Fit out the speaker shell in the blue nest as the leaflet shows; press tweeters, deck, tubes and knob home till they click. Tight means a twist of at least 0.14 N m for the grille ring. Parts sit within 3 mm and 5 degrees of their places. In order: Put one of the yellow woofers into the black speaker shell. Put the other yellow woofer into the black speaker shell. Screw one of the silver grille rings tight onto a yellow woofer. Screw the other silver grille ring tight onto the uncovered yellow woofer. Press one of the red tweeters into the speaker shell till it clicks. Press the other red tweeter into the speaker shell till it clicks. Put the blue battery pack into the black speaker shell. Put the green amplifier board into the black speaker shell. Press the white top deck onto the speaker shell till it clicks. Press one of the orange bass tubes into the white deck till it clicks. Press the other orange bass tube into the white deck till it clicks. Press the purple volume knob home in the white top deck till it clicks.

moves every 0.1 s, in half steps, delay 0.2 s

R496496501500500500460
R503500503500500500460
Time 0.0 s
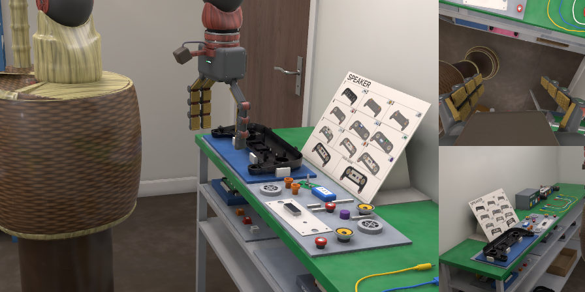C518 R500592534499600501552501414132e448447585

R513506508500500500460
R530514515
R545522523
R565532532499500498500
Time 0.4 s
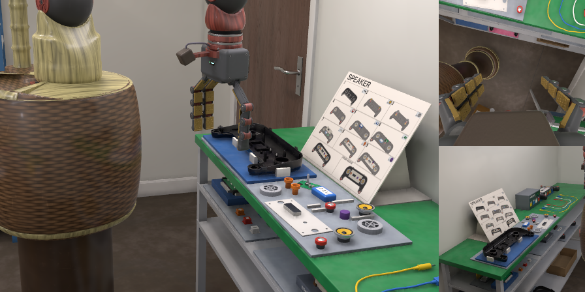C518 R502593535499600501552501414132e449447585

R581542537499500498460
R594548543499500498460
R599550546499500498460
R600550548501500496460
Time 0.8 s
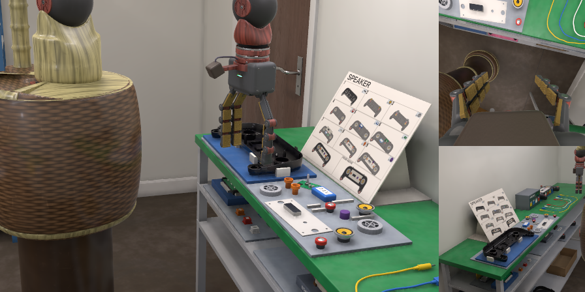C518 R517600541499600500552501414106e459452584

R601550547501498496465
R601552547
R601554547
R599558546
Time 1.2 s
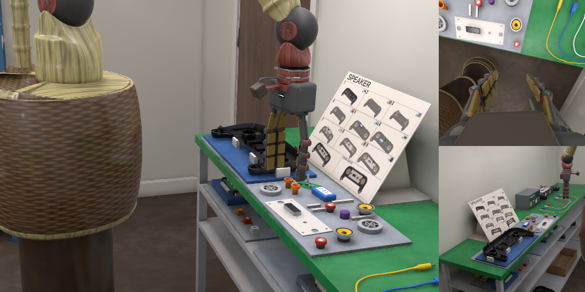C518 R538612551499600500552501415069e474463585

R598560544
R591566542
R582572539
R562572530
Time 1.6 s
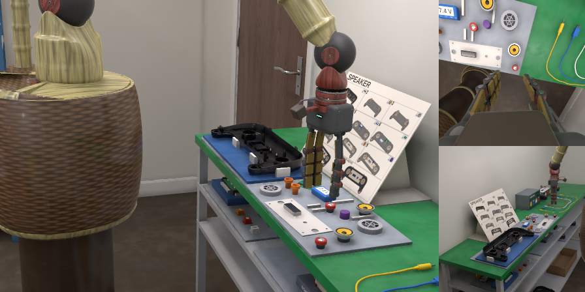C518 R559625560499600500552501415057e490477588

R540568519
R520556508
R505540503
R498520501
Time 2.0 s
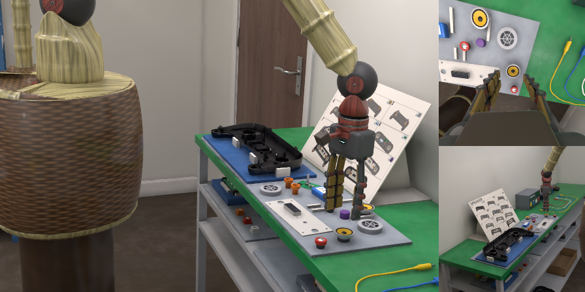C518 R571640565499600500552501415057e501493590

hold
hold
hold
hold
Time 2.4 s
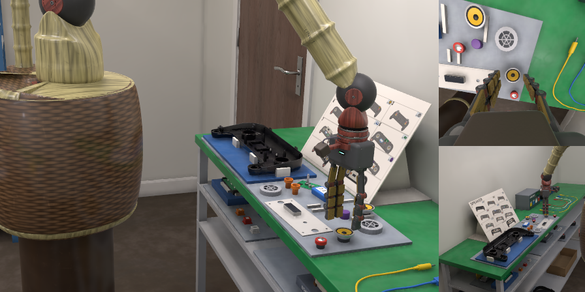C518 R571644565500600500552500415057e503498589

hold
hold
R496492499
hold
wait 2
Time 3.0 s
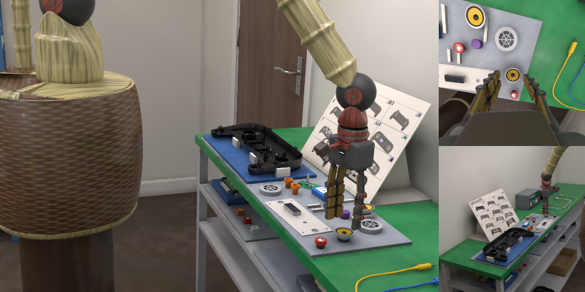C518 R571644565500600500552500415057e503498589

hold
R498502501
R497508499
R497516497
R499520496
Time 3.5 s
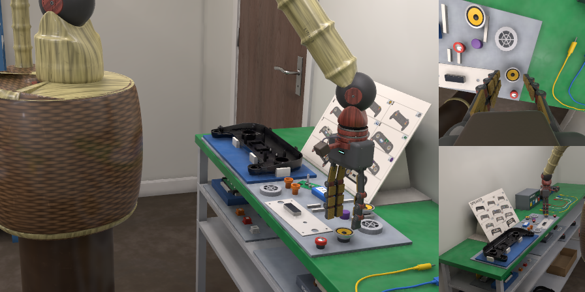C518 R571644565500600500552500415057e503498589

R497520499
R498514501
hold
R496500501
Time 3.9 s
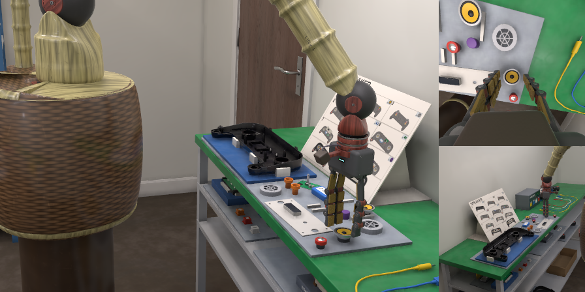C518 R571649564500600500552500415057e504501589

hold
R496496501500502500484
hold
R498496501500500500500
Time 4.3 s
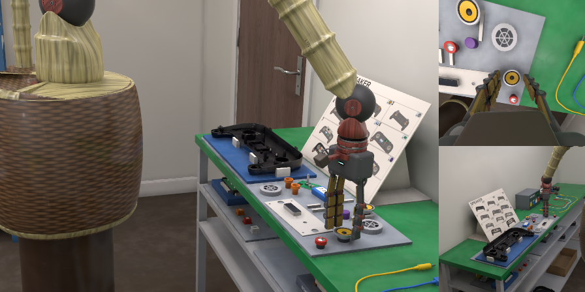C518 R571650565500600500552500415057e504502589

hold
hold
hold
hold
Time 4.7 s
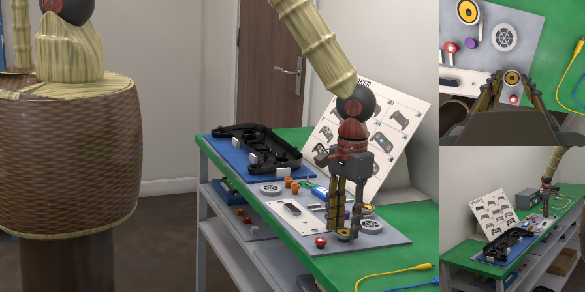C518 R571650565500600500552500415044e504502589

hold
R496484501
R496468501
R496446501
R496432506
R494430521500498500500
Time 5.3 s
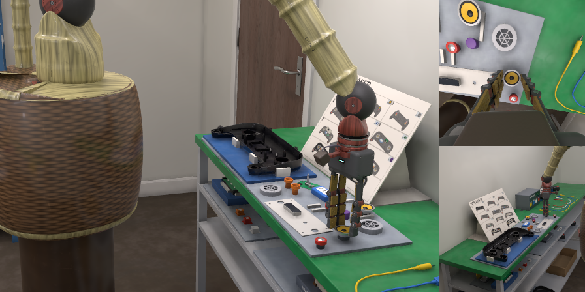C518 R571648565500600500552500415043e504500589

R488440542500496500500
R482460573500496500500
R477474598500496500500
R473486618501494502500
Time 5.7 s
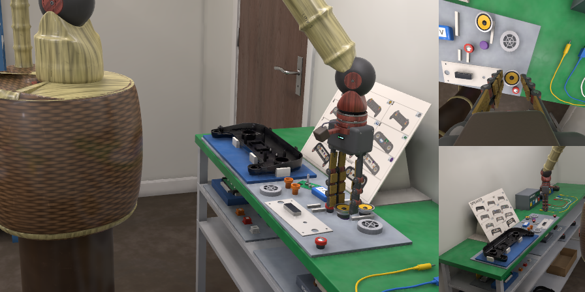C518 R570635568500600500553500415043e500490592

R473490624
R470496628501496502500
R471496625502494499500
R471498625502494499500
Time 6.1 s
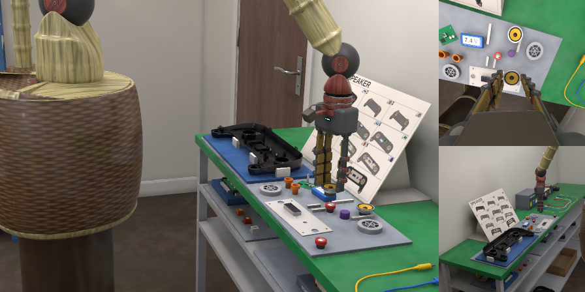C518 R566632591500600499556500417043e498483605

R471496625502494499500
R470496628
R470496628503494501500
R470496628503494501500
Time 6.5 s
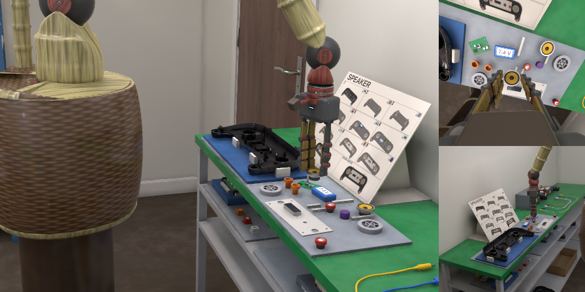C518 R561632613500600499558499419043e496479619

R472496627502494499500
R472496629502494499500
R472498627502494499500
R472500621
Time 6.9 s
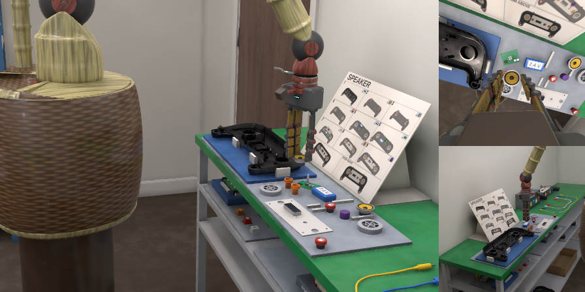C518 R555632642500600499562499421043e494477634

R474506609503496501500
R480518586503496501500
R487528563502496499500
R492530532
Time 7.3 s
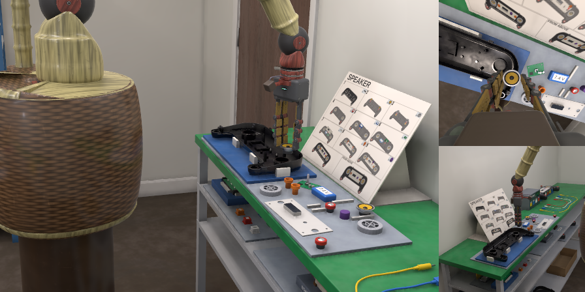C518 R550633664500600499564499423043e491478648

R495526512
R499516498
R499508496
hold
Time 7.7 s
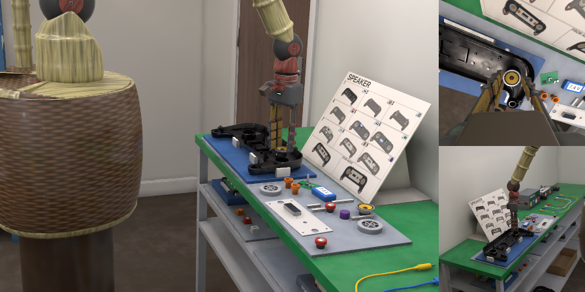C518 R548639676500600499566499424043e492482654

hold
hold
R499498498
R498502494500498500500
R498504492
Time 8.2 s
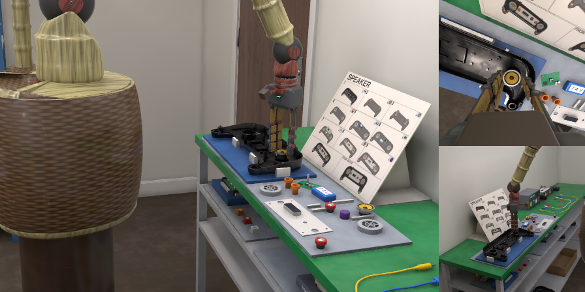C518 R548641675500600500566500425043e493483654

R498506494
R499508498
R497510499
R497508499
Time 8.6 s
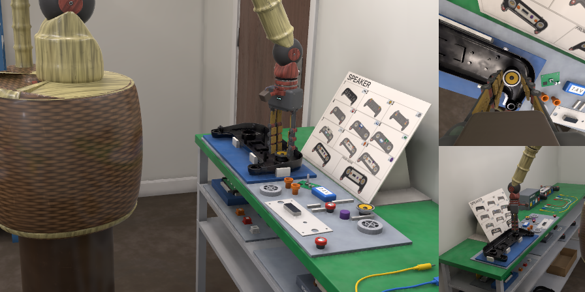C518 R548642674500600500566500425043e493484654

R497508499
R498508501
R498506501
R500502500
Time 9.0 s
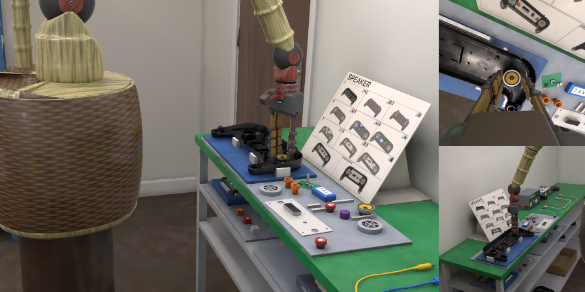C518 R548645674500600500566500425043e494486654

hold
hold
R499498498501500502510
R499494498
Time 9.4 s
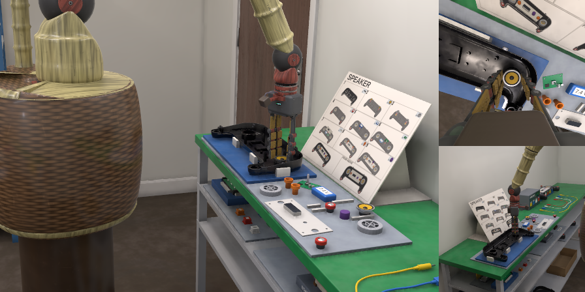C518 R548646674500600500566500425043e495487654

R499484498
R499472496500500500514
R505458484
R515454463
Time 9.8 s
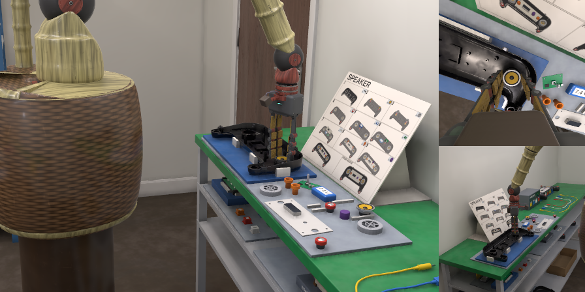C518 R548645674499600500566500425046e495487654

R532462437
R546476414
R557488397
R565492389
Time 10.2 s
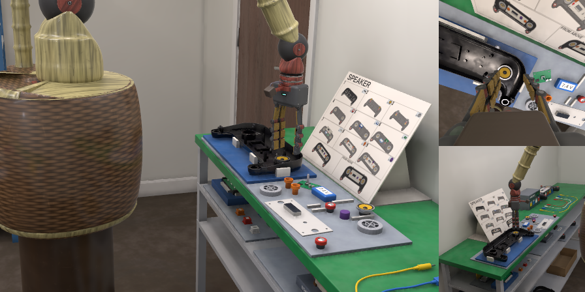C518 R552637668500600500566500425058e494482649

R564496385499500498500
R562496385
R562496387
R562496387
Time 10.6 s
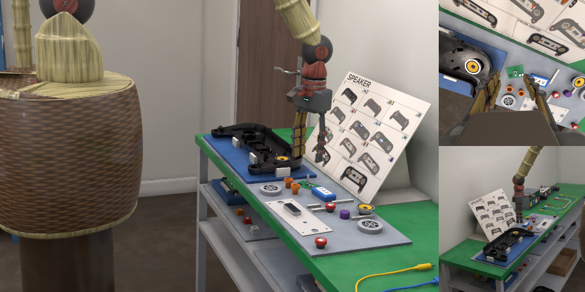C518 R563636649499600501566501425058e499484636

R562496387
R560496388
R558500395
R553506403
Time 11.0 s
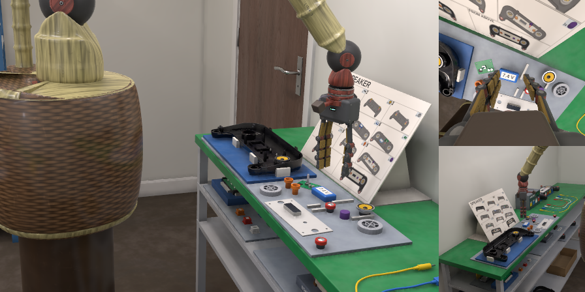C518 R577636623499600501566501425058e505490622

R542516423
R529526446
R512532473497500499500
R503526491
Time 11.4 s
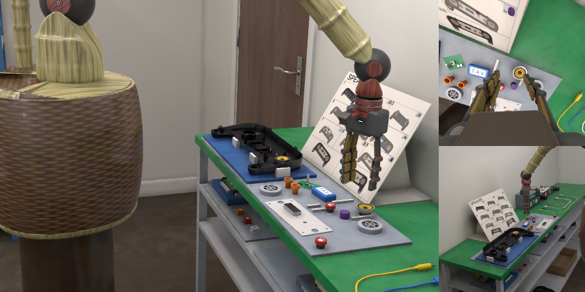C518 R589638603499600501566501425058e510499611

R498514501
hold
hold
hold
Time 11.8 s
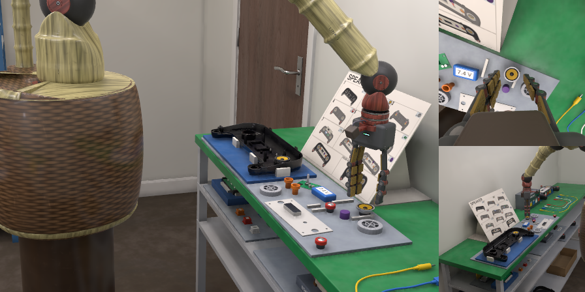C518 R591644599499600500566501425058e512505609

R498502501
R498508501
R498516501
R499520503
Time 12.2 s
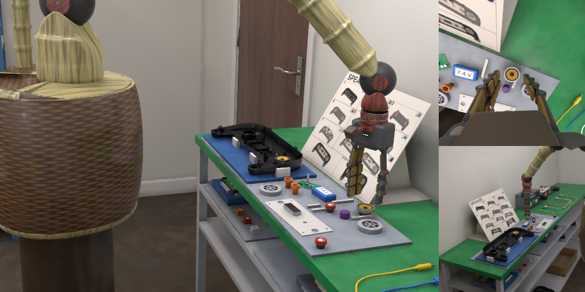C518 R591644599500600500566500425058e512505609

R498518501
R498512501
R498502501
hold
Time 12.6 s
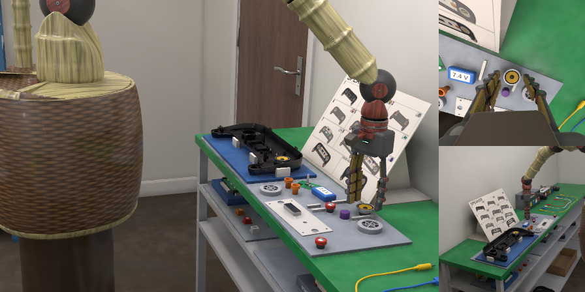C518 R591649599499600500566500425058e513509609

R496496501500500500484
hold
hold
hold
hold
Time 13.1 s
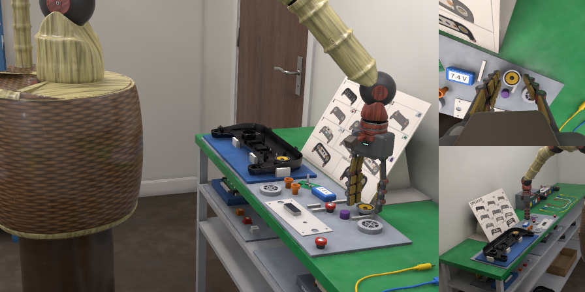C518 R591650599500600500566500425058e513510609

hold
hold
hold
hold
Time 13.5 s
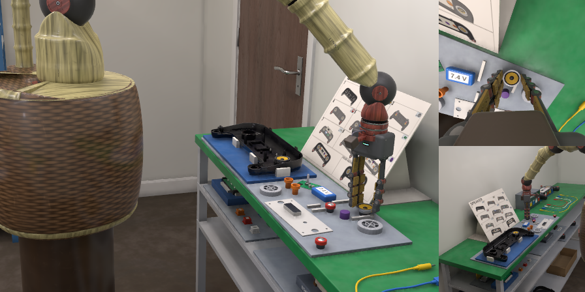C518 R591650599499600500566500425044e513510609

hold
R496484501
R496468501
R496444501
R495430504
R488428521
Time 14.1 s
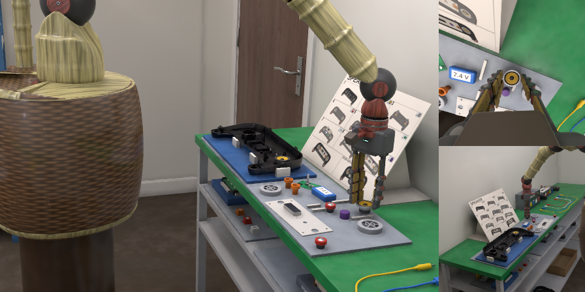C518 R591647599500600500566500425043e512508609

R478440543
R467458572500498500500
R455474595
R448488612
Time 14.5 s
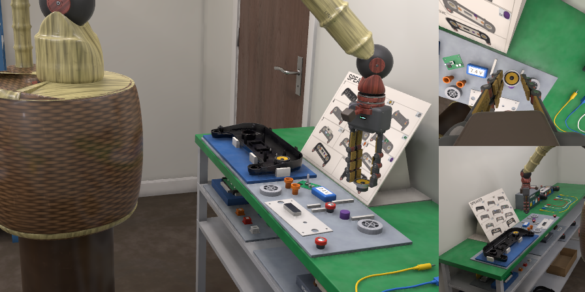C518 R589634605500600500566500425043e509497612

R446492618500498500500
R442496620
R442496620501498502500
R444496619503498501500
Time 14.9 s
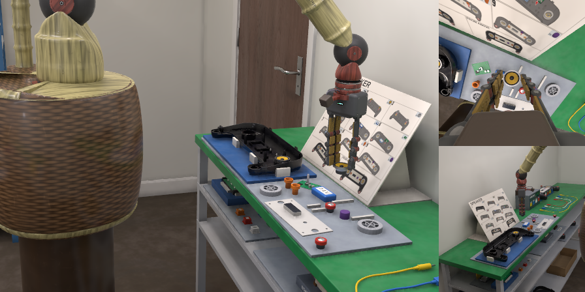C518 R579632628500600499567499426043e504488624

R444496619
R444496619503498501500
R442496620501496502500
R444496619
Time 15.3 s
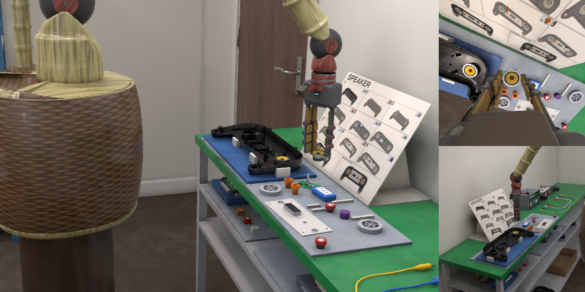C518 R568632652500600500568500427043e499484637

R442498620
R444496619502498499500
R444496619
R444494619
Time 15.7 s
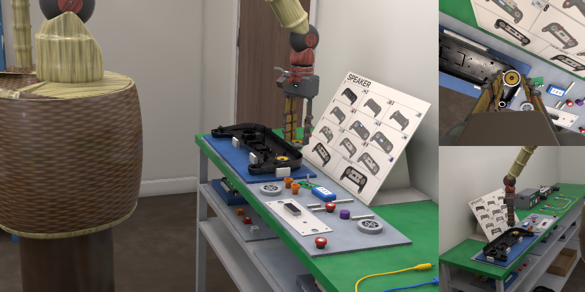C518 R557632676500600499569499428043e494482652

R444496619503498501500
R446496618
R446496618503498501500
R446496618
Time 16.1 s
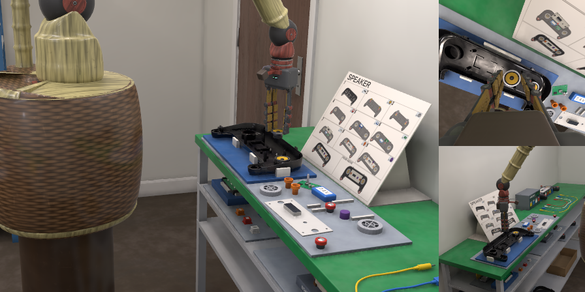C518 R546632701500600499570499429043e487481665

R445496617502498499500
R447500610502496499500
R451504602
R461518582
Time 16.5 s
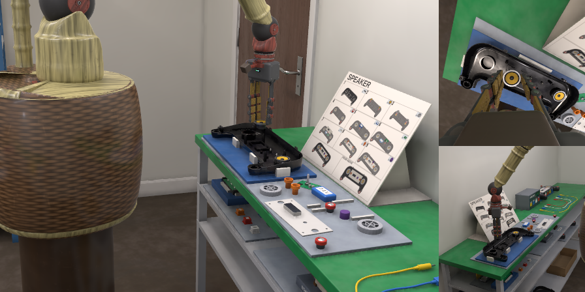C518 R535632725501600499571499430043e481483679

R473526559
R486532528
R496526508503498501500
R499516498
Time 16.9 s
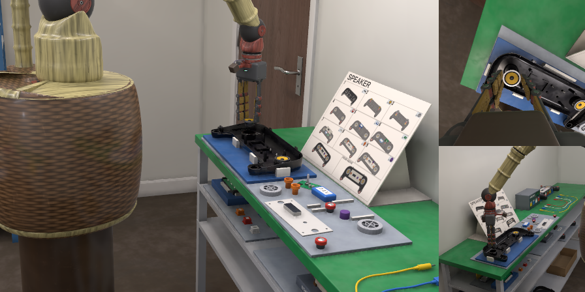C518 R528637741500600499572499431043e476489689

R499506496
hold
hold
R499496498
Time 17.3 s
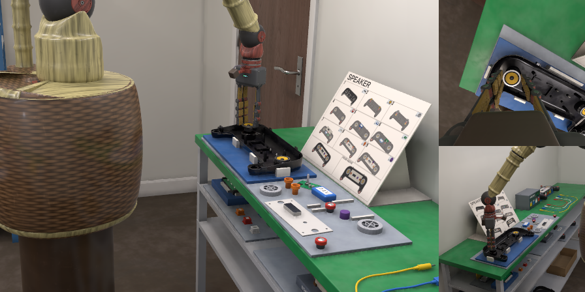C518 R527641742500600500573500431043e477493691

hold
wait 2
R501496496
R500496494
hold
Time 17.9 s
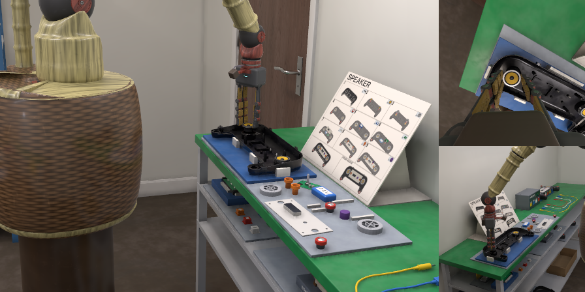C518 R527641742500600500573500431043e477493691

hold
hold
R501496496
R502500493
R502504493
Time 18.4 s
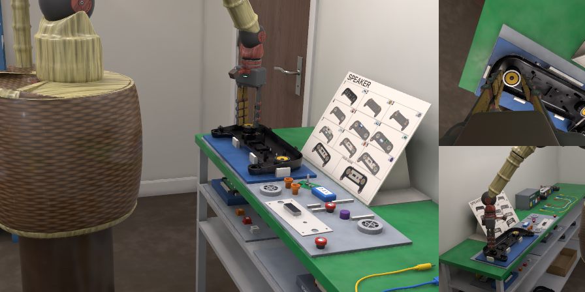C518 R528641741500600500573500431043e477493691

R500508494500502500500
R499508496
R499508496
R499508498
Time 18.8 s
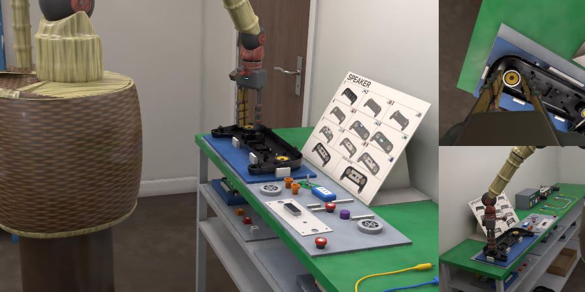C518 R528642741500600500572500431043e478494691

R499508498
R499508496
R499506496
hold
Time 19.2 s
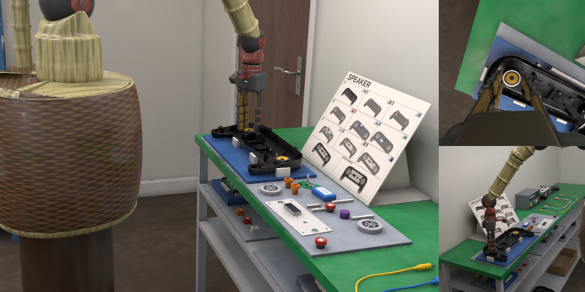C518 R528645741500600500572500431043e478496691

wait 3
R499498498500500500509
R499496498
hold
hold
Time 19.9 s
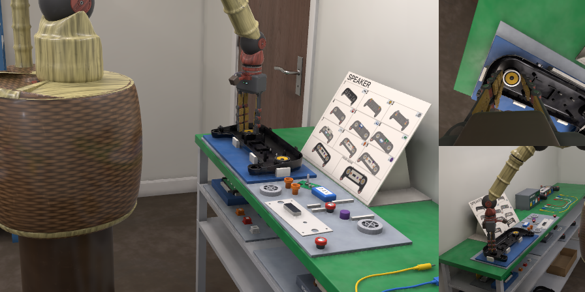C518 R528646741500600500572500431043e479496691

hold
hold
R499490496
R499476496
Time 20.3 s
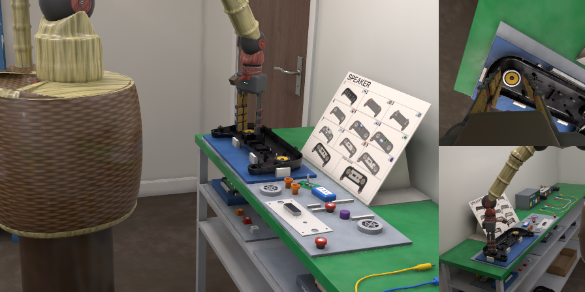C518 R528646741500600500572500431053e479496691

R499462485500494500516
R502454466500486500500
R504458434500472500500
R508468403500454500500
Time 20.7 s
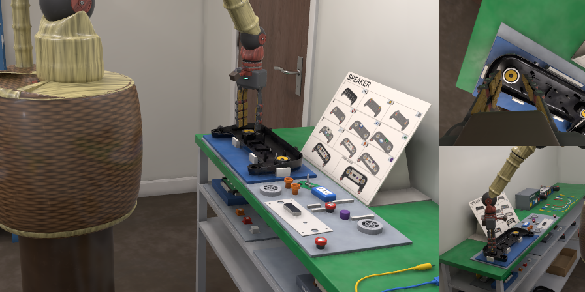C518 R528641739500600500574500433053e478493690

R509482379500440500500
R511492364500432500500
R511496360497428499500
R511498358497428499500
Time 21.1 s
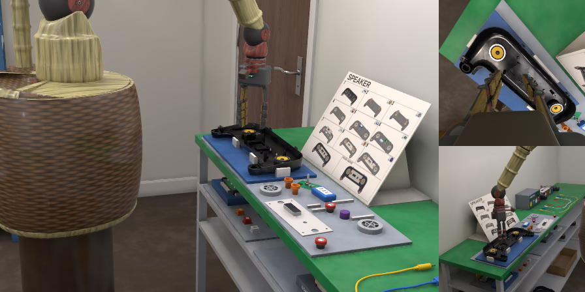C518 R530636720500600501592500461053e479484680

R509498360497428499500
R511498360497428499500
R511498358497428499500
R511498358498428501500
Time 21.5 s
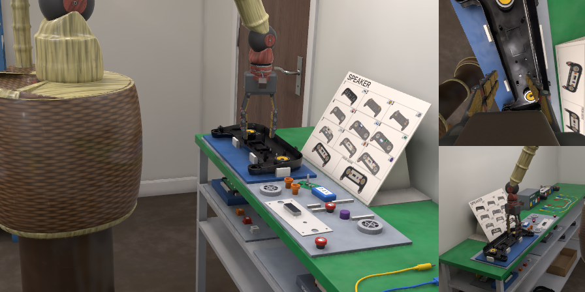C518 R532636695500600501600500504069e482478665

R511498358498428501500
R511498358497428499500
R511498360497430499500
R509502367496432499500
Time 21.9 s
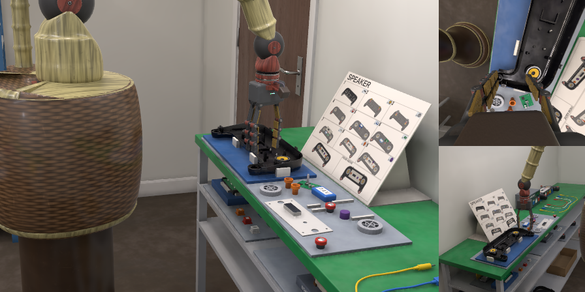C518 R534636663499600501581500558069e486474649

R508510382496438499500
R506522408497450499500
R506530439497462499500
R503534472497474499500
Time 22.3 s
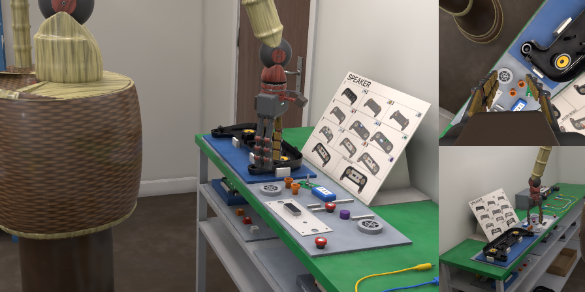C518 R536638637500600501547499588069e488474633

R499526492497484499500
R498512501
hold
hold
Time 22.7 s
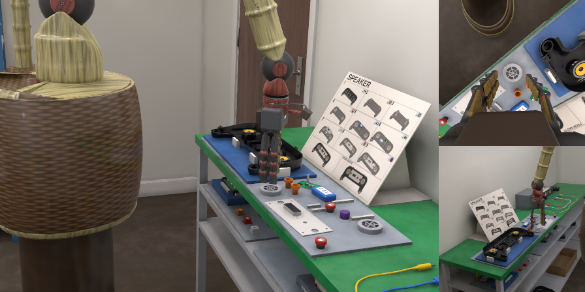C518 R537644631500600500532500595069e492479628

hold
hold
hold
R497498505
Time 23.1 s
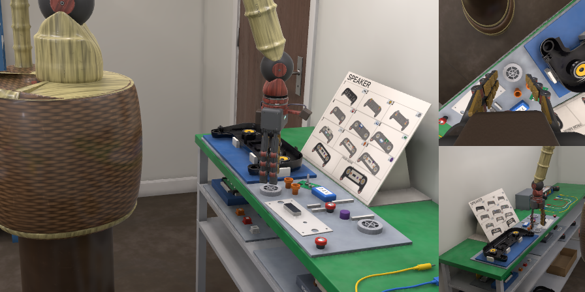C518 R537644631500600500532500595069e492479628

R496498506
hold
hold
hold
R498504501
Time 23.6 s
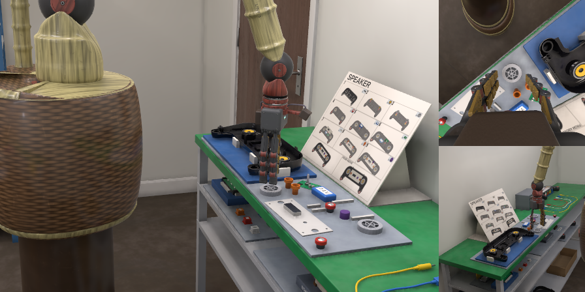C518 R536644632500600500532500595069e492479629

R496514501
R496528501
R496534501
R496532501
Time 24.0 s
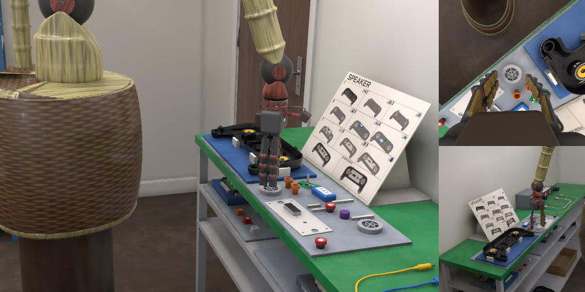C518 R536647632500600500532500595069e493481629

R498520501
R498508501
hold
hold
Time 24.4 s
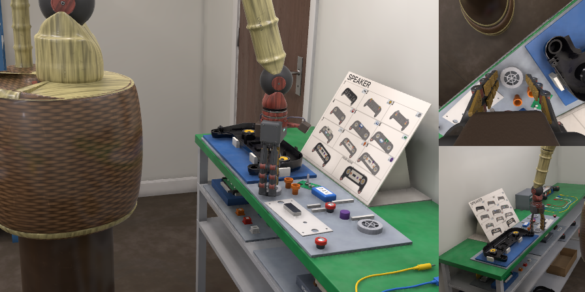C518 R536653632500600500532500595069e496486629

R496496501500500500485
hold
hold
hold
hold
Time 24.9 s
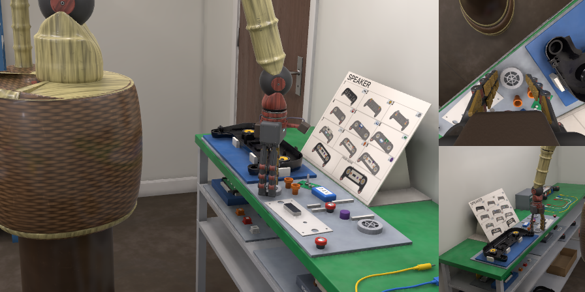C518 R536653632500600500532500595069e496486629

hold
hold
hold
hold
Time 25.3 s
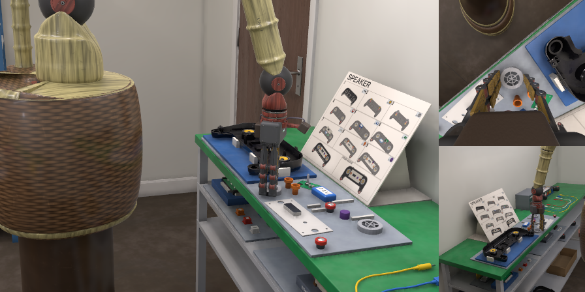C518 R536653632500600500532500595057e496486629

hold
R498484501
R498468501
R498446501500498500500
R496434506500494500500
R496432527500488500500
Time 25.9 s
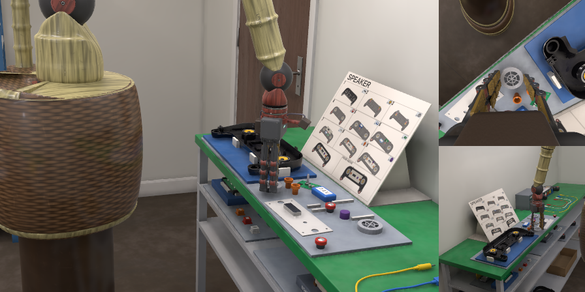C518 R536649632500600500532500595057e495484629

R492444553500484500500
R492462585500480500500
R490478611501476502500
R488490626501474502500
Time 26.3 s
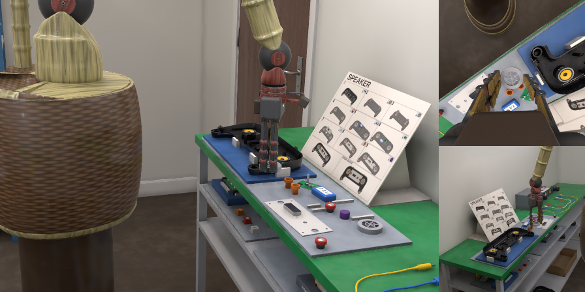C518 R536637639501600500524500597057e489475632

R486494633500472500500
R484496633502472499500
R484496633502472499500
R486498633503472501500
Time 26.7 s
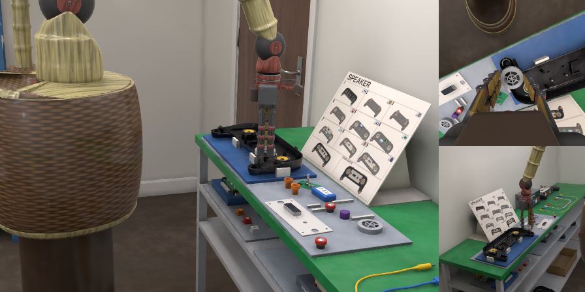C518 R534636661500600499508501600057e486474647

R488498632503470501500
R488498632503470501500
R487498635504472499500
R486496633504472499500
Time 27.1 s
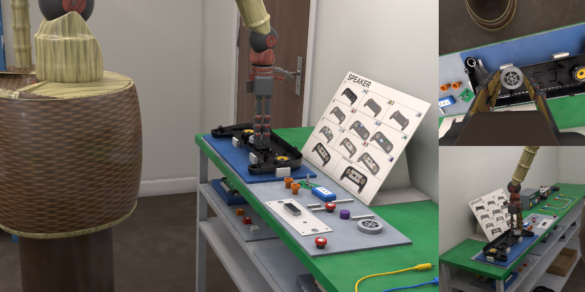C518 R532636692500600499485501599057e483477662

R486496631502472499500
R489498628503472501500
R489502621503472501500
R492510604503476501500
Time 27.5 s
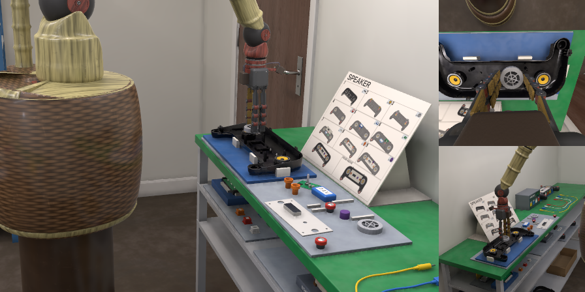C518 R529636716500600499468501595057e479482677

R495516582502482499500
R496524547502488499500
R499522523504492499500
R499516504
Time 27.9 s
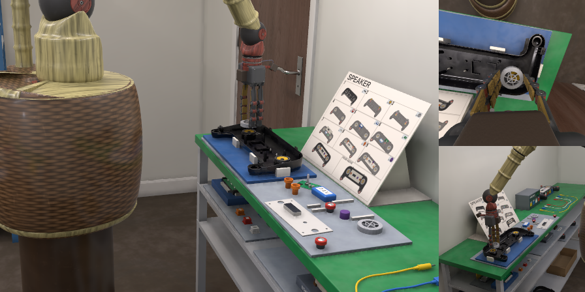C518 R528639740500600499451501587057e477490689

hold
R499500496
hold
hold
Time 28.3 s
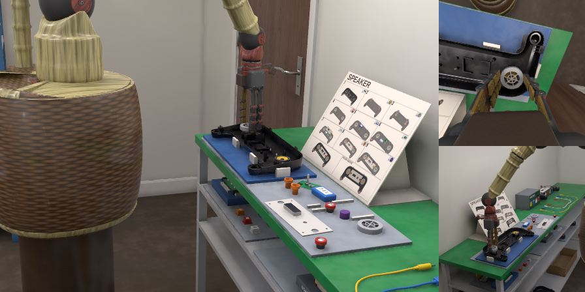C518 R528642741500600500449500586057e477494691

hold
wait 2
R498494494
R499494492
hold
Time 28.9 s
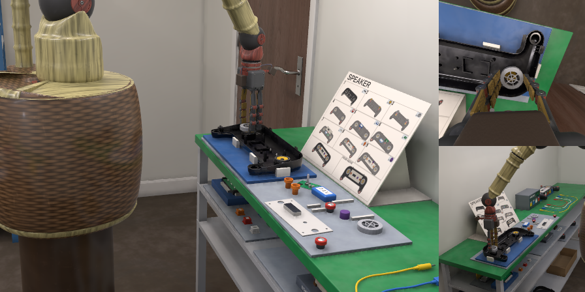C518 R528642742500600500449500586057e477494691

hold
hold
hold
R501500497
R501504497
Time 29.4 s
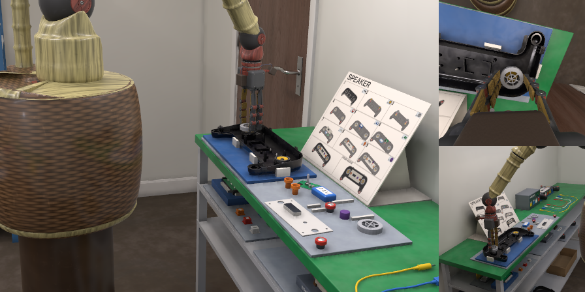C518 R528642741500600500449500586057e478494691

R501508496
R499508496
R499508496
hold
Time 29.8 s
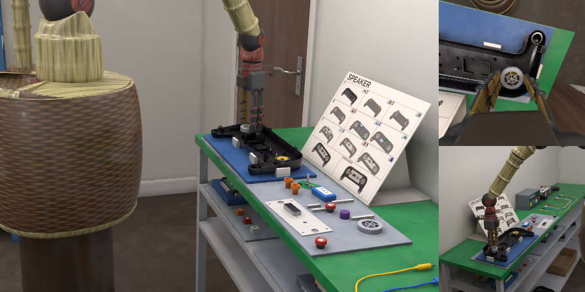C518 R528644741500600500449500586057e478495691

R499500498
hold
hold
R499498498500548500500
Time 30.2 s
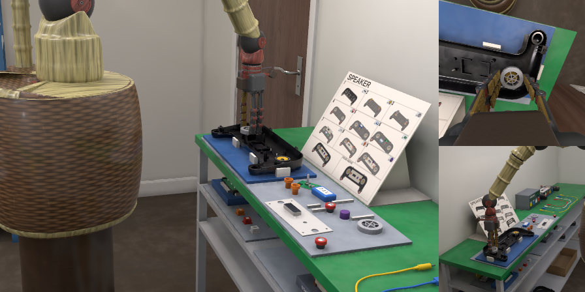C518 R528645741500600500449500586057e478496691

R499500498500596500500
R499500498500622500500
R499500498500622500500
R499500498501622502500
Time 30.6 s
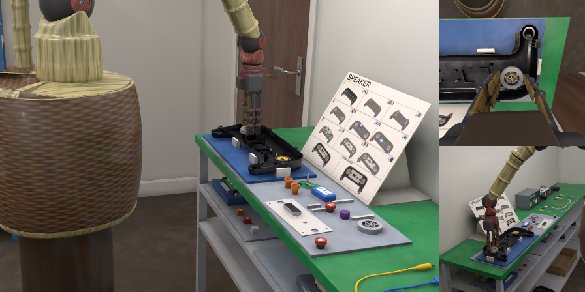C518 R528645741500600500478500598057e478496691

R499500498503624501500
R499500498503624501500
R499500498500624500500
R499500498500624500500
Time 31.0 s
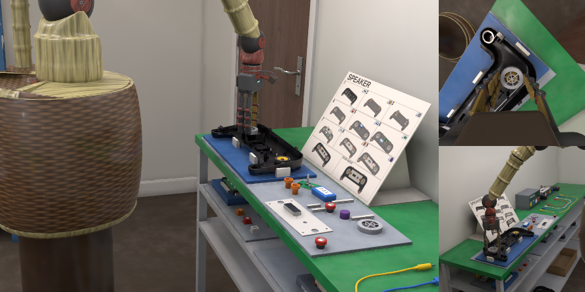C518 R528645741500600500560500580057e478496691

R499500498502624499500
R499500498503624501500
R499500498503624501500
R499500498502624499500
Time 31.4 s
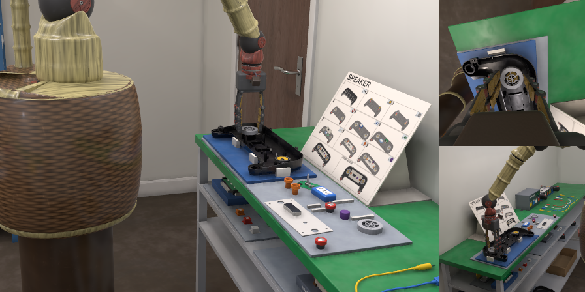C518 R528645741500600499600500507057e478496691

R499500498502624499500
R499500498503624501500
R499500498503624501500
R499498498502622499500
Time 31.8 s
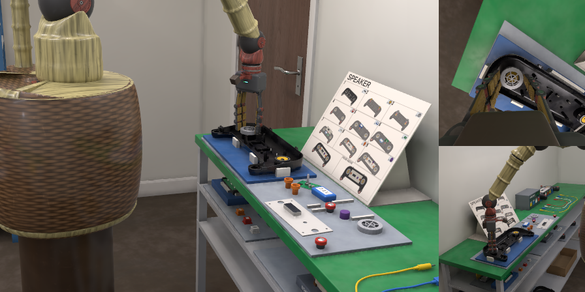C518 R528645741500600499570499428057e478496691

R499498498502622499500
R499500498502624499500
R499500498502624499500
R499500498504624499500
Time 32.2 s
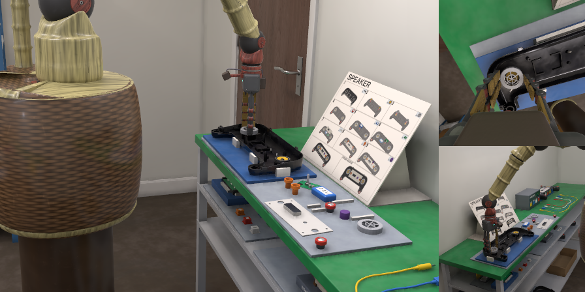C518 R528645741500600499491499400057e478496692

R499500498504624499500
R499498498502624499500
R499498498502624499500
R499498498502624499500
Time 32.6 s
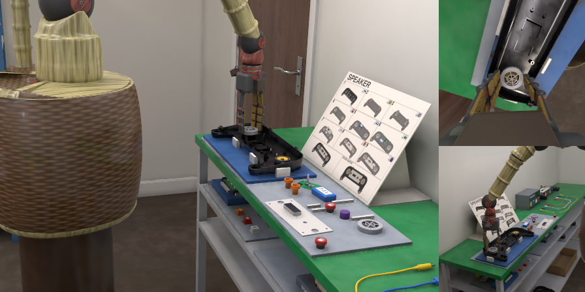C518 R528645741500600499418500442057e478496691

R499498498502618499500
R499498498502592499500
R499498498502562499510
R499498498500532500509
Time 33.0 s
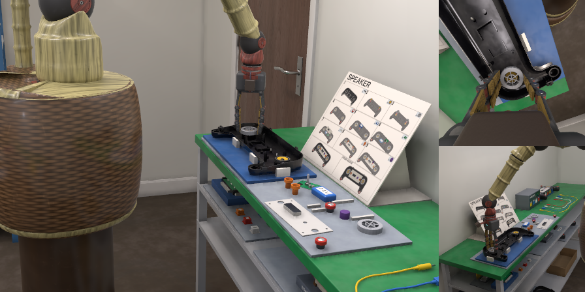C518 R528645741500600500403500524057e478496691

hold
hold
hold
hold
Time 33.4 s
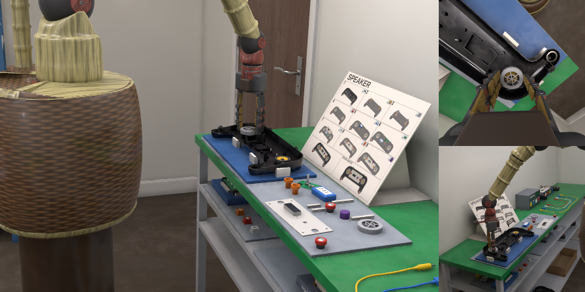C518 R528645741500600499414500551057e478496691

hold
hold
R499494496502492499500
R499496496502452499500
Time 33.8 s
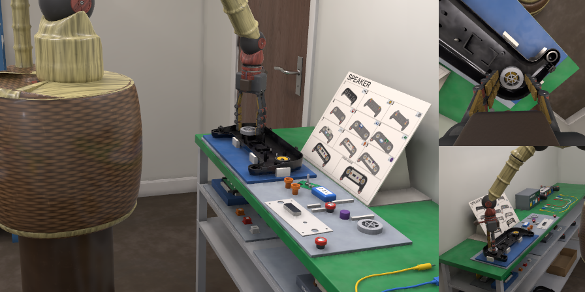C518 R528646741500600499414500550066e478497692

R499496496500406500500
R499496498500380500500
R499496498499374498500
R499496498499374498500
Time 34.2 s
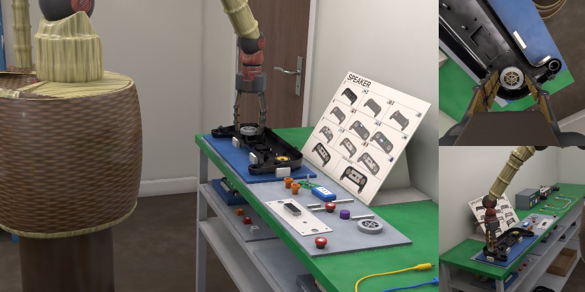C518 R528646741500600500402500520066e478496691

R499496496500374500500
R499496496500376500500
R499498496500376500500
R499496496499374498500
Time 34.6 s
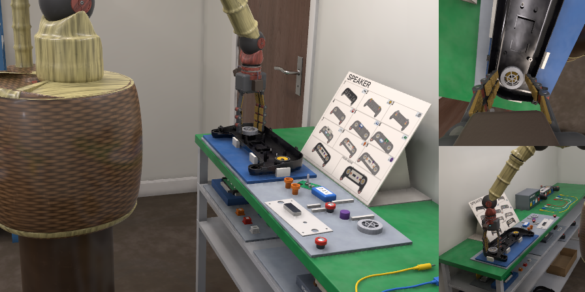C518 R528645741500600500422500437066e478496691

R499496498499374498500
R499496498499374498500
R499496496498376501500
R499496496500376500500
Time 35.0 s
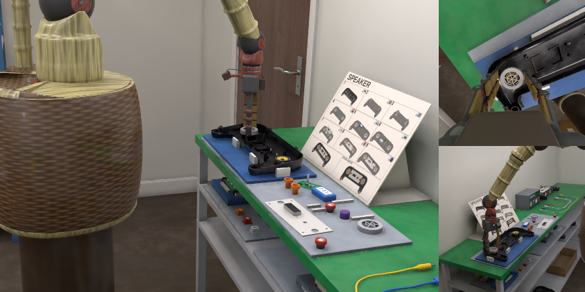C518 R528646741500600500499500400066e478496691

R499496498500376500500
R499496498499374498500
R499496498499382498488
R499496496500424500500
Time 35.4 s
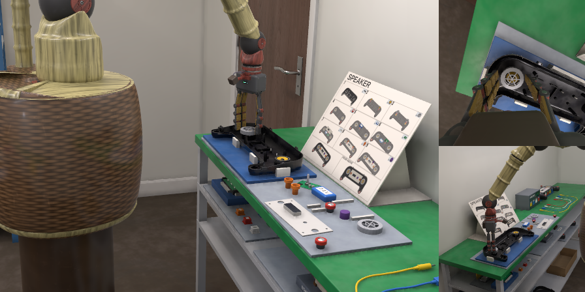C518 R528646741500600500569500428066e478496691

R499496496500470500500
hold
hold
hold
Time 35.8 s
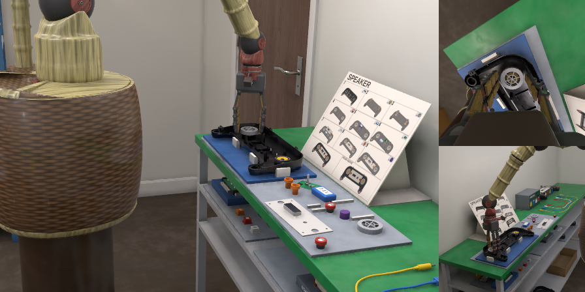C518 R528646741500600500599500486066e478496691

hold
hold
R499498498500500500497
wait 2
R499498498502546499500
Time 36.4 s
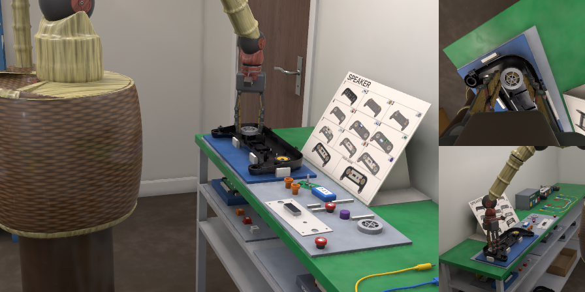C518 R528645741500600500599500486056e478496691

R499498498502594499500
R499498498503618501500
R499498498501620502500
R499498498501620502500
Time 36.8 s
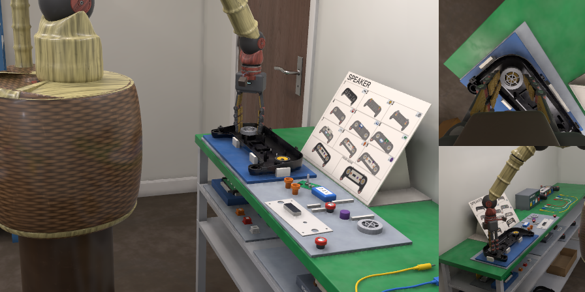C518 R528646741500600500594500467056e478496691

R499498498502620499500
R499498498502620499500
R499498498502620499500
R499498498503620501500
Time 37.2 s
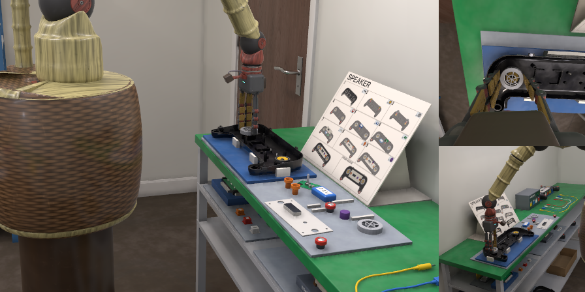C518 R528646741500600499528499404056e478497691

R499498498503620501500
R499498498502620499500
R499496498502620499500
R499496498502620499500
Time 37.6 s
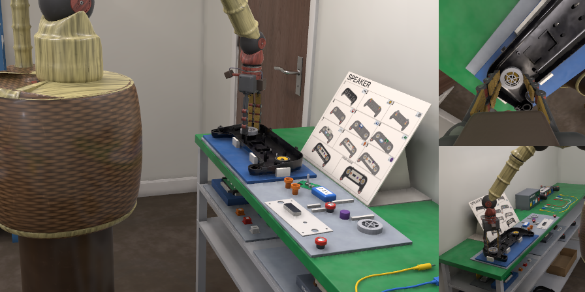C518 R528646741500600499447499415056e478497691

R499496498502620499500
R499496498502620499500
R499496498502614499500
R499496498502590499500
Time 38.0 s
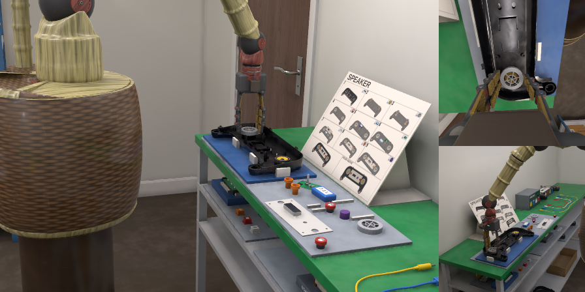C518 R528646741500600499401500484056e478497691

R499496498502560499509
R499496498500530500500
hold
hold
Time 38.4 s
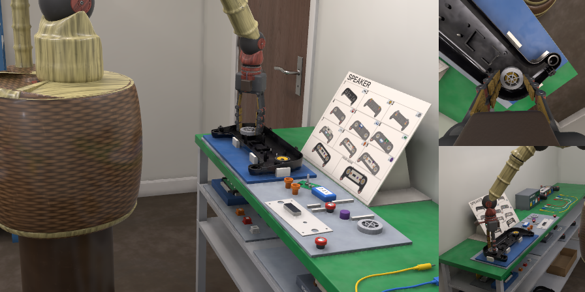C518 R528646741500600500411500546056e478496691

R499496498502500499500
hold
R499496496500492500500
R499496496500452500500
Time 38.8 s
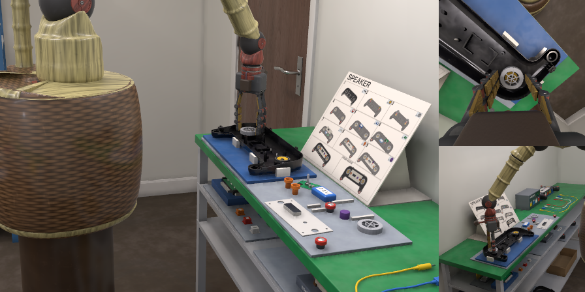C518 R528646741500600500414500550066e478496691

R499498496500406500500
R499498496500380500500
R499496498499376498500
R499496498499376498500
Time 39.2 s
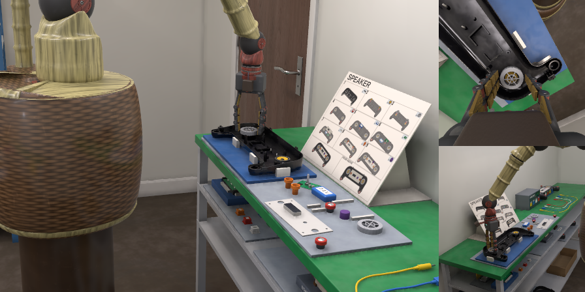C518 R528646741500600500402500521066e478496691

R499496496500376500500
R499496496500374500500
R501496497500374500500
R499496498499376498500
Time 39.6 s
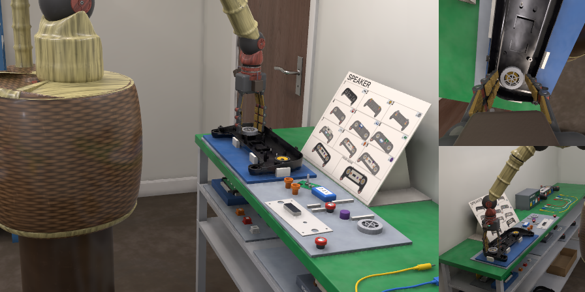C518 R528646741500600500415500447066e478497691

R499496496499376498500
R499496496499376498500
R499496496500376500500
R499498496498376501500
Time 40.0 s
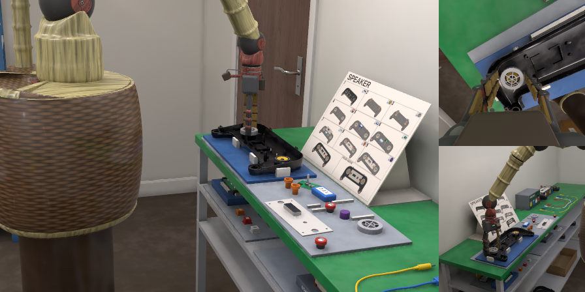C518 R528646741500600500498500400066e478496691

R499496498500376500500
R499496498499376498500
R499494498499376498500
R499496496499374498500
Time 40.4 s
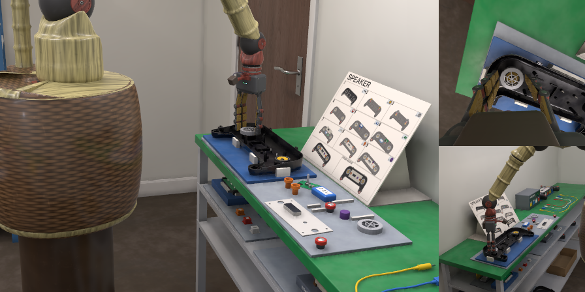C518 R528646741500600500568500427066e478497691

R499496498500382500488
R499498496500424500500
R499496498500470500500
hold
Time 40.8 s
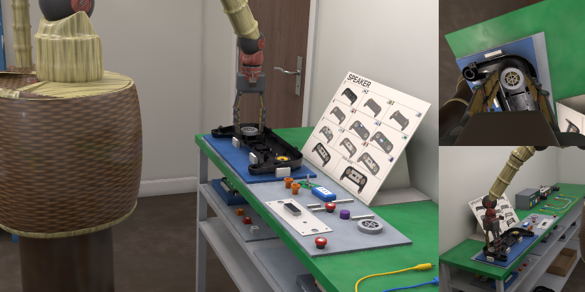C518 R528646741500600500599500515066e478496691

hold
hold
hold
hold
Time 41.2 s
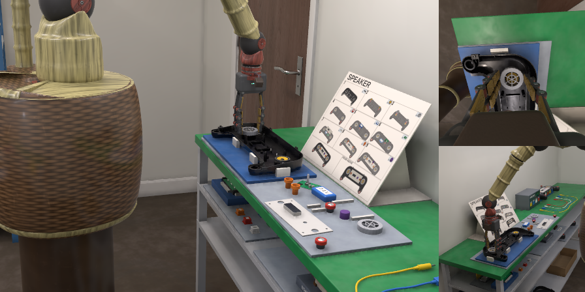C518 R528646741500600500596500528057e478497691

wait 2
R499496496500548500500
R499496496500598500500
R499496496502624499500
R499496496502624499500
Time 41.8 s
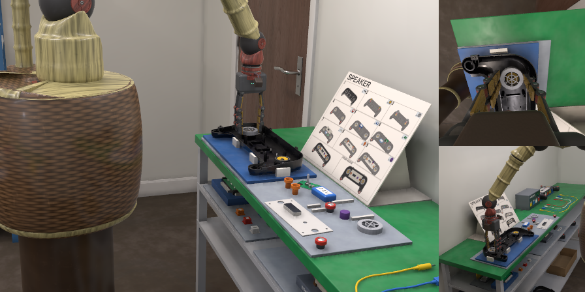C518 R528646741500600500598500518057e478497691

R499496496503624501500
R499496498501624502500
R499496498501626502500
R499496498503626501500
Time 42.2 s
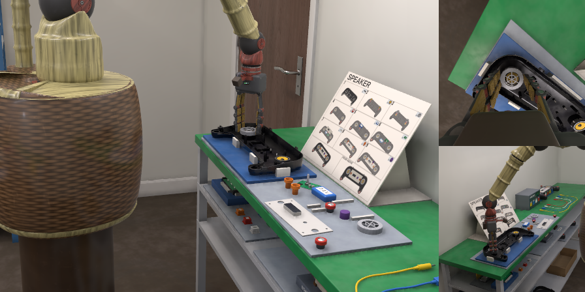C518 R528646741500600500583500445057e478496691

R499496498502626499500
R499496498502624499500
R499496498502624499500
R499496498502624499500
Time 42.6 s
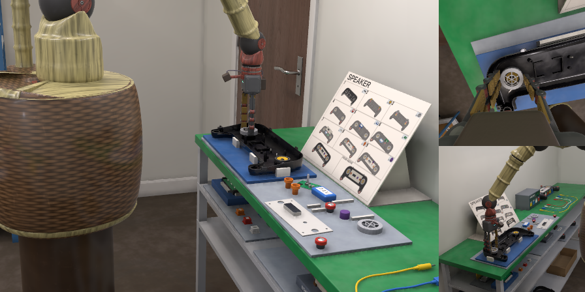C518 R528646741500600499499499400057e478497691

R499496498502626499500
R499496498502622499500
R500496500502604499500
R499496498502582499500
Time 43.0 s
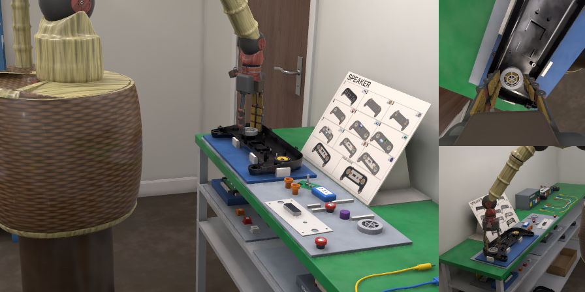C518 R528646741500600499423499437057e478497692

R499496498502560499500
R499496498502546499500
R499496496500534500500
R498496494500526500500
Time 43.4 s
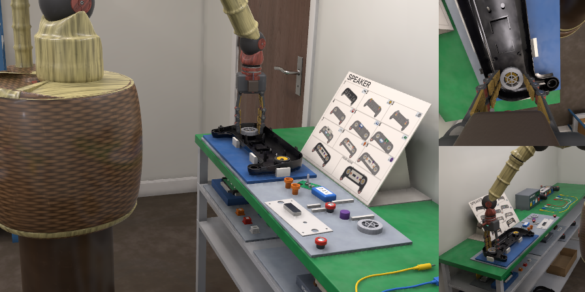C518 R528646741500600500400500492057e478497691

R498498494500514500506
hold
hold
hold
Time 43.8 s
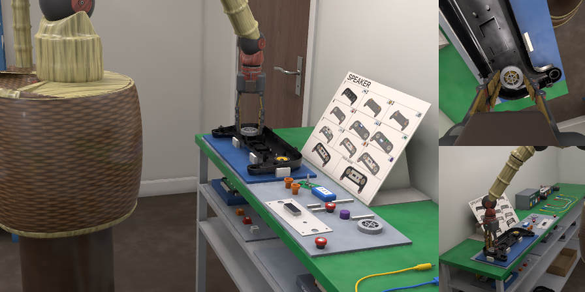C518 R528646741500600500400500509057e478497691

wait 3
R496496495500502500510
R496496495500502500509
hold
hold
R498496494
hold
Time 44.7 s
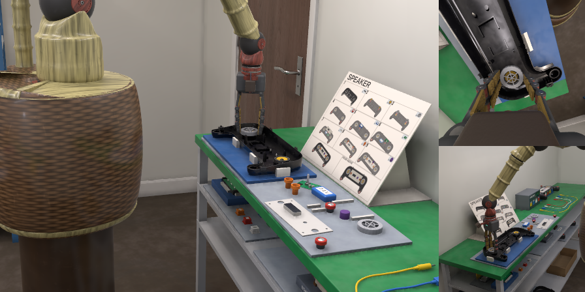C518 R528646741500600500401500511058e478496691

R499490498
R499478498
R505462488500494500503
R508454468500486500500
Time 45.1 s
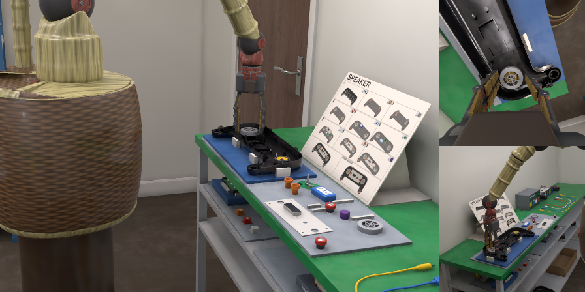C518 R528646741500600500401500511065e478496691

R521456441500472500500
R532468412500454500500
R540482390498440501500
R545492378498434501500
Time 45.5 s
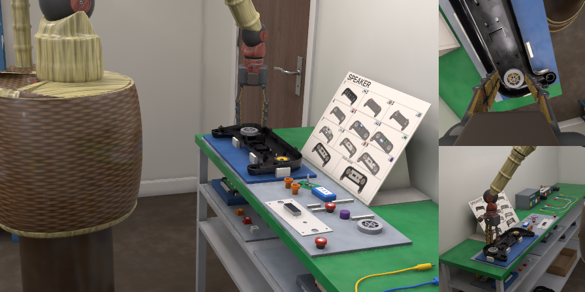C518 R530638735501600500400501501065e478489687

R547494373498432501500
R548496371500430500500
R547496371499430498500
R547498371497430499500
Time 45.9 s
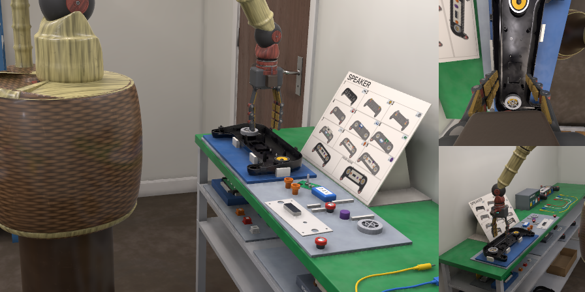C518 R539636712500600500409500458068e484484674

R547496373497428499500
R549496373497428499500
R548498371497430499500
R547498371497430499500
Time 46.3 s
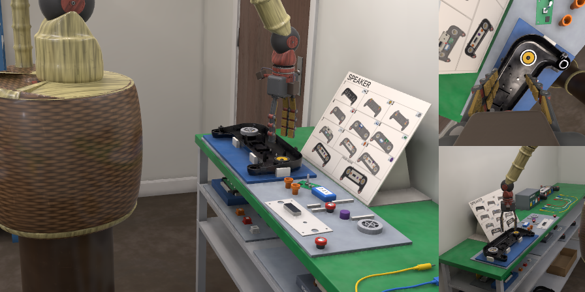C518 R549636686500600501440501420068e490482659

R547498373497430499500
R547496373497430499500
R547496373497428499500
R547496373497428499500
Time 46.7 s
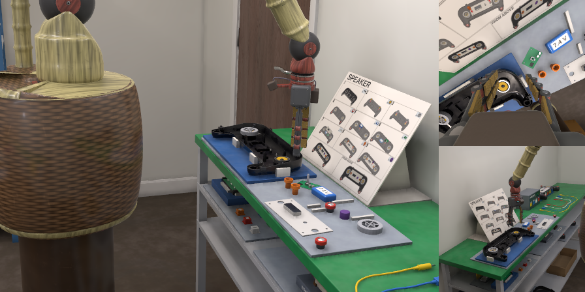C518 R558636660500600501486501401068e496483644

R546496376497430499500
R546496376497430499500
R546496376497430499500
R546496376497430499500
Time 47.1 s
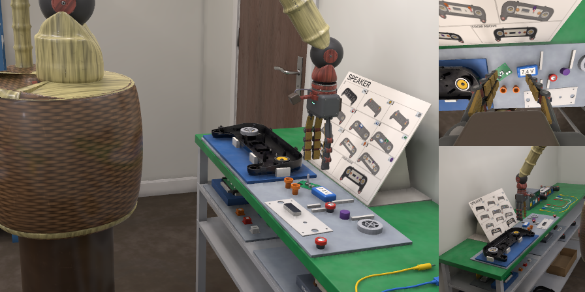C518 R568636635499600501535501406068e501486629

R544496376497430499500
R546494376497430497500
R545498378497430497500
R542502383497434499500
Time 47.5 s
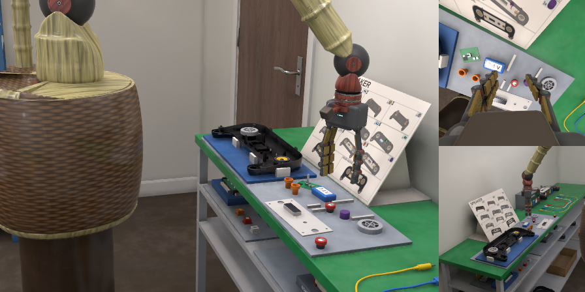C518 R578636609499600501575501434068e505491614

R535512400497442499500
R528522424499452498500
R515530455499464498500
R505532482497478499500
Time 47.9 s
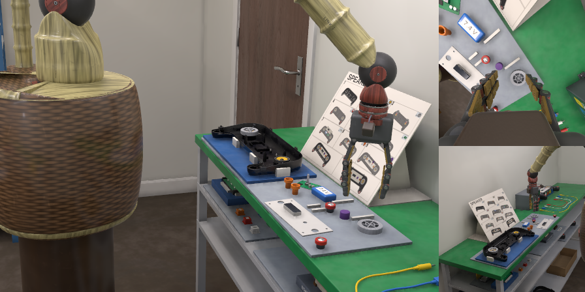C518 R587637585499600501597501475068e508500602

R499522498497488499500
R499508503
hold
hold
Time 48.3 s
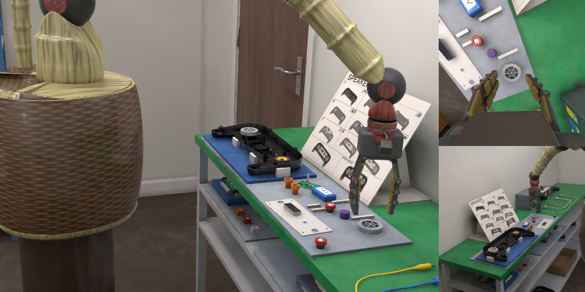C518 R590644579499600501600501493068e510507598

hold
hold
hold
R496496506
R494496506
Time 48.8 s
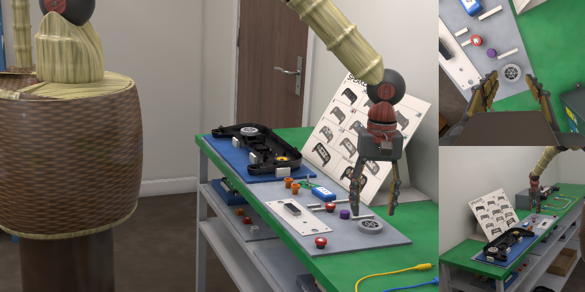C518 R590644579500600500600500494068e510508598

hold
hold
hold
R498500501
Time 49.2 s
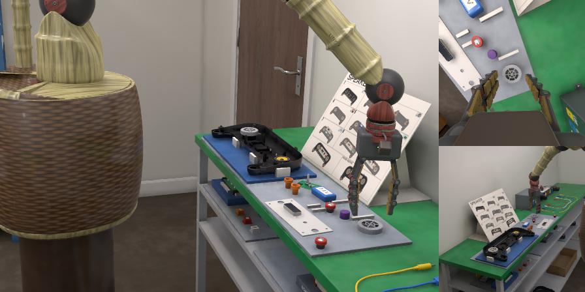C518 R590644580500600500600500494068e510507598

R498506501
R496516501
R496524501
R496528501
R498526501
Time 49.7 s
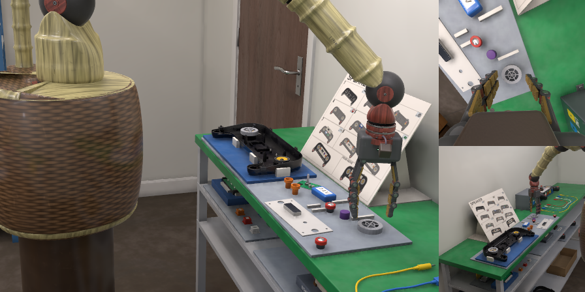C518 R590647580499600500600501494068e511509598

R498520501499500498500
R498510501
R494504502
hold
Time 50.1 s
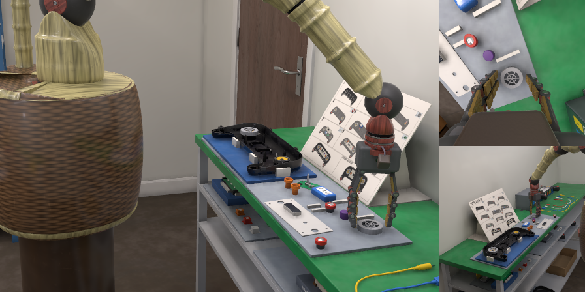C518 R590652580499600500600501494068e512514598

hold
R498494501500500500485
hold
R497496499
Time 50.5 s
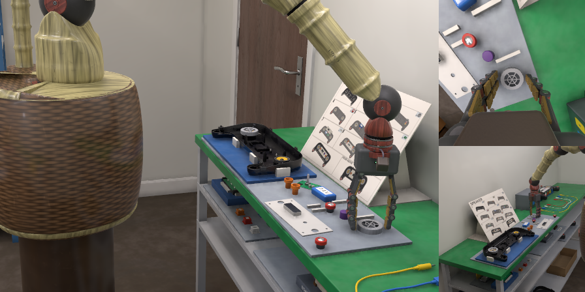C518 R589654580500600500600500494068e512514598

hold
hold
hold
hold
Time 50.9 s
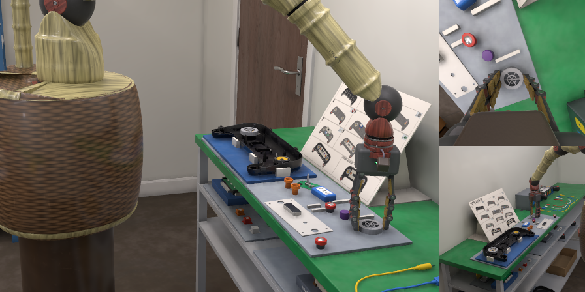C518 R590654579500600500600500494057e512514598

hold
R496484501
R496468501
R499446503500494500500
R496432506500488500500
R489432518500480500500
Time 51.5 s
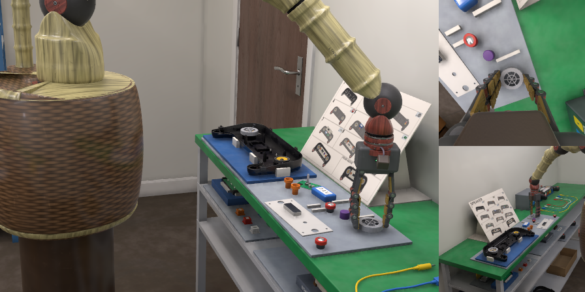C518 R589651579500600500600500494057e511512598

R481440538500470500500
R467458567501460502500
R458472589501454502500
R449486609500448500500
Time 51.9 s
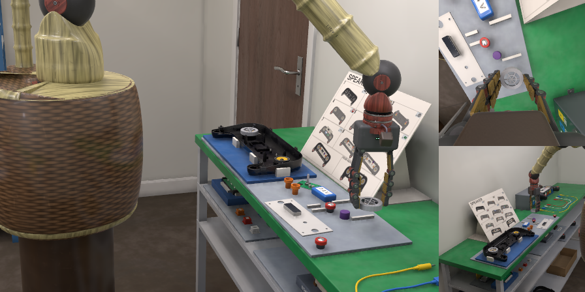C518 R588639583500600500600500507057e508501601

R447492616500442500500
R444496619500440500500
R445496617501442502500
R443498617501442502500
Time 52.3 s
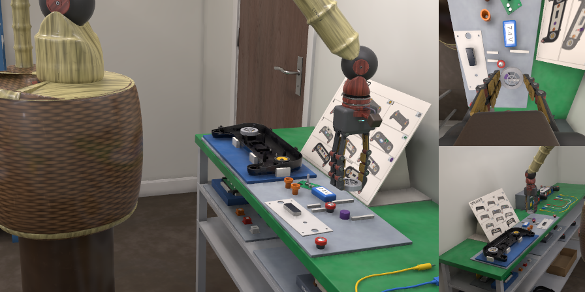C518 R579636604500600500591500542057e504491612

R446496618501442502500
R444498619502442499500
R446496618502442499500
R443496617503442501500
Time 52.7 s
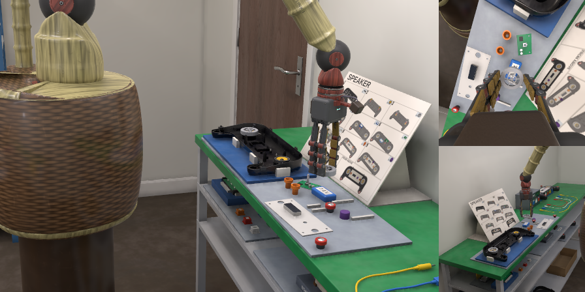C518 R568636628500600499566501576057e500485626

R446496618501442502500
R445500615501444502500
R449502609500446500500
R456508592502454499500
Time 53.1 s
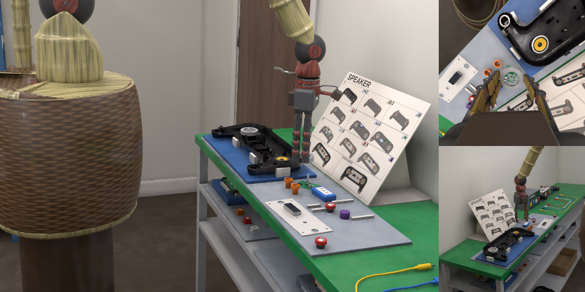C518 R559636649500600500534500594057e496482640

R467516572502462499500
R476524543503476501500
R490522520503486501500
R497516505
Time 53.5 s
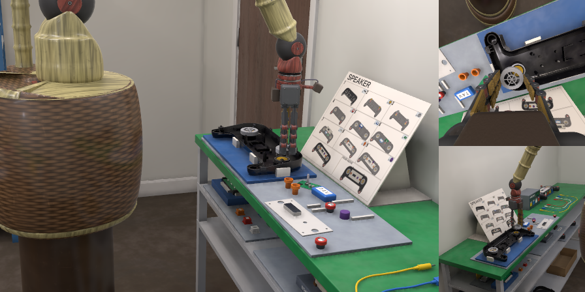C518 R549638671500600499496501600057e492482651

R500506500500498500500
hold
hold
hold
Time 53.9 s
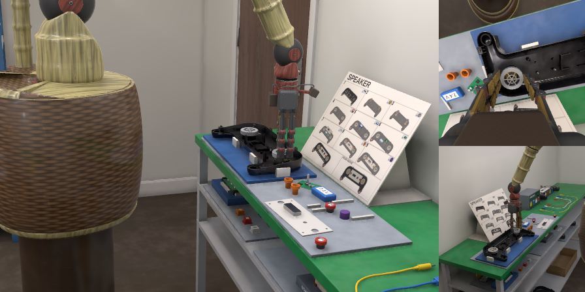C518 R548642674500600500490500599057e493485653

hold
R499498496
hold
hold
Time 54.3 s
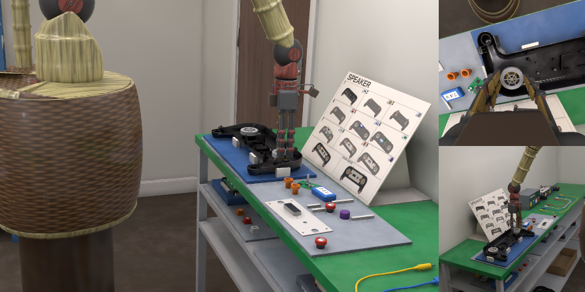C518 R548642674500600500490500599057e493485654

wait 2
R497500499
R497502499
R497506499
R497508499
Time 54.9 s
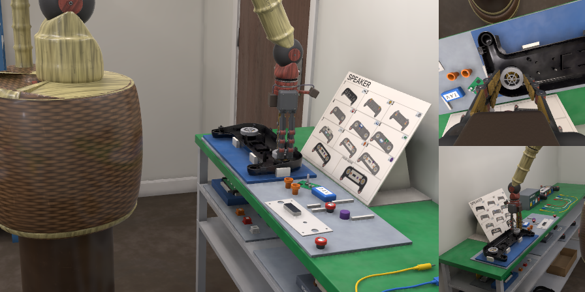C518 R548642674500600500490500599057e493485653

R497510499
R497506499
R497500499502500499500
hold
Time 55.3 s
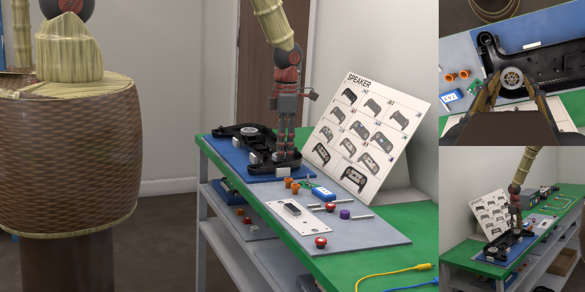C518 R548645674500600500490500599057e494487654

hold
R497498499500548500500
R497498499502596499500
R497498499502620499500
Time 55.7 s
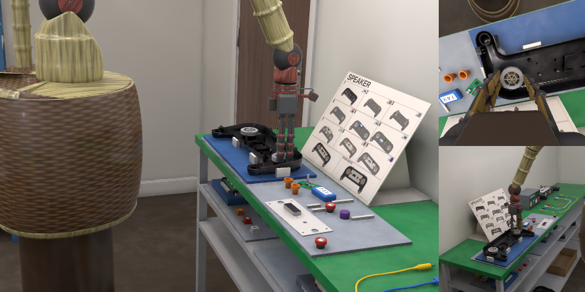C518 R548645674500600500490500599057e494487654

R499498498503622501500
R499498498503622501500
R499498498502622499500
R497498499500622500500
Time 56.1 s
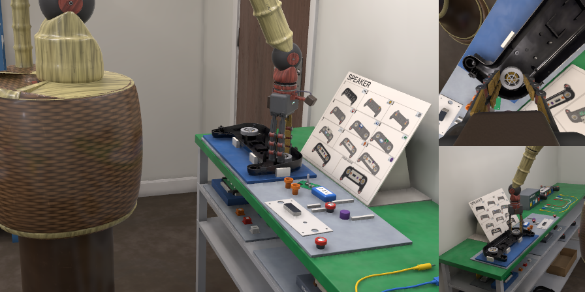C518 R548645674500600500560500580057e494487654

R497498499502624499500
R497498499502624499500
R497498499502622499500
R497498499502622499500
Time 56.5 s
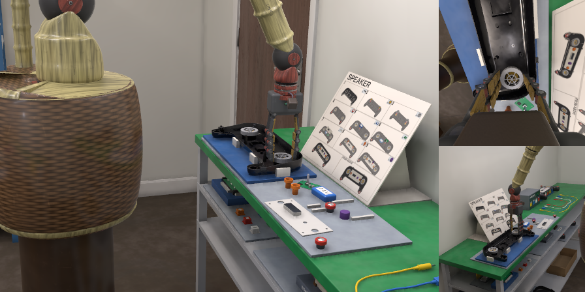C518 R548645674500600500600500506057e494487654

R497498499502622499500
R497498499500622500500
R497498499501622502500
R497498499503624501500
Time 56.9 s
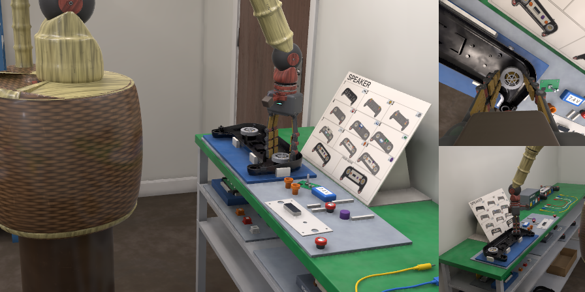C518 R548645674500600500570500428057e494487654

R497498499502624499500
R497498499502622499500
R497498499502622499500
R497498499502622499500
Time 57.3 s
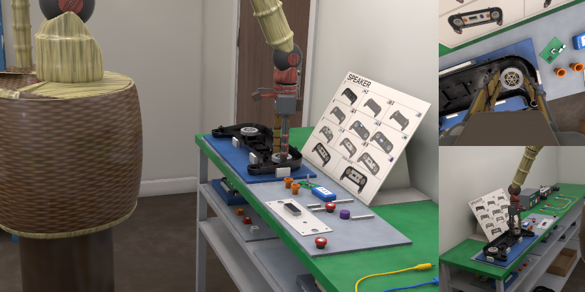C518 R548645674500600499490499400057e494487654

R497498499502622499500
R497498499502622499500
R497498499502624499500
R497498499502624499500
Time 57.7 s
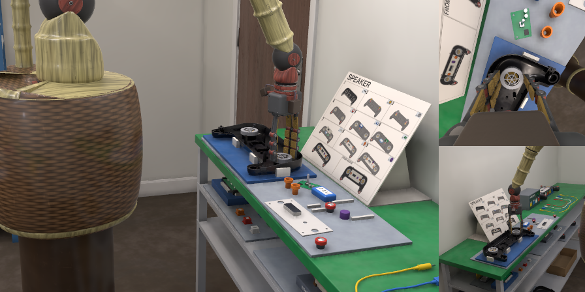C518 R548645674500600499425499434057e494487654

R497498499502622499500
R497498499502622499500
R497498499500618500500
R497498499500592500500
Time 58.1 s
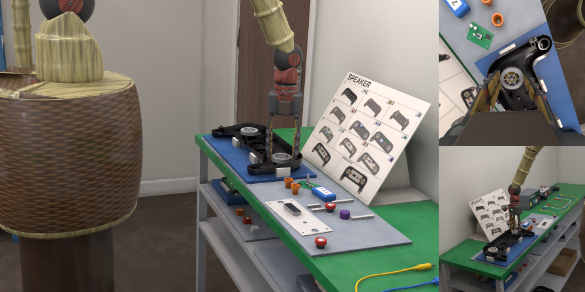C518 R548645674499600500403499525057e494487654

R497498499500560500510
R497498499500530500509
hold
hold
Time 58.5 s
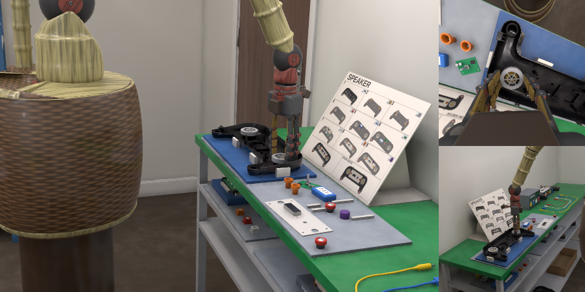C518 R548645674500600500439500579057e494487654

R499498498500500500500
R500496500
R500496500500492500500
R498496501500450500500
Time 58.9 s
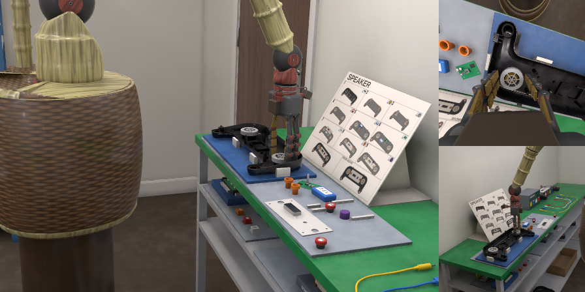C518 R547646674500600500443500582066e494487654

R497496499499406498500
R497496499499380498500
R497496499500376500500
R500496500500374500500
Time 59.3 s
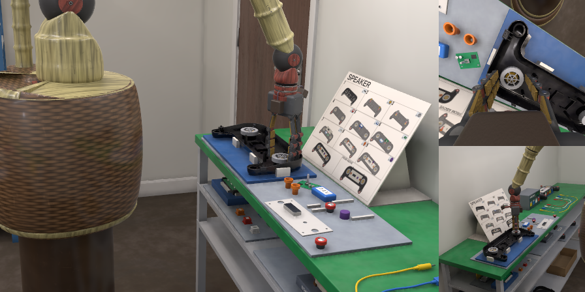C518 R548646674500600500419500559066e494487654

R500498500500374500500
R497498499497374499500
R497496499497376499500
R497496499500376500500
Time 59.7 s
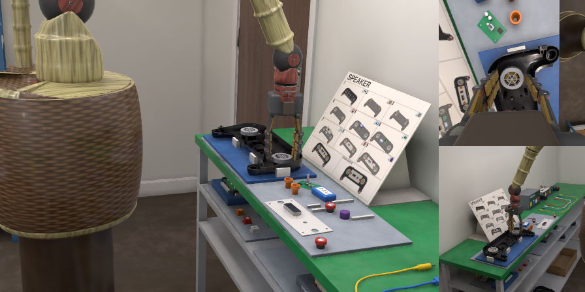C518 R548646674500600500403500475066e494487654

R497496499500374500500
R497496499500374500500
R497496499499374498500
R499496498499376498500
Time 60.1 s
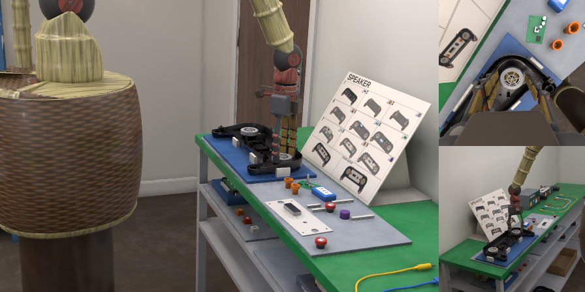C518 R548646674500600500458500409066e494487654

R499498498498376501500
R500496500498376501500
R498498501500382500488
R497498499499424498500
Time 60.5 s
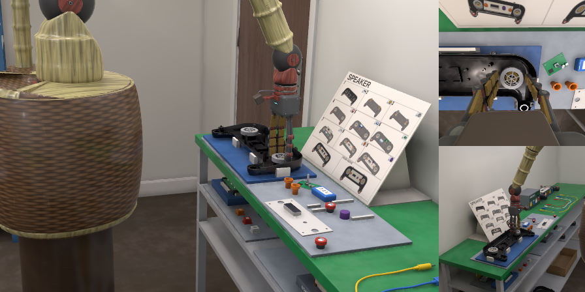C518 R548645673500600500543500410066e494487654

R497496499499468498500
hold
R497496499
hold
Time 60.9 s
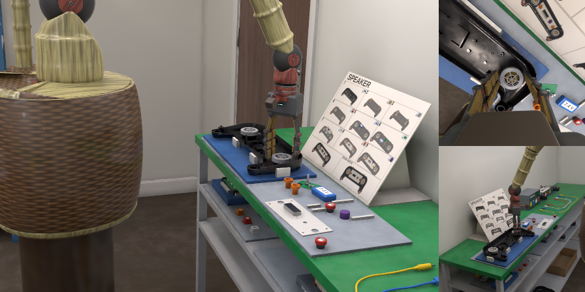C518 R548646674500600500584500447066e494487654

hold
hold
R497498499500502500496
hold
R497498499500500500500
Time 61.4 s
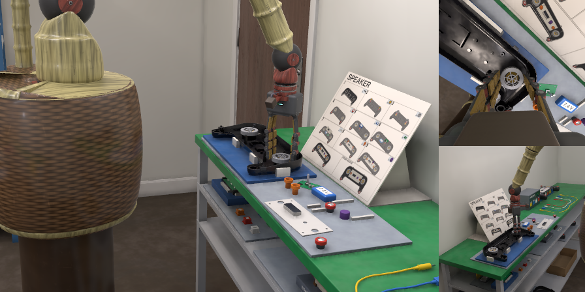C518 R548645674500600500585500447057e494487654

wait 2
R497498499500546500500
R497498499501594502500
R497498499503618501500
R497498499502620499500
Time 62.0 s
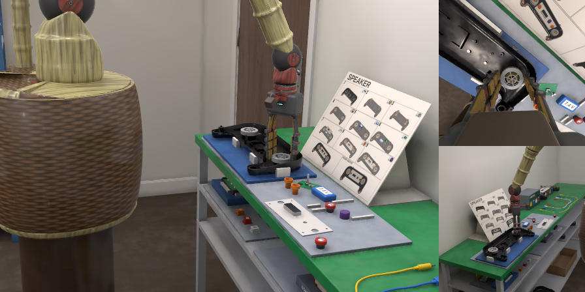C518 R548645674500600500579500438057e494487654

R497498499502620499500
R497498499503620501500
R497498499503620501500
R497498499503620501500
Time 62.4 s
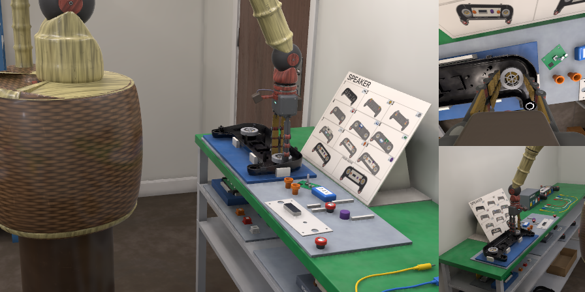C518 R548645674500600499506499400057e494487654

R497498499502620499500
R497498499502620499500
R497498499502620499500
R497498499502618499500
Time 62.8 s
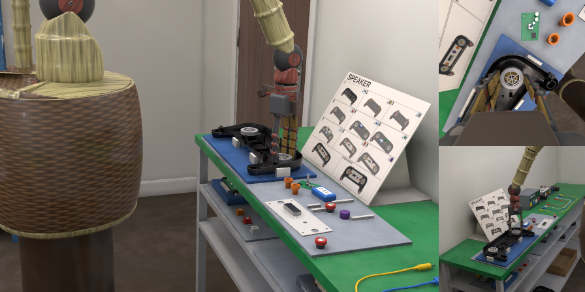C518 R548646674499600499429499429057e494487654

R497498499502618499500
R497498499501620497500
R497498499499620498500
R497498499500614500500
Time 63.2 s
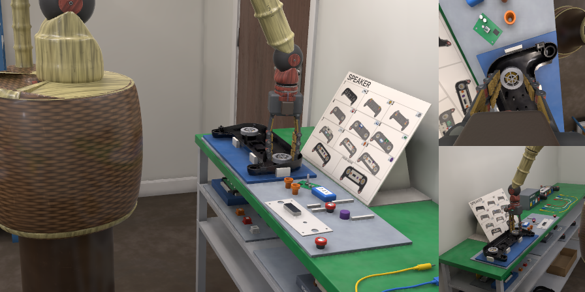C518 R548646674499600500400499505057e494487654

R497498499500590500500
R497498499500560500510
R497498499500530500509
hold
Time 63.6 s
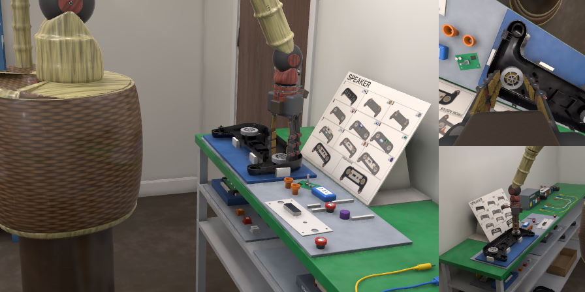C518 R548646674500600500432500573056e494487654

R497498499500502500500
hold
hold
R500494500500492500500
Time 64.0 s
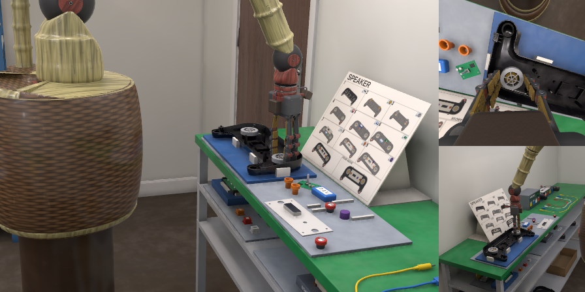C518 R548646674500600500442500582058e494487654

R500496500500450500500
R500496500499406498500
R497498499499380498500
R497496499500376500500
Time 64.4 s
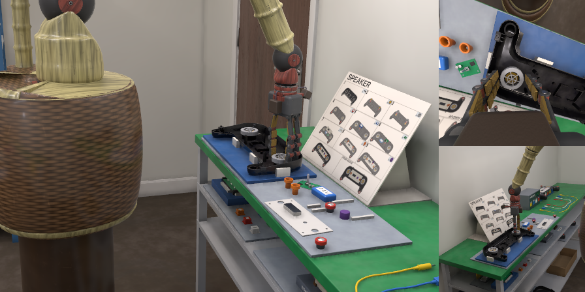C518 R548646674500600500433500574066e494487654

R497496499500376500500
R499496498500376500500
R497496499499376498500
R497496499499376498500
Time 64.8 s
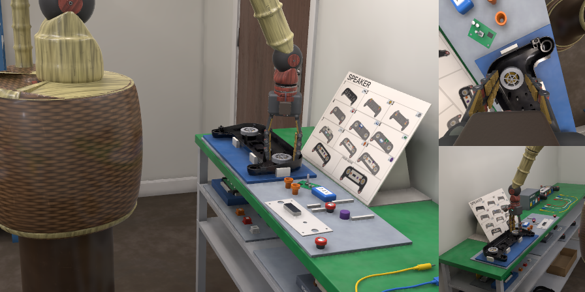C518 R548646674500600500400500498066e494487654

R497496499497376499500
R499496498498376501500
R500498500498374501500
R498498501500374500500
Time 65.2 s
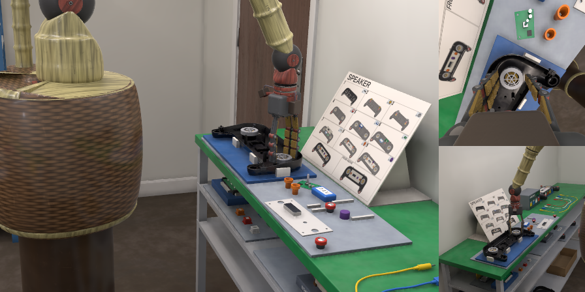C518 R547646673500600500438500422066e494487654

R497498499500376500500
R497496499500376500500
R497496499499376498500
R497496499499376498500
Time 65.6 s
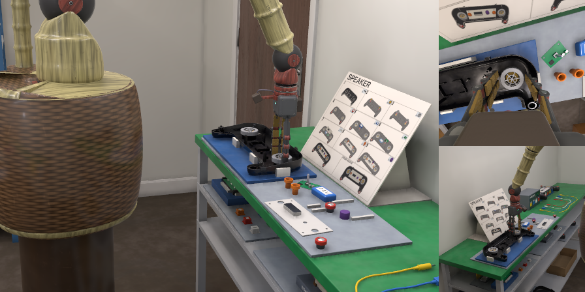C518 R548646674500600500521500402066e494487654

R497496499499376498500
R500496500498384501488
R500498500498424501500
R500498500500468500500
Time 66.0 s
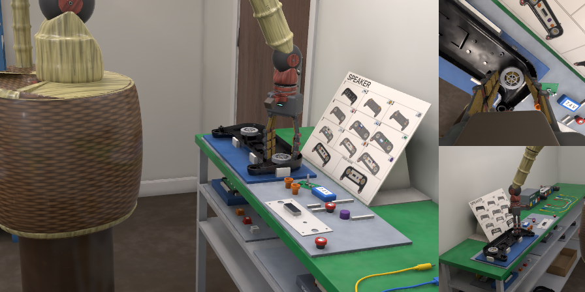C518 R547646674500600500588500453066e494487654

hold
hold
hold
R497496499
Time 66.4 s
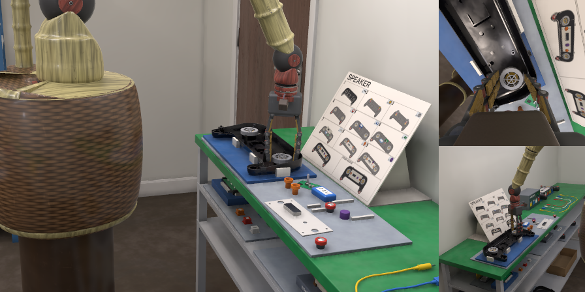C518 R548646674500600500599500486060e494488654

hold
hold
R497496499500550500500
R497496499500598500500
R497496499500624500500
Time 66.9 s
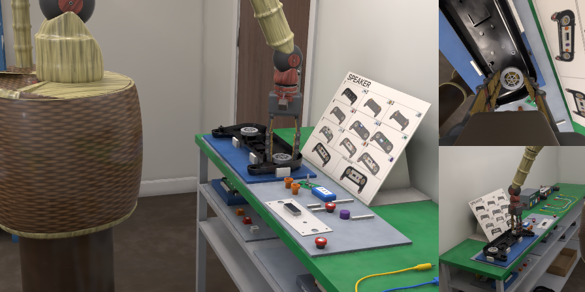C518 R548646674500600500599500484057e494488654

R497496499502624499500
R497496499502624499500
R497496499500624500500
R497496499500626500500
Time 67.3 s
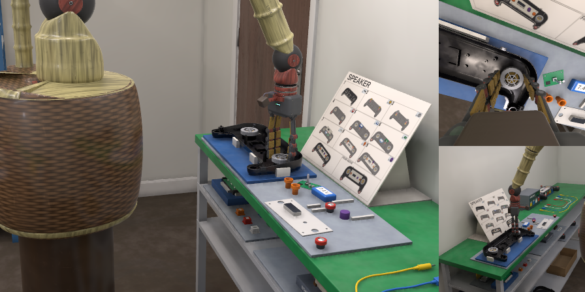C518 R548646674500600500553500415057e494488654

R497496499502626499500
R497496499502624499500
R497496499502624499500
R497496499502626499500
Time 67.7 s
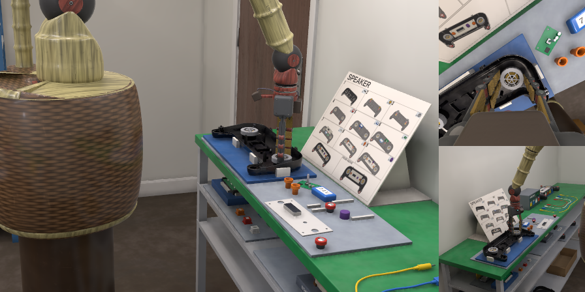C518 R548646674500600499468499405057e494488654

R497496499502626499500
R497496499502624499500
R497496499502620499500
R497496499502604499500
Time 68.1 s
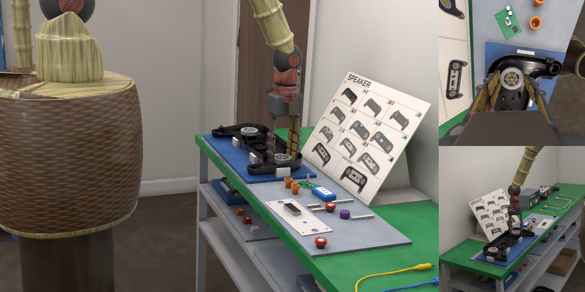C518 R548646674499600499406499465057e494488654

R497496499502582499500
R497496499501560497500
R498496501500546500500
R501496502500534500500
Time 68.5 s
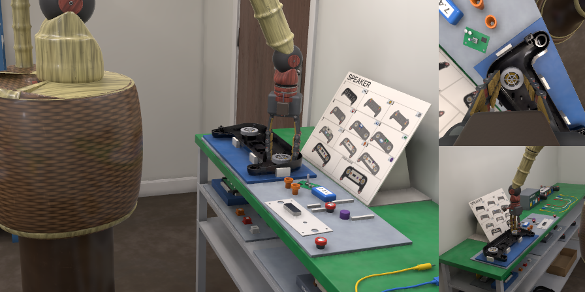C518 R547646673500600500405500530057e494488654

R501496502500526500500
hold
R499496498
hold
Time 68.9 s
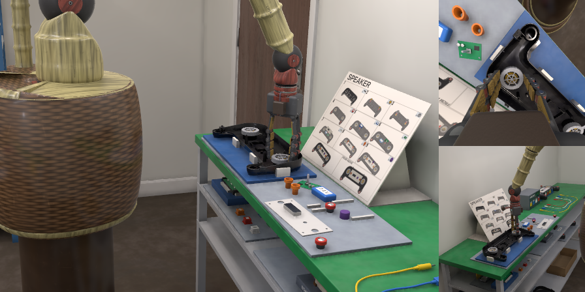C518 R547646674500600500413500550057e494488654

hold
R499496498500502500509
hold
hold
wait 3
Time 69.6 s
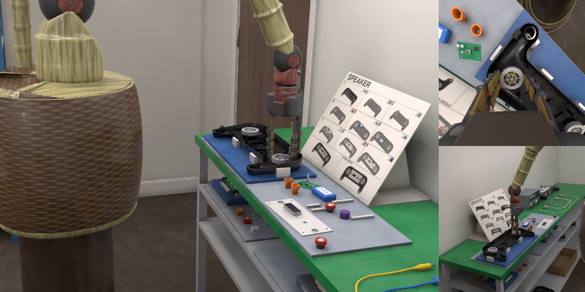C518 R548646674500600500414500551059e494488654

R497490499
R497478499
R501464489500498500471
R504454473500492500500
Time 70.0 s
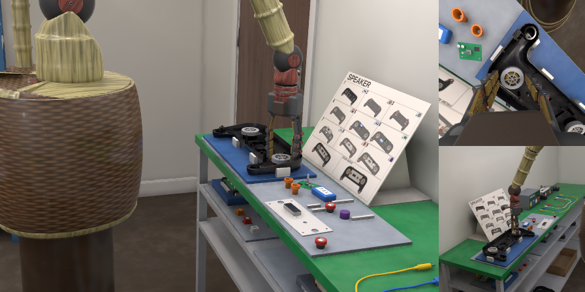C518 R548646674500600500414500551066e494487654

R514456447500480500500
R525466421500468500500
R533482395500458500500
R539492380498450501500
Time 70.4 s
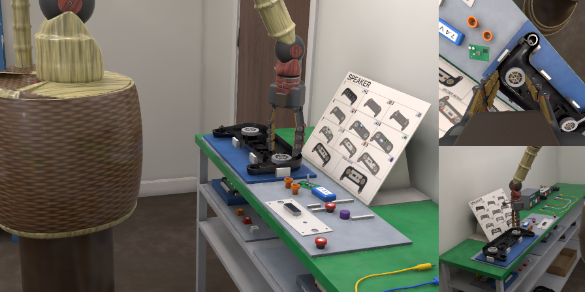C518 R549638669500600500411500545066e492482650

R541496373498446501500
R538496372497446499500
R538496372499446498500
R539496374497446499500
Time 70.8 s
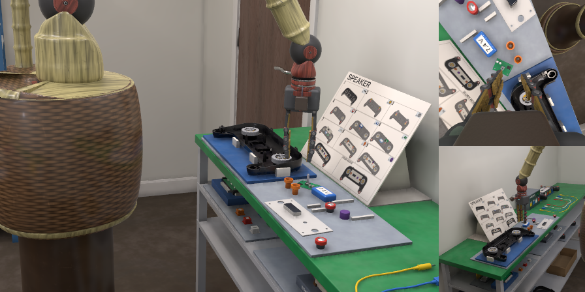C518 R557636646499600500401499514041e496481636

R538498378497448499500
R534504386497450499500
R531512402497456499500
R522522426497464499500
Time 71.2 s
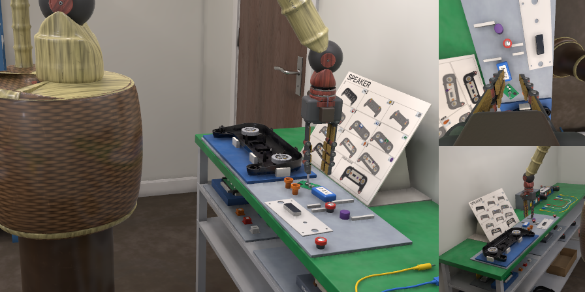C518 R565636620499600501403500476037e499484621

R510530455497474499500
R504530480497482499500
R499522496497490499500
hold
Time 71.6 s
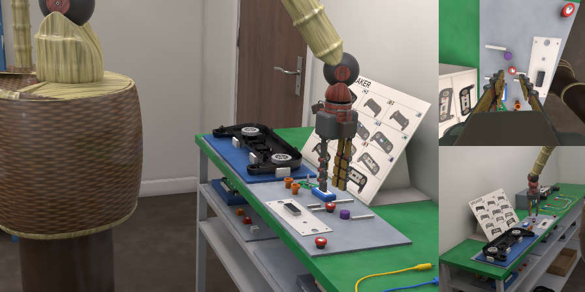C518 R570641604499600501412500452037e503491611

hold
hold
hold
hold
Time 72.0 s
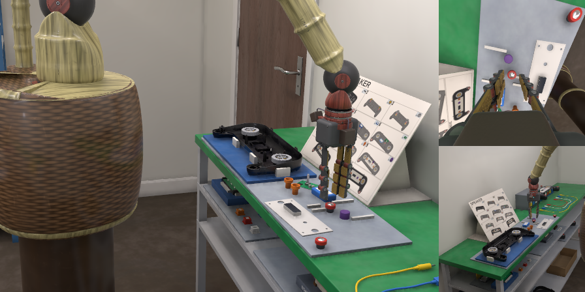C518 R571644603500600500414500448037e504493611

hold
R499496503
hold
hold
R496496501
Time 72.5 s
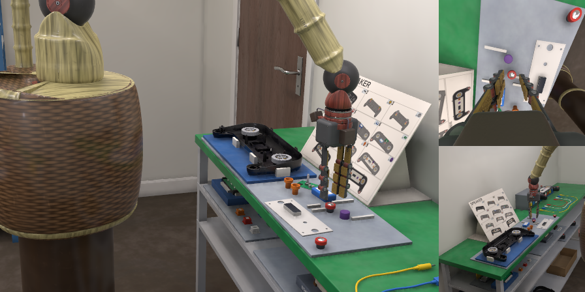C518 R571644603500600500414500448037e504493611

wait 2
R498502501
R498508501
R496518501
R496524501
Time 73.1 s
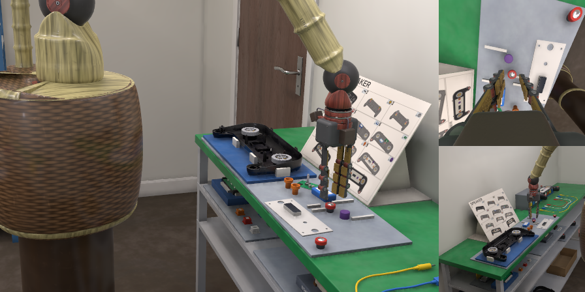C518 R571645603500600500414500448037e504493611

R496522499
R497514499
R498504501
hold
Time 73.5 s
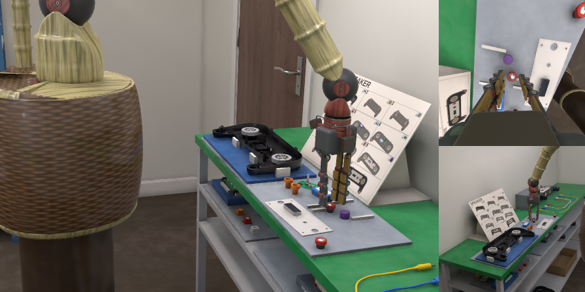C518 R570650603500600500414499448037e505497611

hold
R496496501500500500478
hold
hold
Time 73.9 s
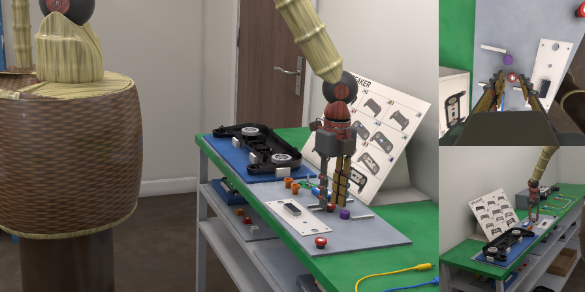C518 R571651603500600500414500448037e506498611

hold
hold
hold
hold
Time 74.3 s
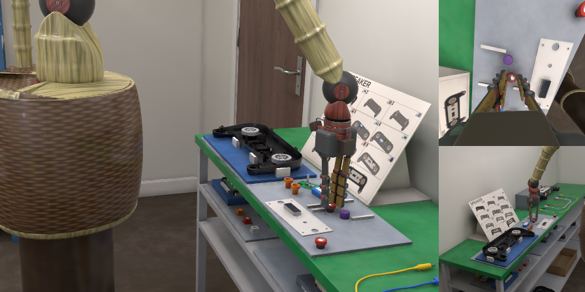C518 R571651603500600500414500448025e506498611

hold
hold
hold
R497482499
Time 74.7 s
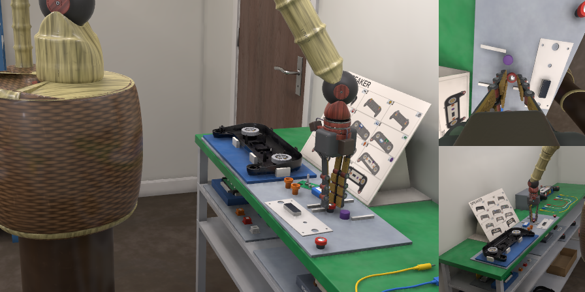C518 R571651603500600500414500448024e506498611

R498466501500498500500
R496442501500494500500
R492430507500490500500
R478430524500486500500
R462444544500480500500
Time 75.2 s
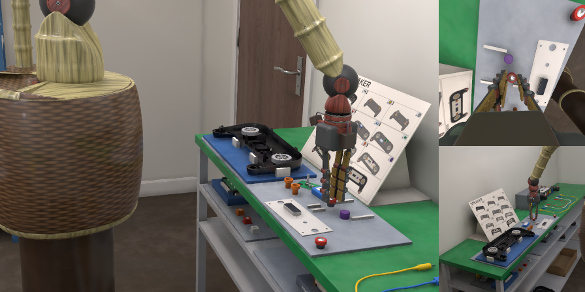C518 R570645603500600500415500447024e504494611

R441464570501472502500
R425478587501466502500
R415490601501462502500
R411496607500460500500
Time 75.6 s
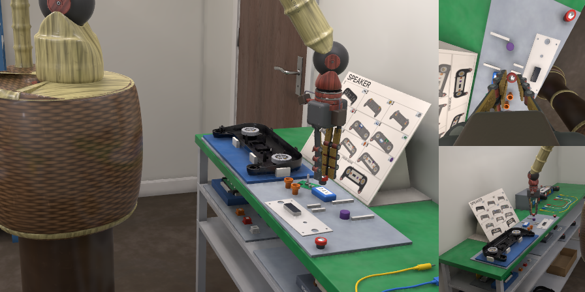C518 R564634611500600500424500436024e498482616

R409498607500460500500
R409498607503460501500
R410498605503462501500
R415502601503464501500
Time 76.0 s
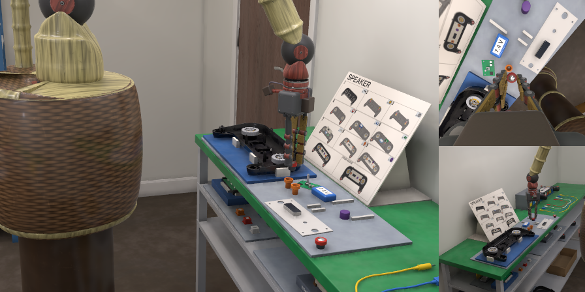C518 R549633630500600499441500419024e490474629

R427512585501468502500
R444524567501472502500
R466530538503480501500
R487528517503490501500
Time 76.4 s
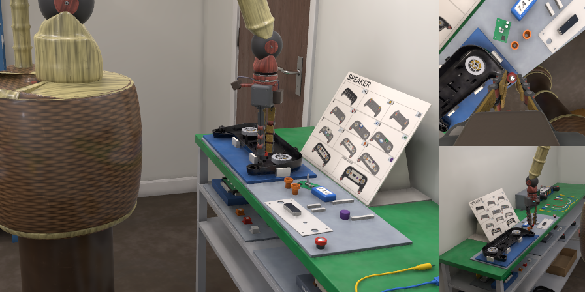C518 R530634652500600499467499406024e483471641

R497518503502496499500
R497510499
R497500499
hold
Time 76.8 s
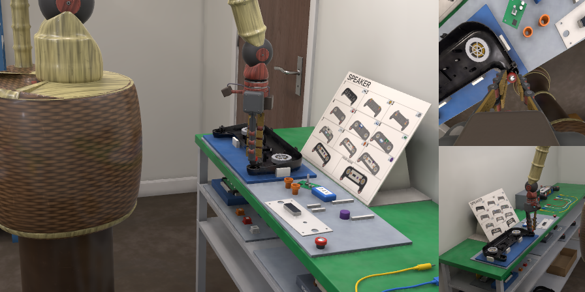C518 R526640658500600500476500403024e484475645

hold
hold
hold
hold
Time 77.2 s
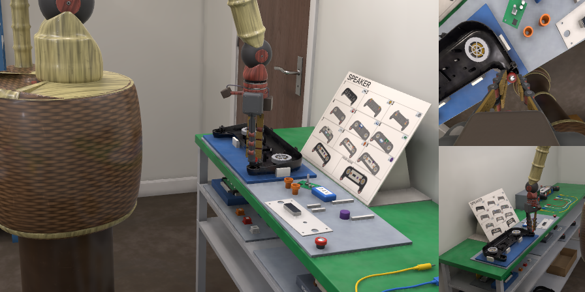C518 R525641658500600500476500403024e485475645

R499498498
R499498496
hold
hold
hold
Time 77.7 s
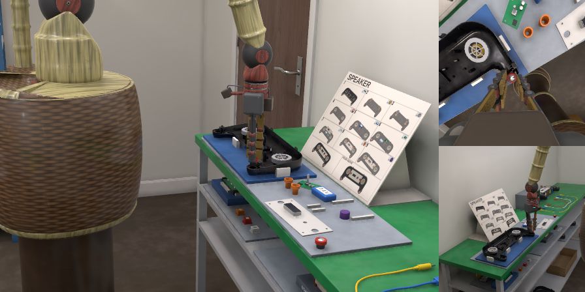C518 R526641658500600500476500403024e485475645

hold
R497500499
R497504499
R497508499
R498508501
R498510501
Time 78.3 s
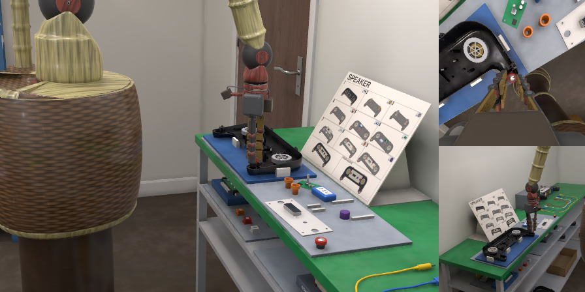C518 R526642658500600500476500403024e485476645

R497510499
R497508499
R499508498
R498508501
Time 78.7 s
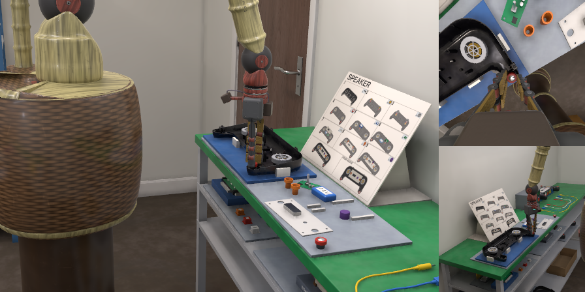C518 R525644658500600500476500403024e486478646

R497510499
R497498499
hold
hold
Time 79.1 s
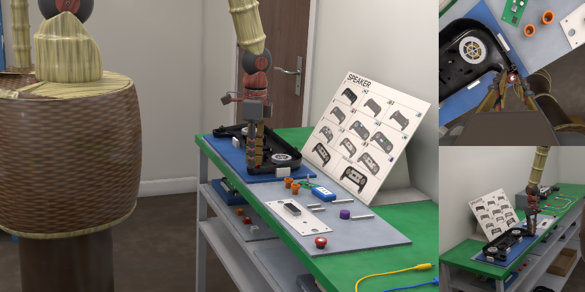C518 R526645658500600500476500403024e487479646

hold
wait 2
R498506501
R498514501
R498522501
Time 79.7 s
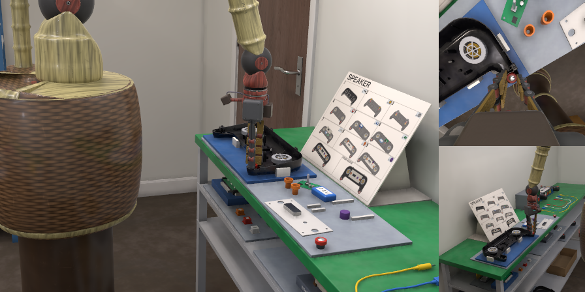C518 R525645658500600500476500403024e487479646

R497528499
R497528499
hold
hold
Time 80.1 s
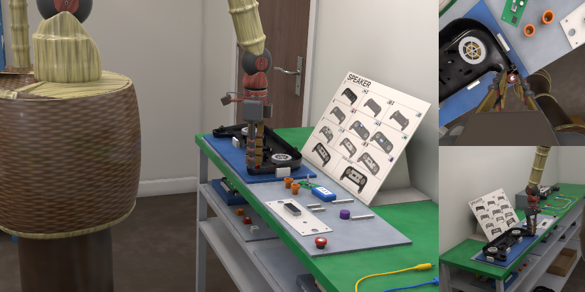C518 R526645658500600500476500403024e488480646

R497514499
R497500499503498501510
R497498499
R497498499502500499500
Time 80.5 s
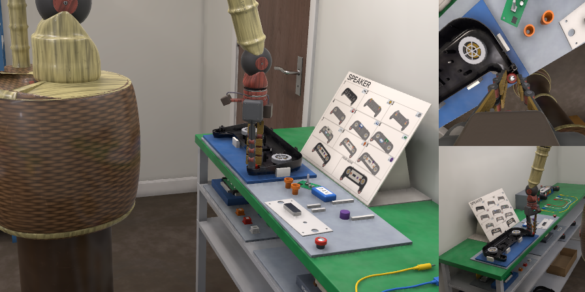C518 R526645658500600499476499403024e488480646

hold
hold
R497498499500500500500
R497496499
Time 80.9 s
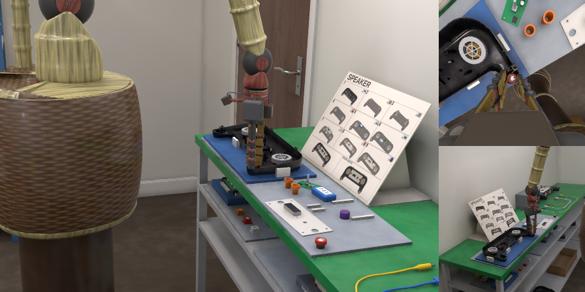C518 R526645658500600500476500403030e487479646

R497484499
R499470496500500500503
R505458477
R512456452
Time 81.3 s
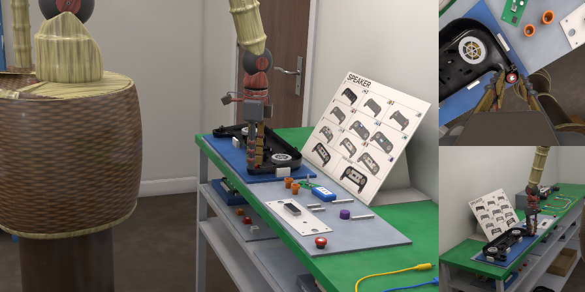C518 R525645657500600500476500403034e487478646

R522466419
R531478395
R538490376
R540494369
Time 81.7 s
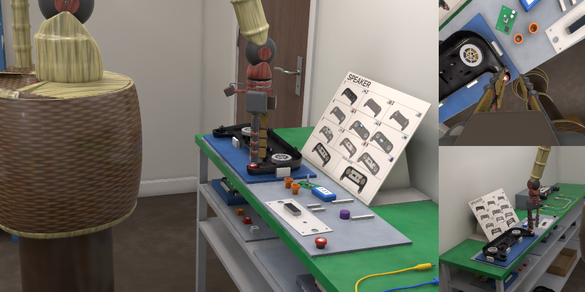C518 R528637649500600500476500403037e485472639

R539496367
R537498368497500499500
R538498370
R538498370
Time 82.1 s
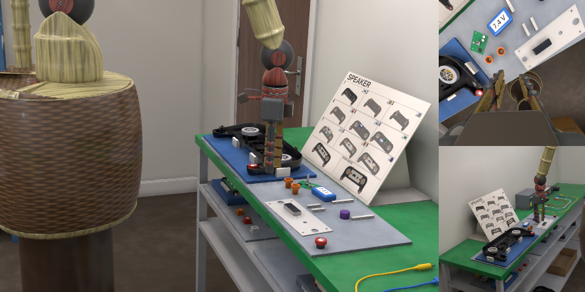C518 R536636623499600501476501403037e488473622

R540496369
R539496367
R539496367
R538496370
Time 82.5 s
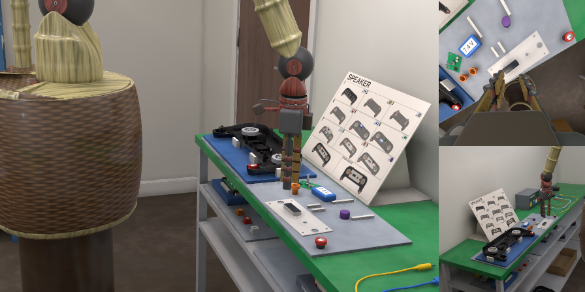C518 R544636597500600501476501403037e490477607

R535500375
R534506384
R529516407
R518526433
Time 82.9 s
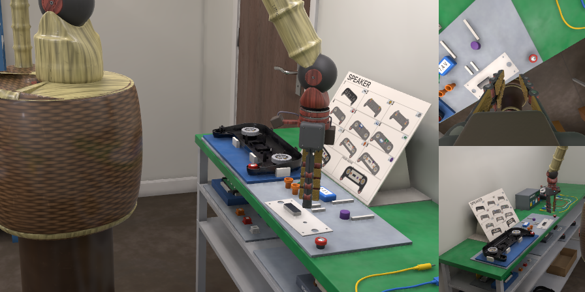C518 R551636574500600501476501403037e492483592

R510532465
R502530487
R500516500
hold
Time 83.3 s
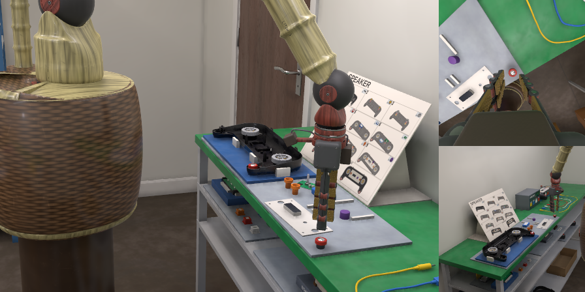C518 R557641556499600501476501403037e495492583

hold
hold
hold
hold
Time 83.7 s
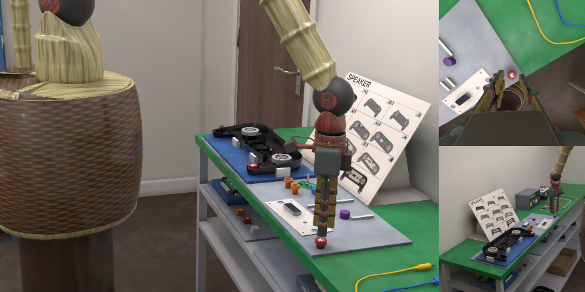C518 R557644555500600500476500403037e496493583

hold
R497496503
hold
hold
hold
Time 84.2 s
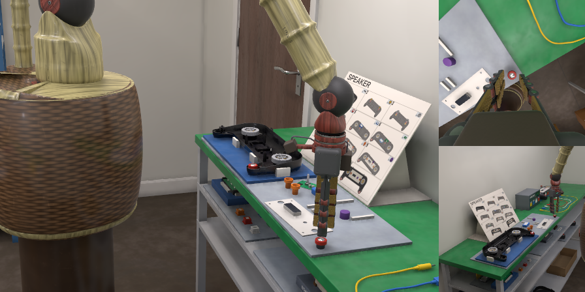C518 R557644555500600500476500403037e496493583

R496502499
R496508499
R496518501
R496524501
R496522501
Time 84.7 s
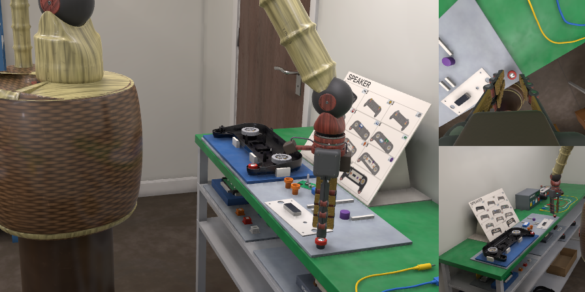C518 R557645555500600500476500403037e496494583

R496514501
R498504501
hold
hold
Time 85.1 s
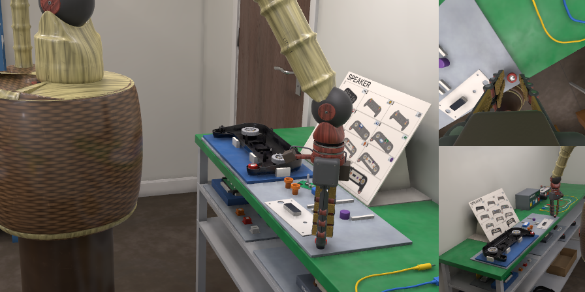C518 R557650555500600500476500403037e497498582

R496496501500500500478
hold
hold
hold
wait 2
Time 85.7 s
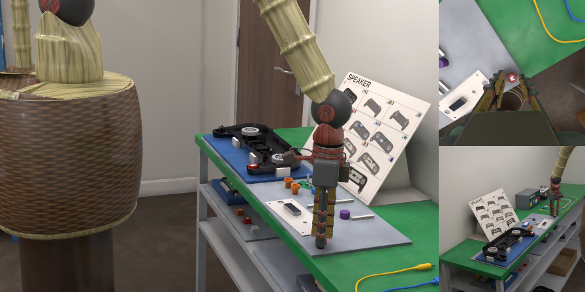C518 R557651555500600500476500403036e498498582

hold
hold
hold
hold
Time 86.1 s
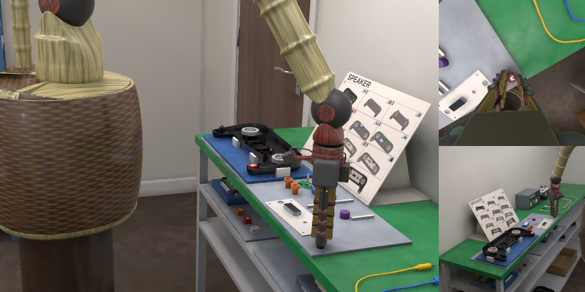C518 R557651555500600500476500403024e498498582

hold
hold
R498482501
R498466501
R496442501500496500500
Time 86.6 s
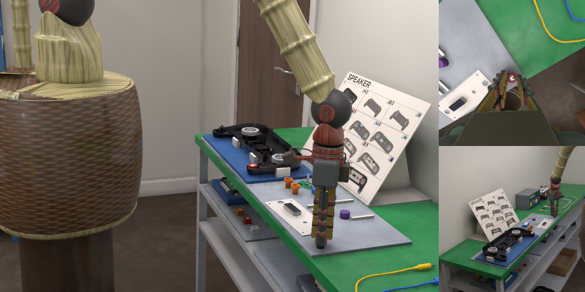C518 R557651555500600500476500403024e498498582

R492428509500492500500
R489430531500486500500
R481444559500482500500
R471466591499478503500
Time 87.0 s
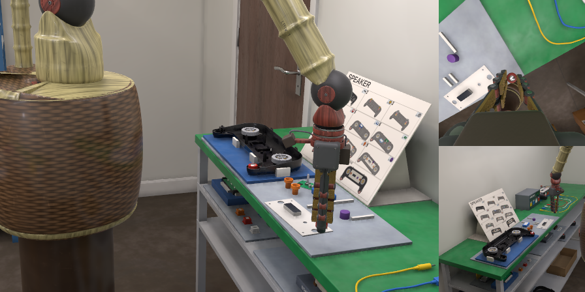C518 R556639556500600500480500402024e495490584

R465478612500474500500
R461490626500472500500
R460494629502470499500
R458498631503470501500
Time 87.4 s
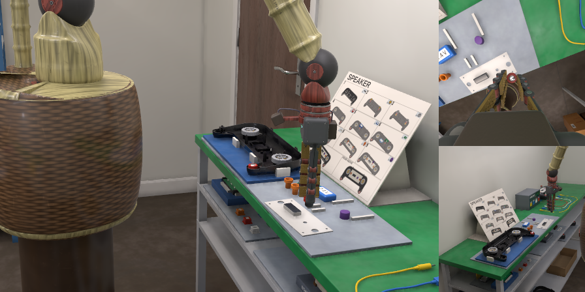C518 R551633575500600499496499400024e491480594

R458498631503470501500
R458498631501470502500
R460496631502468499500
R459498633502468499500
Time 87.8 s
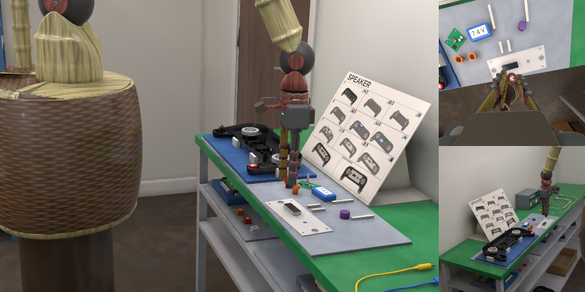C518 R543633602500600499517499402024e489474609

R457498634503470501500
R458496631503470501500
R460496631503470501500
R458498631503470501500
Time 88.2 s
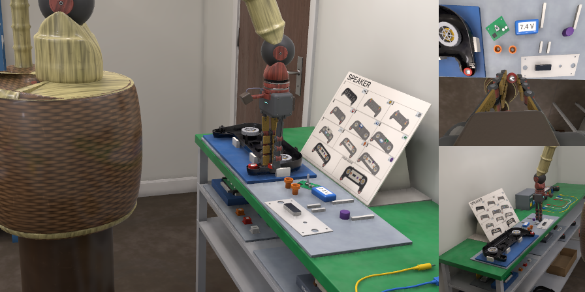C518 R535633629500600499538499408024e486471625

R459498633502470499500
R459496633502470499500
R459496633503470501500
R459496633503470501500
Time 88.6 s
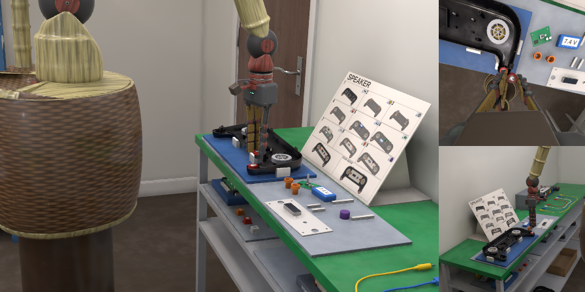C518 R527633655500600499557499418024e482470641

R459498633503470501500
R461498633503470501500
R461496633503470501500
R461496633504470501500
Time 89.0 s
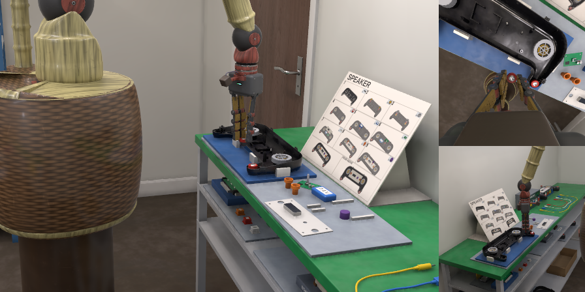C518 R519633682500600498573499432024e477470657

R461496633504470501500
R460496631503470501500
R462498630502468499500
R464500627502470499500
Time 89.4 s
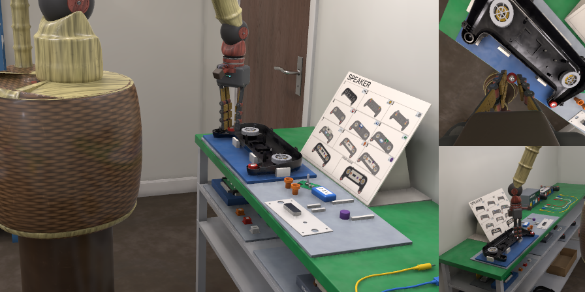C518 R511633709500600499586500449024e471473672

R466502621503472501500
R470512602503476501500
R477522579504480501500
R487528544503486501500
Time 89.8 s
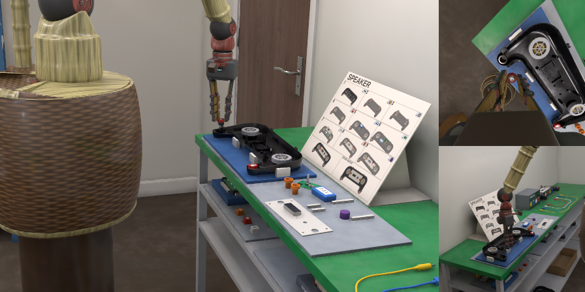C518 R504634735500600499595499468024e465478686

R495526518
R501516504502498499500
R501508497
hold
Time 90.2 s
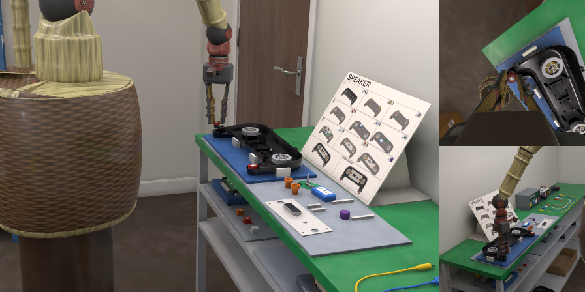C518 R501639743500600499597500476024e464485694

hold
hold
hold
hold
R501496496
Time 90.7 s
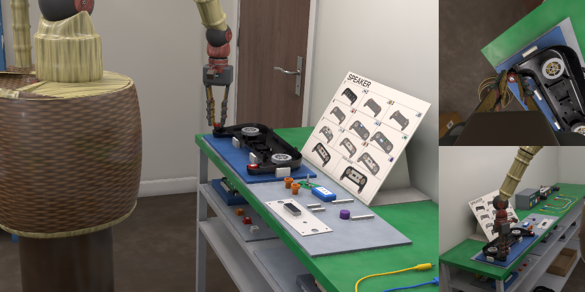C518 R501641743500600500597500476024e464486694

R500496494
hold
hold
hold
R501498497
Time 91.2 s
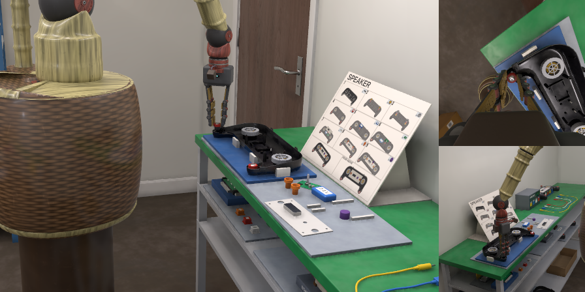C518 R502641743500600500597500476024e464486694

R501500497
R501502497
R501506497
R499508496
R499508496
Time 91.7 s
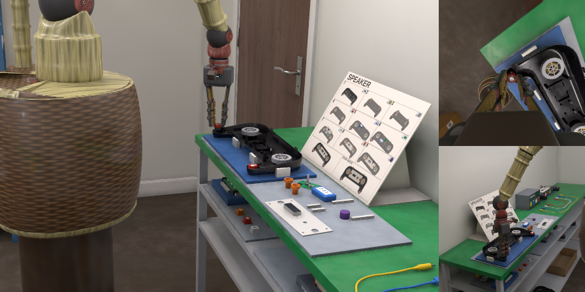C518 R502642743500600500597500476024e464486694

R499508498
R499508498
R499508498
R499508496
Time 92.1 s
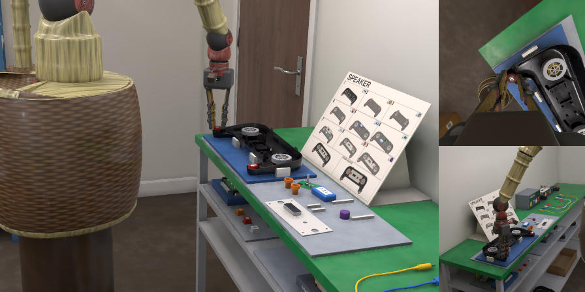C518 R502644743500600500597500476024e465488695

R499508496
R499496496
hold
hold
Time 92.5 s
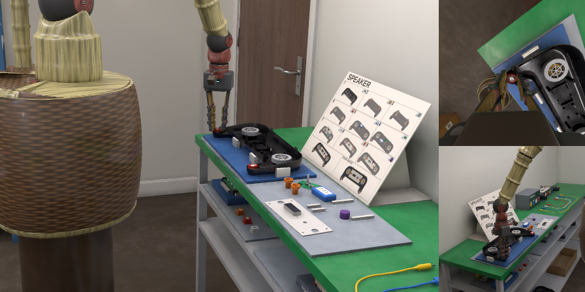C518 R502645743500600500597500476024e465489695

hold
hold
hold
R499506496
R499514498
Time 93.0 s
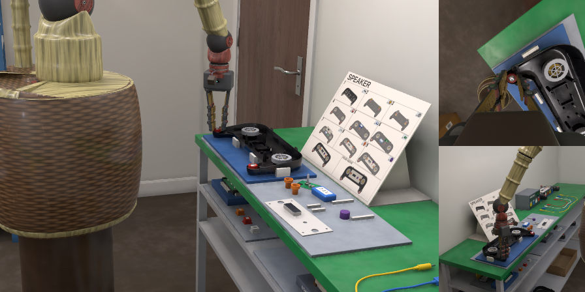C518 R502645743500600500597500476024e465489695

R499522498
R499528496
R499528496
hold
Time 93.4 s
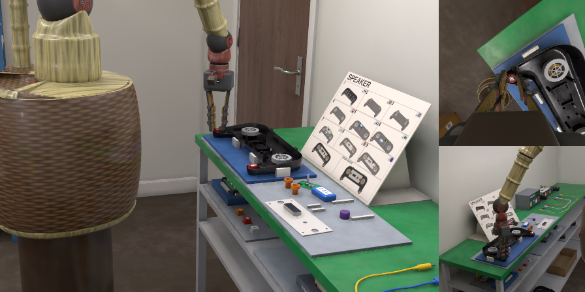C518 R502646743500600500597500476024e465490696

hold
R499512498
R499500496502500499510
R499498496
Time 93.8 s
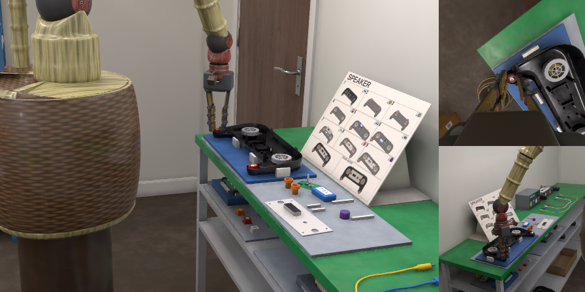C518 R502646743500600499597500476024e466491696

R499496496
hold
hold
R499496496
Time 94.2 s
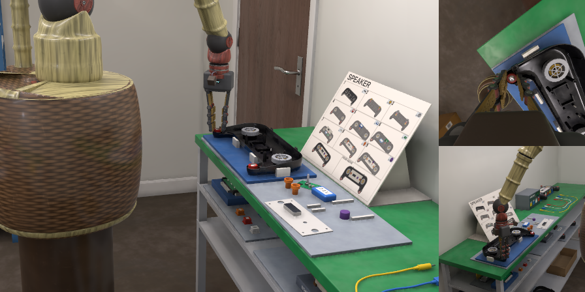C518 R502646743500600500597500476026e465489695

R499494496
R499484496
R502470493500500500515
R512456477500496500500
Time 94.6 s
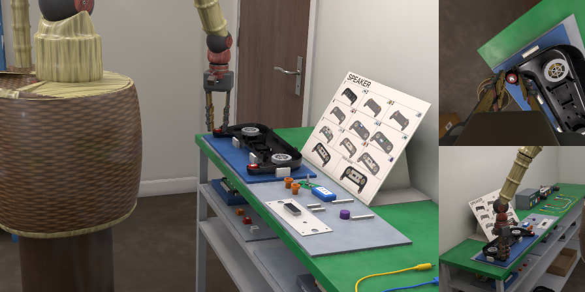C518 R502646743500600500597500476034e465489695

R524454457500494500500
R541464426500490500500
R555478402500486500500
R564490387498484501500
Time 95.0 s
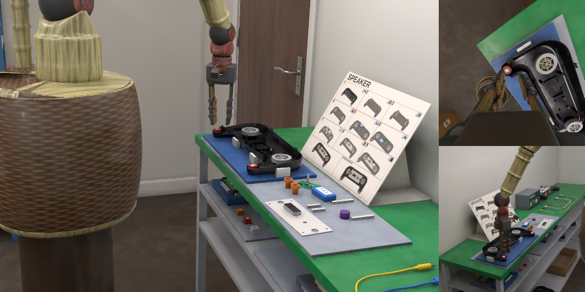C518 R505638738500600500598500479034e465483691

R567494382498482501500
R569496381500482500500
R568498379499482498500
R570498378497482499500
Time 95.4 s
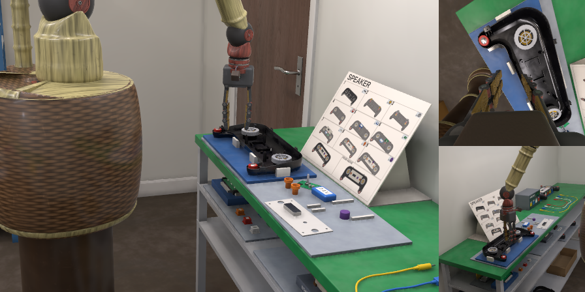C518 R518636715499600500600501491049e473479679

R567498377497482499500
R570496378497482499500
R570498378497482499500
R570498378499480498500
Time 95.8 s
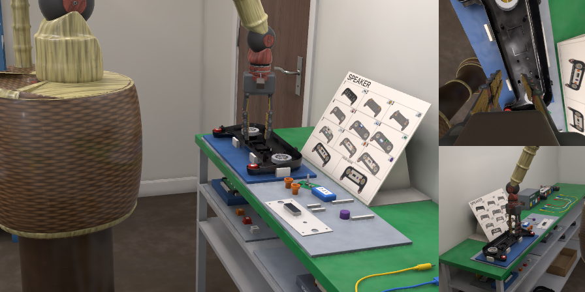C518 R530636694499600501600501502049e482478665

R569498377499480498500
R570498378497482499500
R570496378497482499500
R569496381497482499500
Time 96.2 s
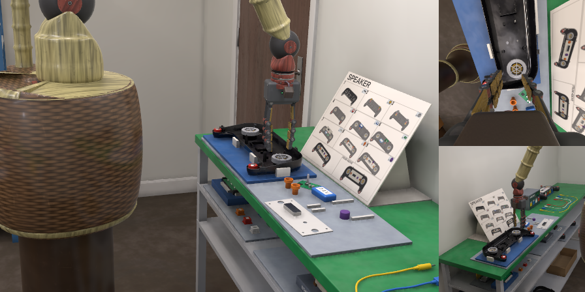C518 R546636667499600501599500517049e489479650

R569498381497482499500
R566502386497482499500
R562506392497484499500
R549516412497486499500
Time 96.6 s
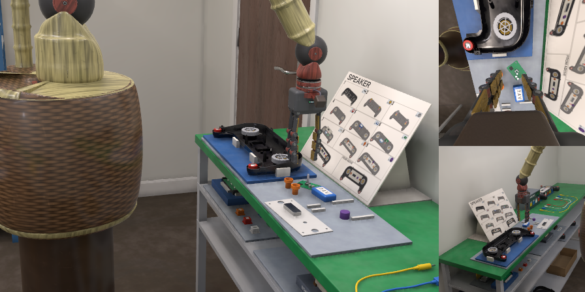C518 R560636642499600501596501529049e496482635

R536526436499488496500
R521530466499492496500
R506528487497496499500
R498516501
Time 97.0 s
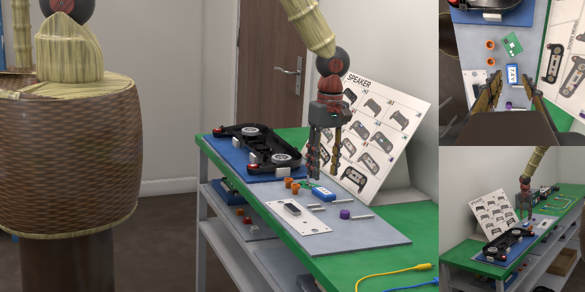C518 R569640627499600501593500537049e502489625

R499504503
hold
hold
hold
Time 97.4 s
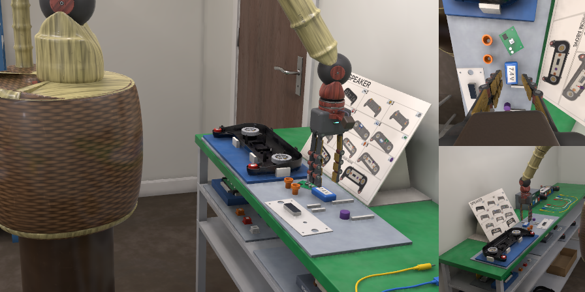C518 R571644625499600500592501539049e504492624

hold
R496496501
R495496504
hold
hold
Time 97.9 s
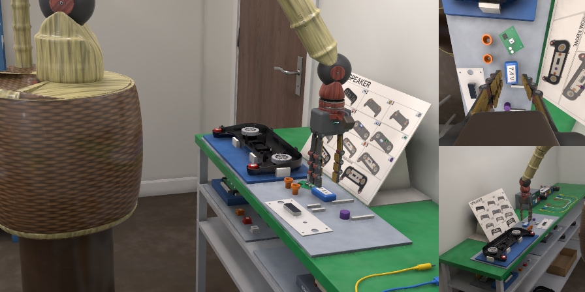C518 R571644625500600500592500539049e504493624

R496496501
hold
R496500501
R498506501
R496516501
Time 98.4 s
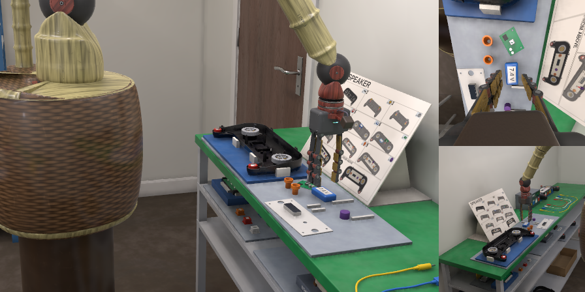C518 R570644626500600500592500539049e504492624

R498524501
R496528499
R496522499
R496514501
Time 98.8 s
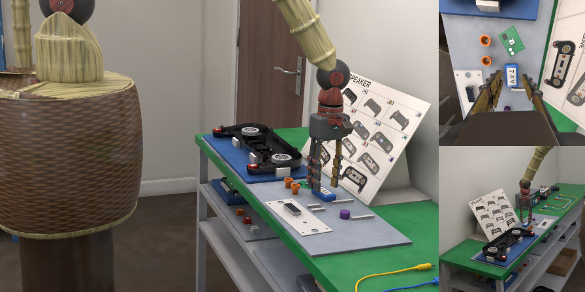C518 R570648626500600500592501539049e505495624

hold
hold
R497496499501498497483
R497496499
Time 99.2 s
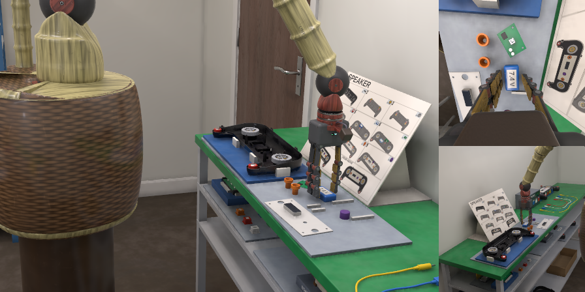C518 R570652626499600500592501539049e506498624

R497496499500500500500
hold
hold
hold
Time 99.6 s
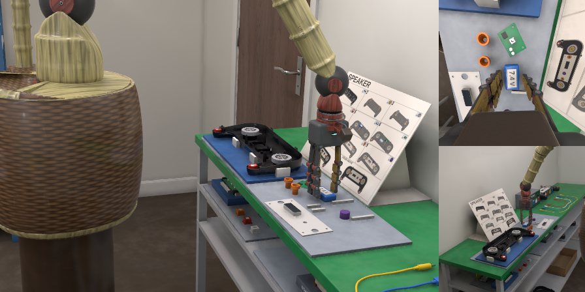C518 R570652625500600500592500539048e506498624

R496496501
hold
hold
hold
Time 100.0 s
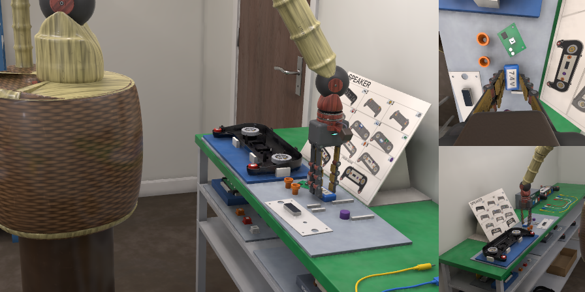C518 R570652626500600500592500539036e506498624

R498484501
R498468501
R499446503
R494432506
R488432521500502500500
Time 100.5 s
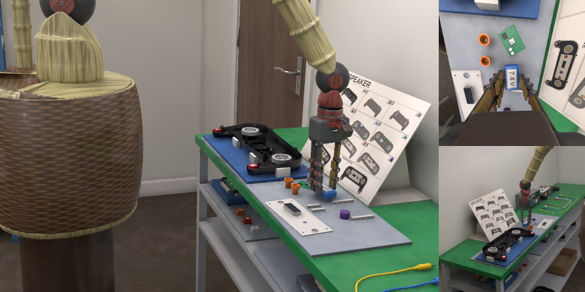C518 R570648626500600500592500539036e505496624

R479442540
R470460571501504502500
R462472596
R455486613500504500500
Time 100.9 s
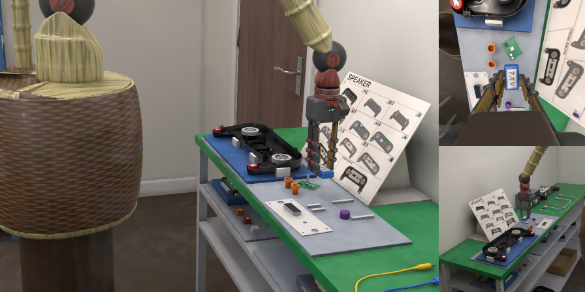C518 R568636631500600500592500538036e501486627

R450494619500504500500
R448496620500504500500
R448496620503504501500
R451496621503504501500
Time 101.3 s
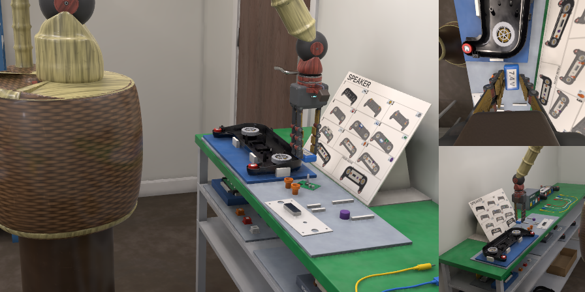C518 R559634654500600499593500536036e496482639

R451496621503506501500
R449496622
R449496622502504499500
R449496622501504497500
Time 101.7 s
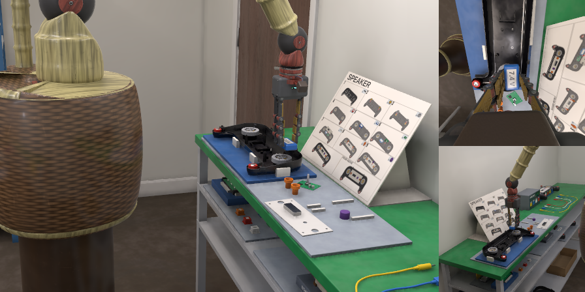C518 R550634679500600499595500532036e491481653

R452498619500504494500
R455504609500504494500
R461512593500504494500
R472524568502504493500
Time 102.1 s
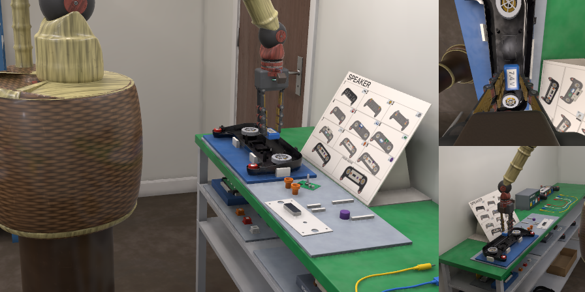C518 R540634703503600498595498530036e484481668

R483532544502502493500
R491536518500502494500
R499528504499500492500
R501516496
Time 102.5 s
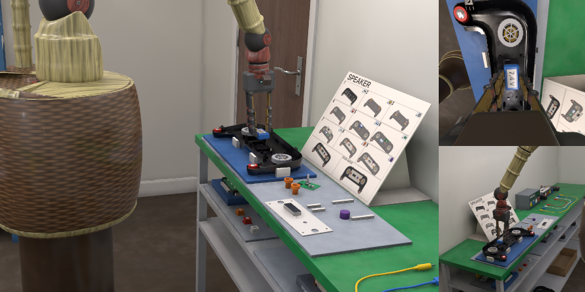C518 R535640717507600498596493528036e480485678

R498506494
hold
hold
hold
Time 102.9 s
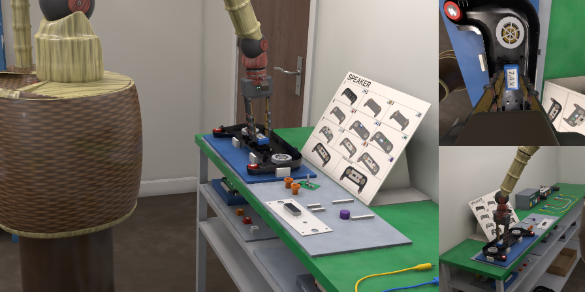C518 R535644717511599497596490528036e480488680

hold
R501496496
R502496493
hold
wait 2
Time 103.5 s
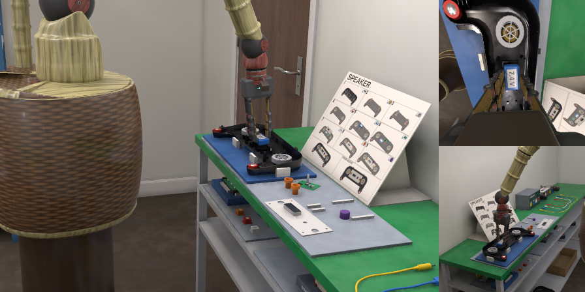C518 R535644716511599497596491528036e480489680

hold
R497498499
R497502499
R497506499
R499506498
R499502498
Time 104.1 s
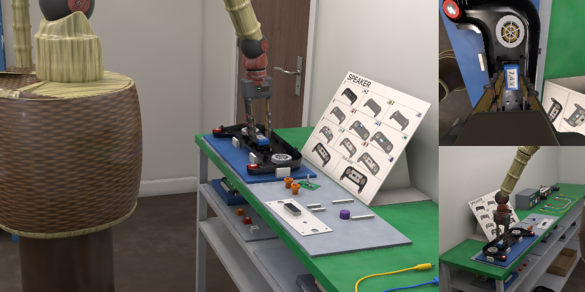C518 R535645716511599497596491528036e480489680

R497498499
R496496499
hold
R499498496501500504500
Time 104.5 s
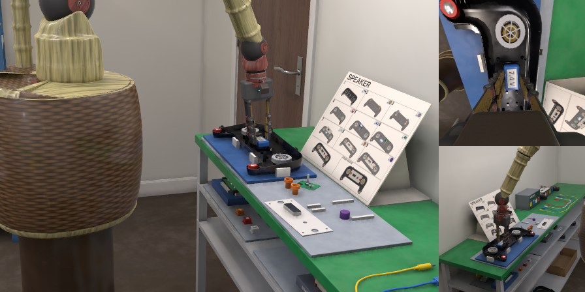C518 R535646717511599497596491528036e481490680

R501500496503500510500
R503504495504500513500
R503506497504500513500
R503506497503500510500
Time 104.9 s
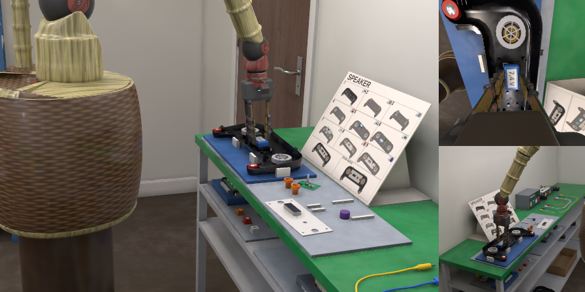C518 R535646717508600498596493528036e482491680

R501504497502500506500
R501502497
hold
hold
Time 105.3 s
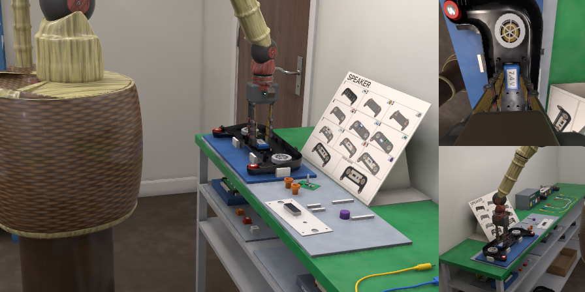C518 R535648717500600500596500528036e485493679

R499498496500500500510
R499498496500500500509
hold
hold
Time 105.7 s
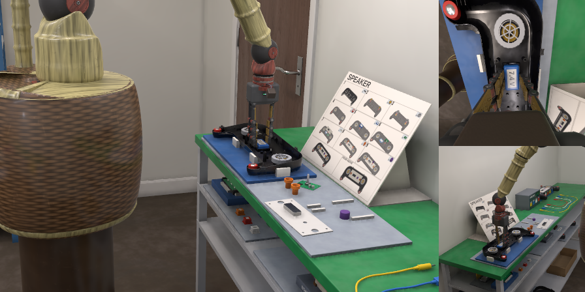C518 R536649717500600500596500527036e485494679

R499496498
hold
R499490498
R499480496
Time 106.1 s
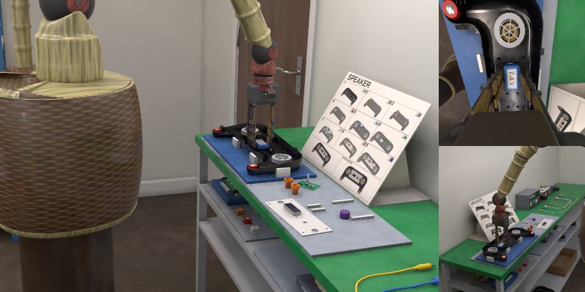C518 R536649717500600500596500527046e485494679

R500466494500500500472
R501452489
R507446477500498500500
R516454453500496500500
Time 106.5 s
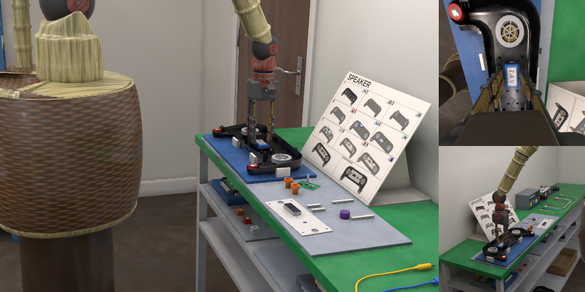C518 R536644716500600500596500527046e484491678

R528466426500494500500
R537482402500494500500
R544490389500492500500
R543496381500492500500
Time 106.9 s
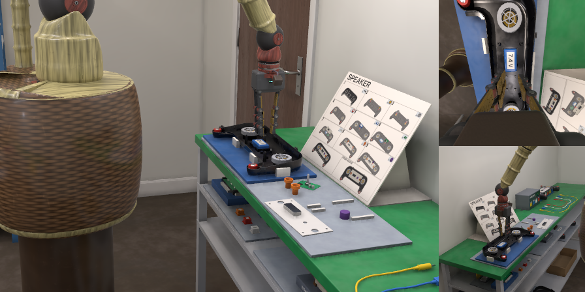C518 R540636706500600500595500530026e484484672

R543496379498492501500
R543496379498492501500
R545496380497492499500
R543498381499492498500
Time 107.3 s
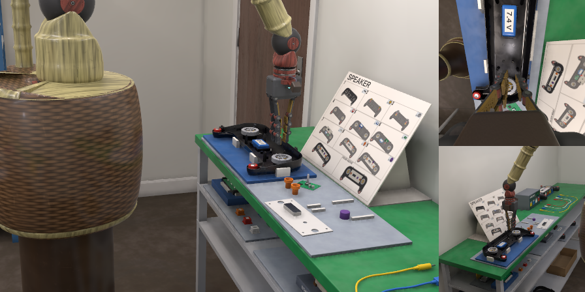C518 R549636682500600500593500536018e490482658

R543500385499492498500
R539504395498492501500
R531514414497494499500
R522526438497496499500
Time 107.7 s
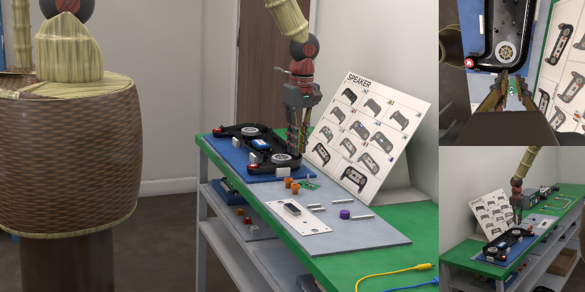C518 R558636658500600501591500541018e495482644

R511532463497496499500
R504530486
R499522498
R496510501
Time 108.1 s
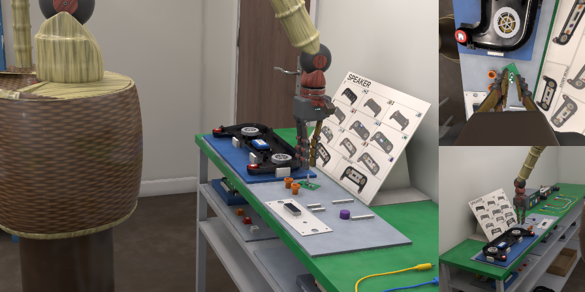C518 R562642647500600500590500544018e500487637

hold
hold
hold
hold
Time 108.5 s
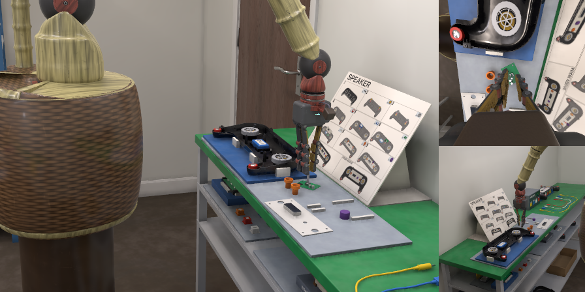C518 R562645647500600500590500544017e501490637

hold
R497496505
R496496506
hold
hold
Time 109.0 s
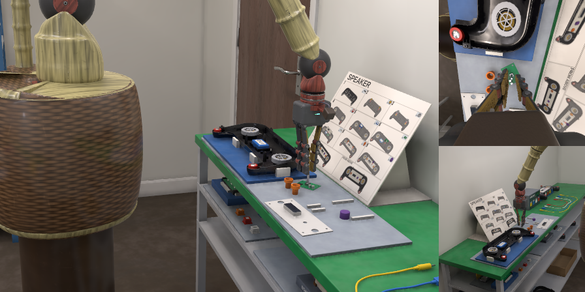C518 R562645647500600500590500544018e501490637

hold
R498502501
R498510501
R496520501
R496526499
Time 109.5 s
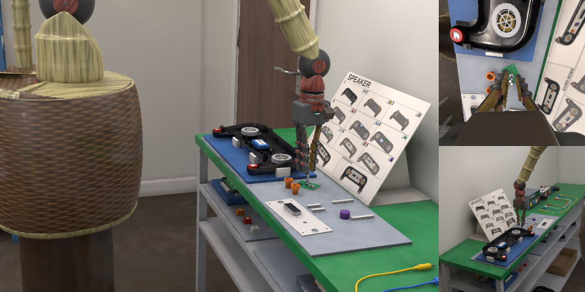C518 R562645647500600500590500544018e501490637

R496524499
R496516499
R498504501
hold
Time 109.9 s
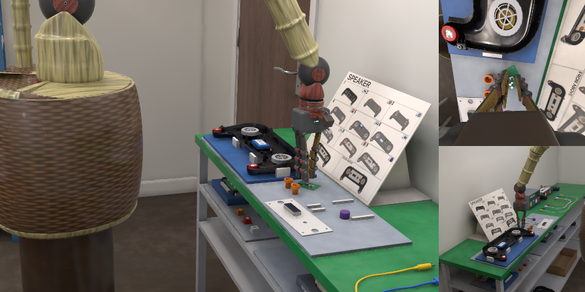C518 R562650647500600500590500544018e503494638

hold
R496496501500500500483
hold
hold
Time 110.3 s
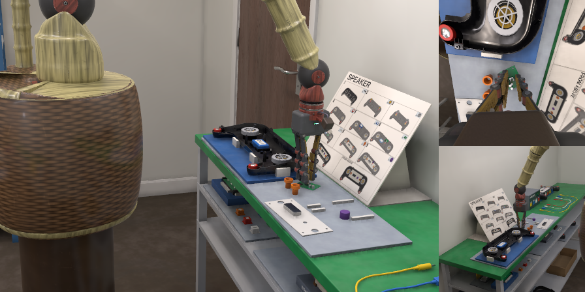C518 R562651647500600500590500544018e503495638

hold
hold
hold
hold
hold
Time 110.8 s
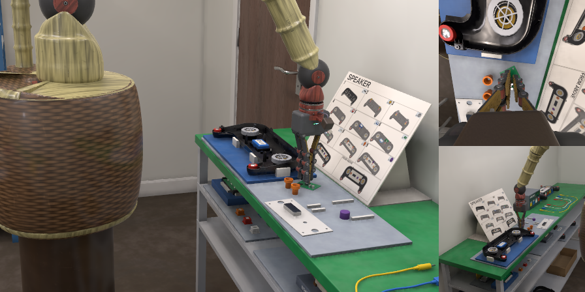C518 R562651647500600500590500544005e503495638

hold
hold
hold
hold
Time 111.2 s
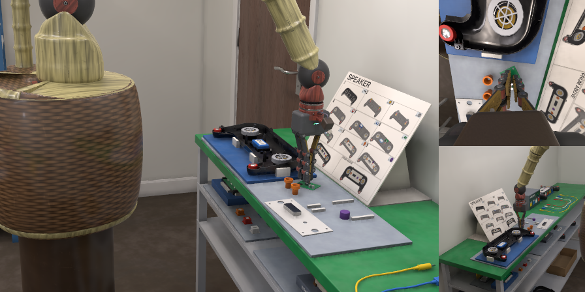C518 R562651647500600500590500544004e503495638

R498484501
R498470501
R498448501500502500500
R495436504500506500500
R490434516500512500500
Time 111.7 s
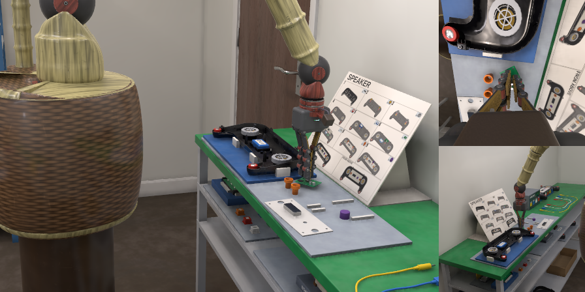C518 R562648647500600500590500544004e502493638

R482444535500516500500
R472458562500522500500
R465470585501526502500
R456484605501530502500
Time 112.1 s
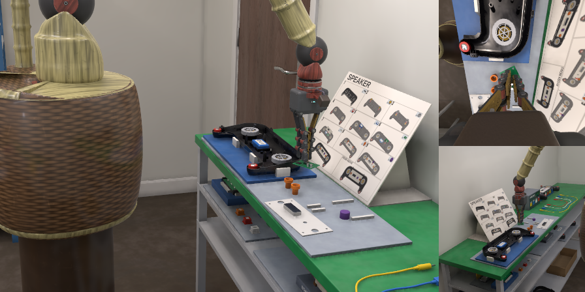C518 R560636652501600500593499536004e497484639

R451492615502534499500
R448496618502534499500
R447498616503534501500
R454502610503532501500
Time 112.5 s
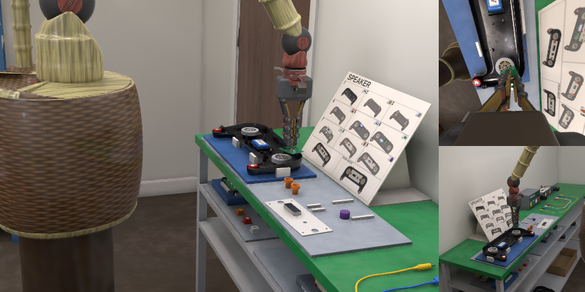C518 R552634673501600499599500514004e492480650

R460510597503530501500
R469522573503524501500
R478530549503518501500
R488532523502510499500
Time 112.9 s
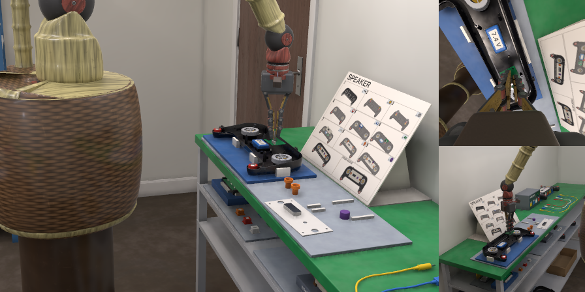C518 R543635695500600499600500492004e487481663

R497526505502506499500
R499516496
R501506496
R499500498
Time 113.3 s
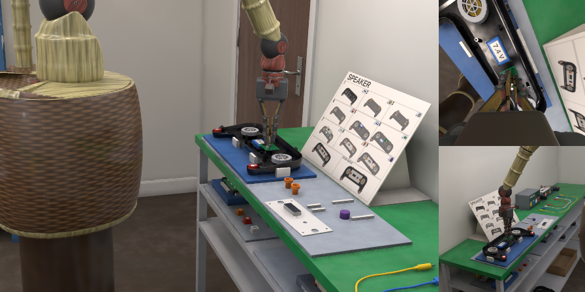C518 R541641700500600500599500485004e487486668

hold
hold
hold
hold
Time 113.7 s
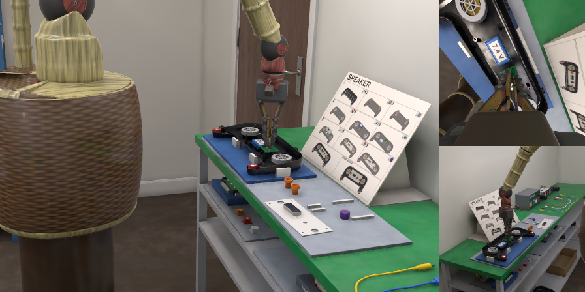C518 R541643700500600500599500485004e488487668

R499496496
R500496494
hold
R500496494
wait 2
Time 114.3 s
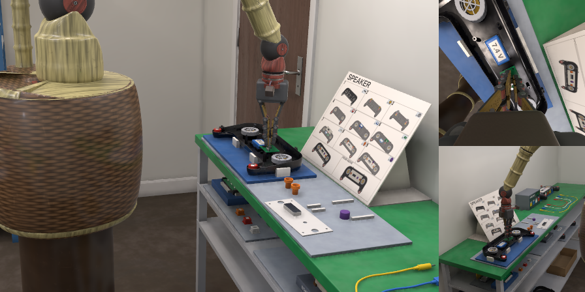C518 R541643699500600500599500485004e488487668

hold
R497500499
R498502501
R498506501
R499508498
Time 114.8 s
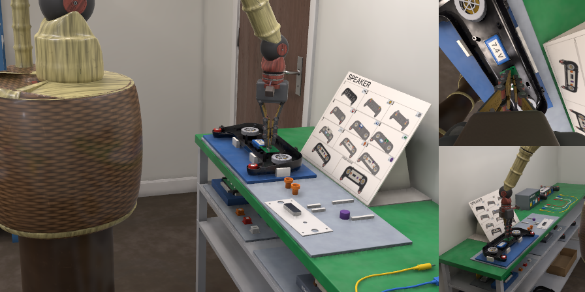C518 R541643699500600500599500485004e488487668

R499510496
R499508496
R499508498
hold
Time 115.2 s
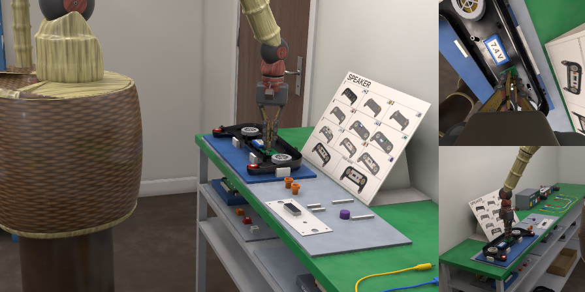C518 R541645699500600500599500485004e489489669

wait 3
R499498496500500500510
hold
R499496496
hold
hold
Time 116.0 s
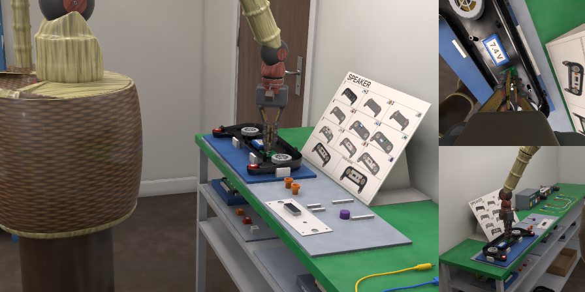C518 R541646699500600500599500485004e489490669

R499496498
hold
hold
R499494498
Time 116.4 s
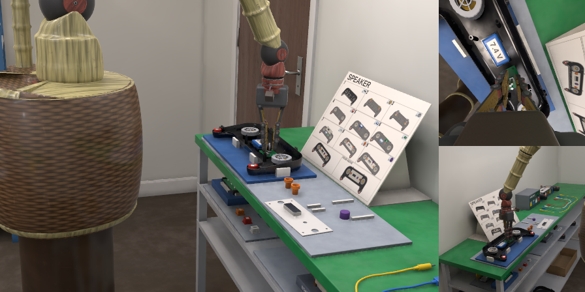C518 R541646699500600500599500485016e489490669

R499484498
R499472496500500500520
R498458482500498500500
R501452464500496500500
R504458434500492500500
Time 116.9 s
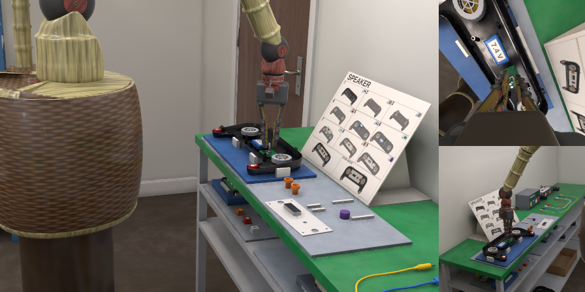C518 R541644699500600500599500485016e488488668

R506472408500488500500
R506486382500484500500
R507494372500482500500
R507498367498480501500
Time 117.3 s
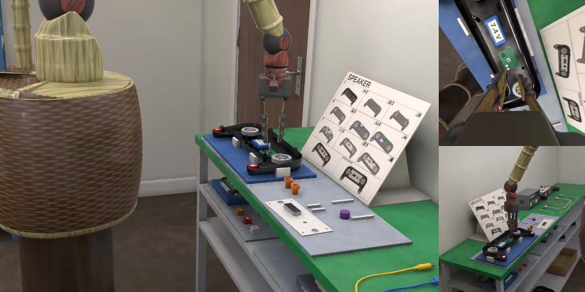C518 R542636688500600500600500490029e487480660

R507498367498480501500
R505498366497480499500
R505498368497480499500
R505496368497480499500
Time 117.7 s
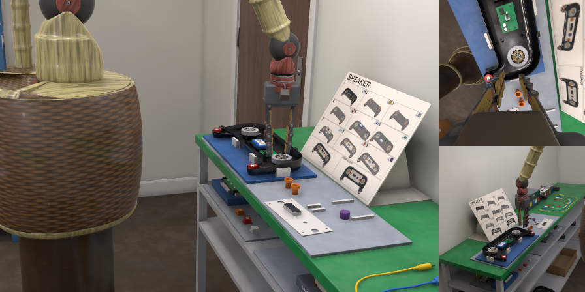C518 R543636658500600501600500506036e489477645

R507496367498482501500
R507496367498482501500
R508498369497482499500
R506502376497482499500
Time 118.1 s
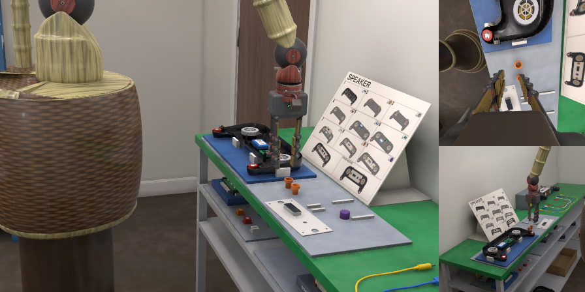C518 R545636631500600501598500519036e491476629

R505506387497482499500
R505518410497484499500
R502526436497488499500
R500530466496492501500
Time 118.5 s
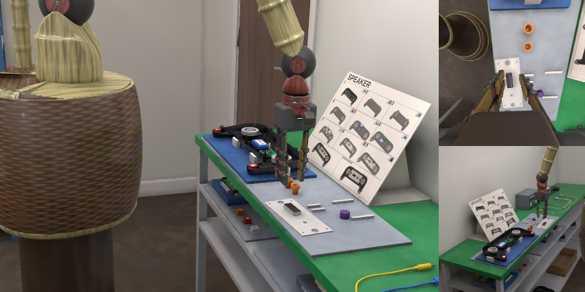C518 R546637607500600501595499532036e492477614

R500526487
R497516499
R498504501499500498500
hold
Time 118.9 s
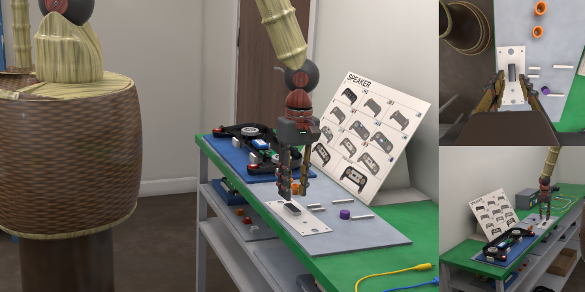C518 R547644600499600500593501536036e495483609

hold
hold
hold
R497498503
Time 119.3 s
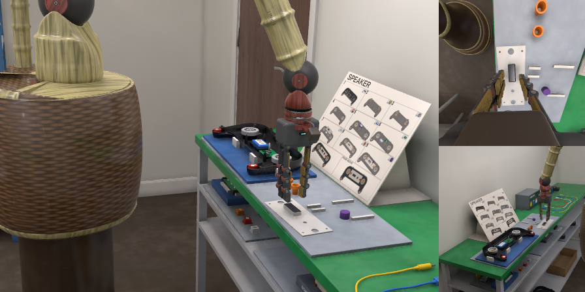C518 R547644600500600500593500536036e495483608

R497496505
hold
R496496501
hold
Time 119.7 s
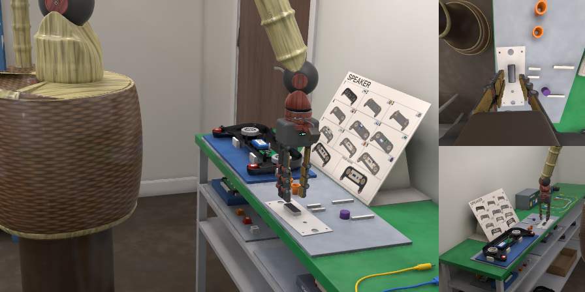C518 R547644601500600500593500536036e495483609

hold
R498504501
R498514501
R496528501
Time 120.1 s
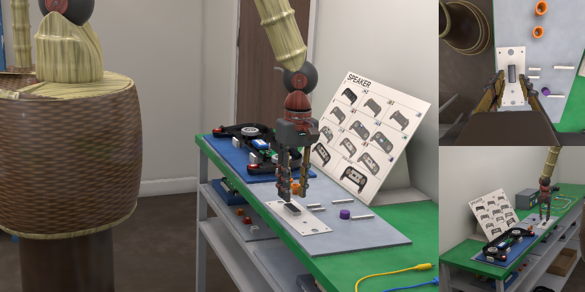C518 R547644600500600500593500536036e495483609

R496534501
R496532501
R498520501
R496508501
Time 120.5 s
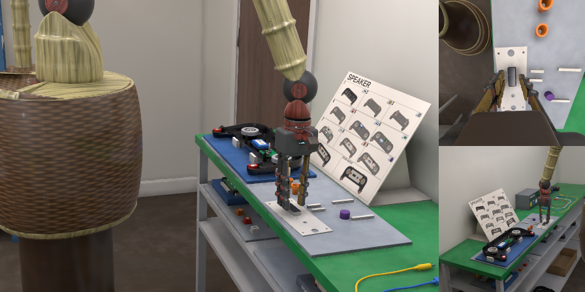C518 R547651601500600500593500536036e497488608

R496500499
hold
R498496501500500500477
R498496501
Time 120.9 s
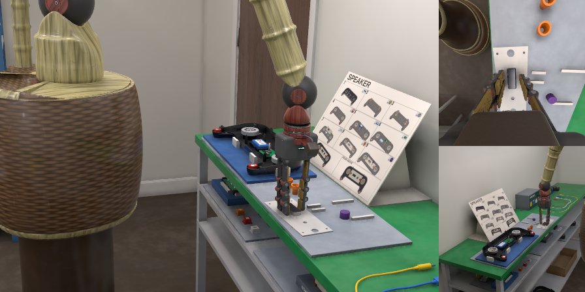C518 R547653600500600500593500536036e498490608

hold
hold
hold
hold
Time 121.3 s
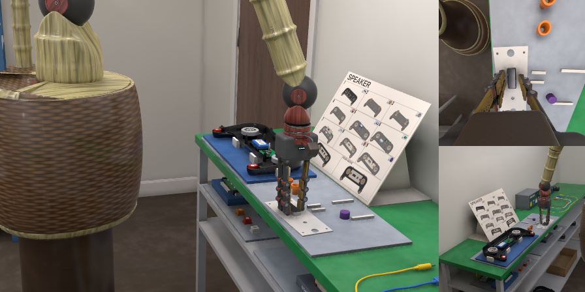C518 R547653600500600500593500536030e498490608

hold
hold
hold
hold
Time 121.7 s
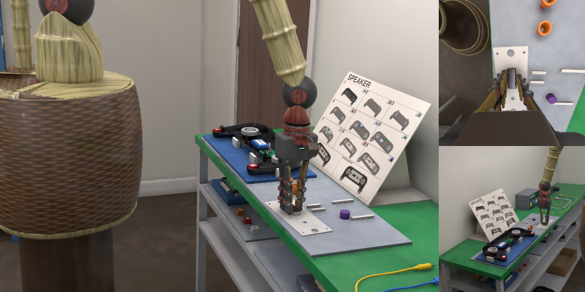C518 R547653600500600500593500536021e498490608

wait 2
R498484501
R496468501
R497444503
R496430508
R496430527
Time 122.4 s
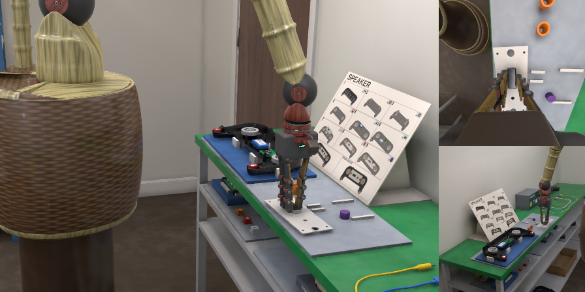C518 R547650600500600500593500536021e497488608

R494442552500502500500
R490462587
R488478613500502500500
R485490629501502502500
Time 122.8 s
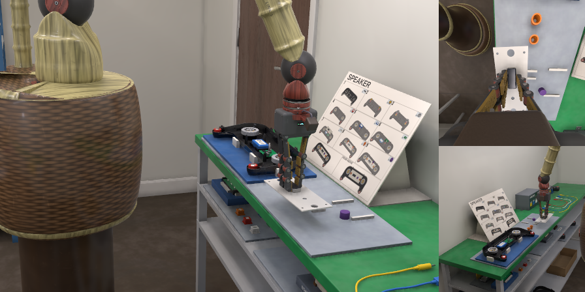C518 R546638606500600500593500536021e492478612

R486494633503504501500
R485496635
R483496636502504499500
R483496636
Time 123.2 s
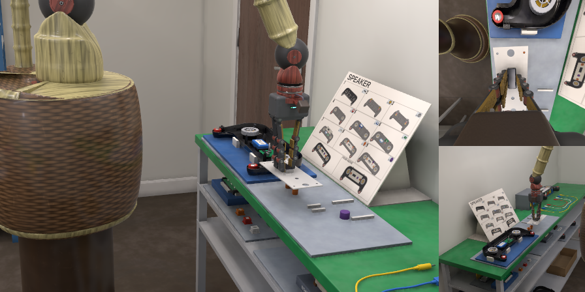C518 R544635630500600499594501534021e490475627

R483496636502504499500
R486498637
R486498637
R486496637503502501500
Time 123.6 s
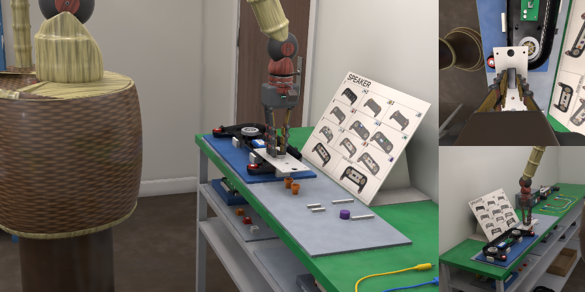C518 R541635657500600499595500531021e488476644

R485496635504504499500
R486496633504504499500
R487498628502504499500
R488500611
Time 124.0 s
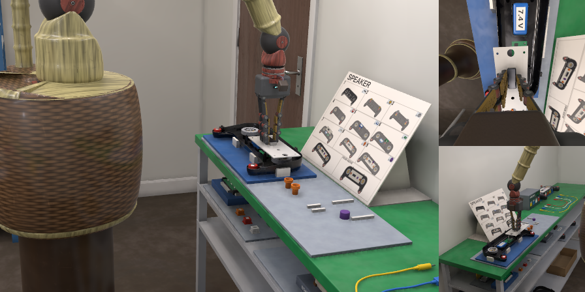C518 R539635685500600499596500530021e485478660

R489504590503502501500
R494506561
R498508534
R498508513
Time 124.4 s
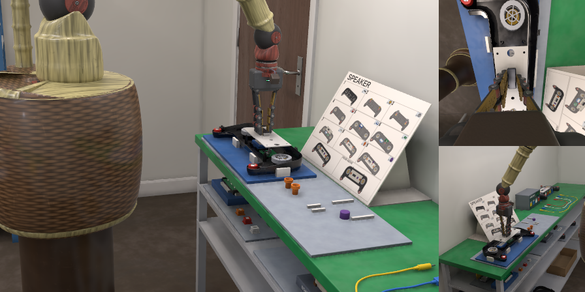C518 R536636709500600499596500528021e483483672

hold
R499500496
hold
hold
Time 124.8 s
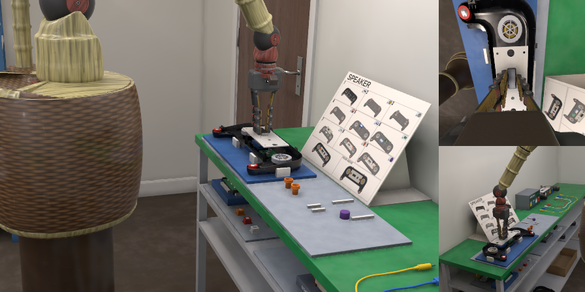C518 R536638714500600500596500527021e483485675

hold
R499496498
hold
R501496496
R500496494
hold
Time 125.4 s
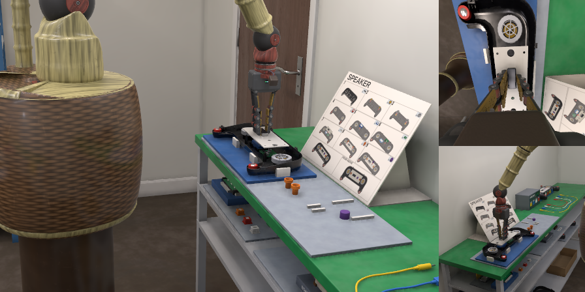C518 R536638714500600500596500527021e483486675

hold
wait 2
R499500496
R499504496
R499508496
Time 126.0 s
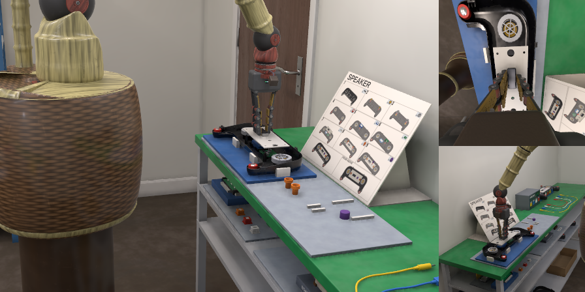C518 R536638713500600500596500527021e483486675

R499508498
R499508498
R499508498
R499508498
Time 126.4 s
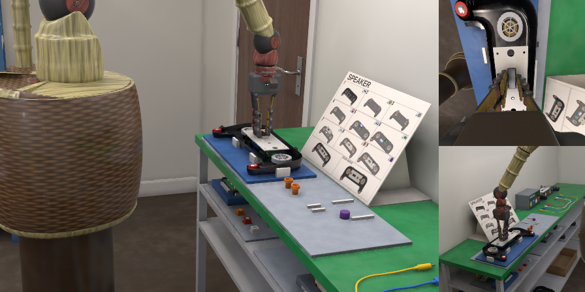C518 R536641713500600500596500527021e484487675

R499510496
R499508496
R499508496
R499496496
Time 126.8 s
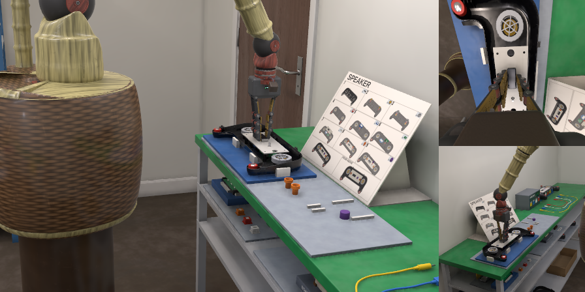C518 R536643713500600500596500527021e484489676

R499496496
hold
hold
hold
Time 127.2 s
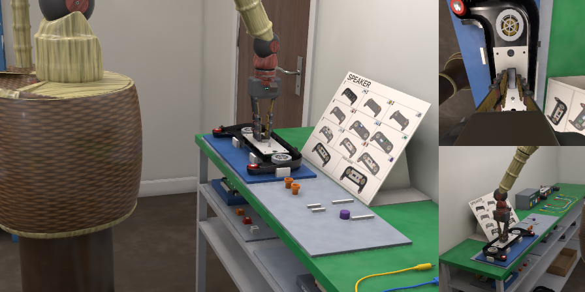C518 R536643713500600500596500527021e485489676

hold
R499506498
R499514498
R499522498
R499528498
hold
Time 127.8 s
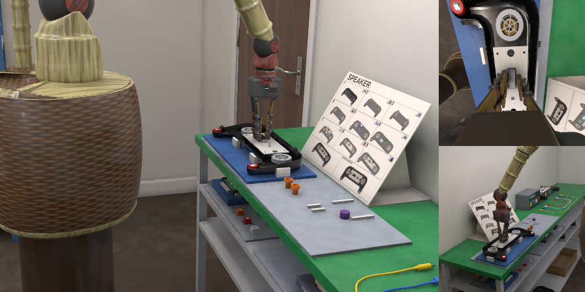C518 R536643713500600500596500527021e485490676

hold
R499512496
R499500496502500499510
R499498496502500499509
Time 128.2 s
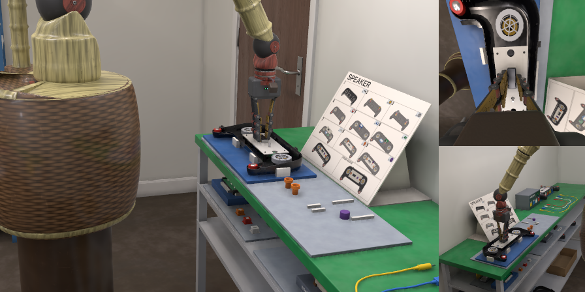C518 R536644713500600500596500527021e485491677

hold
hold
hold
R497494497
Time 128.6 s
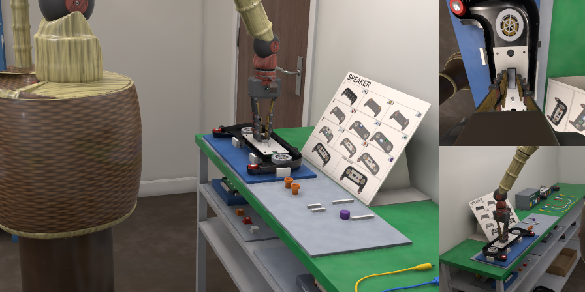C518 R536644713500600500596500527022e485490676

R497492497
R498484494
R500474487500500500504
R505466469
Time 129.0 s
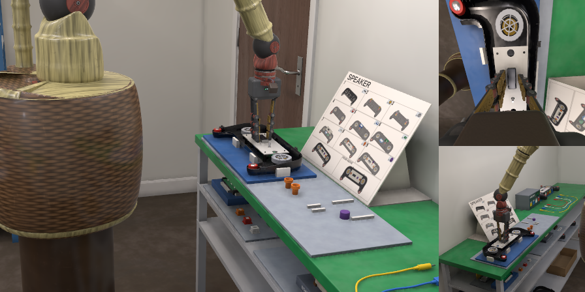C518 R536643713500600500596500527030e485489676

R509466444
R515472415
R518482393
R521490382
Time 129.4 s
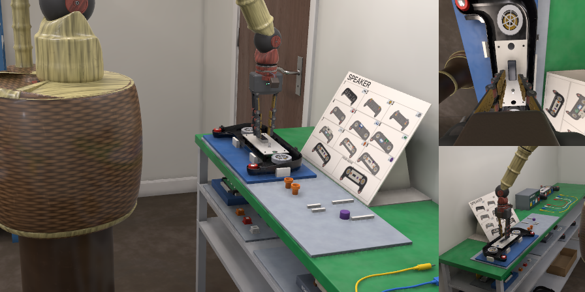C518 R537639709500600500596500527030e484484672

R521496377
R520498374
R520498374497498499500
R522496373
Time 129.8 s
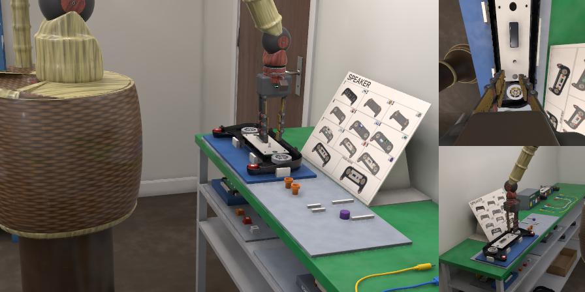C518 R541636685500600501596500527034e487480659

R521498376
R519502383
R516510394
R513520418
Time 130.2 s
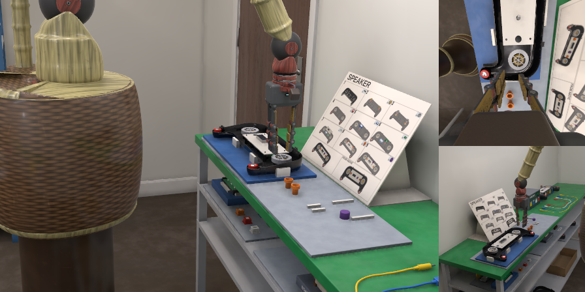C518 R546636660500600501596500528034e490478644

R509528443
R503530470
R501526489
R497514499
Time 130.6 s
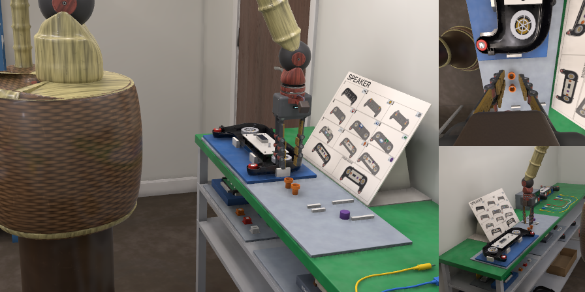C518 R549640642500600501596500528034e494481634

R498502501
hold
hold
hold
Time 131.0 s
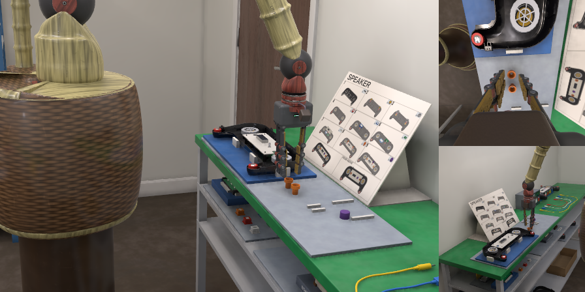C518 R549644641500600500596500528034e496484633

hold
R497498505
hold
hold
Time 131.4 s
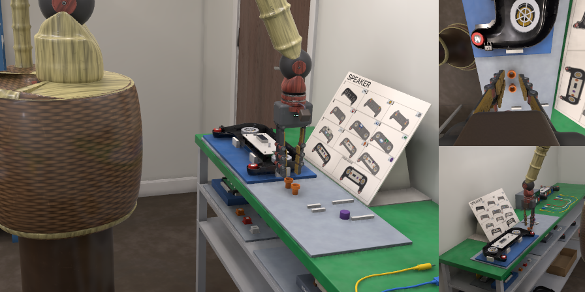C518 R549644640500600500596500528034e496484633

hold
R496500499
R496506499
R496514501
R498518501
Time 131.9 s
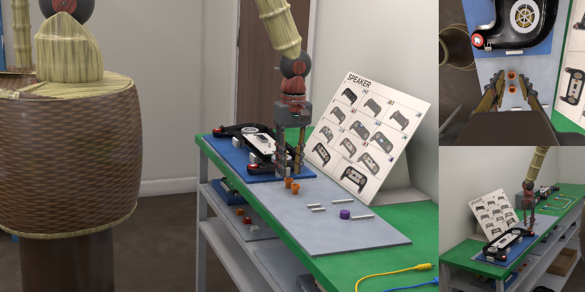C518 R549644641500600500596500528034e496484634

R498516501
R498510501
hold
hold
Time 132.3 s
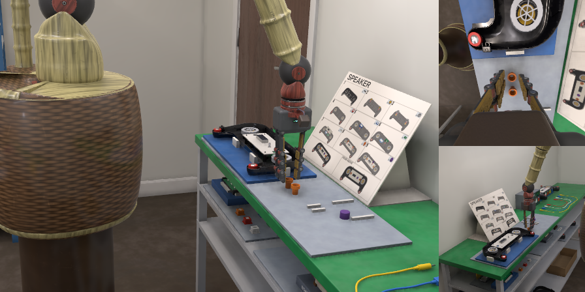C518 R549648641500600500596500528034e497487634

hold
R498498501500500500478
R498498501
hold
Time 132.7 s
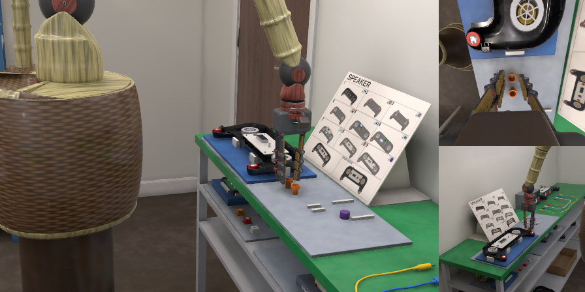C518 R549649641500600500596500528034e498487634

hold
hold
hold
hold
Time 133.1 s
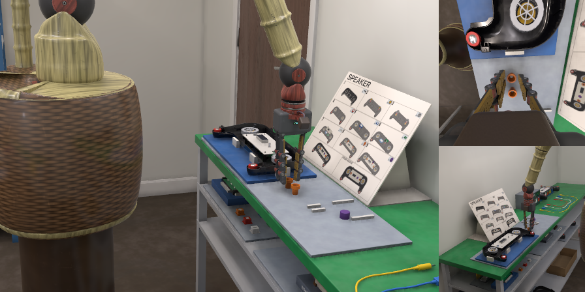C518 R549649641500600500596500528029e498488634

hold
hold
hold
hold
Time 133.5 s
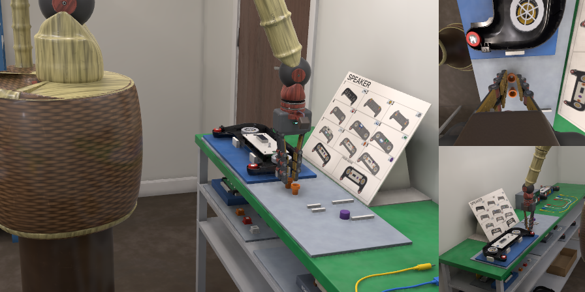C518 R549649641500600500596500528021e498488634

hold
R496484499
R496470501
R498448501
R497436505
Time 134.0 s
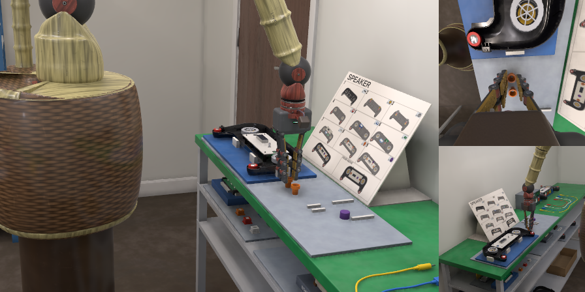C518 R549648641500600500596500528021e498487634

R494434519
R490444539
R483458571
R480472595
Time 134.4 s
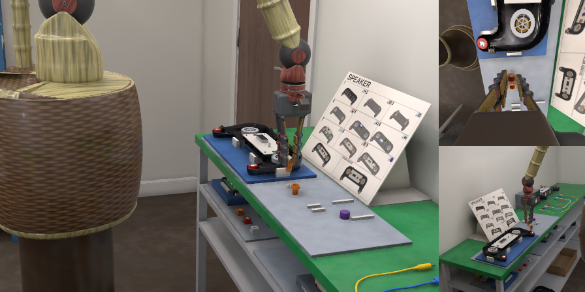C518 R548636643501600500596499528021e493479634

R476486615
R474494622
R473496624
R473496624
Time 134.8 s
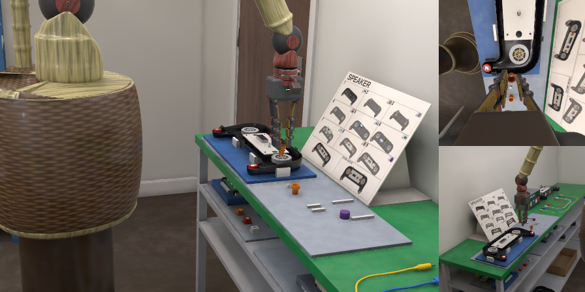C518 R545632663500600499596500528021e488475644

R473496624
R473496624
R474498626
R473498624503500501500
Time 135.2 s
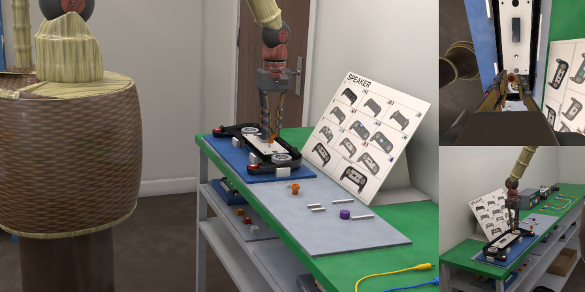C518 R540632688500600499596500528021e485476659

R476498621
R478500612
R480510595
R486514572
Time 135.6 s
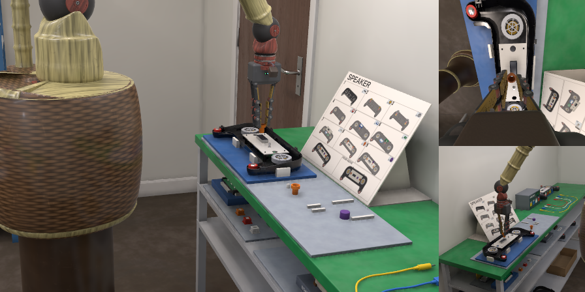C518 R535632714500600499596500528021e481480673

R491520543
R496518520
R497514505
hold
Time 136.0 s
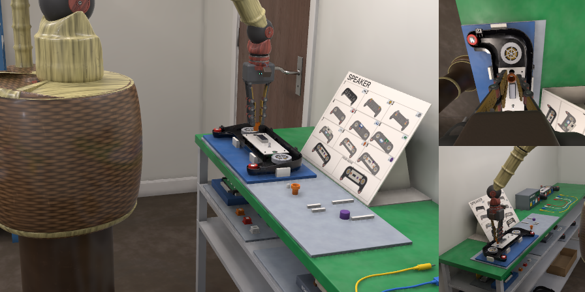C518 R532636728500600499596500528021e479486682

R499500498
hold
hold
hold
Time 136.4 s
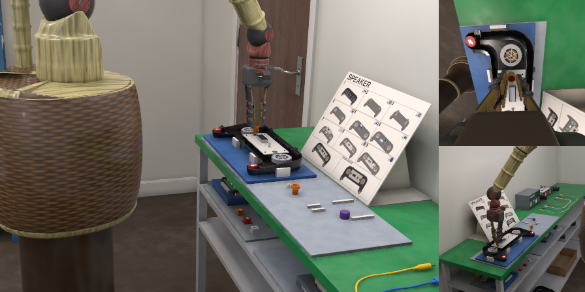C518 R532637728500600500596500528021e480488683

R499496496
hold
R498496494
R499496492
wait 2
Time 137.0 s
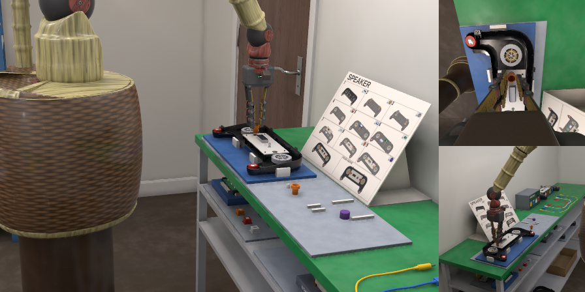C518 R532638728500600500596500528021e480488683

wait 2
R499500498
R502502499
R501506497
R499508498
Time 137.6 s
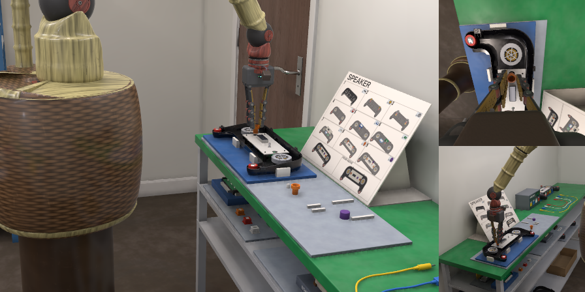C518 R532638728500600500596500528021e480488683

R497510497
R497508497
R499508496
R499508496
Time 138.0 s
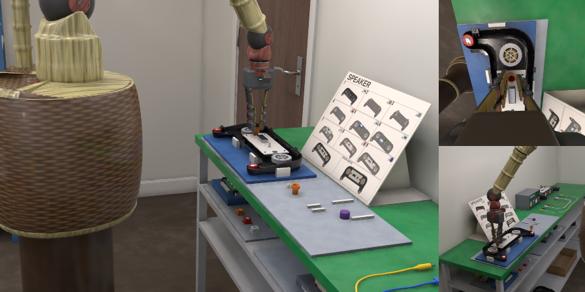C518 R533640728500600500596500528021e480490683

R499508498
R499508498
R499508498
R499510496
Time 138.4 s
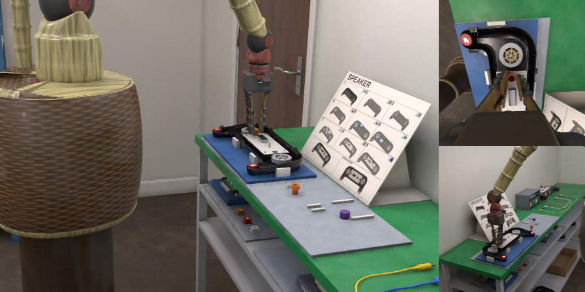C518 R532642728500600500596500528021e481491684

R499496496
R499496496
hold
hold
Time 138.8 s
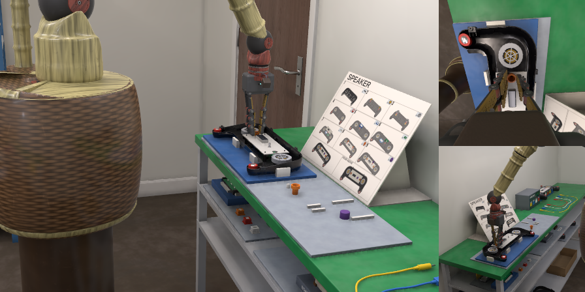C518 R532643728500600500596500528021e481492684

hold
hold
R499506496
R499514498
R499522498
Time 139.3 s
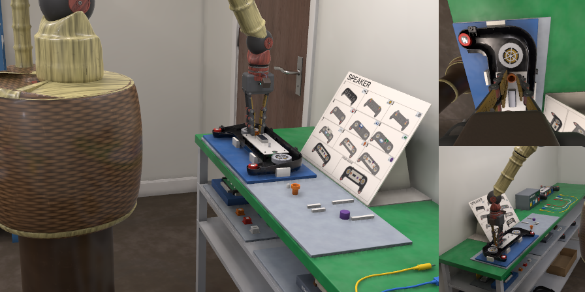C518 R532643728500600500596500528021e481492684

R499528496
hold
hold
R499512496
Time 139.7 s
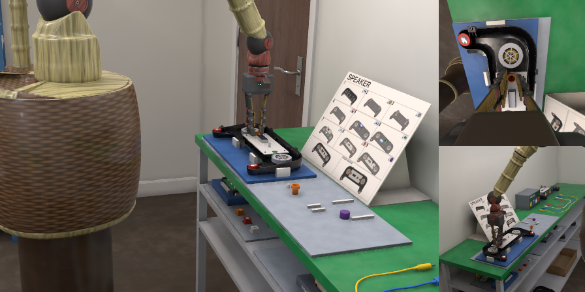C518 R532644728500600500596500528021e482493684

R499500496500500500510
R499496496
hold
hold
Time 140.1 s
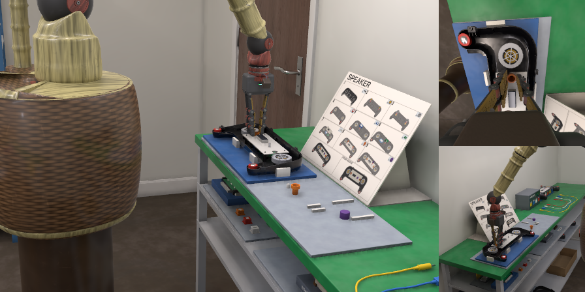C518 R533644728500600500596501528021e482493684

hold
hold
hold
hold
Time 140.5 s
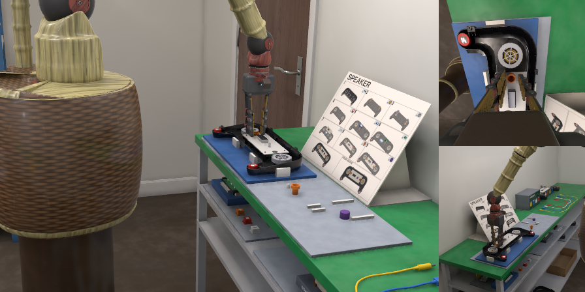C518 R533644728500600500596500528031e482493684

R499494496
R500484494
R501472485500500500503
R506462460
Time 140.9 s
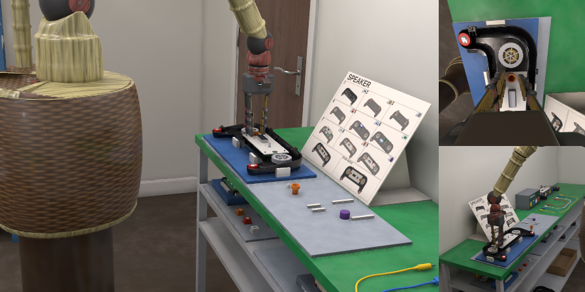C518 R532643728500600500596500528031e481492684

R511462431
R520472399
R526484378
R528494365
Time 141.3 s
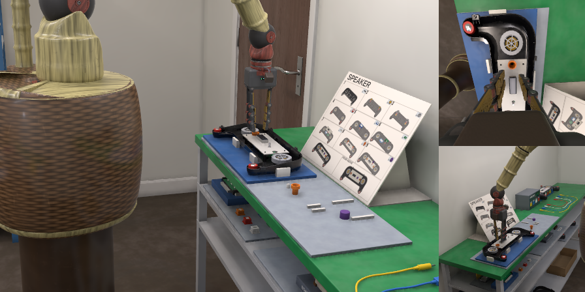C518 R534637718500600500596500528034e481486679

R527498363
R526498361
R526496361
R526496361
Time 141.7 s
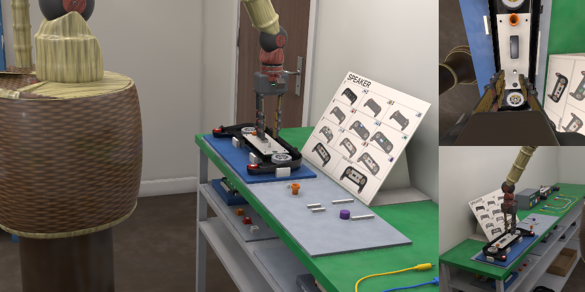C518 R540636692500600501596500528034e485481665

R528498360
R528498360
R527498363
R524500368
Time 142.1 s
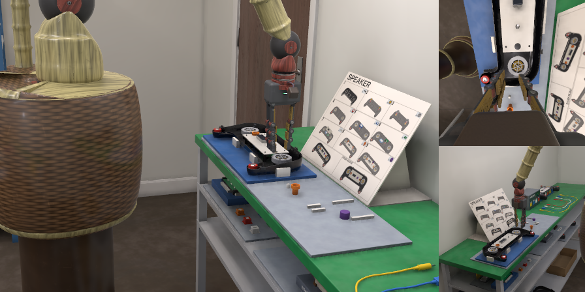C518 R545636667500600501596500528034e490478648

R523506375
R519516397497500499500
R513526424
R507532458
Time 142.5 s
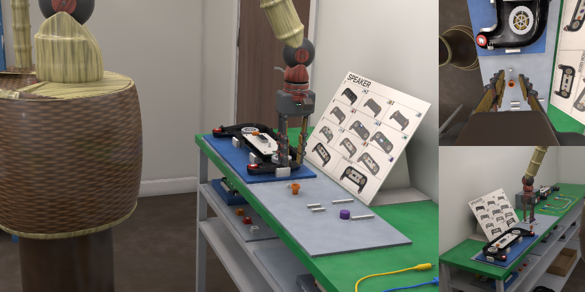C518 R551637637499600501596500528034e493479633

R501530485
R499518498
hold
hold
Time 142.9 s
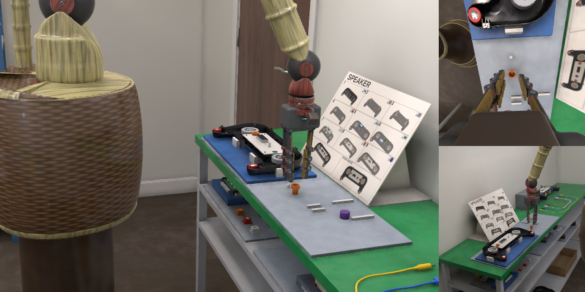C518 R552644630500600501596500528034e497484627

hold
hold
hold
R497498505
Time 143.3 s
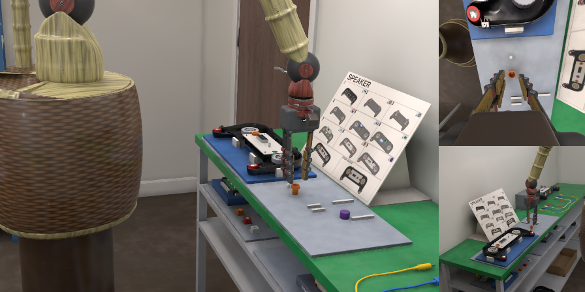C518 R552644629500600500596500528034e497484627

R496496508
hold
hold
hold
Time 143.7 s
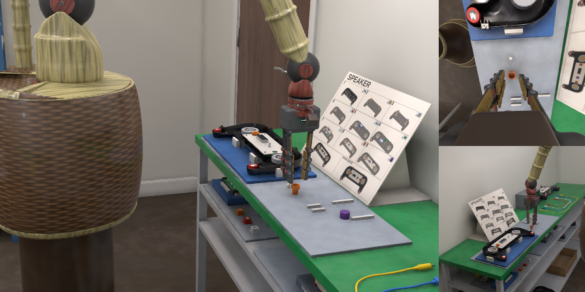C518 R552644630500600500596500528034e497485627

R497502499
R497508499
R497516499
R498520501
R496518501
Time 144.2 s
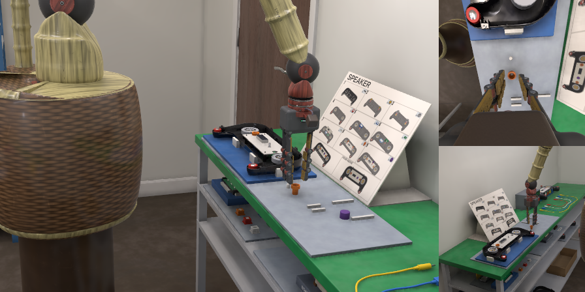C518 R552645630500600500596500528034e498485627

R496512501
hold
hold
R498496501500500500478
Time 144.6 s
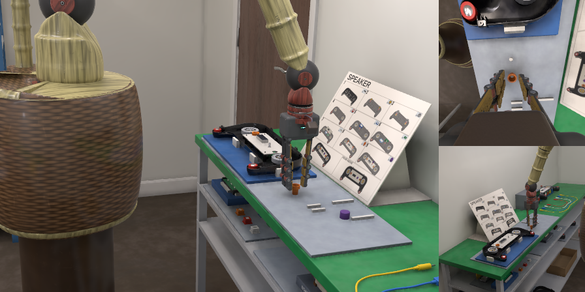C518 R552649630500600500596500528034e499488627

hold
hold
hold
hold
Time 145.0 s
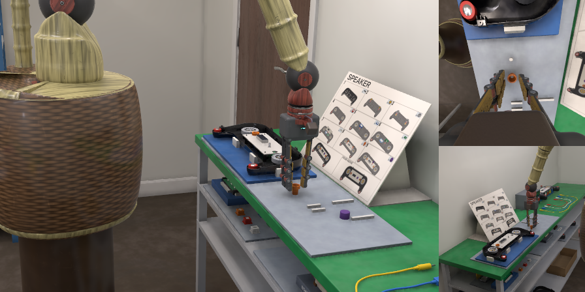C518 R552649630500600500596500528034e499489627

hold
hold
hold
hold
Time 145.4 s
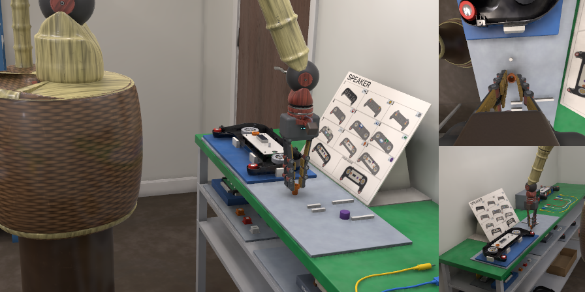C518 R552649630500600500596500528022e499489627

hold
R498482501
R498466501
R496444501
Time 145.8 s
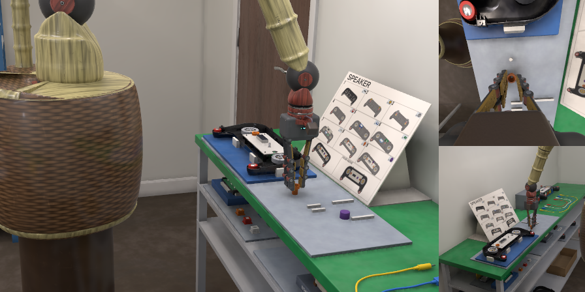C518 R552649630500600500596500528021e499489627

R494432506
R492432528
R490446554
R484466587
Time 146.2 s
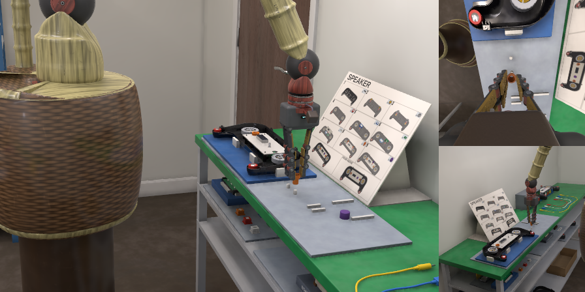C518 R552640631500600500596500528021e495482627

R482478613
R479490629
R478494633
R478498633
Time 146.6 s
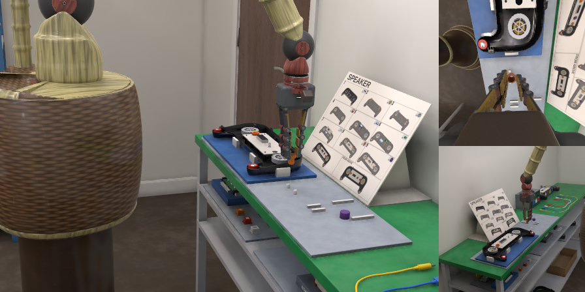C518 R550633643500600500596500528021e491476637

R478498627
R479506612
R484514587
R491522556
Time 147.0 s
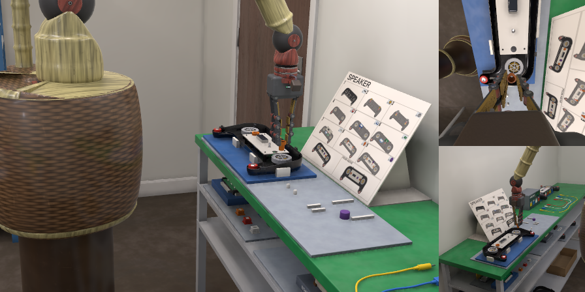C518 R546632673500600499596500528021e488477652

R495522529
R496516508
R498506501
R499500496
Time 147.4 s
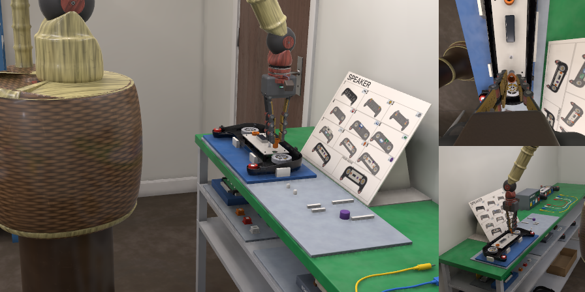C518 R544637687500600499596501528021e488481660

hold
R499498498
hold
hold
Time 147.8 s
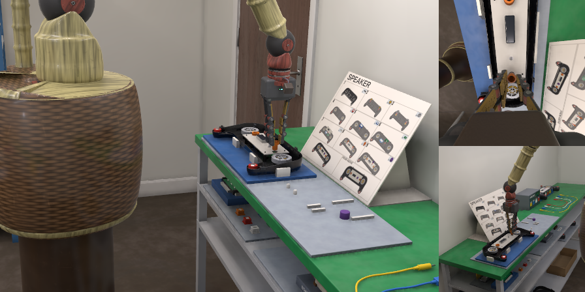C518 R544638687500600500596500528021e489482660

hold
R499496496
hold
R499496496
hold
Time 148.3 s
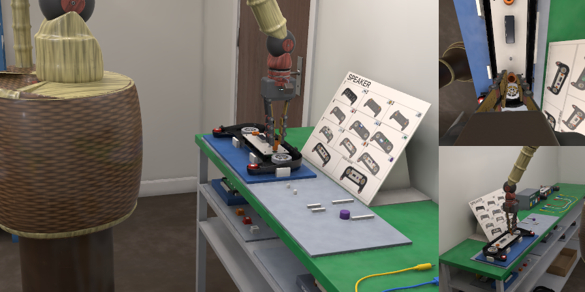C518 R544638687500600500596500528021e489482660

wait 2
R499498498
R497500499
R497504499
R497508499
R499510498
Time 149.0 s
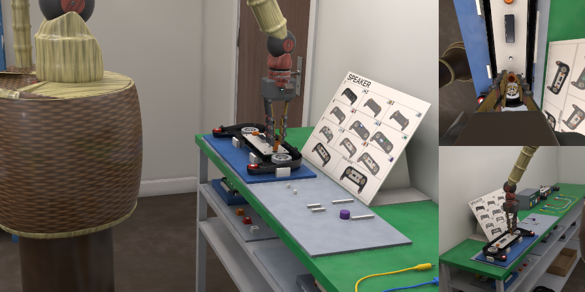C518 R544638687500600500596500528021e489483660

R499510498
R497508499
R497508499
R497508499
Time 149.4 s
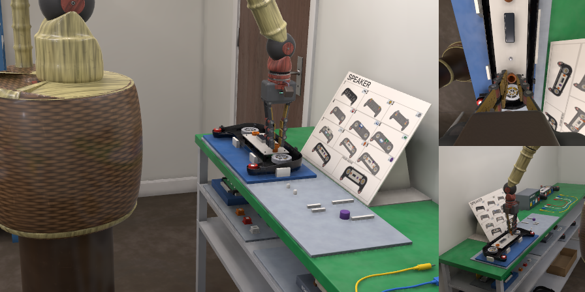C518 R544640687500600500596500528021e490484661

R499510498
R499510498
R499508498
R499496498
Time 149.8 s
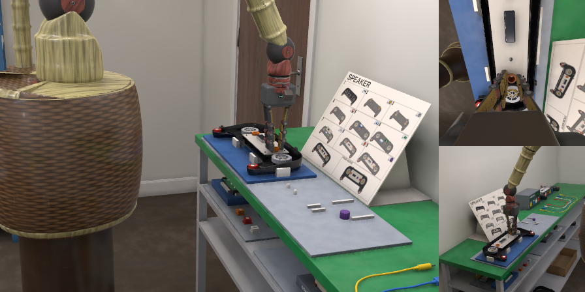C518 R544643687500600500596500528021e490486661

hold
hold
hold
hold
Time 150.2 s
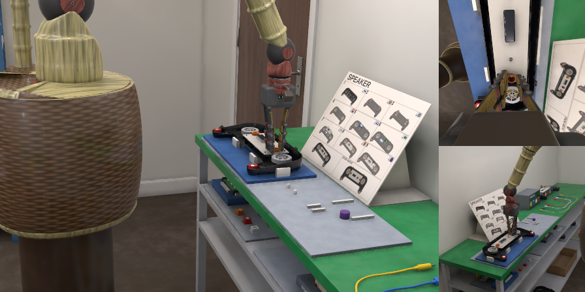C518 R544643687500600500596500528021e491487661

hold
R497506499
R497514499
R497522499
R497528499
R499528498
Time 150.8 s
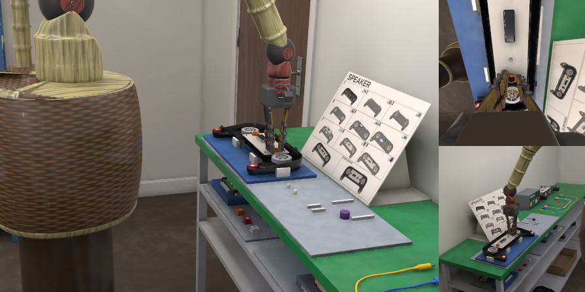C518 R544644687500600500596500528021e491487661

hold
hold
hold
R497510499
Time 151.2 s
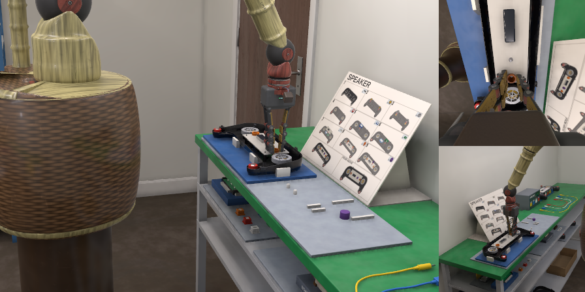C518 R544644687499600500596501528021e492488662

R497498499501500497510
R497496499
hold
hold
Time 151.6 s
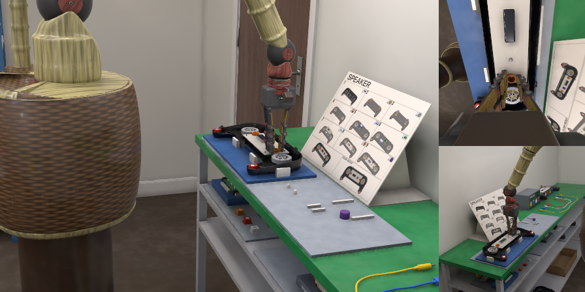C518 R544644687499600500596501528021e491488662

hold
R495496497
R496494495
R498484494
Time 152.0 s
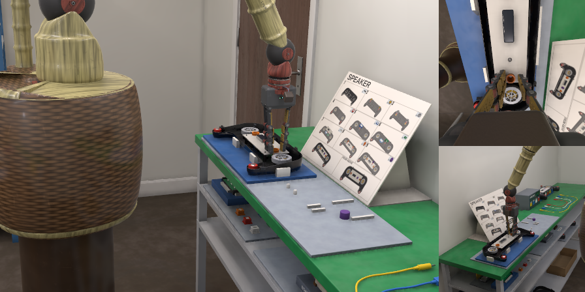C518 R544644687500600500596500528031e491487661

R503470489500500500504
R512460467500498500500
R520462439500496500500
R532472405500494500500
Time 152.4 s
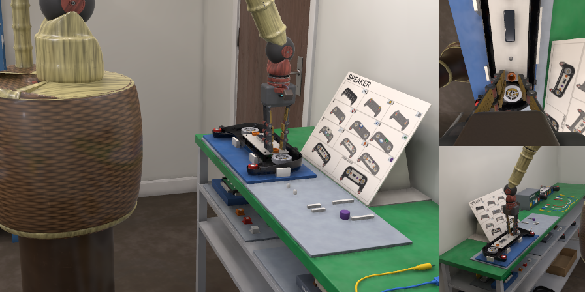C518 R544641686500600500596500528031e490485660

R540484384500492500500
R547494371501490502500
R548496369498490501500
R548498369497490499500
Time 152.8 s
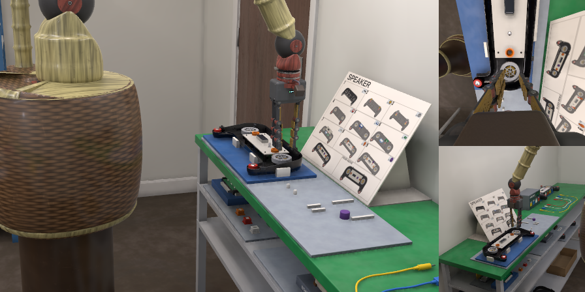C518 R549636673501600500595499531035e492481649

R546496369497490499500
R545496368497488499500
R548494369497488499500
R546498369498490501500
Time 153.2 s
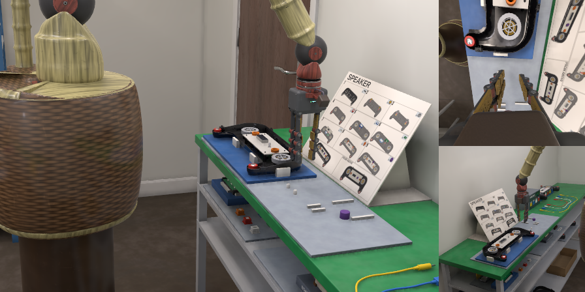C518 R560636643500600501592500539035e497482634

R547498371497490499500
R543500374497490499500
R540504384497490499500
R533514407497492499500
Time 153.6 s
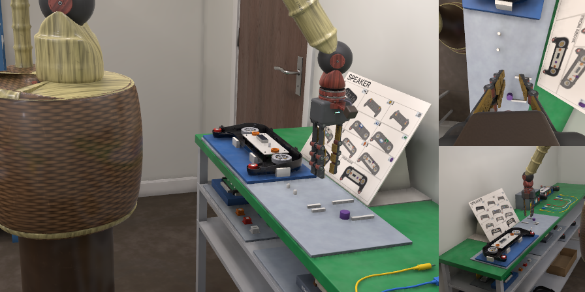C518 R570636616499600501589500546035e501487618

R523528434499494498500
R512532465499496498500
R502530487
R497516499497498499500
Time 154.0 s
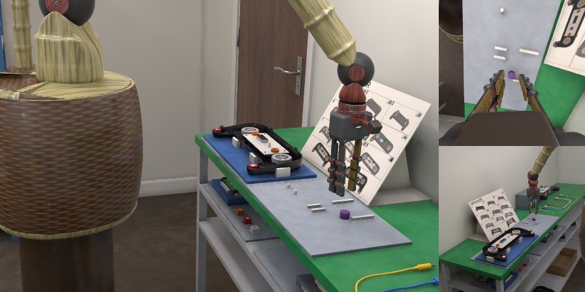C518 R577639597499600501586500550035e505494607

hold
hold
R496498501
hold
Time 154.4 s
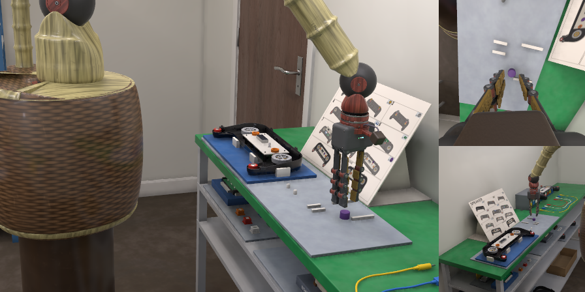C518 R578644594500600500585500552035e506498606

R496506501
R496512501
R494526502
R499532503
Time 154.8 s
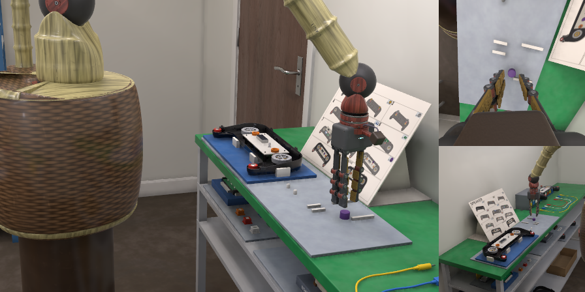C518 R578645594500600500585500552035e506498606

R498530501
R498520501
hold
hold
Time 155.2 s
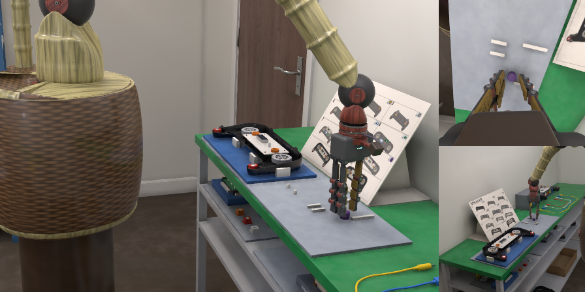C518 R578651595499600500585500552035e508503606

hold
R496496501500500500478
hold
hold
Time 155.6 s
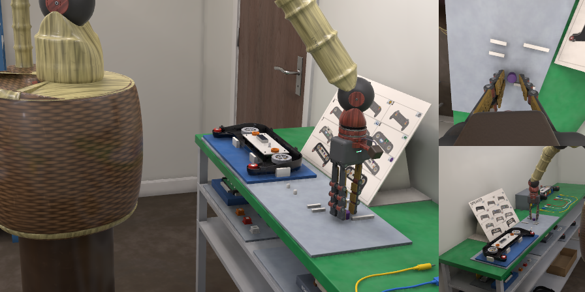C518 R578652594500600500585500552035e508504606

hold
hold
hold
hold
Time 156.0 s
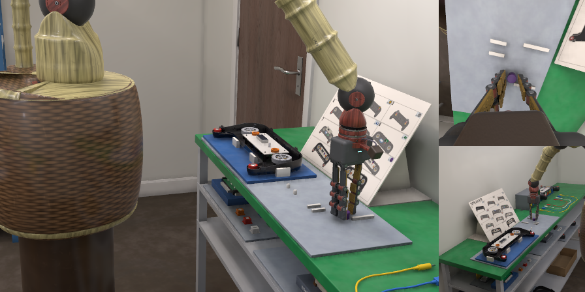C518 R578653595500600500585500552026e508504606

hold
hold
hold
hold
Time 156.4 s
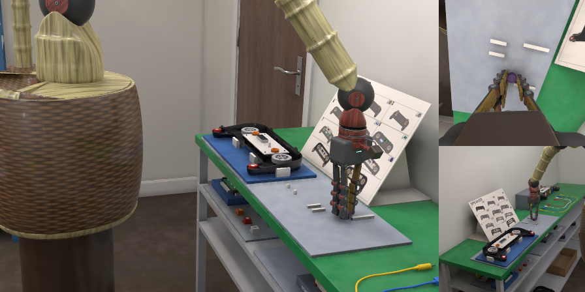C518 R578653595500600500585500552022e508504606

hold
hold
hold
R497496503
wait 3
R496484499
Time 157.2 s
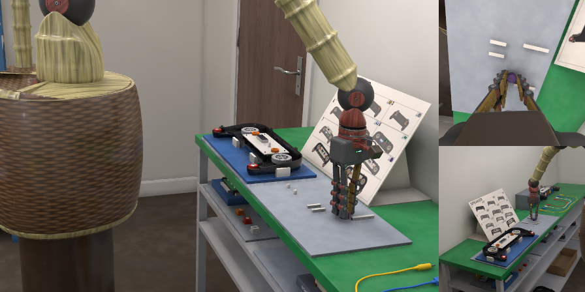C518 R578653595500600500585500552022e508504606

R496468499
R496444501
R496430506
R491432524
R481444546
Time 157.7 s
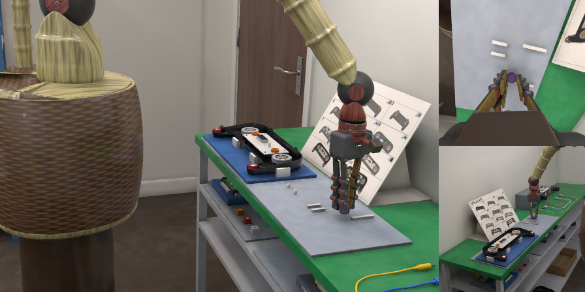C518 R578647595500600500585500552022e507500606

R470462577
R463474600
R456488617
R452494623
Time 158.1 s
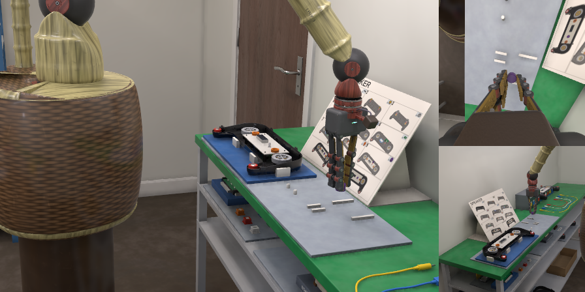C518 R575636603500600500585500552022e503489612

R452496625
R452496625
R452496625
R452496625
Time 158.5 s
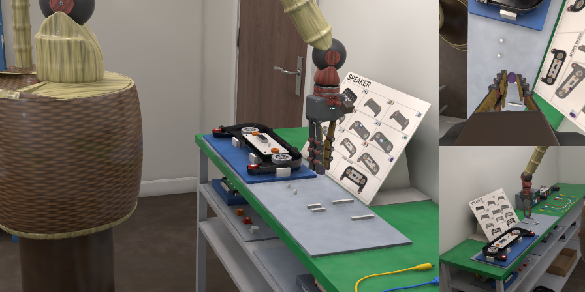C518 R567635625500600499585500552022e499484626

R452498625
R454496624
R452496625
R452496625
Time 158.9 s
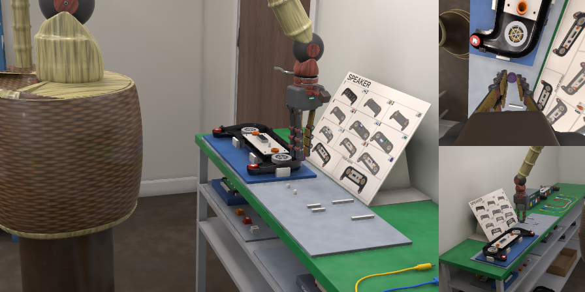C518 R558635650500600499585500552022e495481640

R453496622
R455498615
R461500601
R470502581
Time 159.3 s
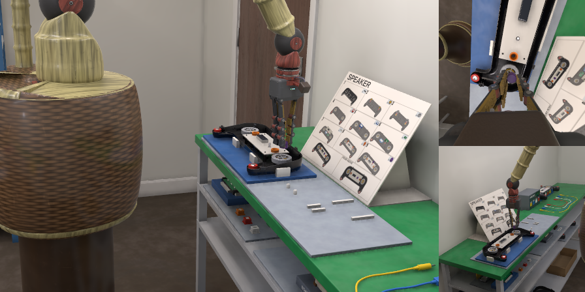C518 R548635678500600499585501552022e490480655

R480506555
R487508532
R494506513
R499502503
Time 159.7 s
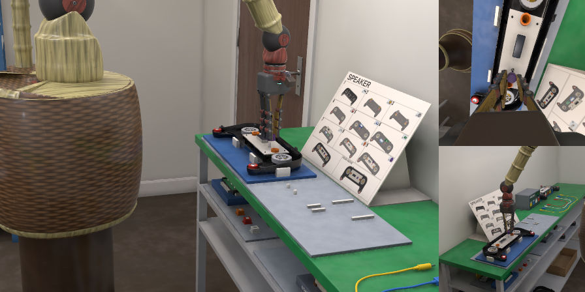C518 R541636696500600499585501552022e486482665

hold
R499498496502500499500
hold
hold
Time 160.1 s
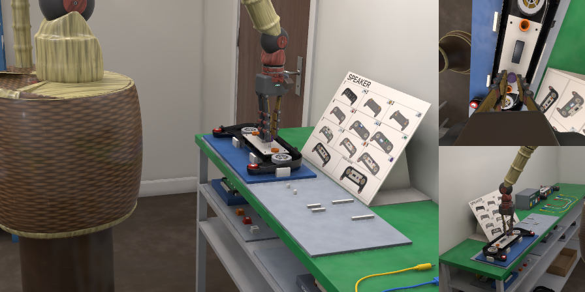C518 R541638698500600500585500552022e486483667

hold
hold
R501496497
R503496495
hold
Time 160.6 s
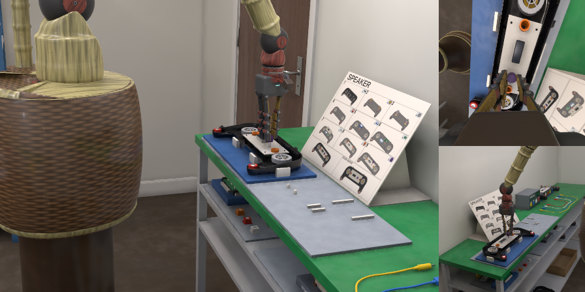C518 R540638698500600500585500552022e486483666

hold
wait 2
R497500499
R497502499
R499506498
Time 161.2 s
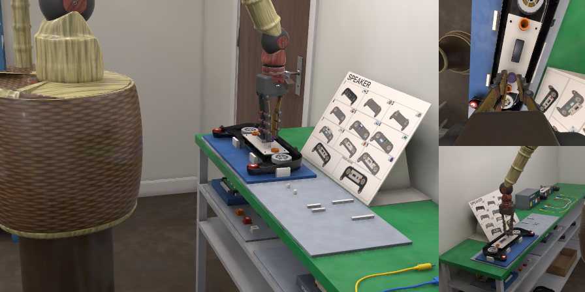C518 R541638698500600500585500552022e486483666

R499508498
R499510496
R499508496
R499508498
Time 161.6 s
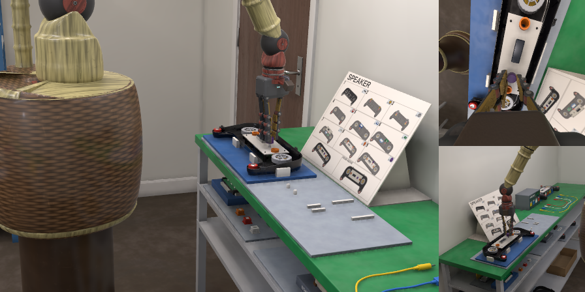C518 R541639698500600500585500552022e487484667

R499508498
R497508499
R499498498
hold
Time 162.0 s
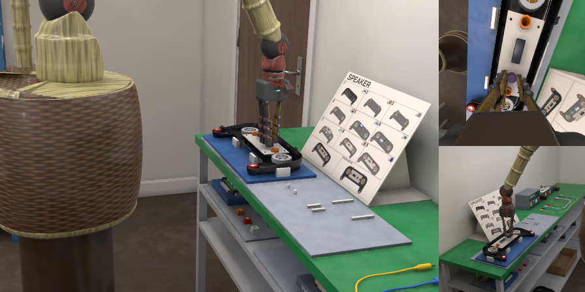C518 R541641698500600500585500552022e488486667

hold
R497498497
hold
hold
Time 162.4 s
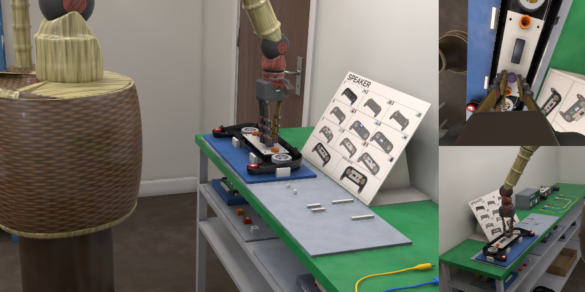C518 R541641698500600500585500552022e488486667

R497506497
R499514496
R499522496
R499528496
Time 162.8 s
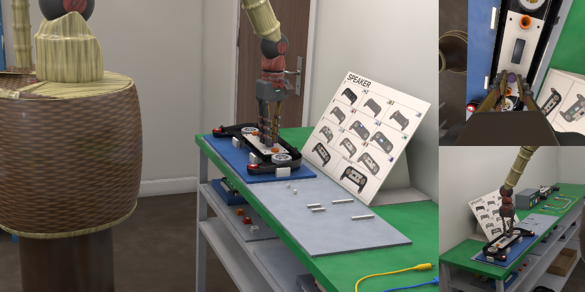C518 R541641698500600500585500552022e488486667

R497528497
hold
hold
hold
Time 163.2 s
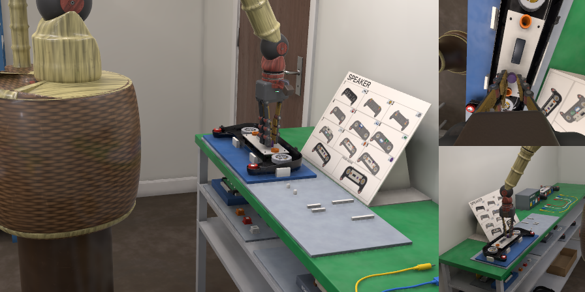C518 R541642698500600500585500552022e488487667

R497508497
R497494497500502500510
R497492497
R497490497
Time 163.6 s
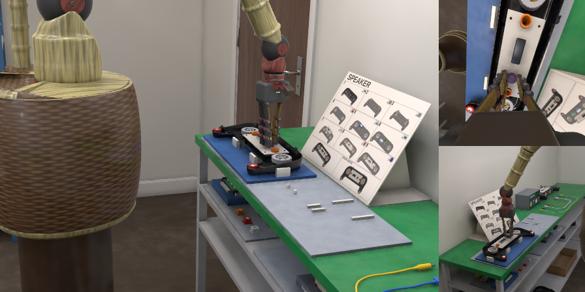C518 R541643698500600500585500552022e489488667

hold
hold
hold
R499496498
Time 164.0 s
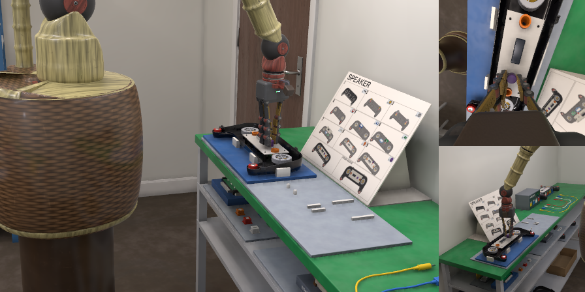C518 R541642698500600500586500552025e488486667

R499486498
R499472498500500500540
R499448498500500500540
R495428497500500500540
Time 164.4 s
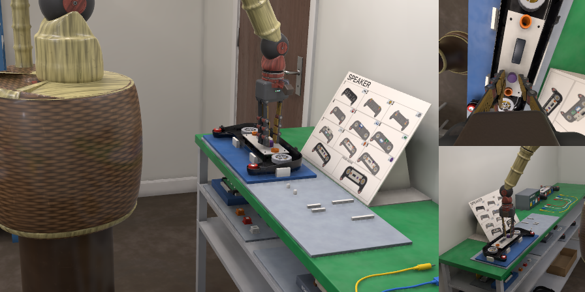C518 R541641698500600500586500552032e487486667

R483412493500500500538
R467410488
R455422483
R450440481
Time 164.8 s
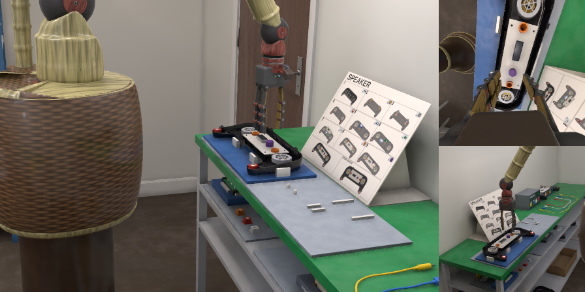C518 R540631697500600500586500552055e482476664

R457460484
R472474490
R485488494
hold
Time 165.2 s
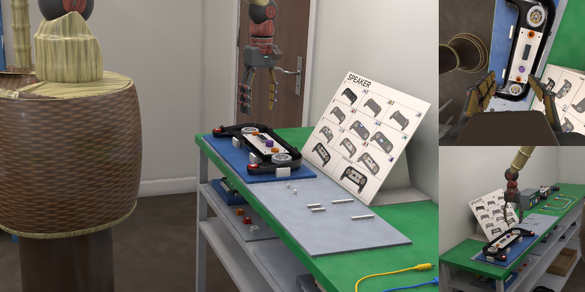C518 R531616695500600500586500552080e473464660

hold
hold
hold
hold
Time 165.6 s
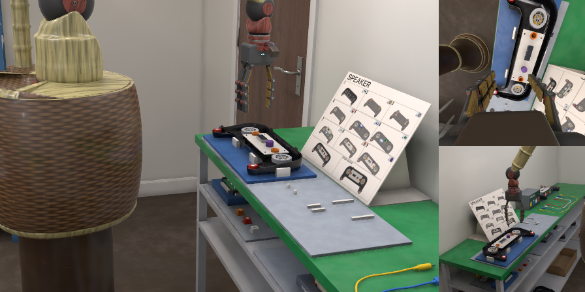C518 R529614694500600500586500552080e472463660

hold
hold
hold
hold
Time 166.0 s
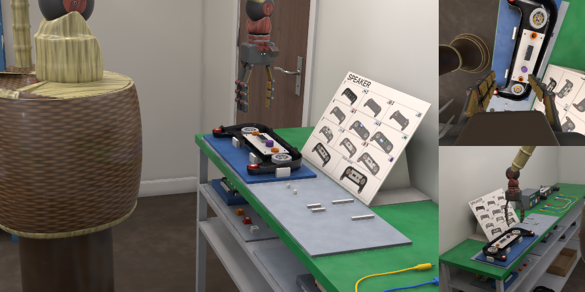C518 R529614694500600500586500552080e472463660

hold
hold
hold
hold
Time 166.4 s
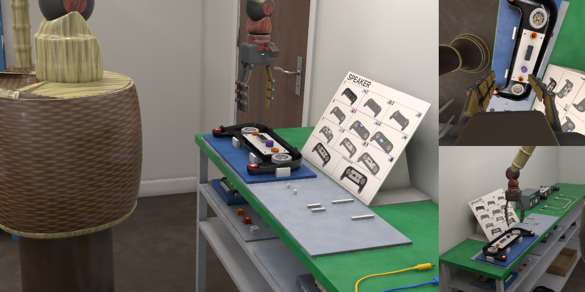C518 R529614694500600500586500552080e472463660

hold
hold
hold
hold
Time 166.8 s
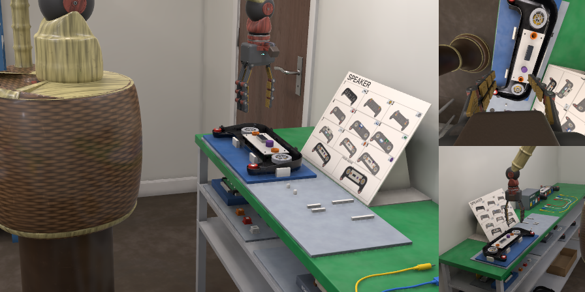C518 R529614694500600500586500552080e472463660

done
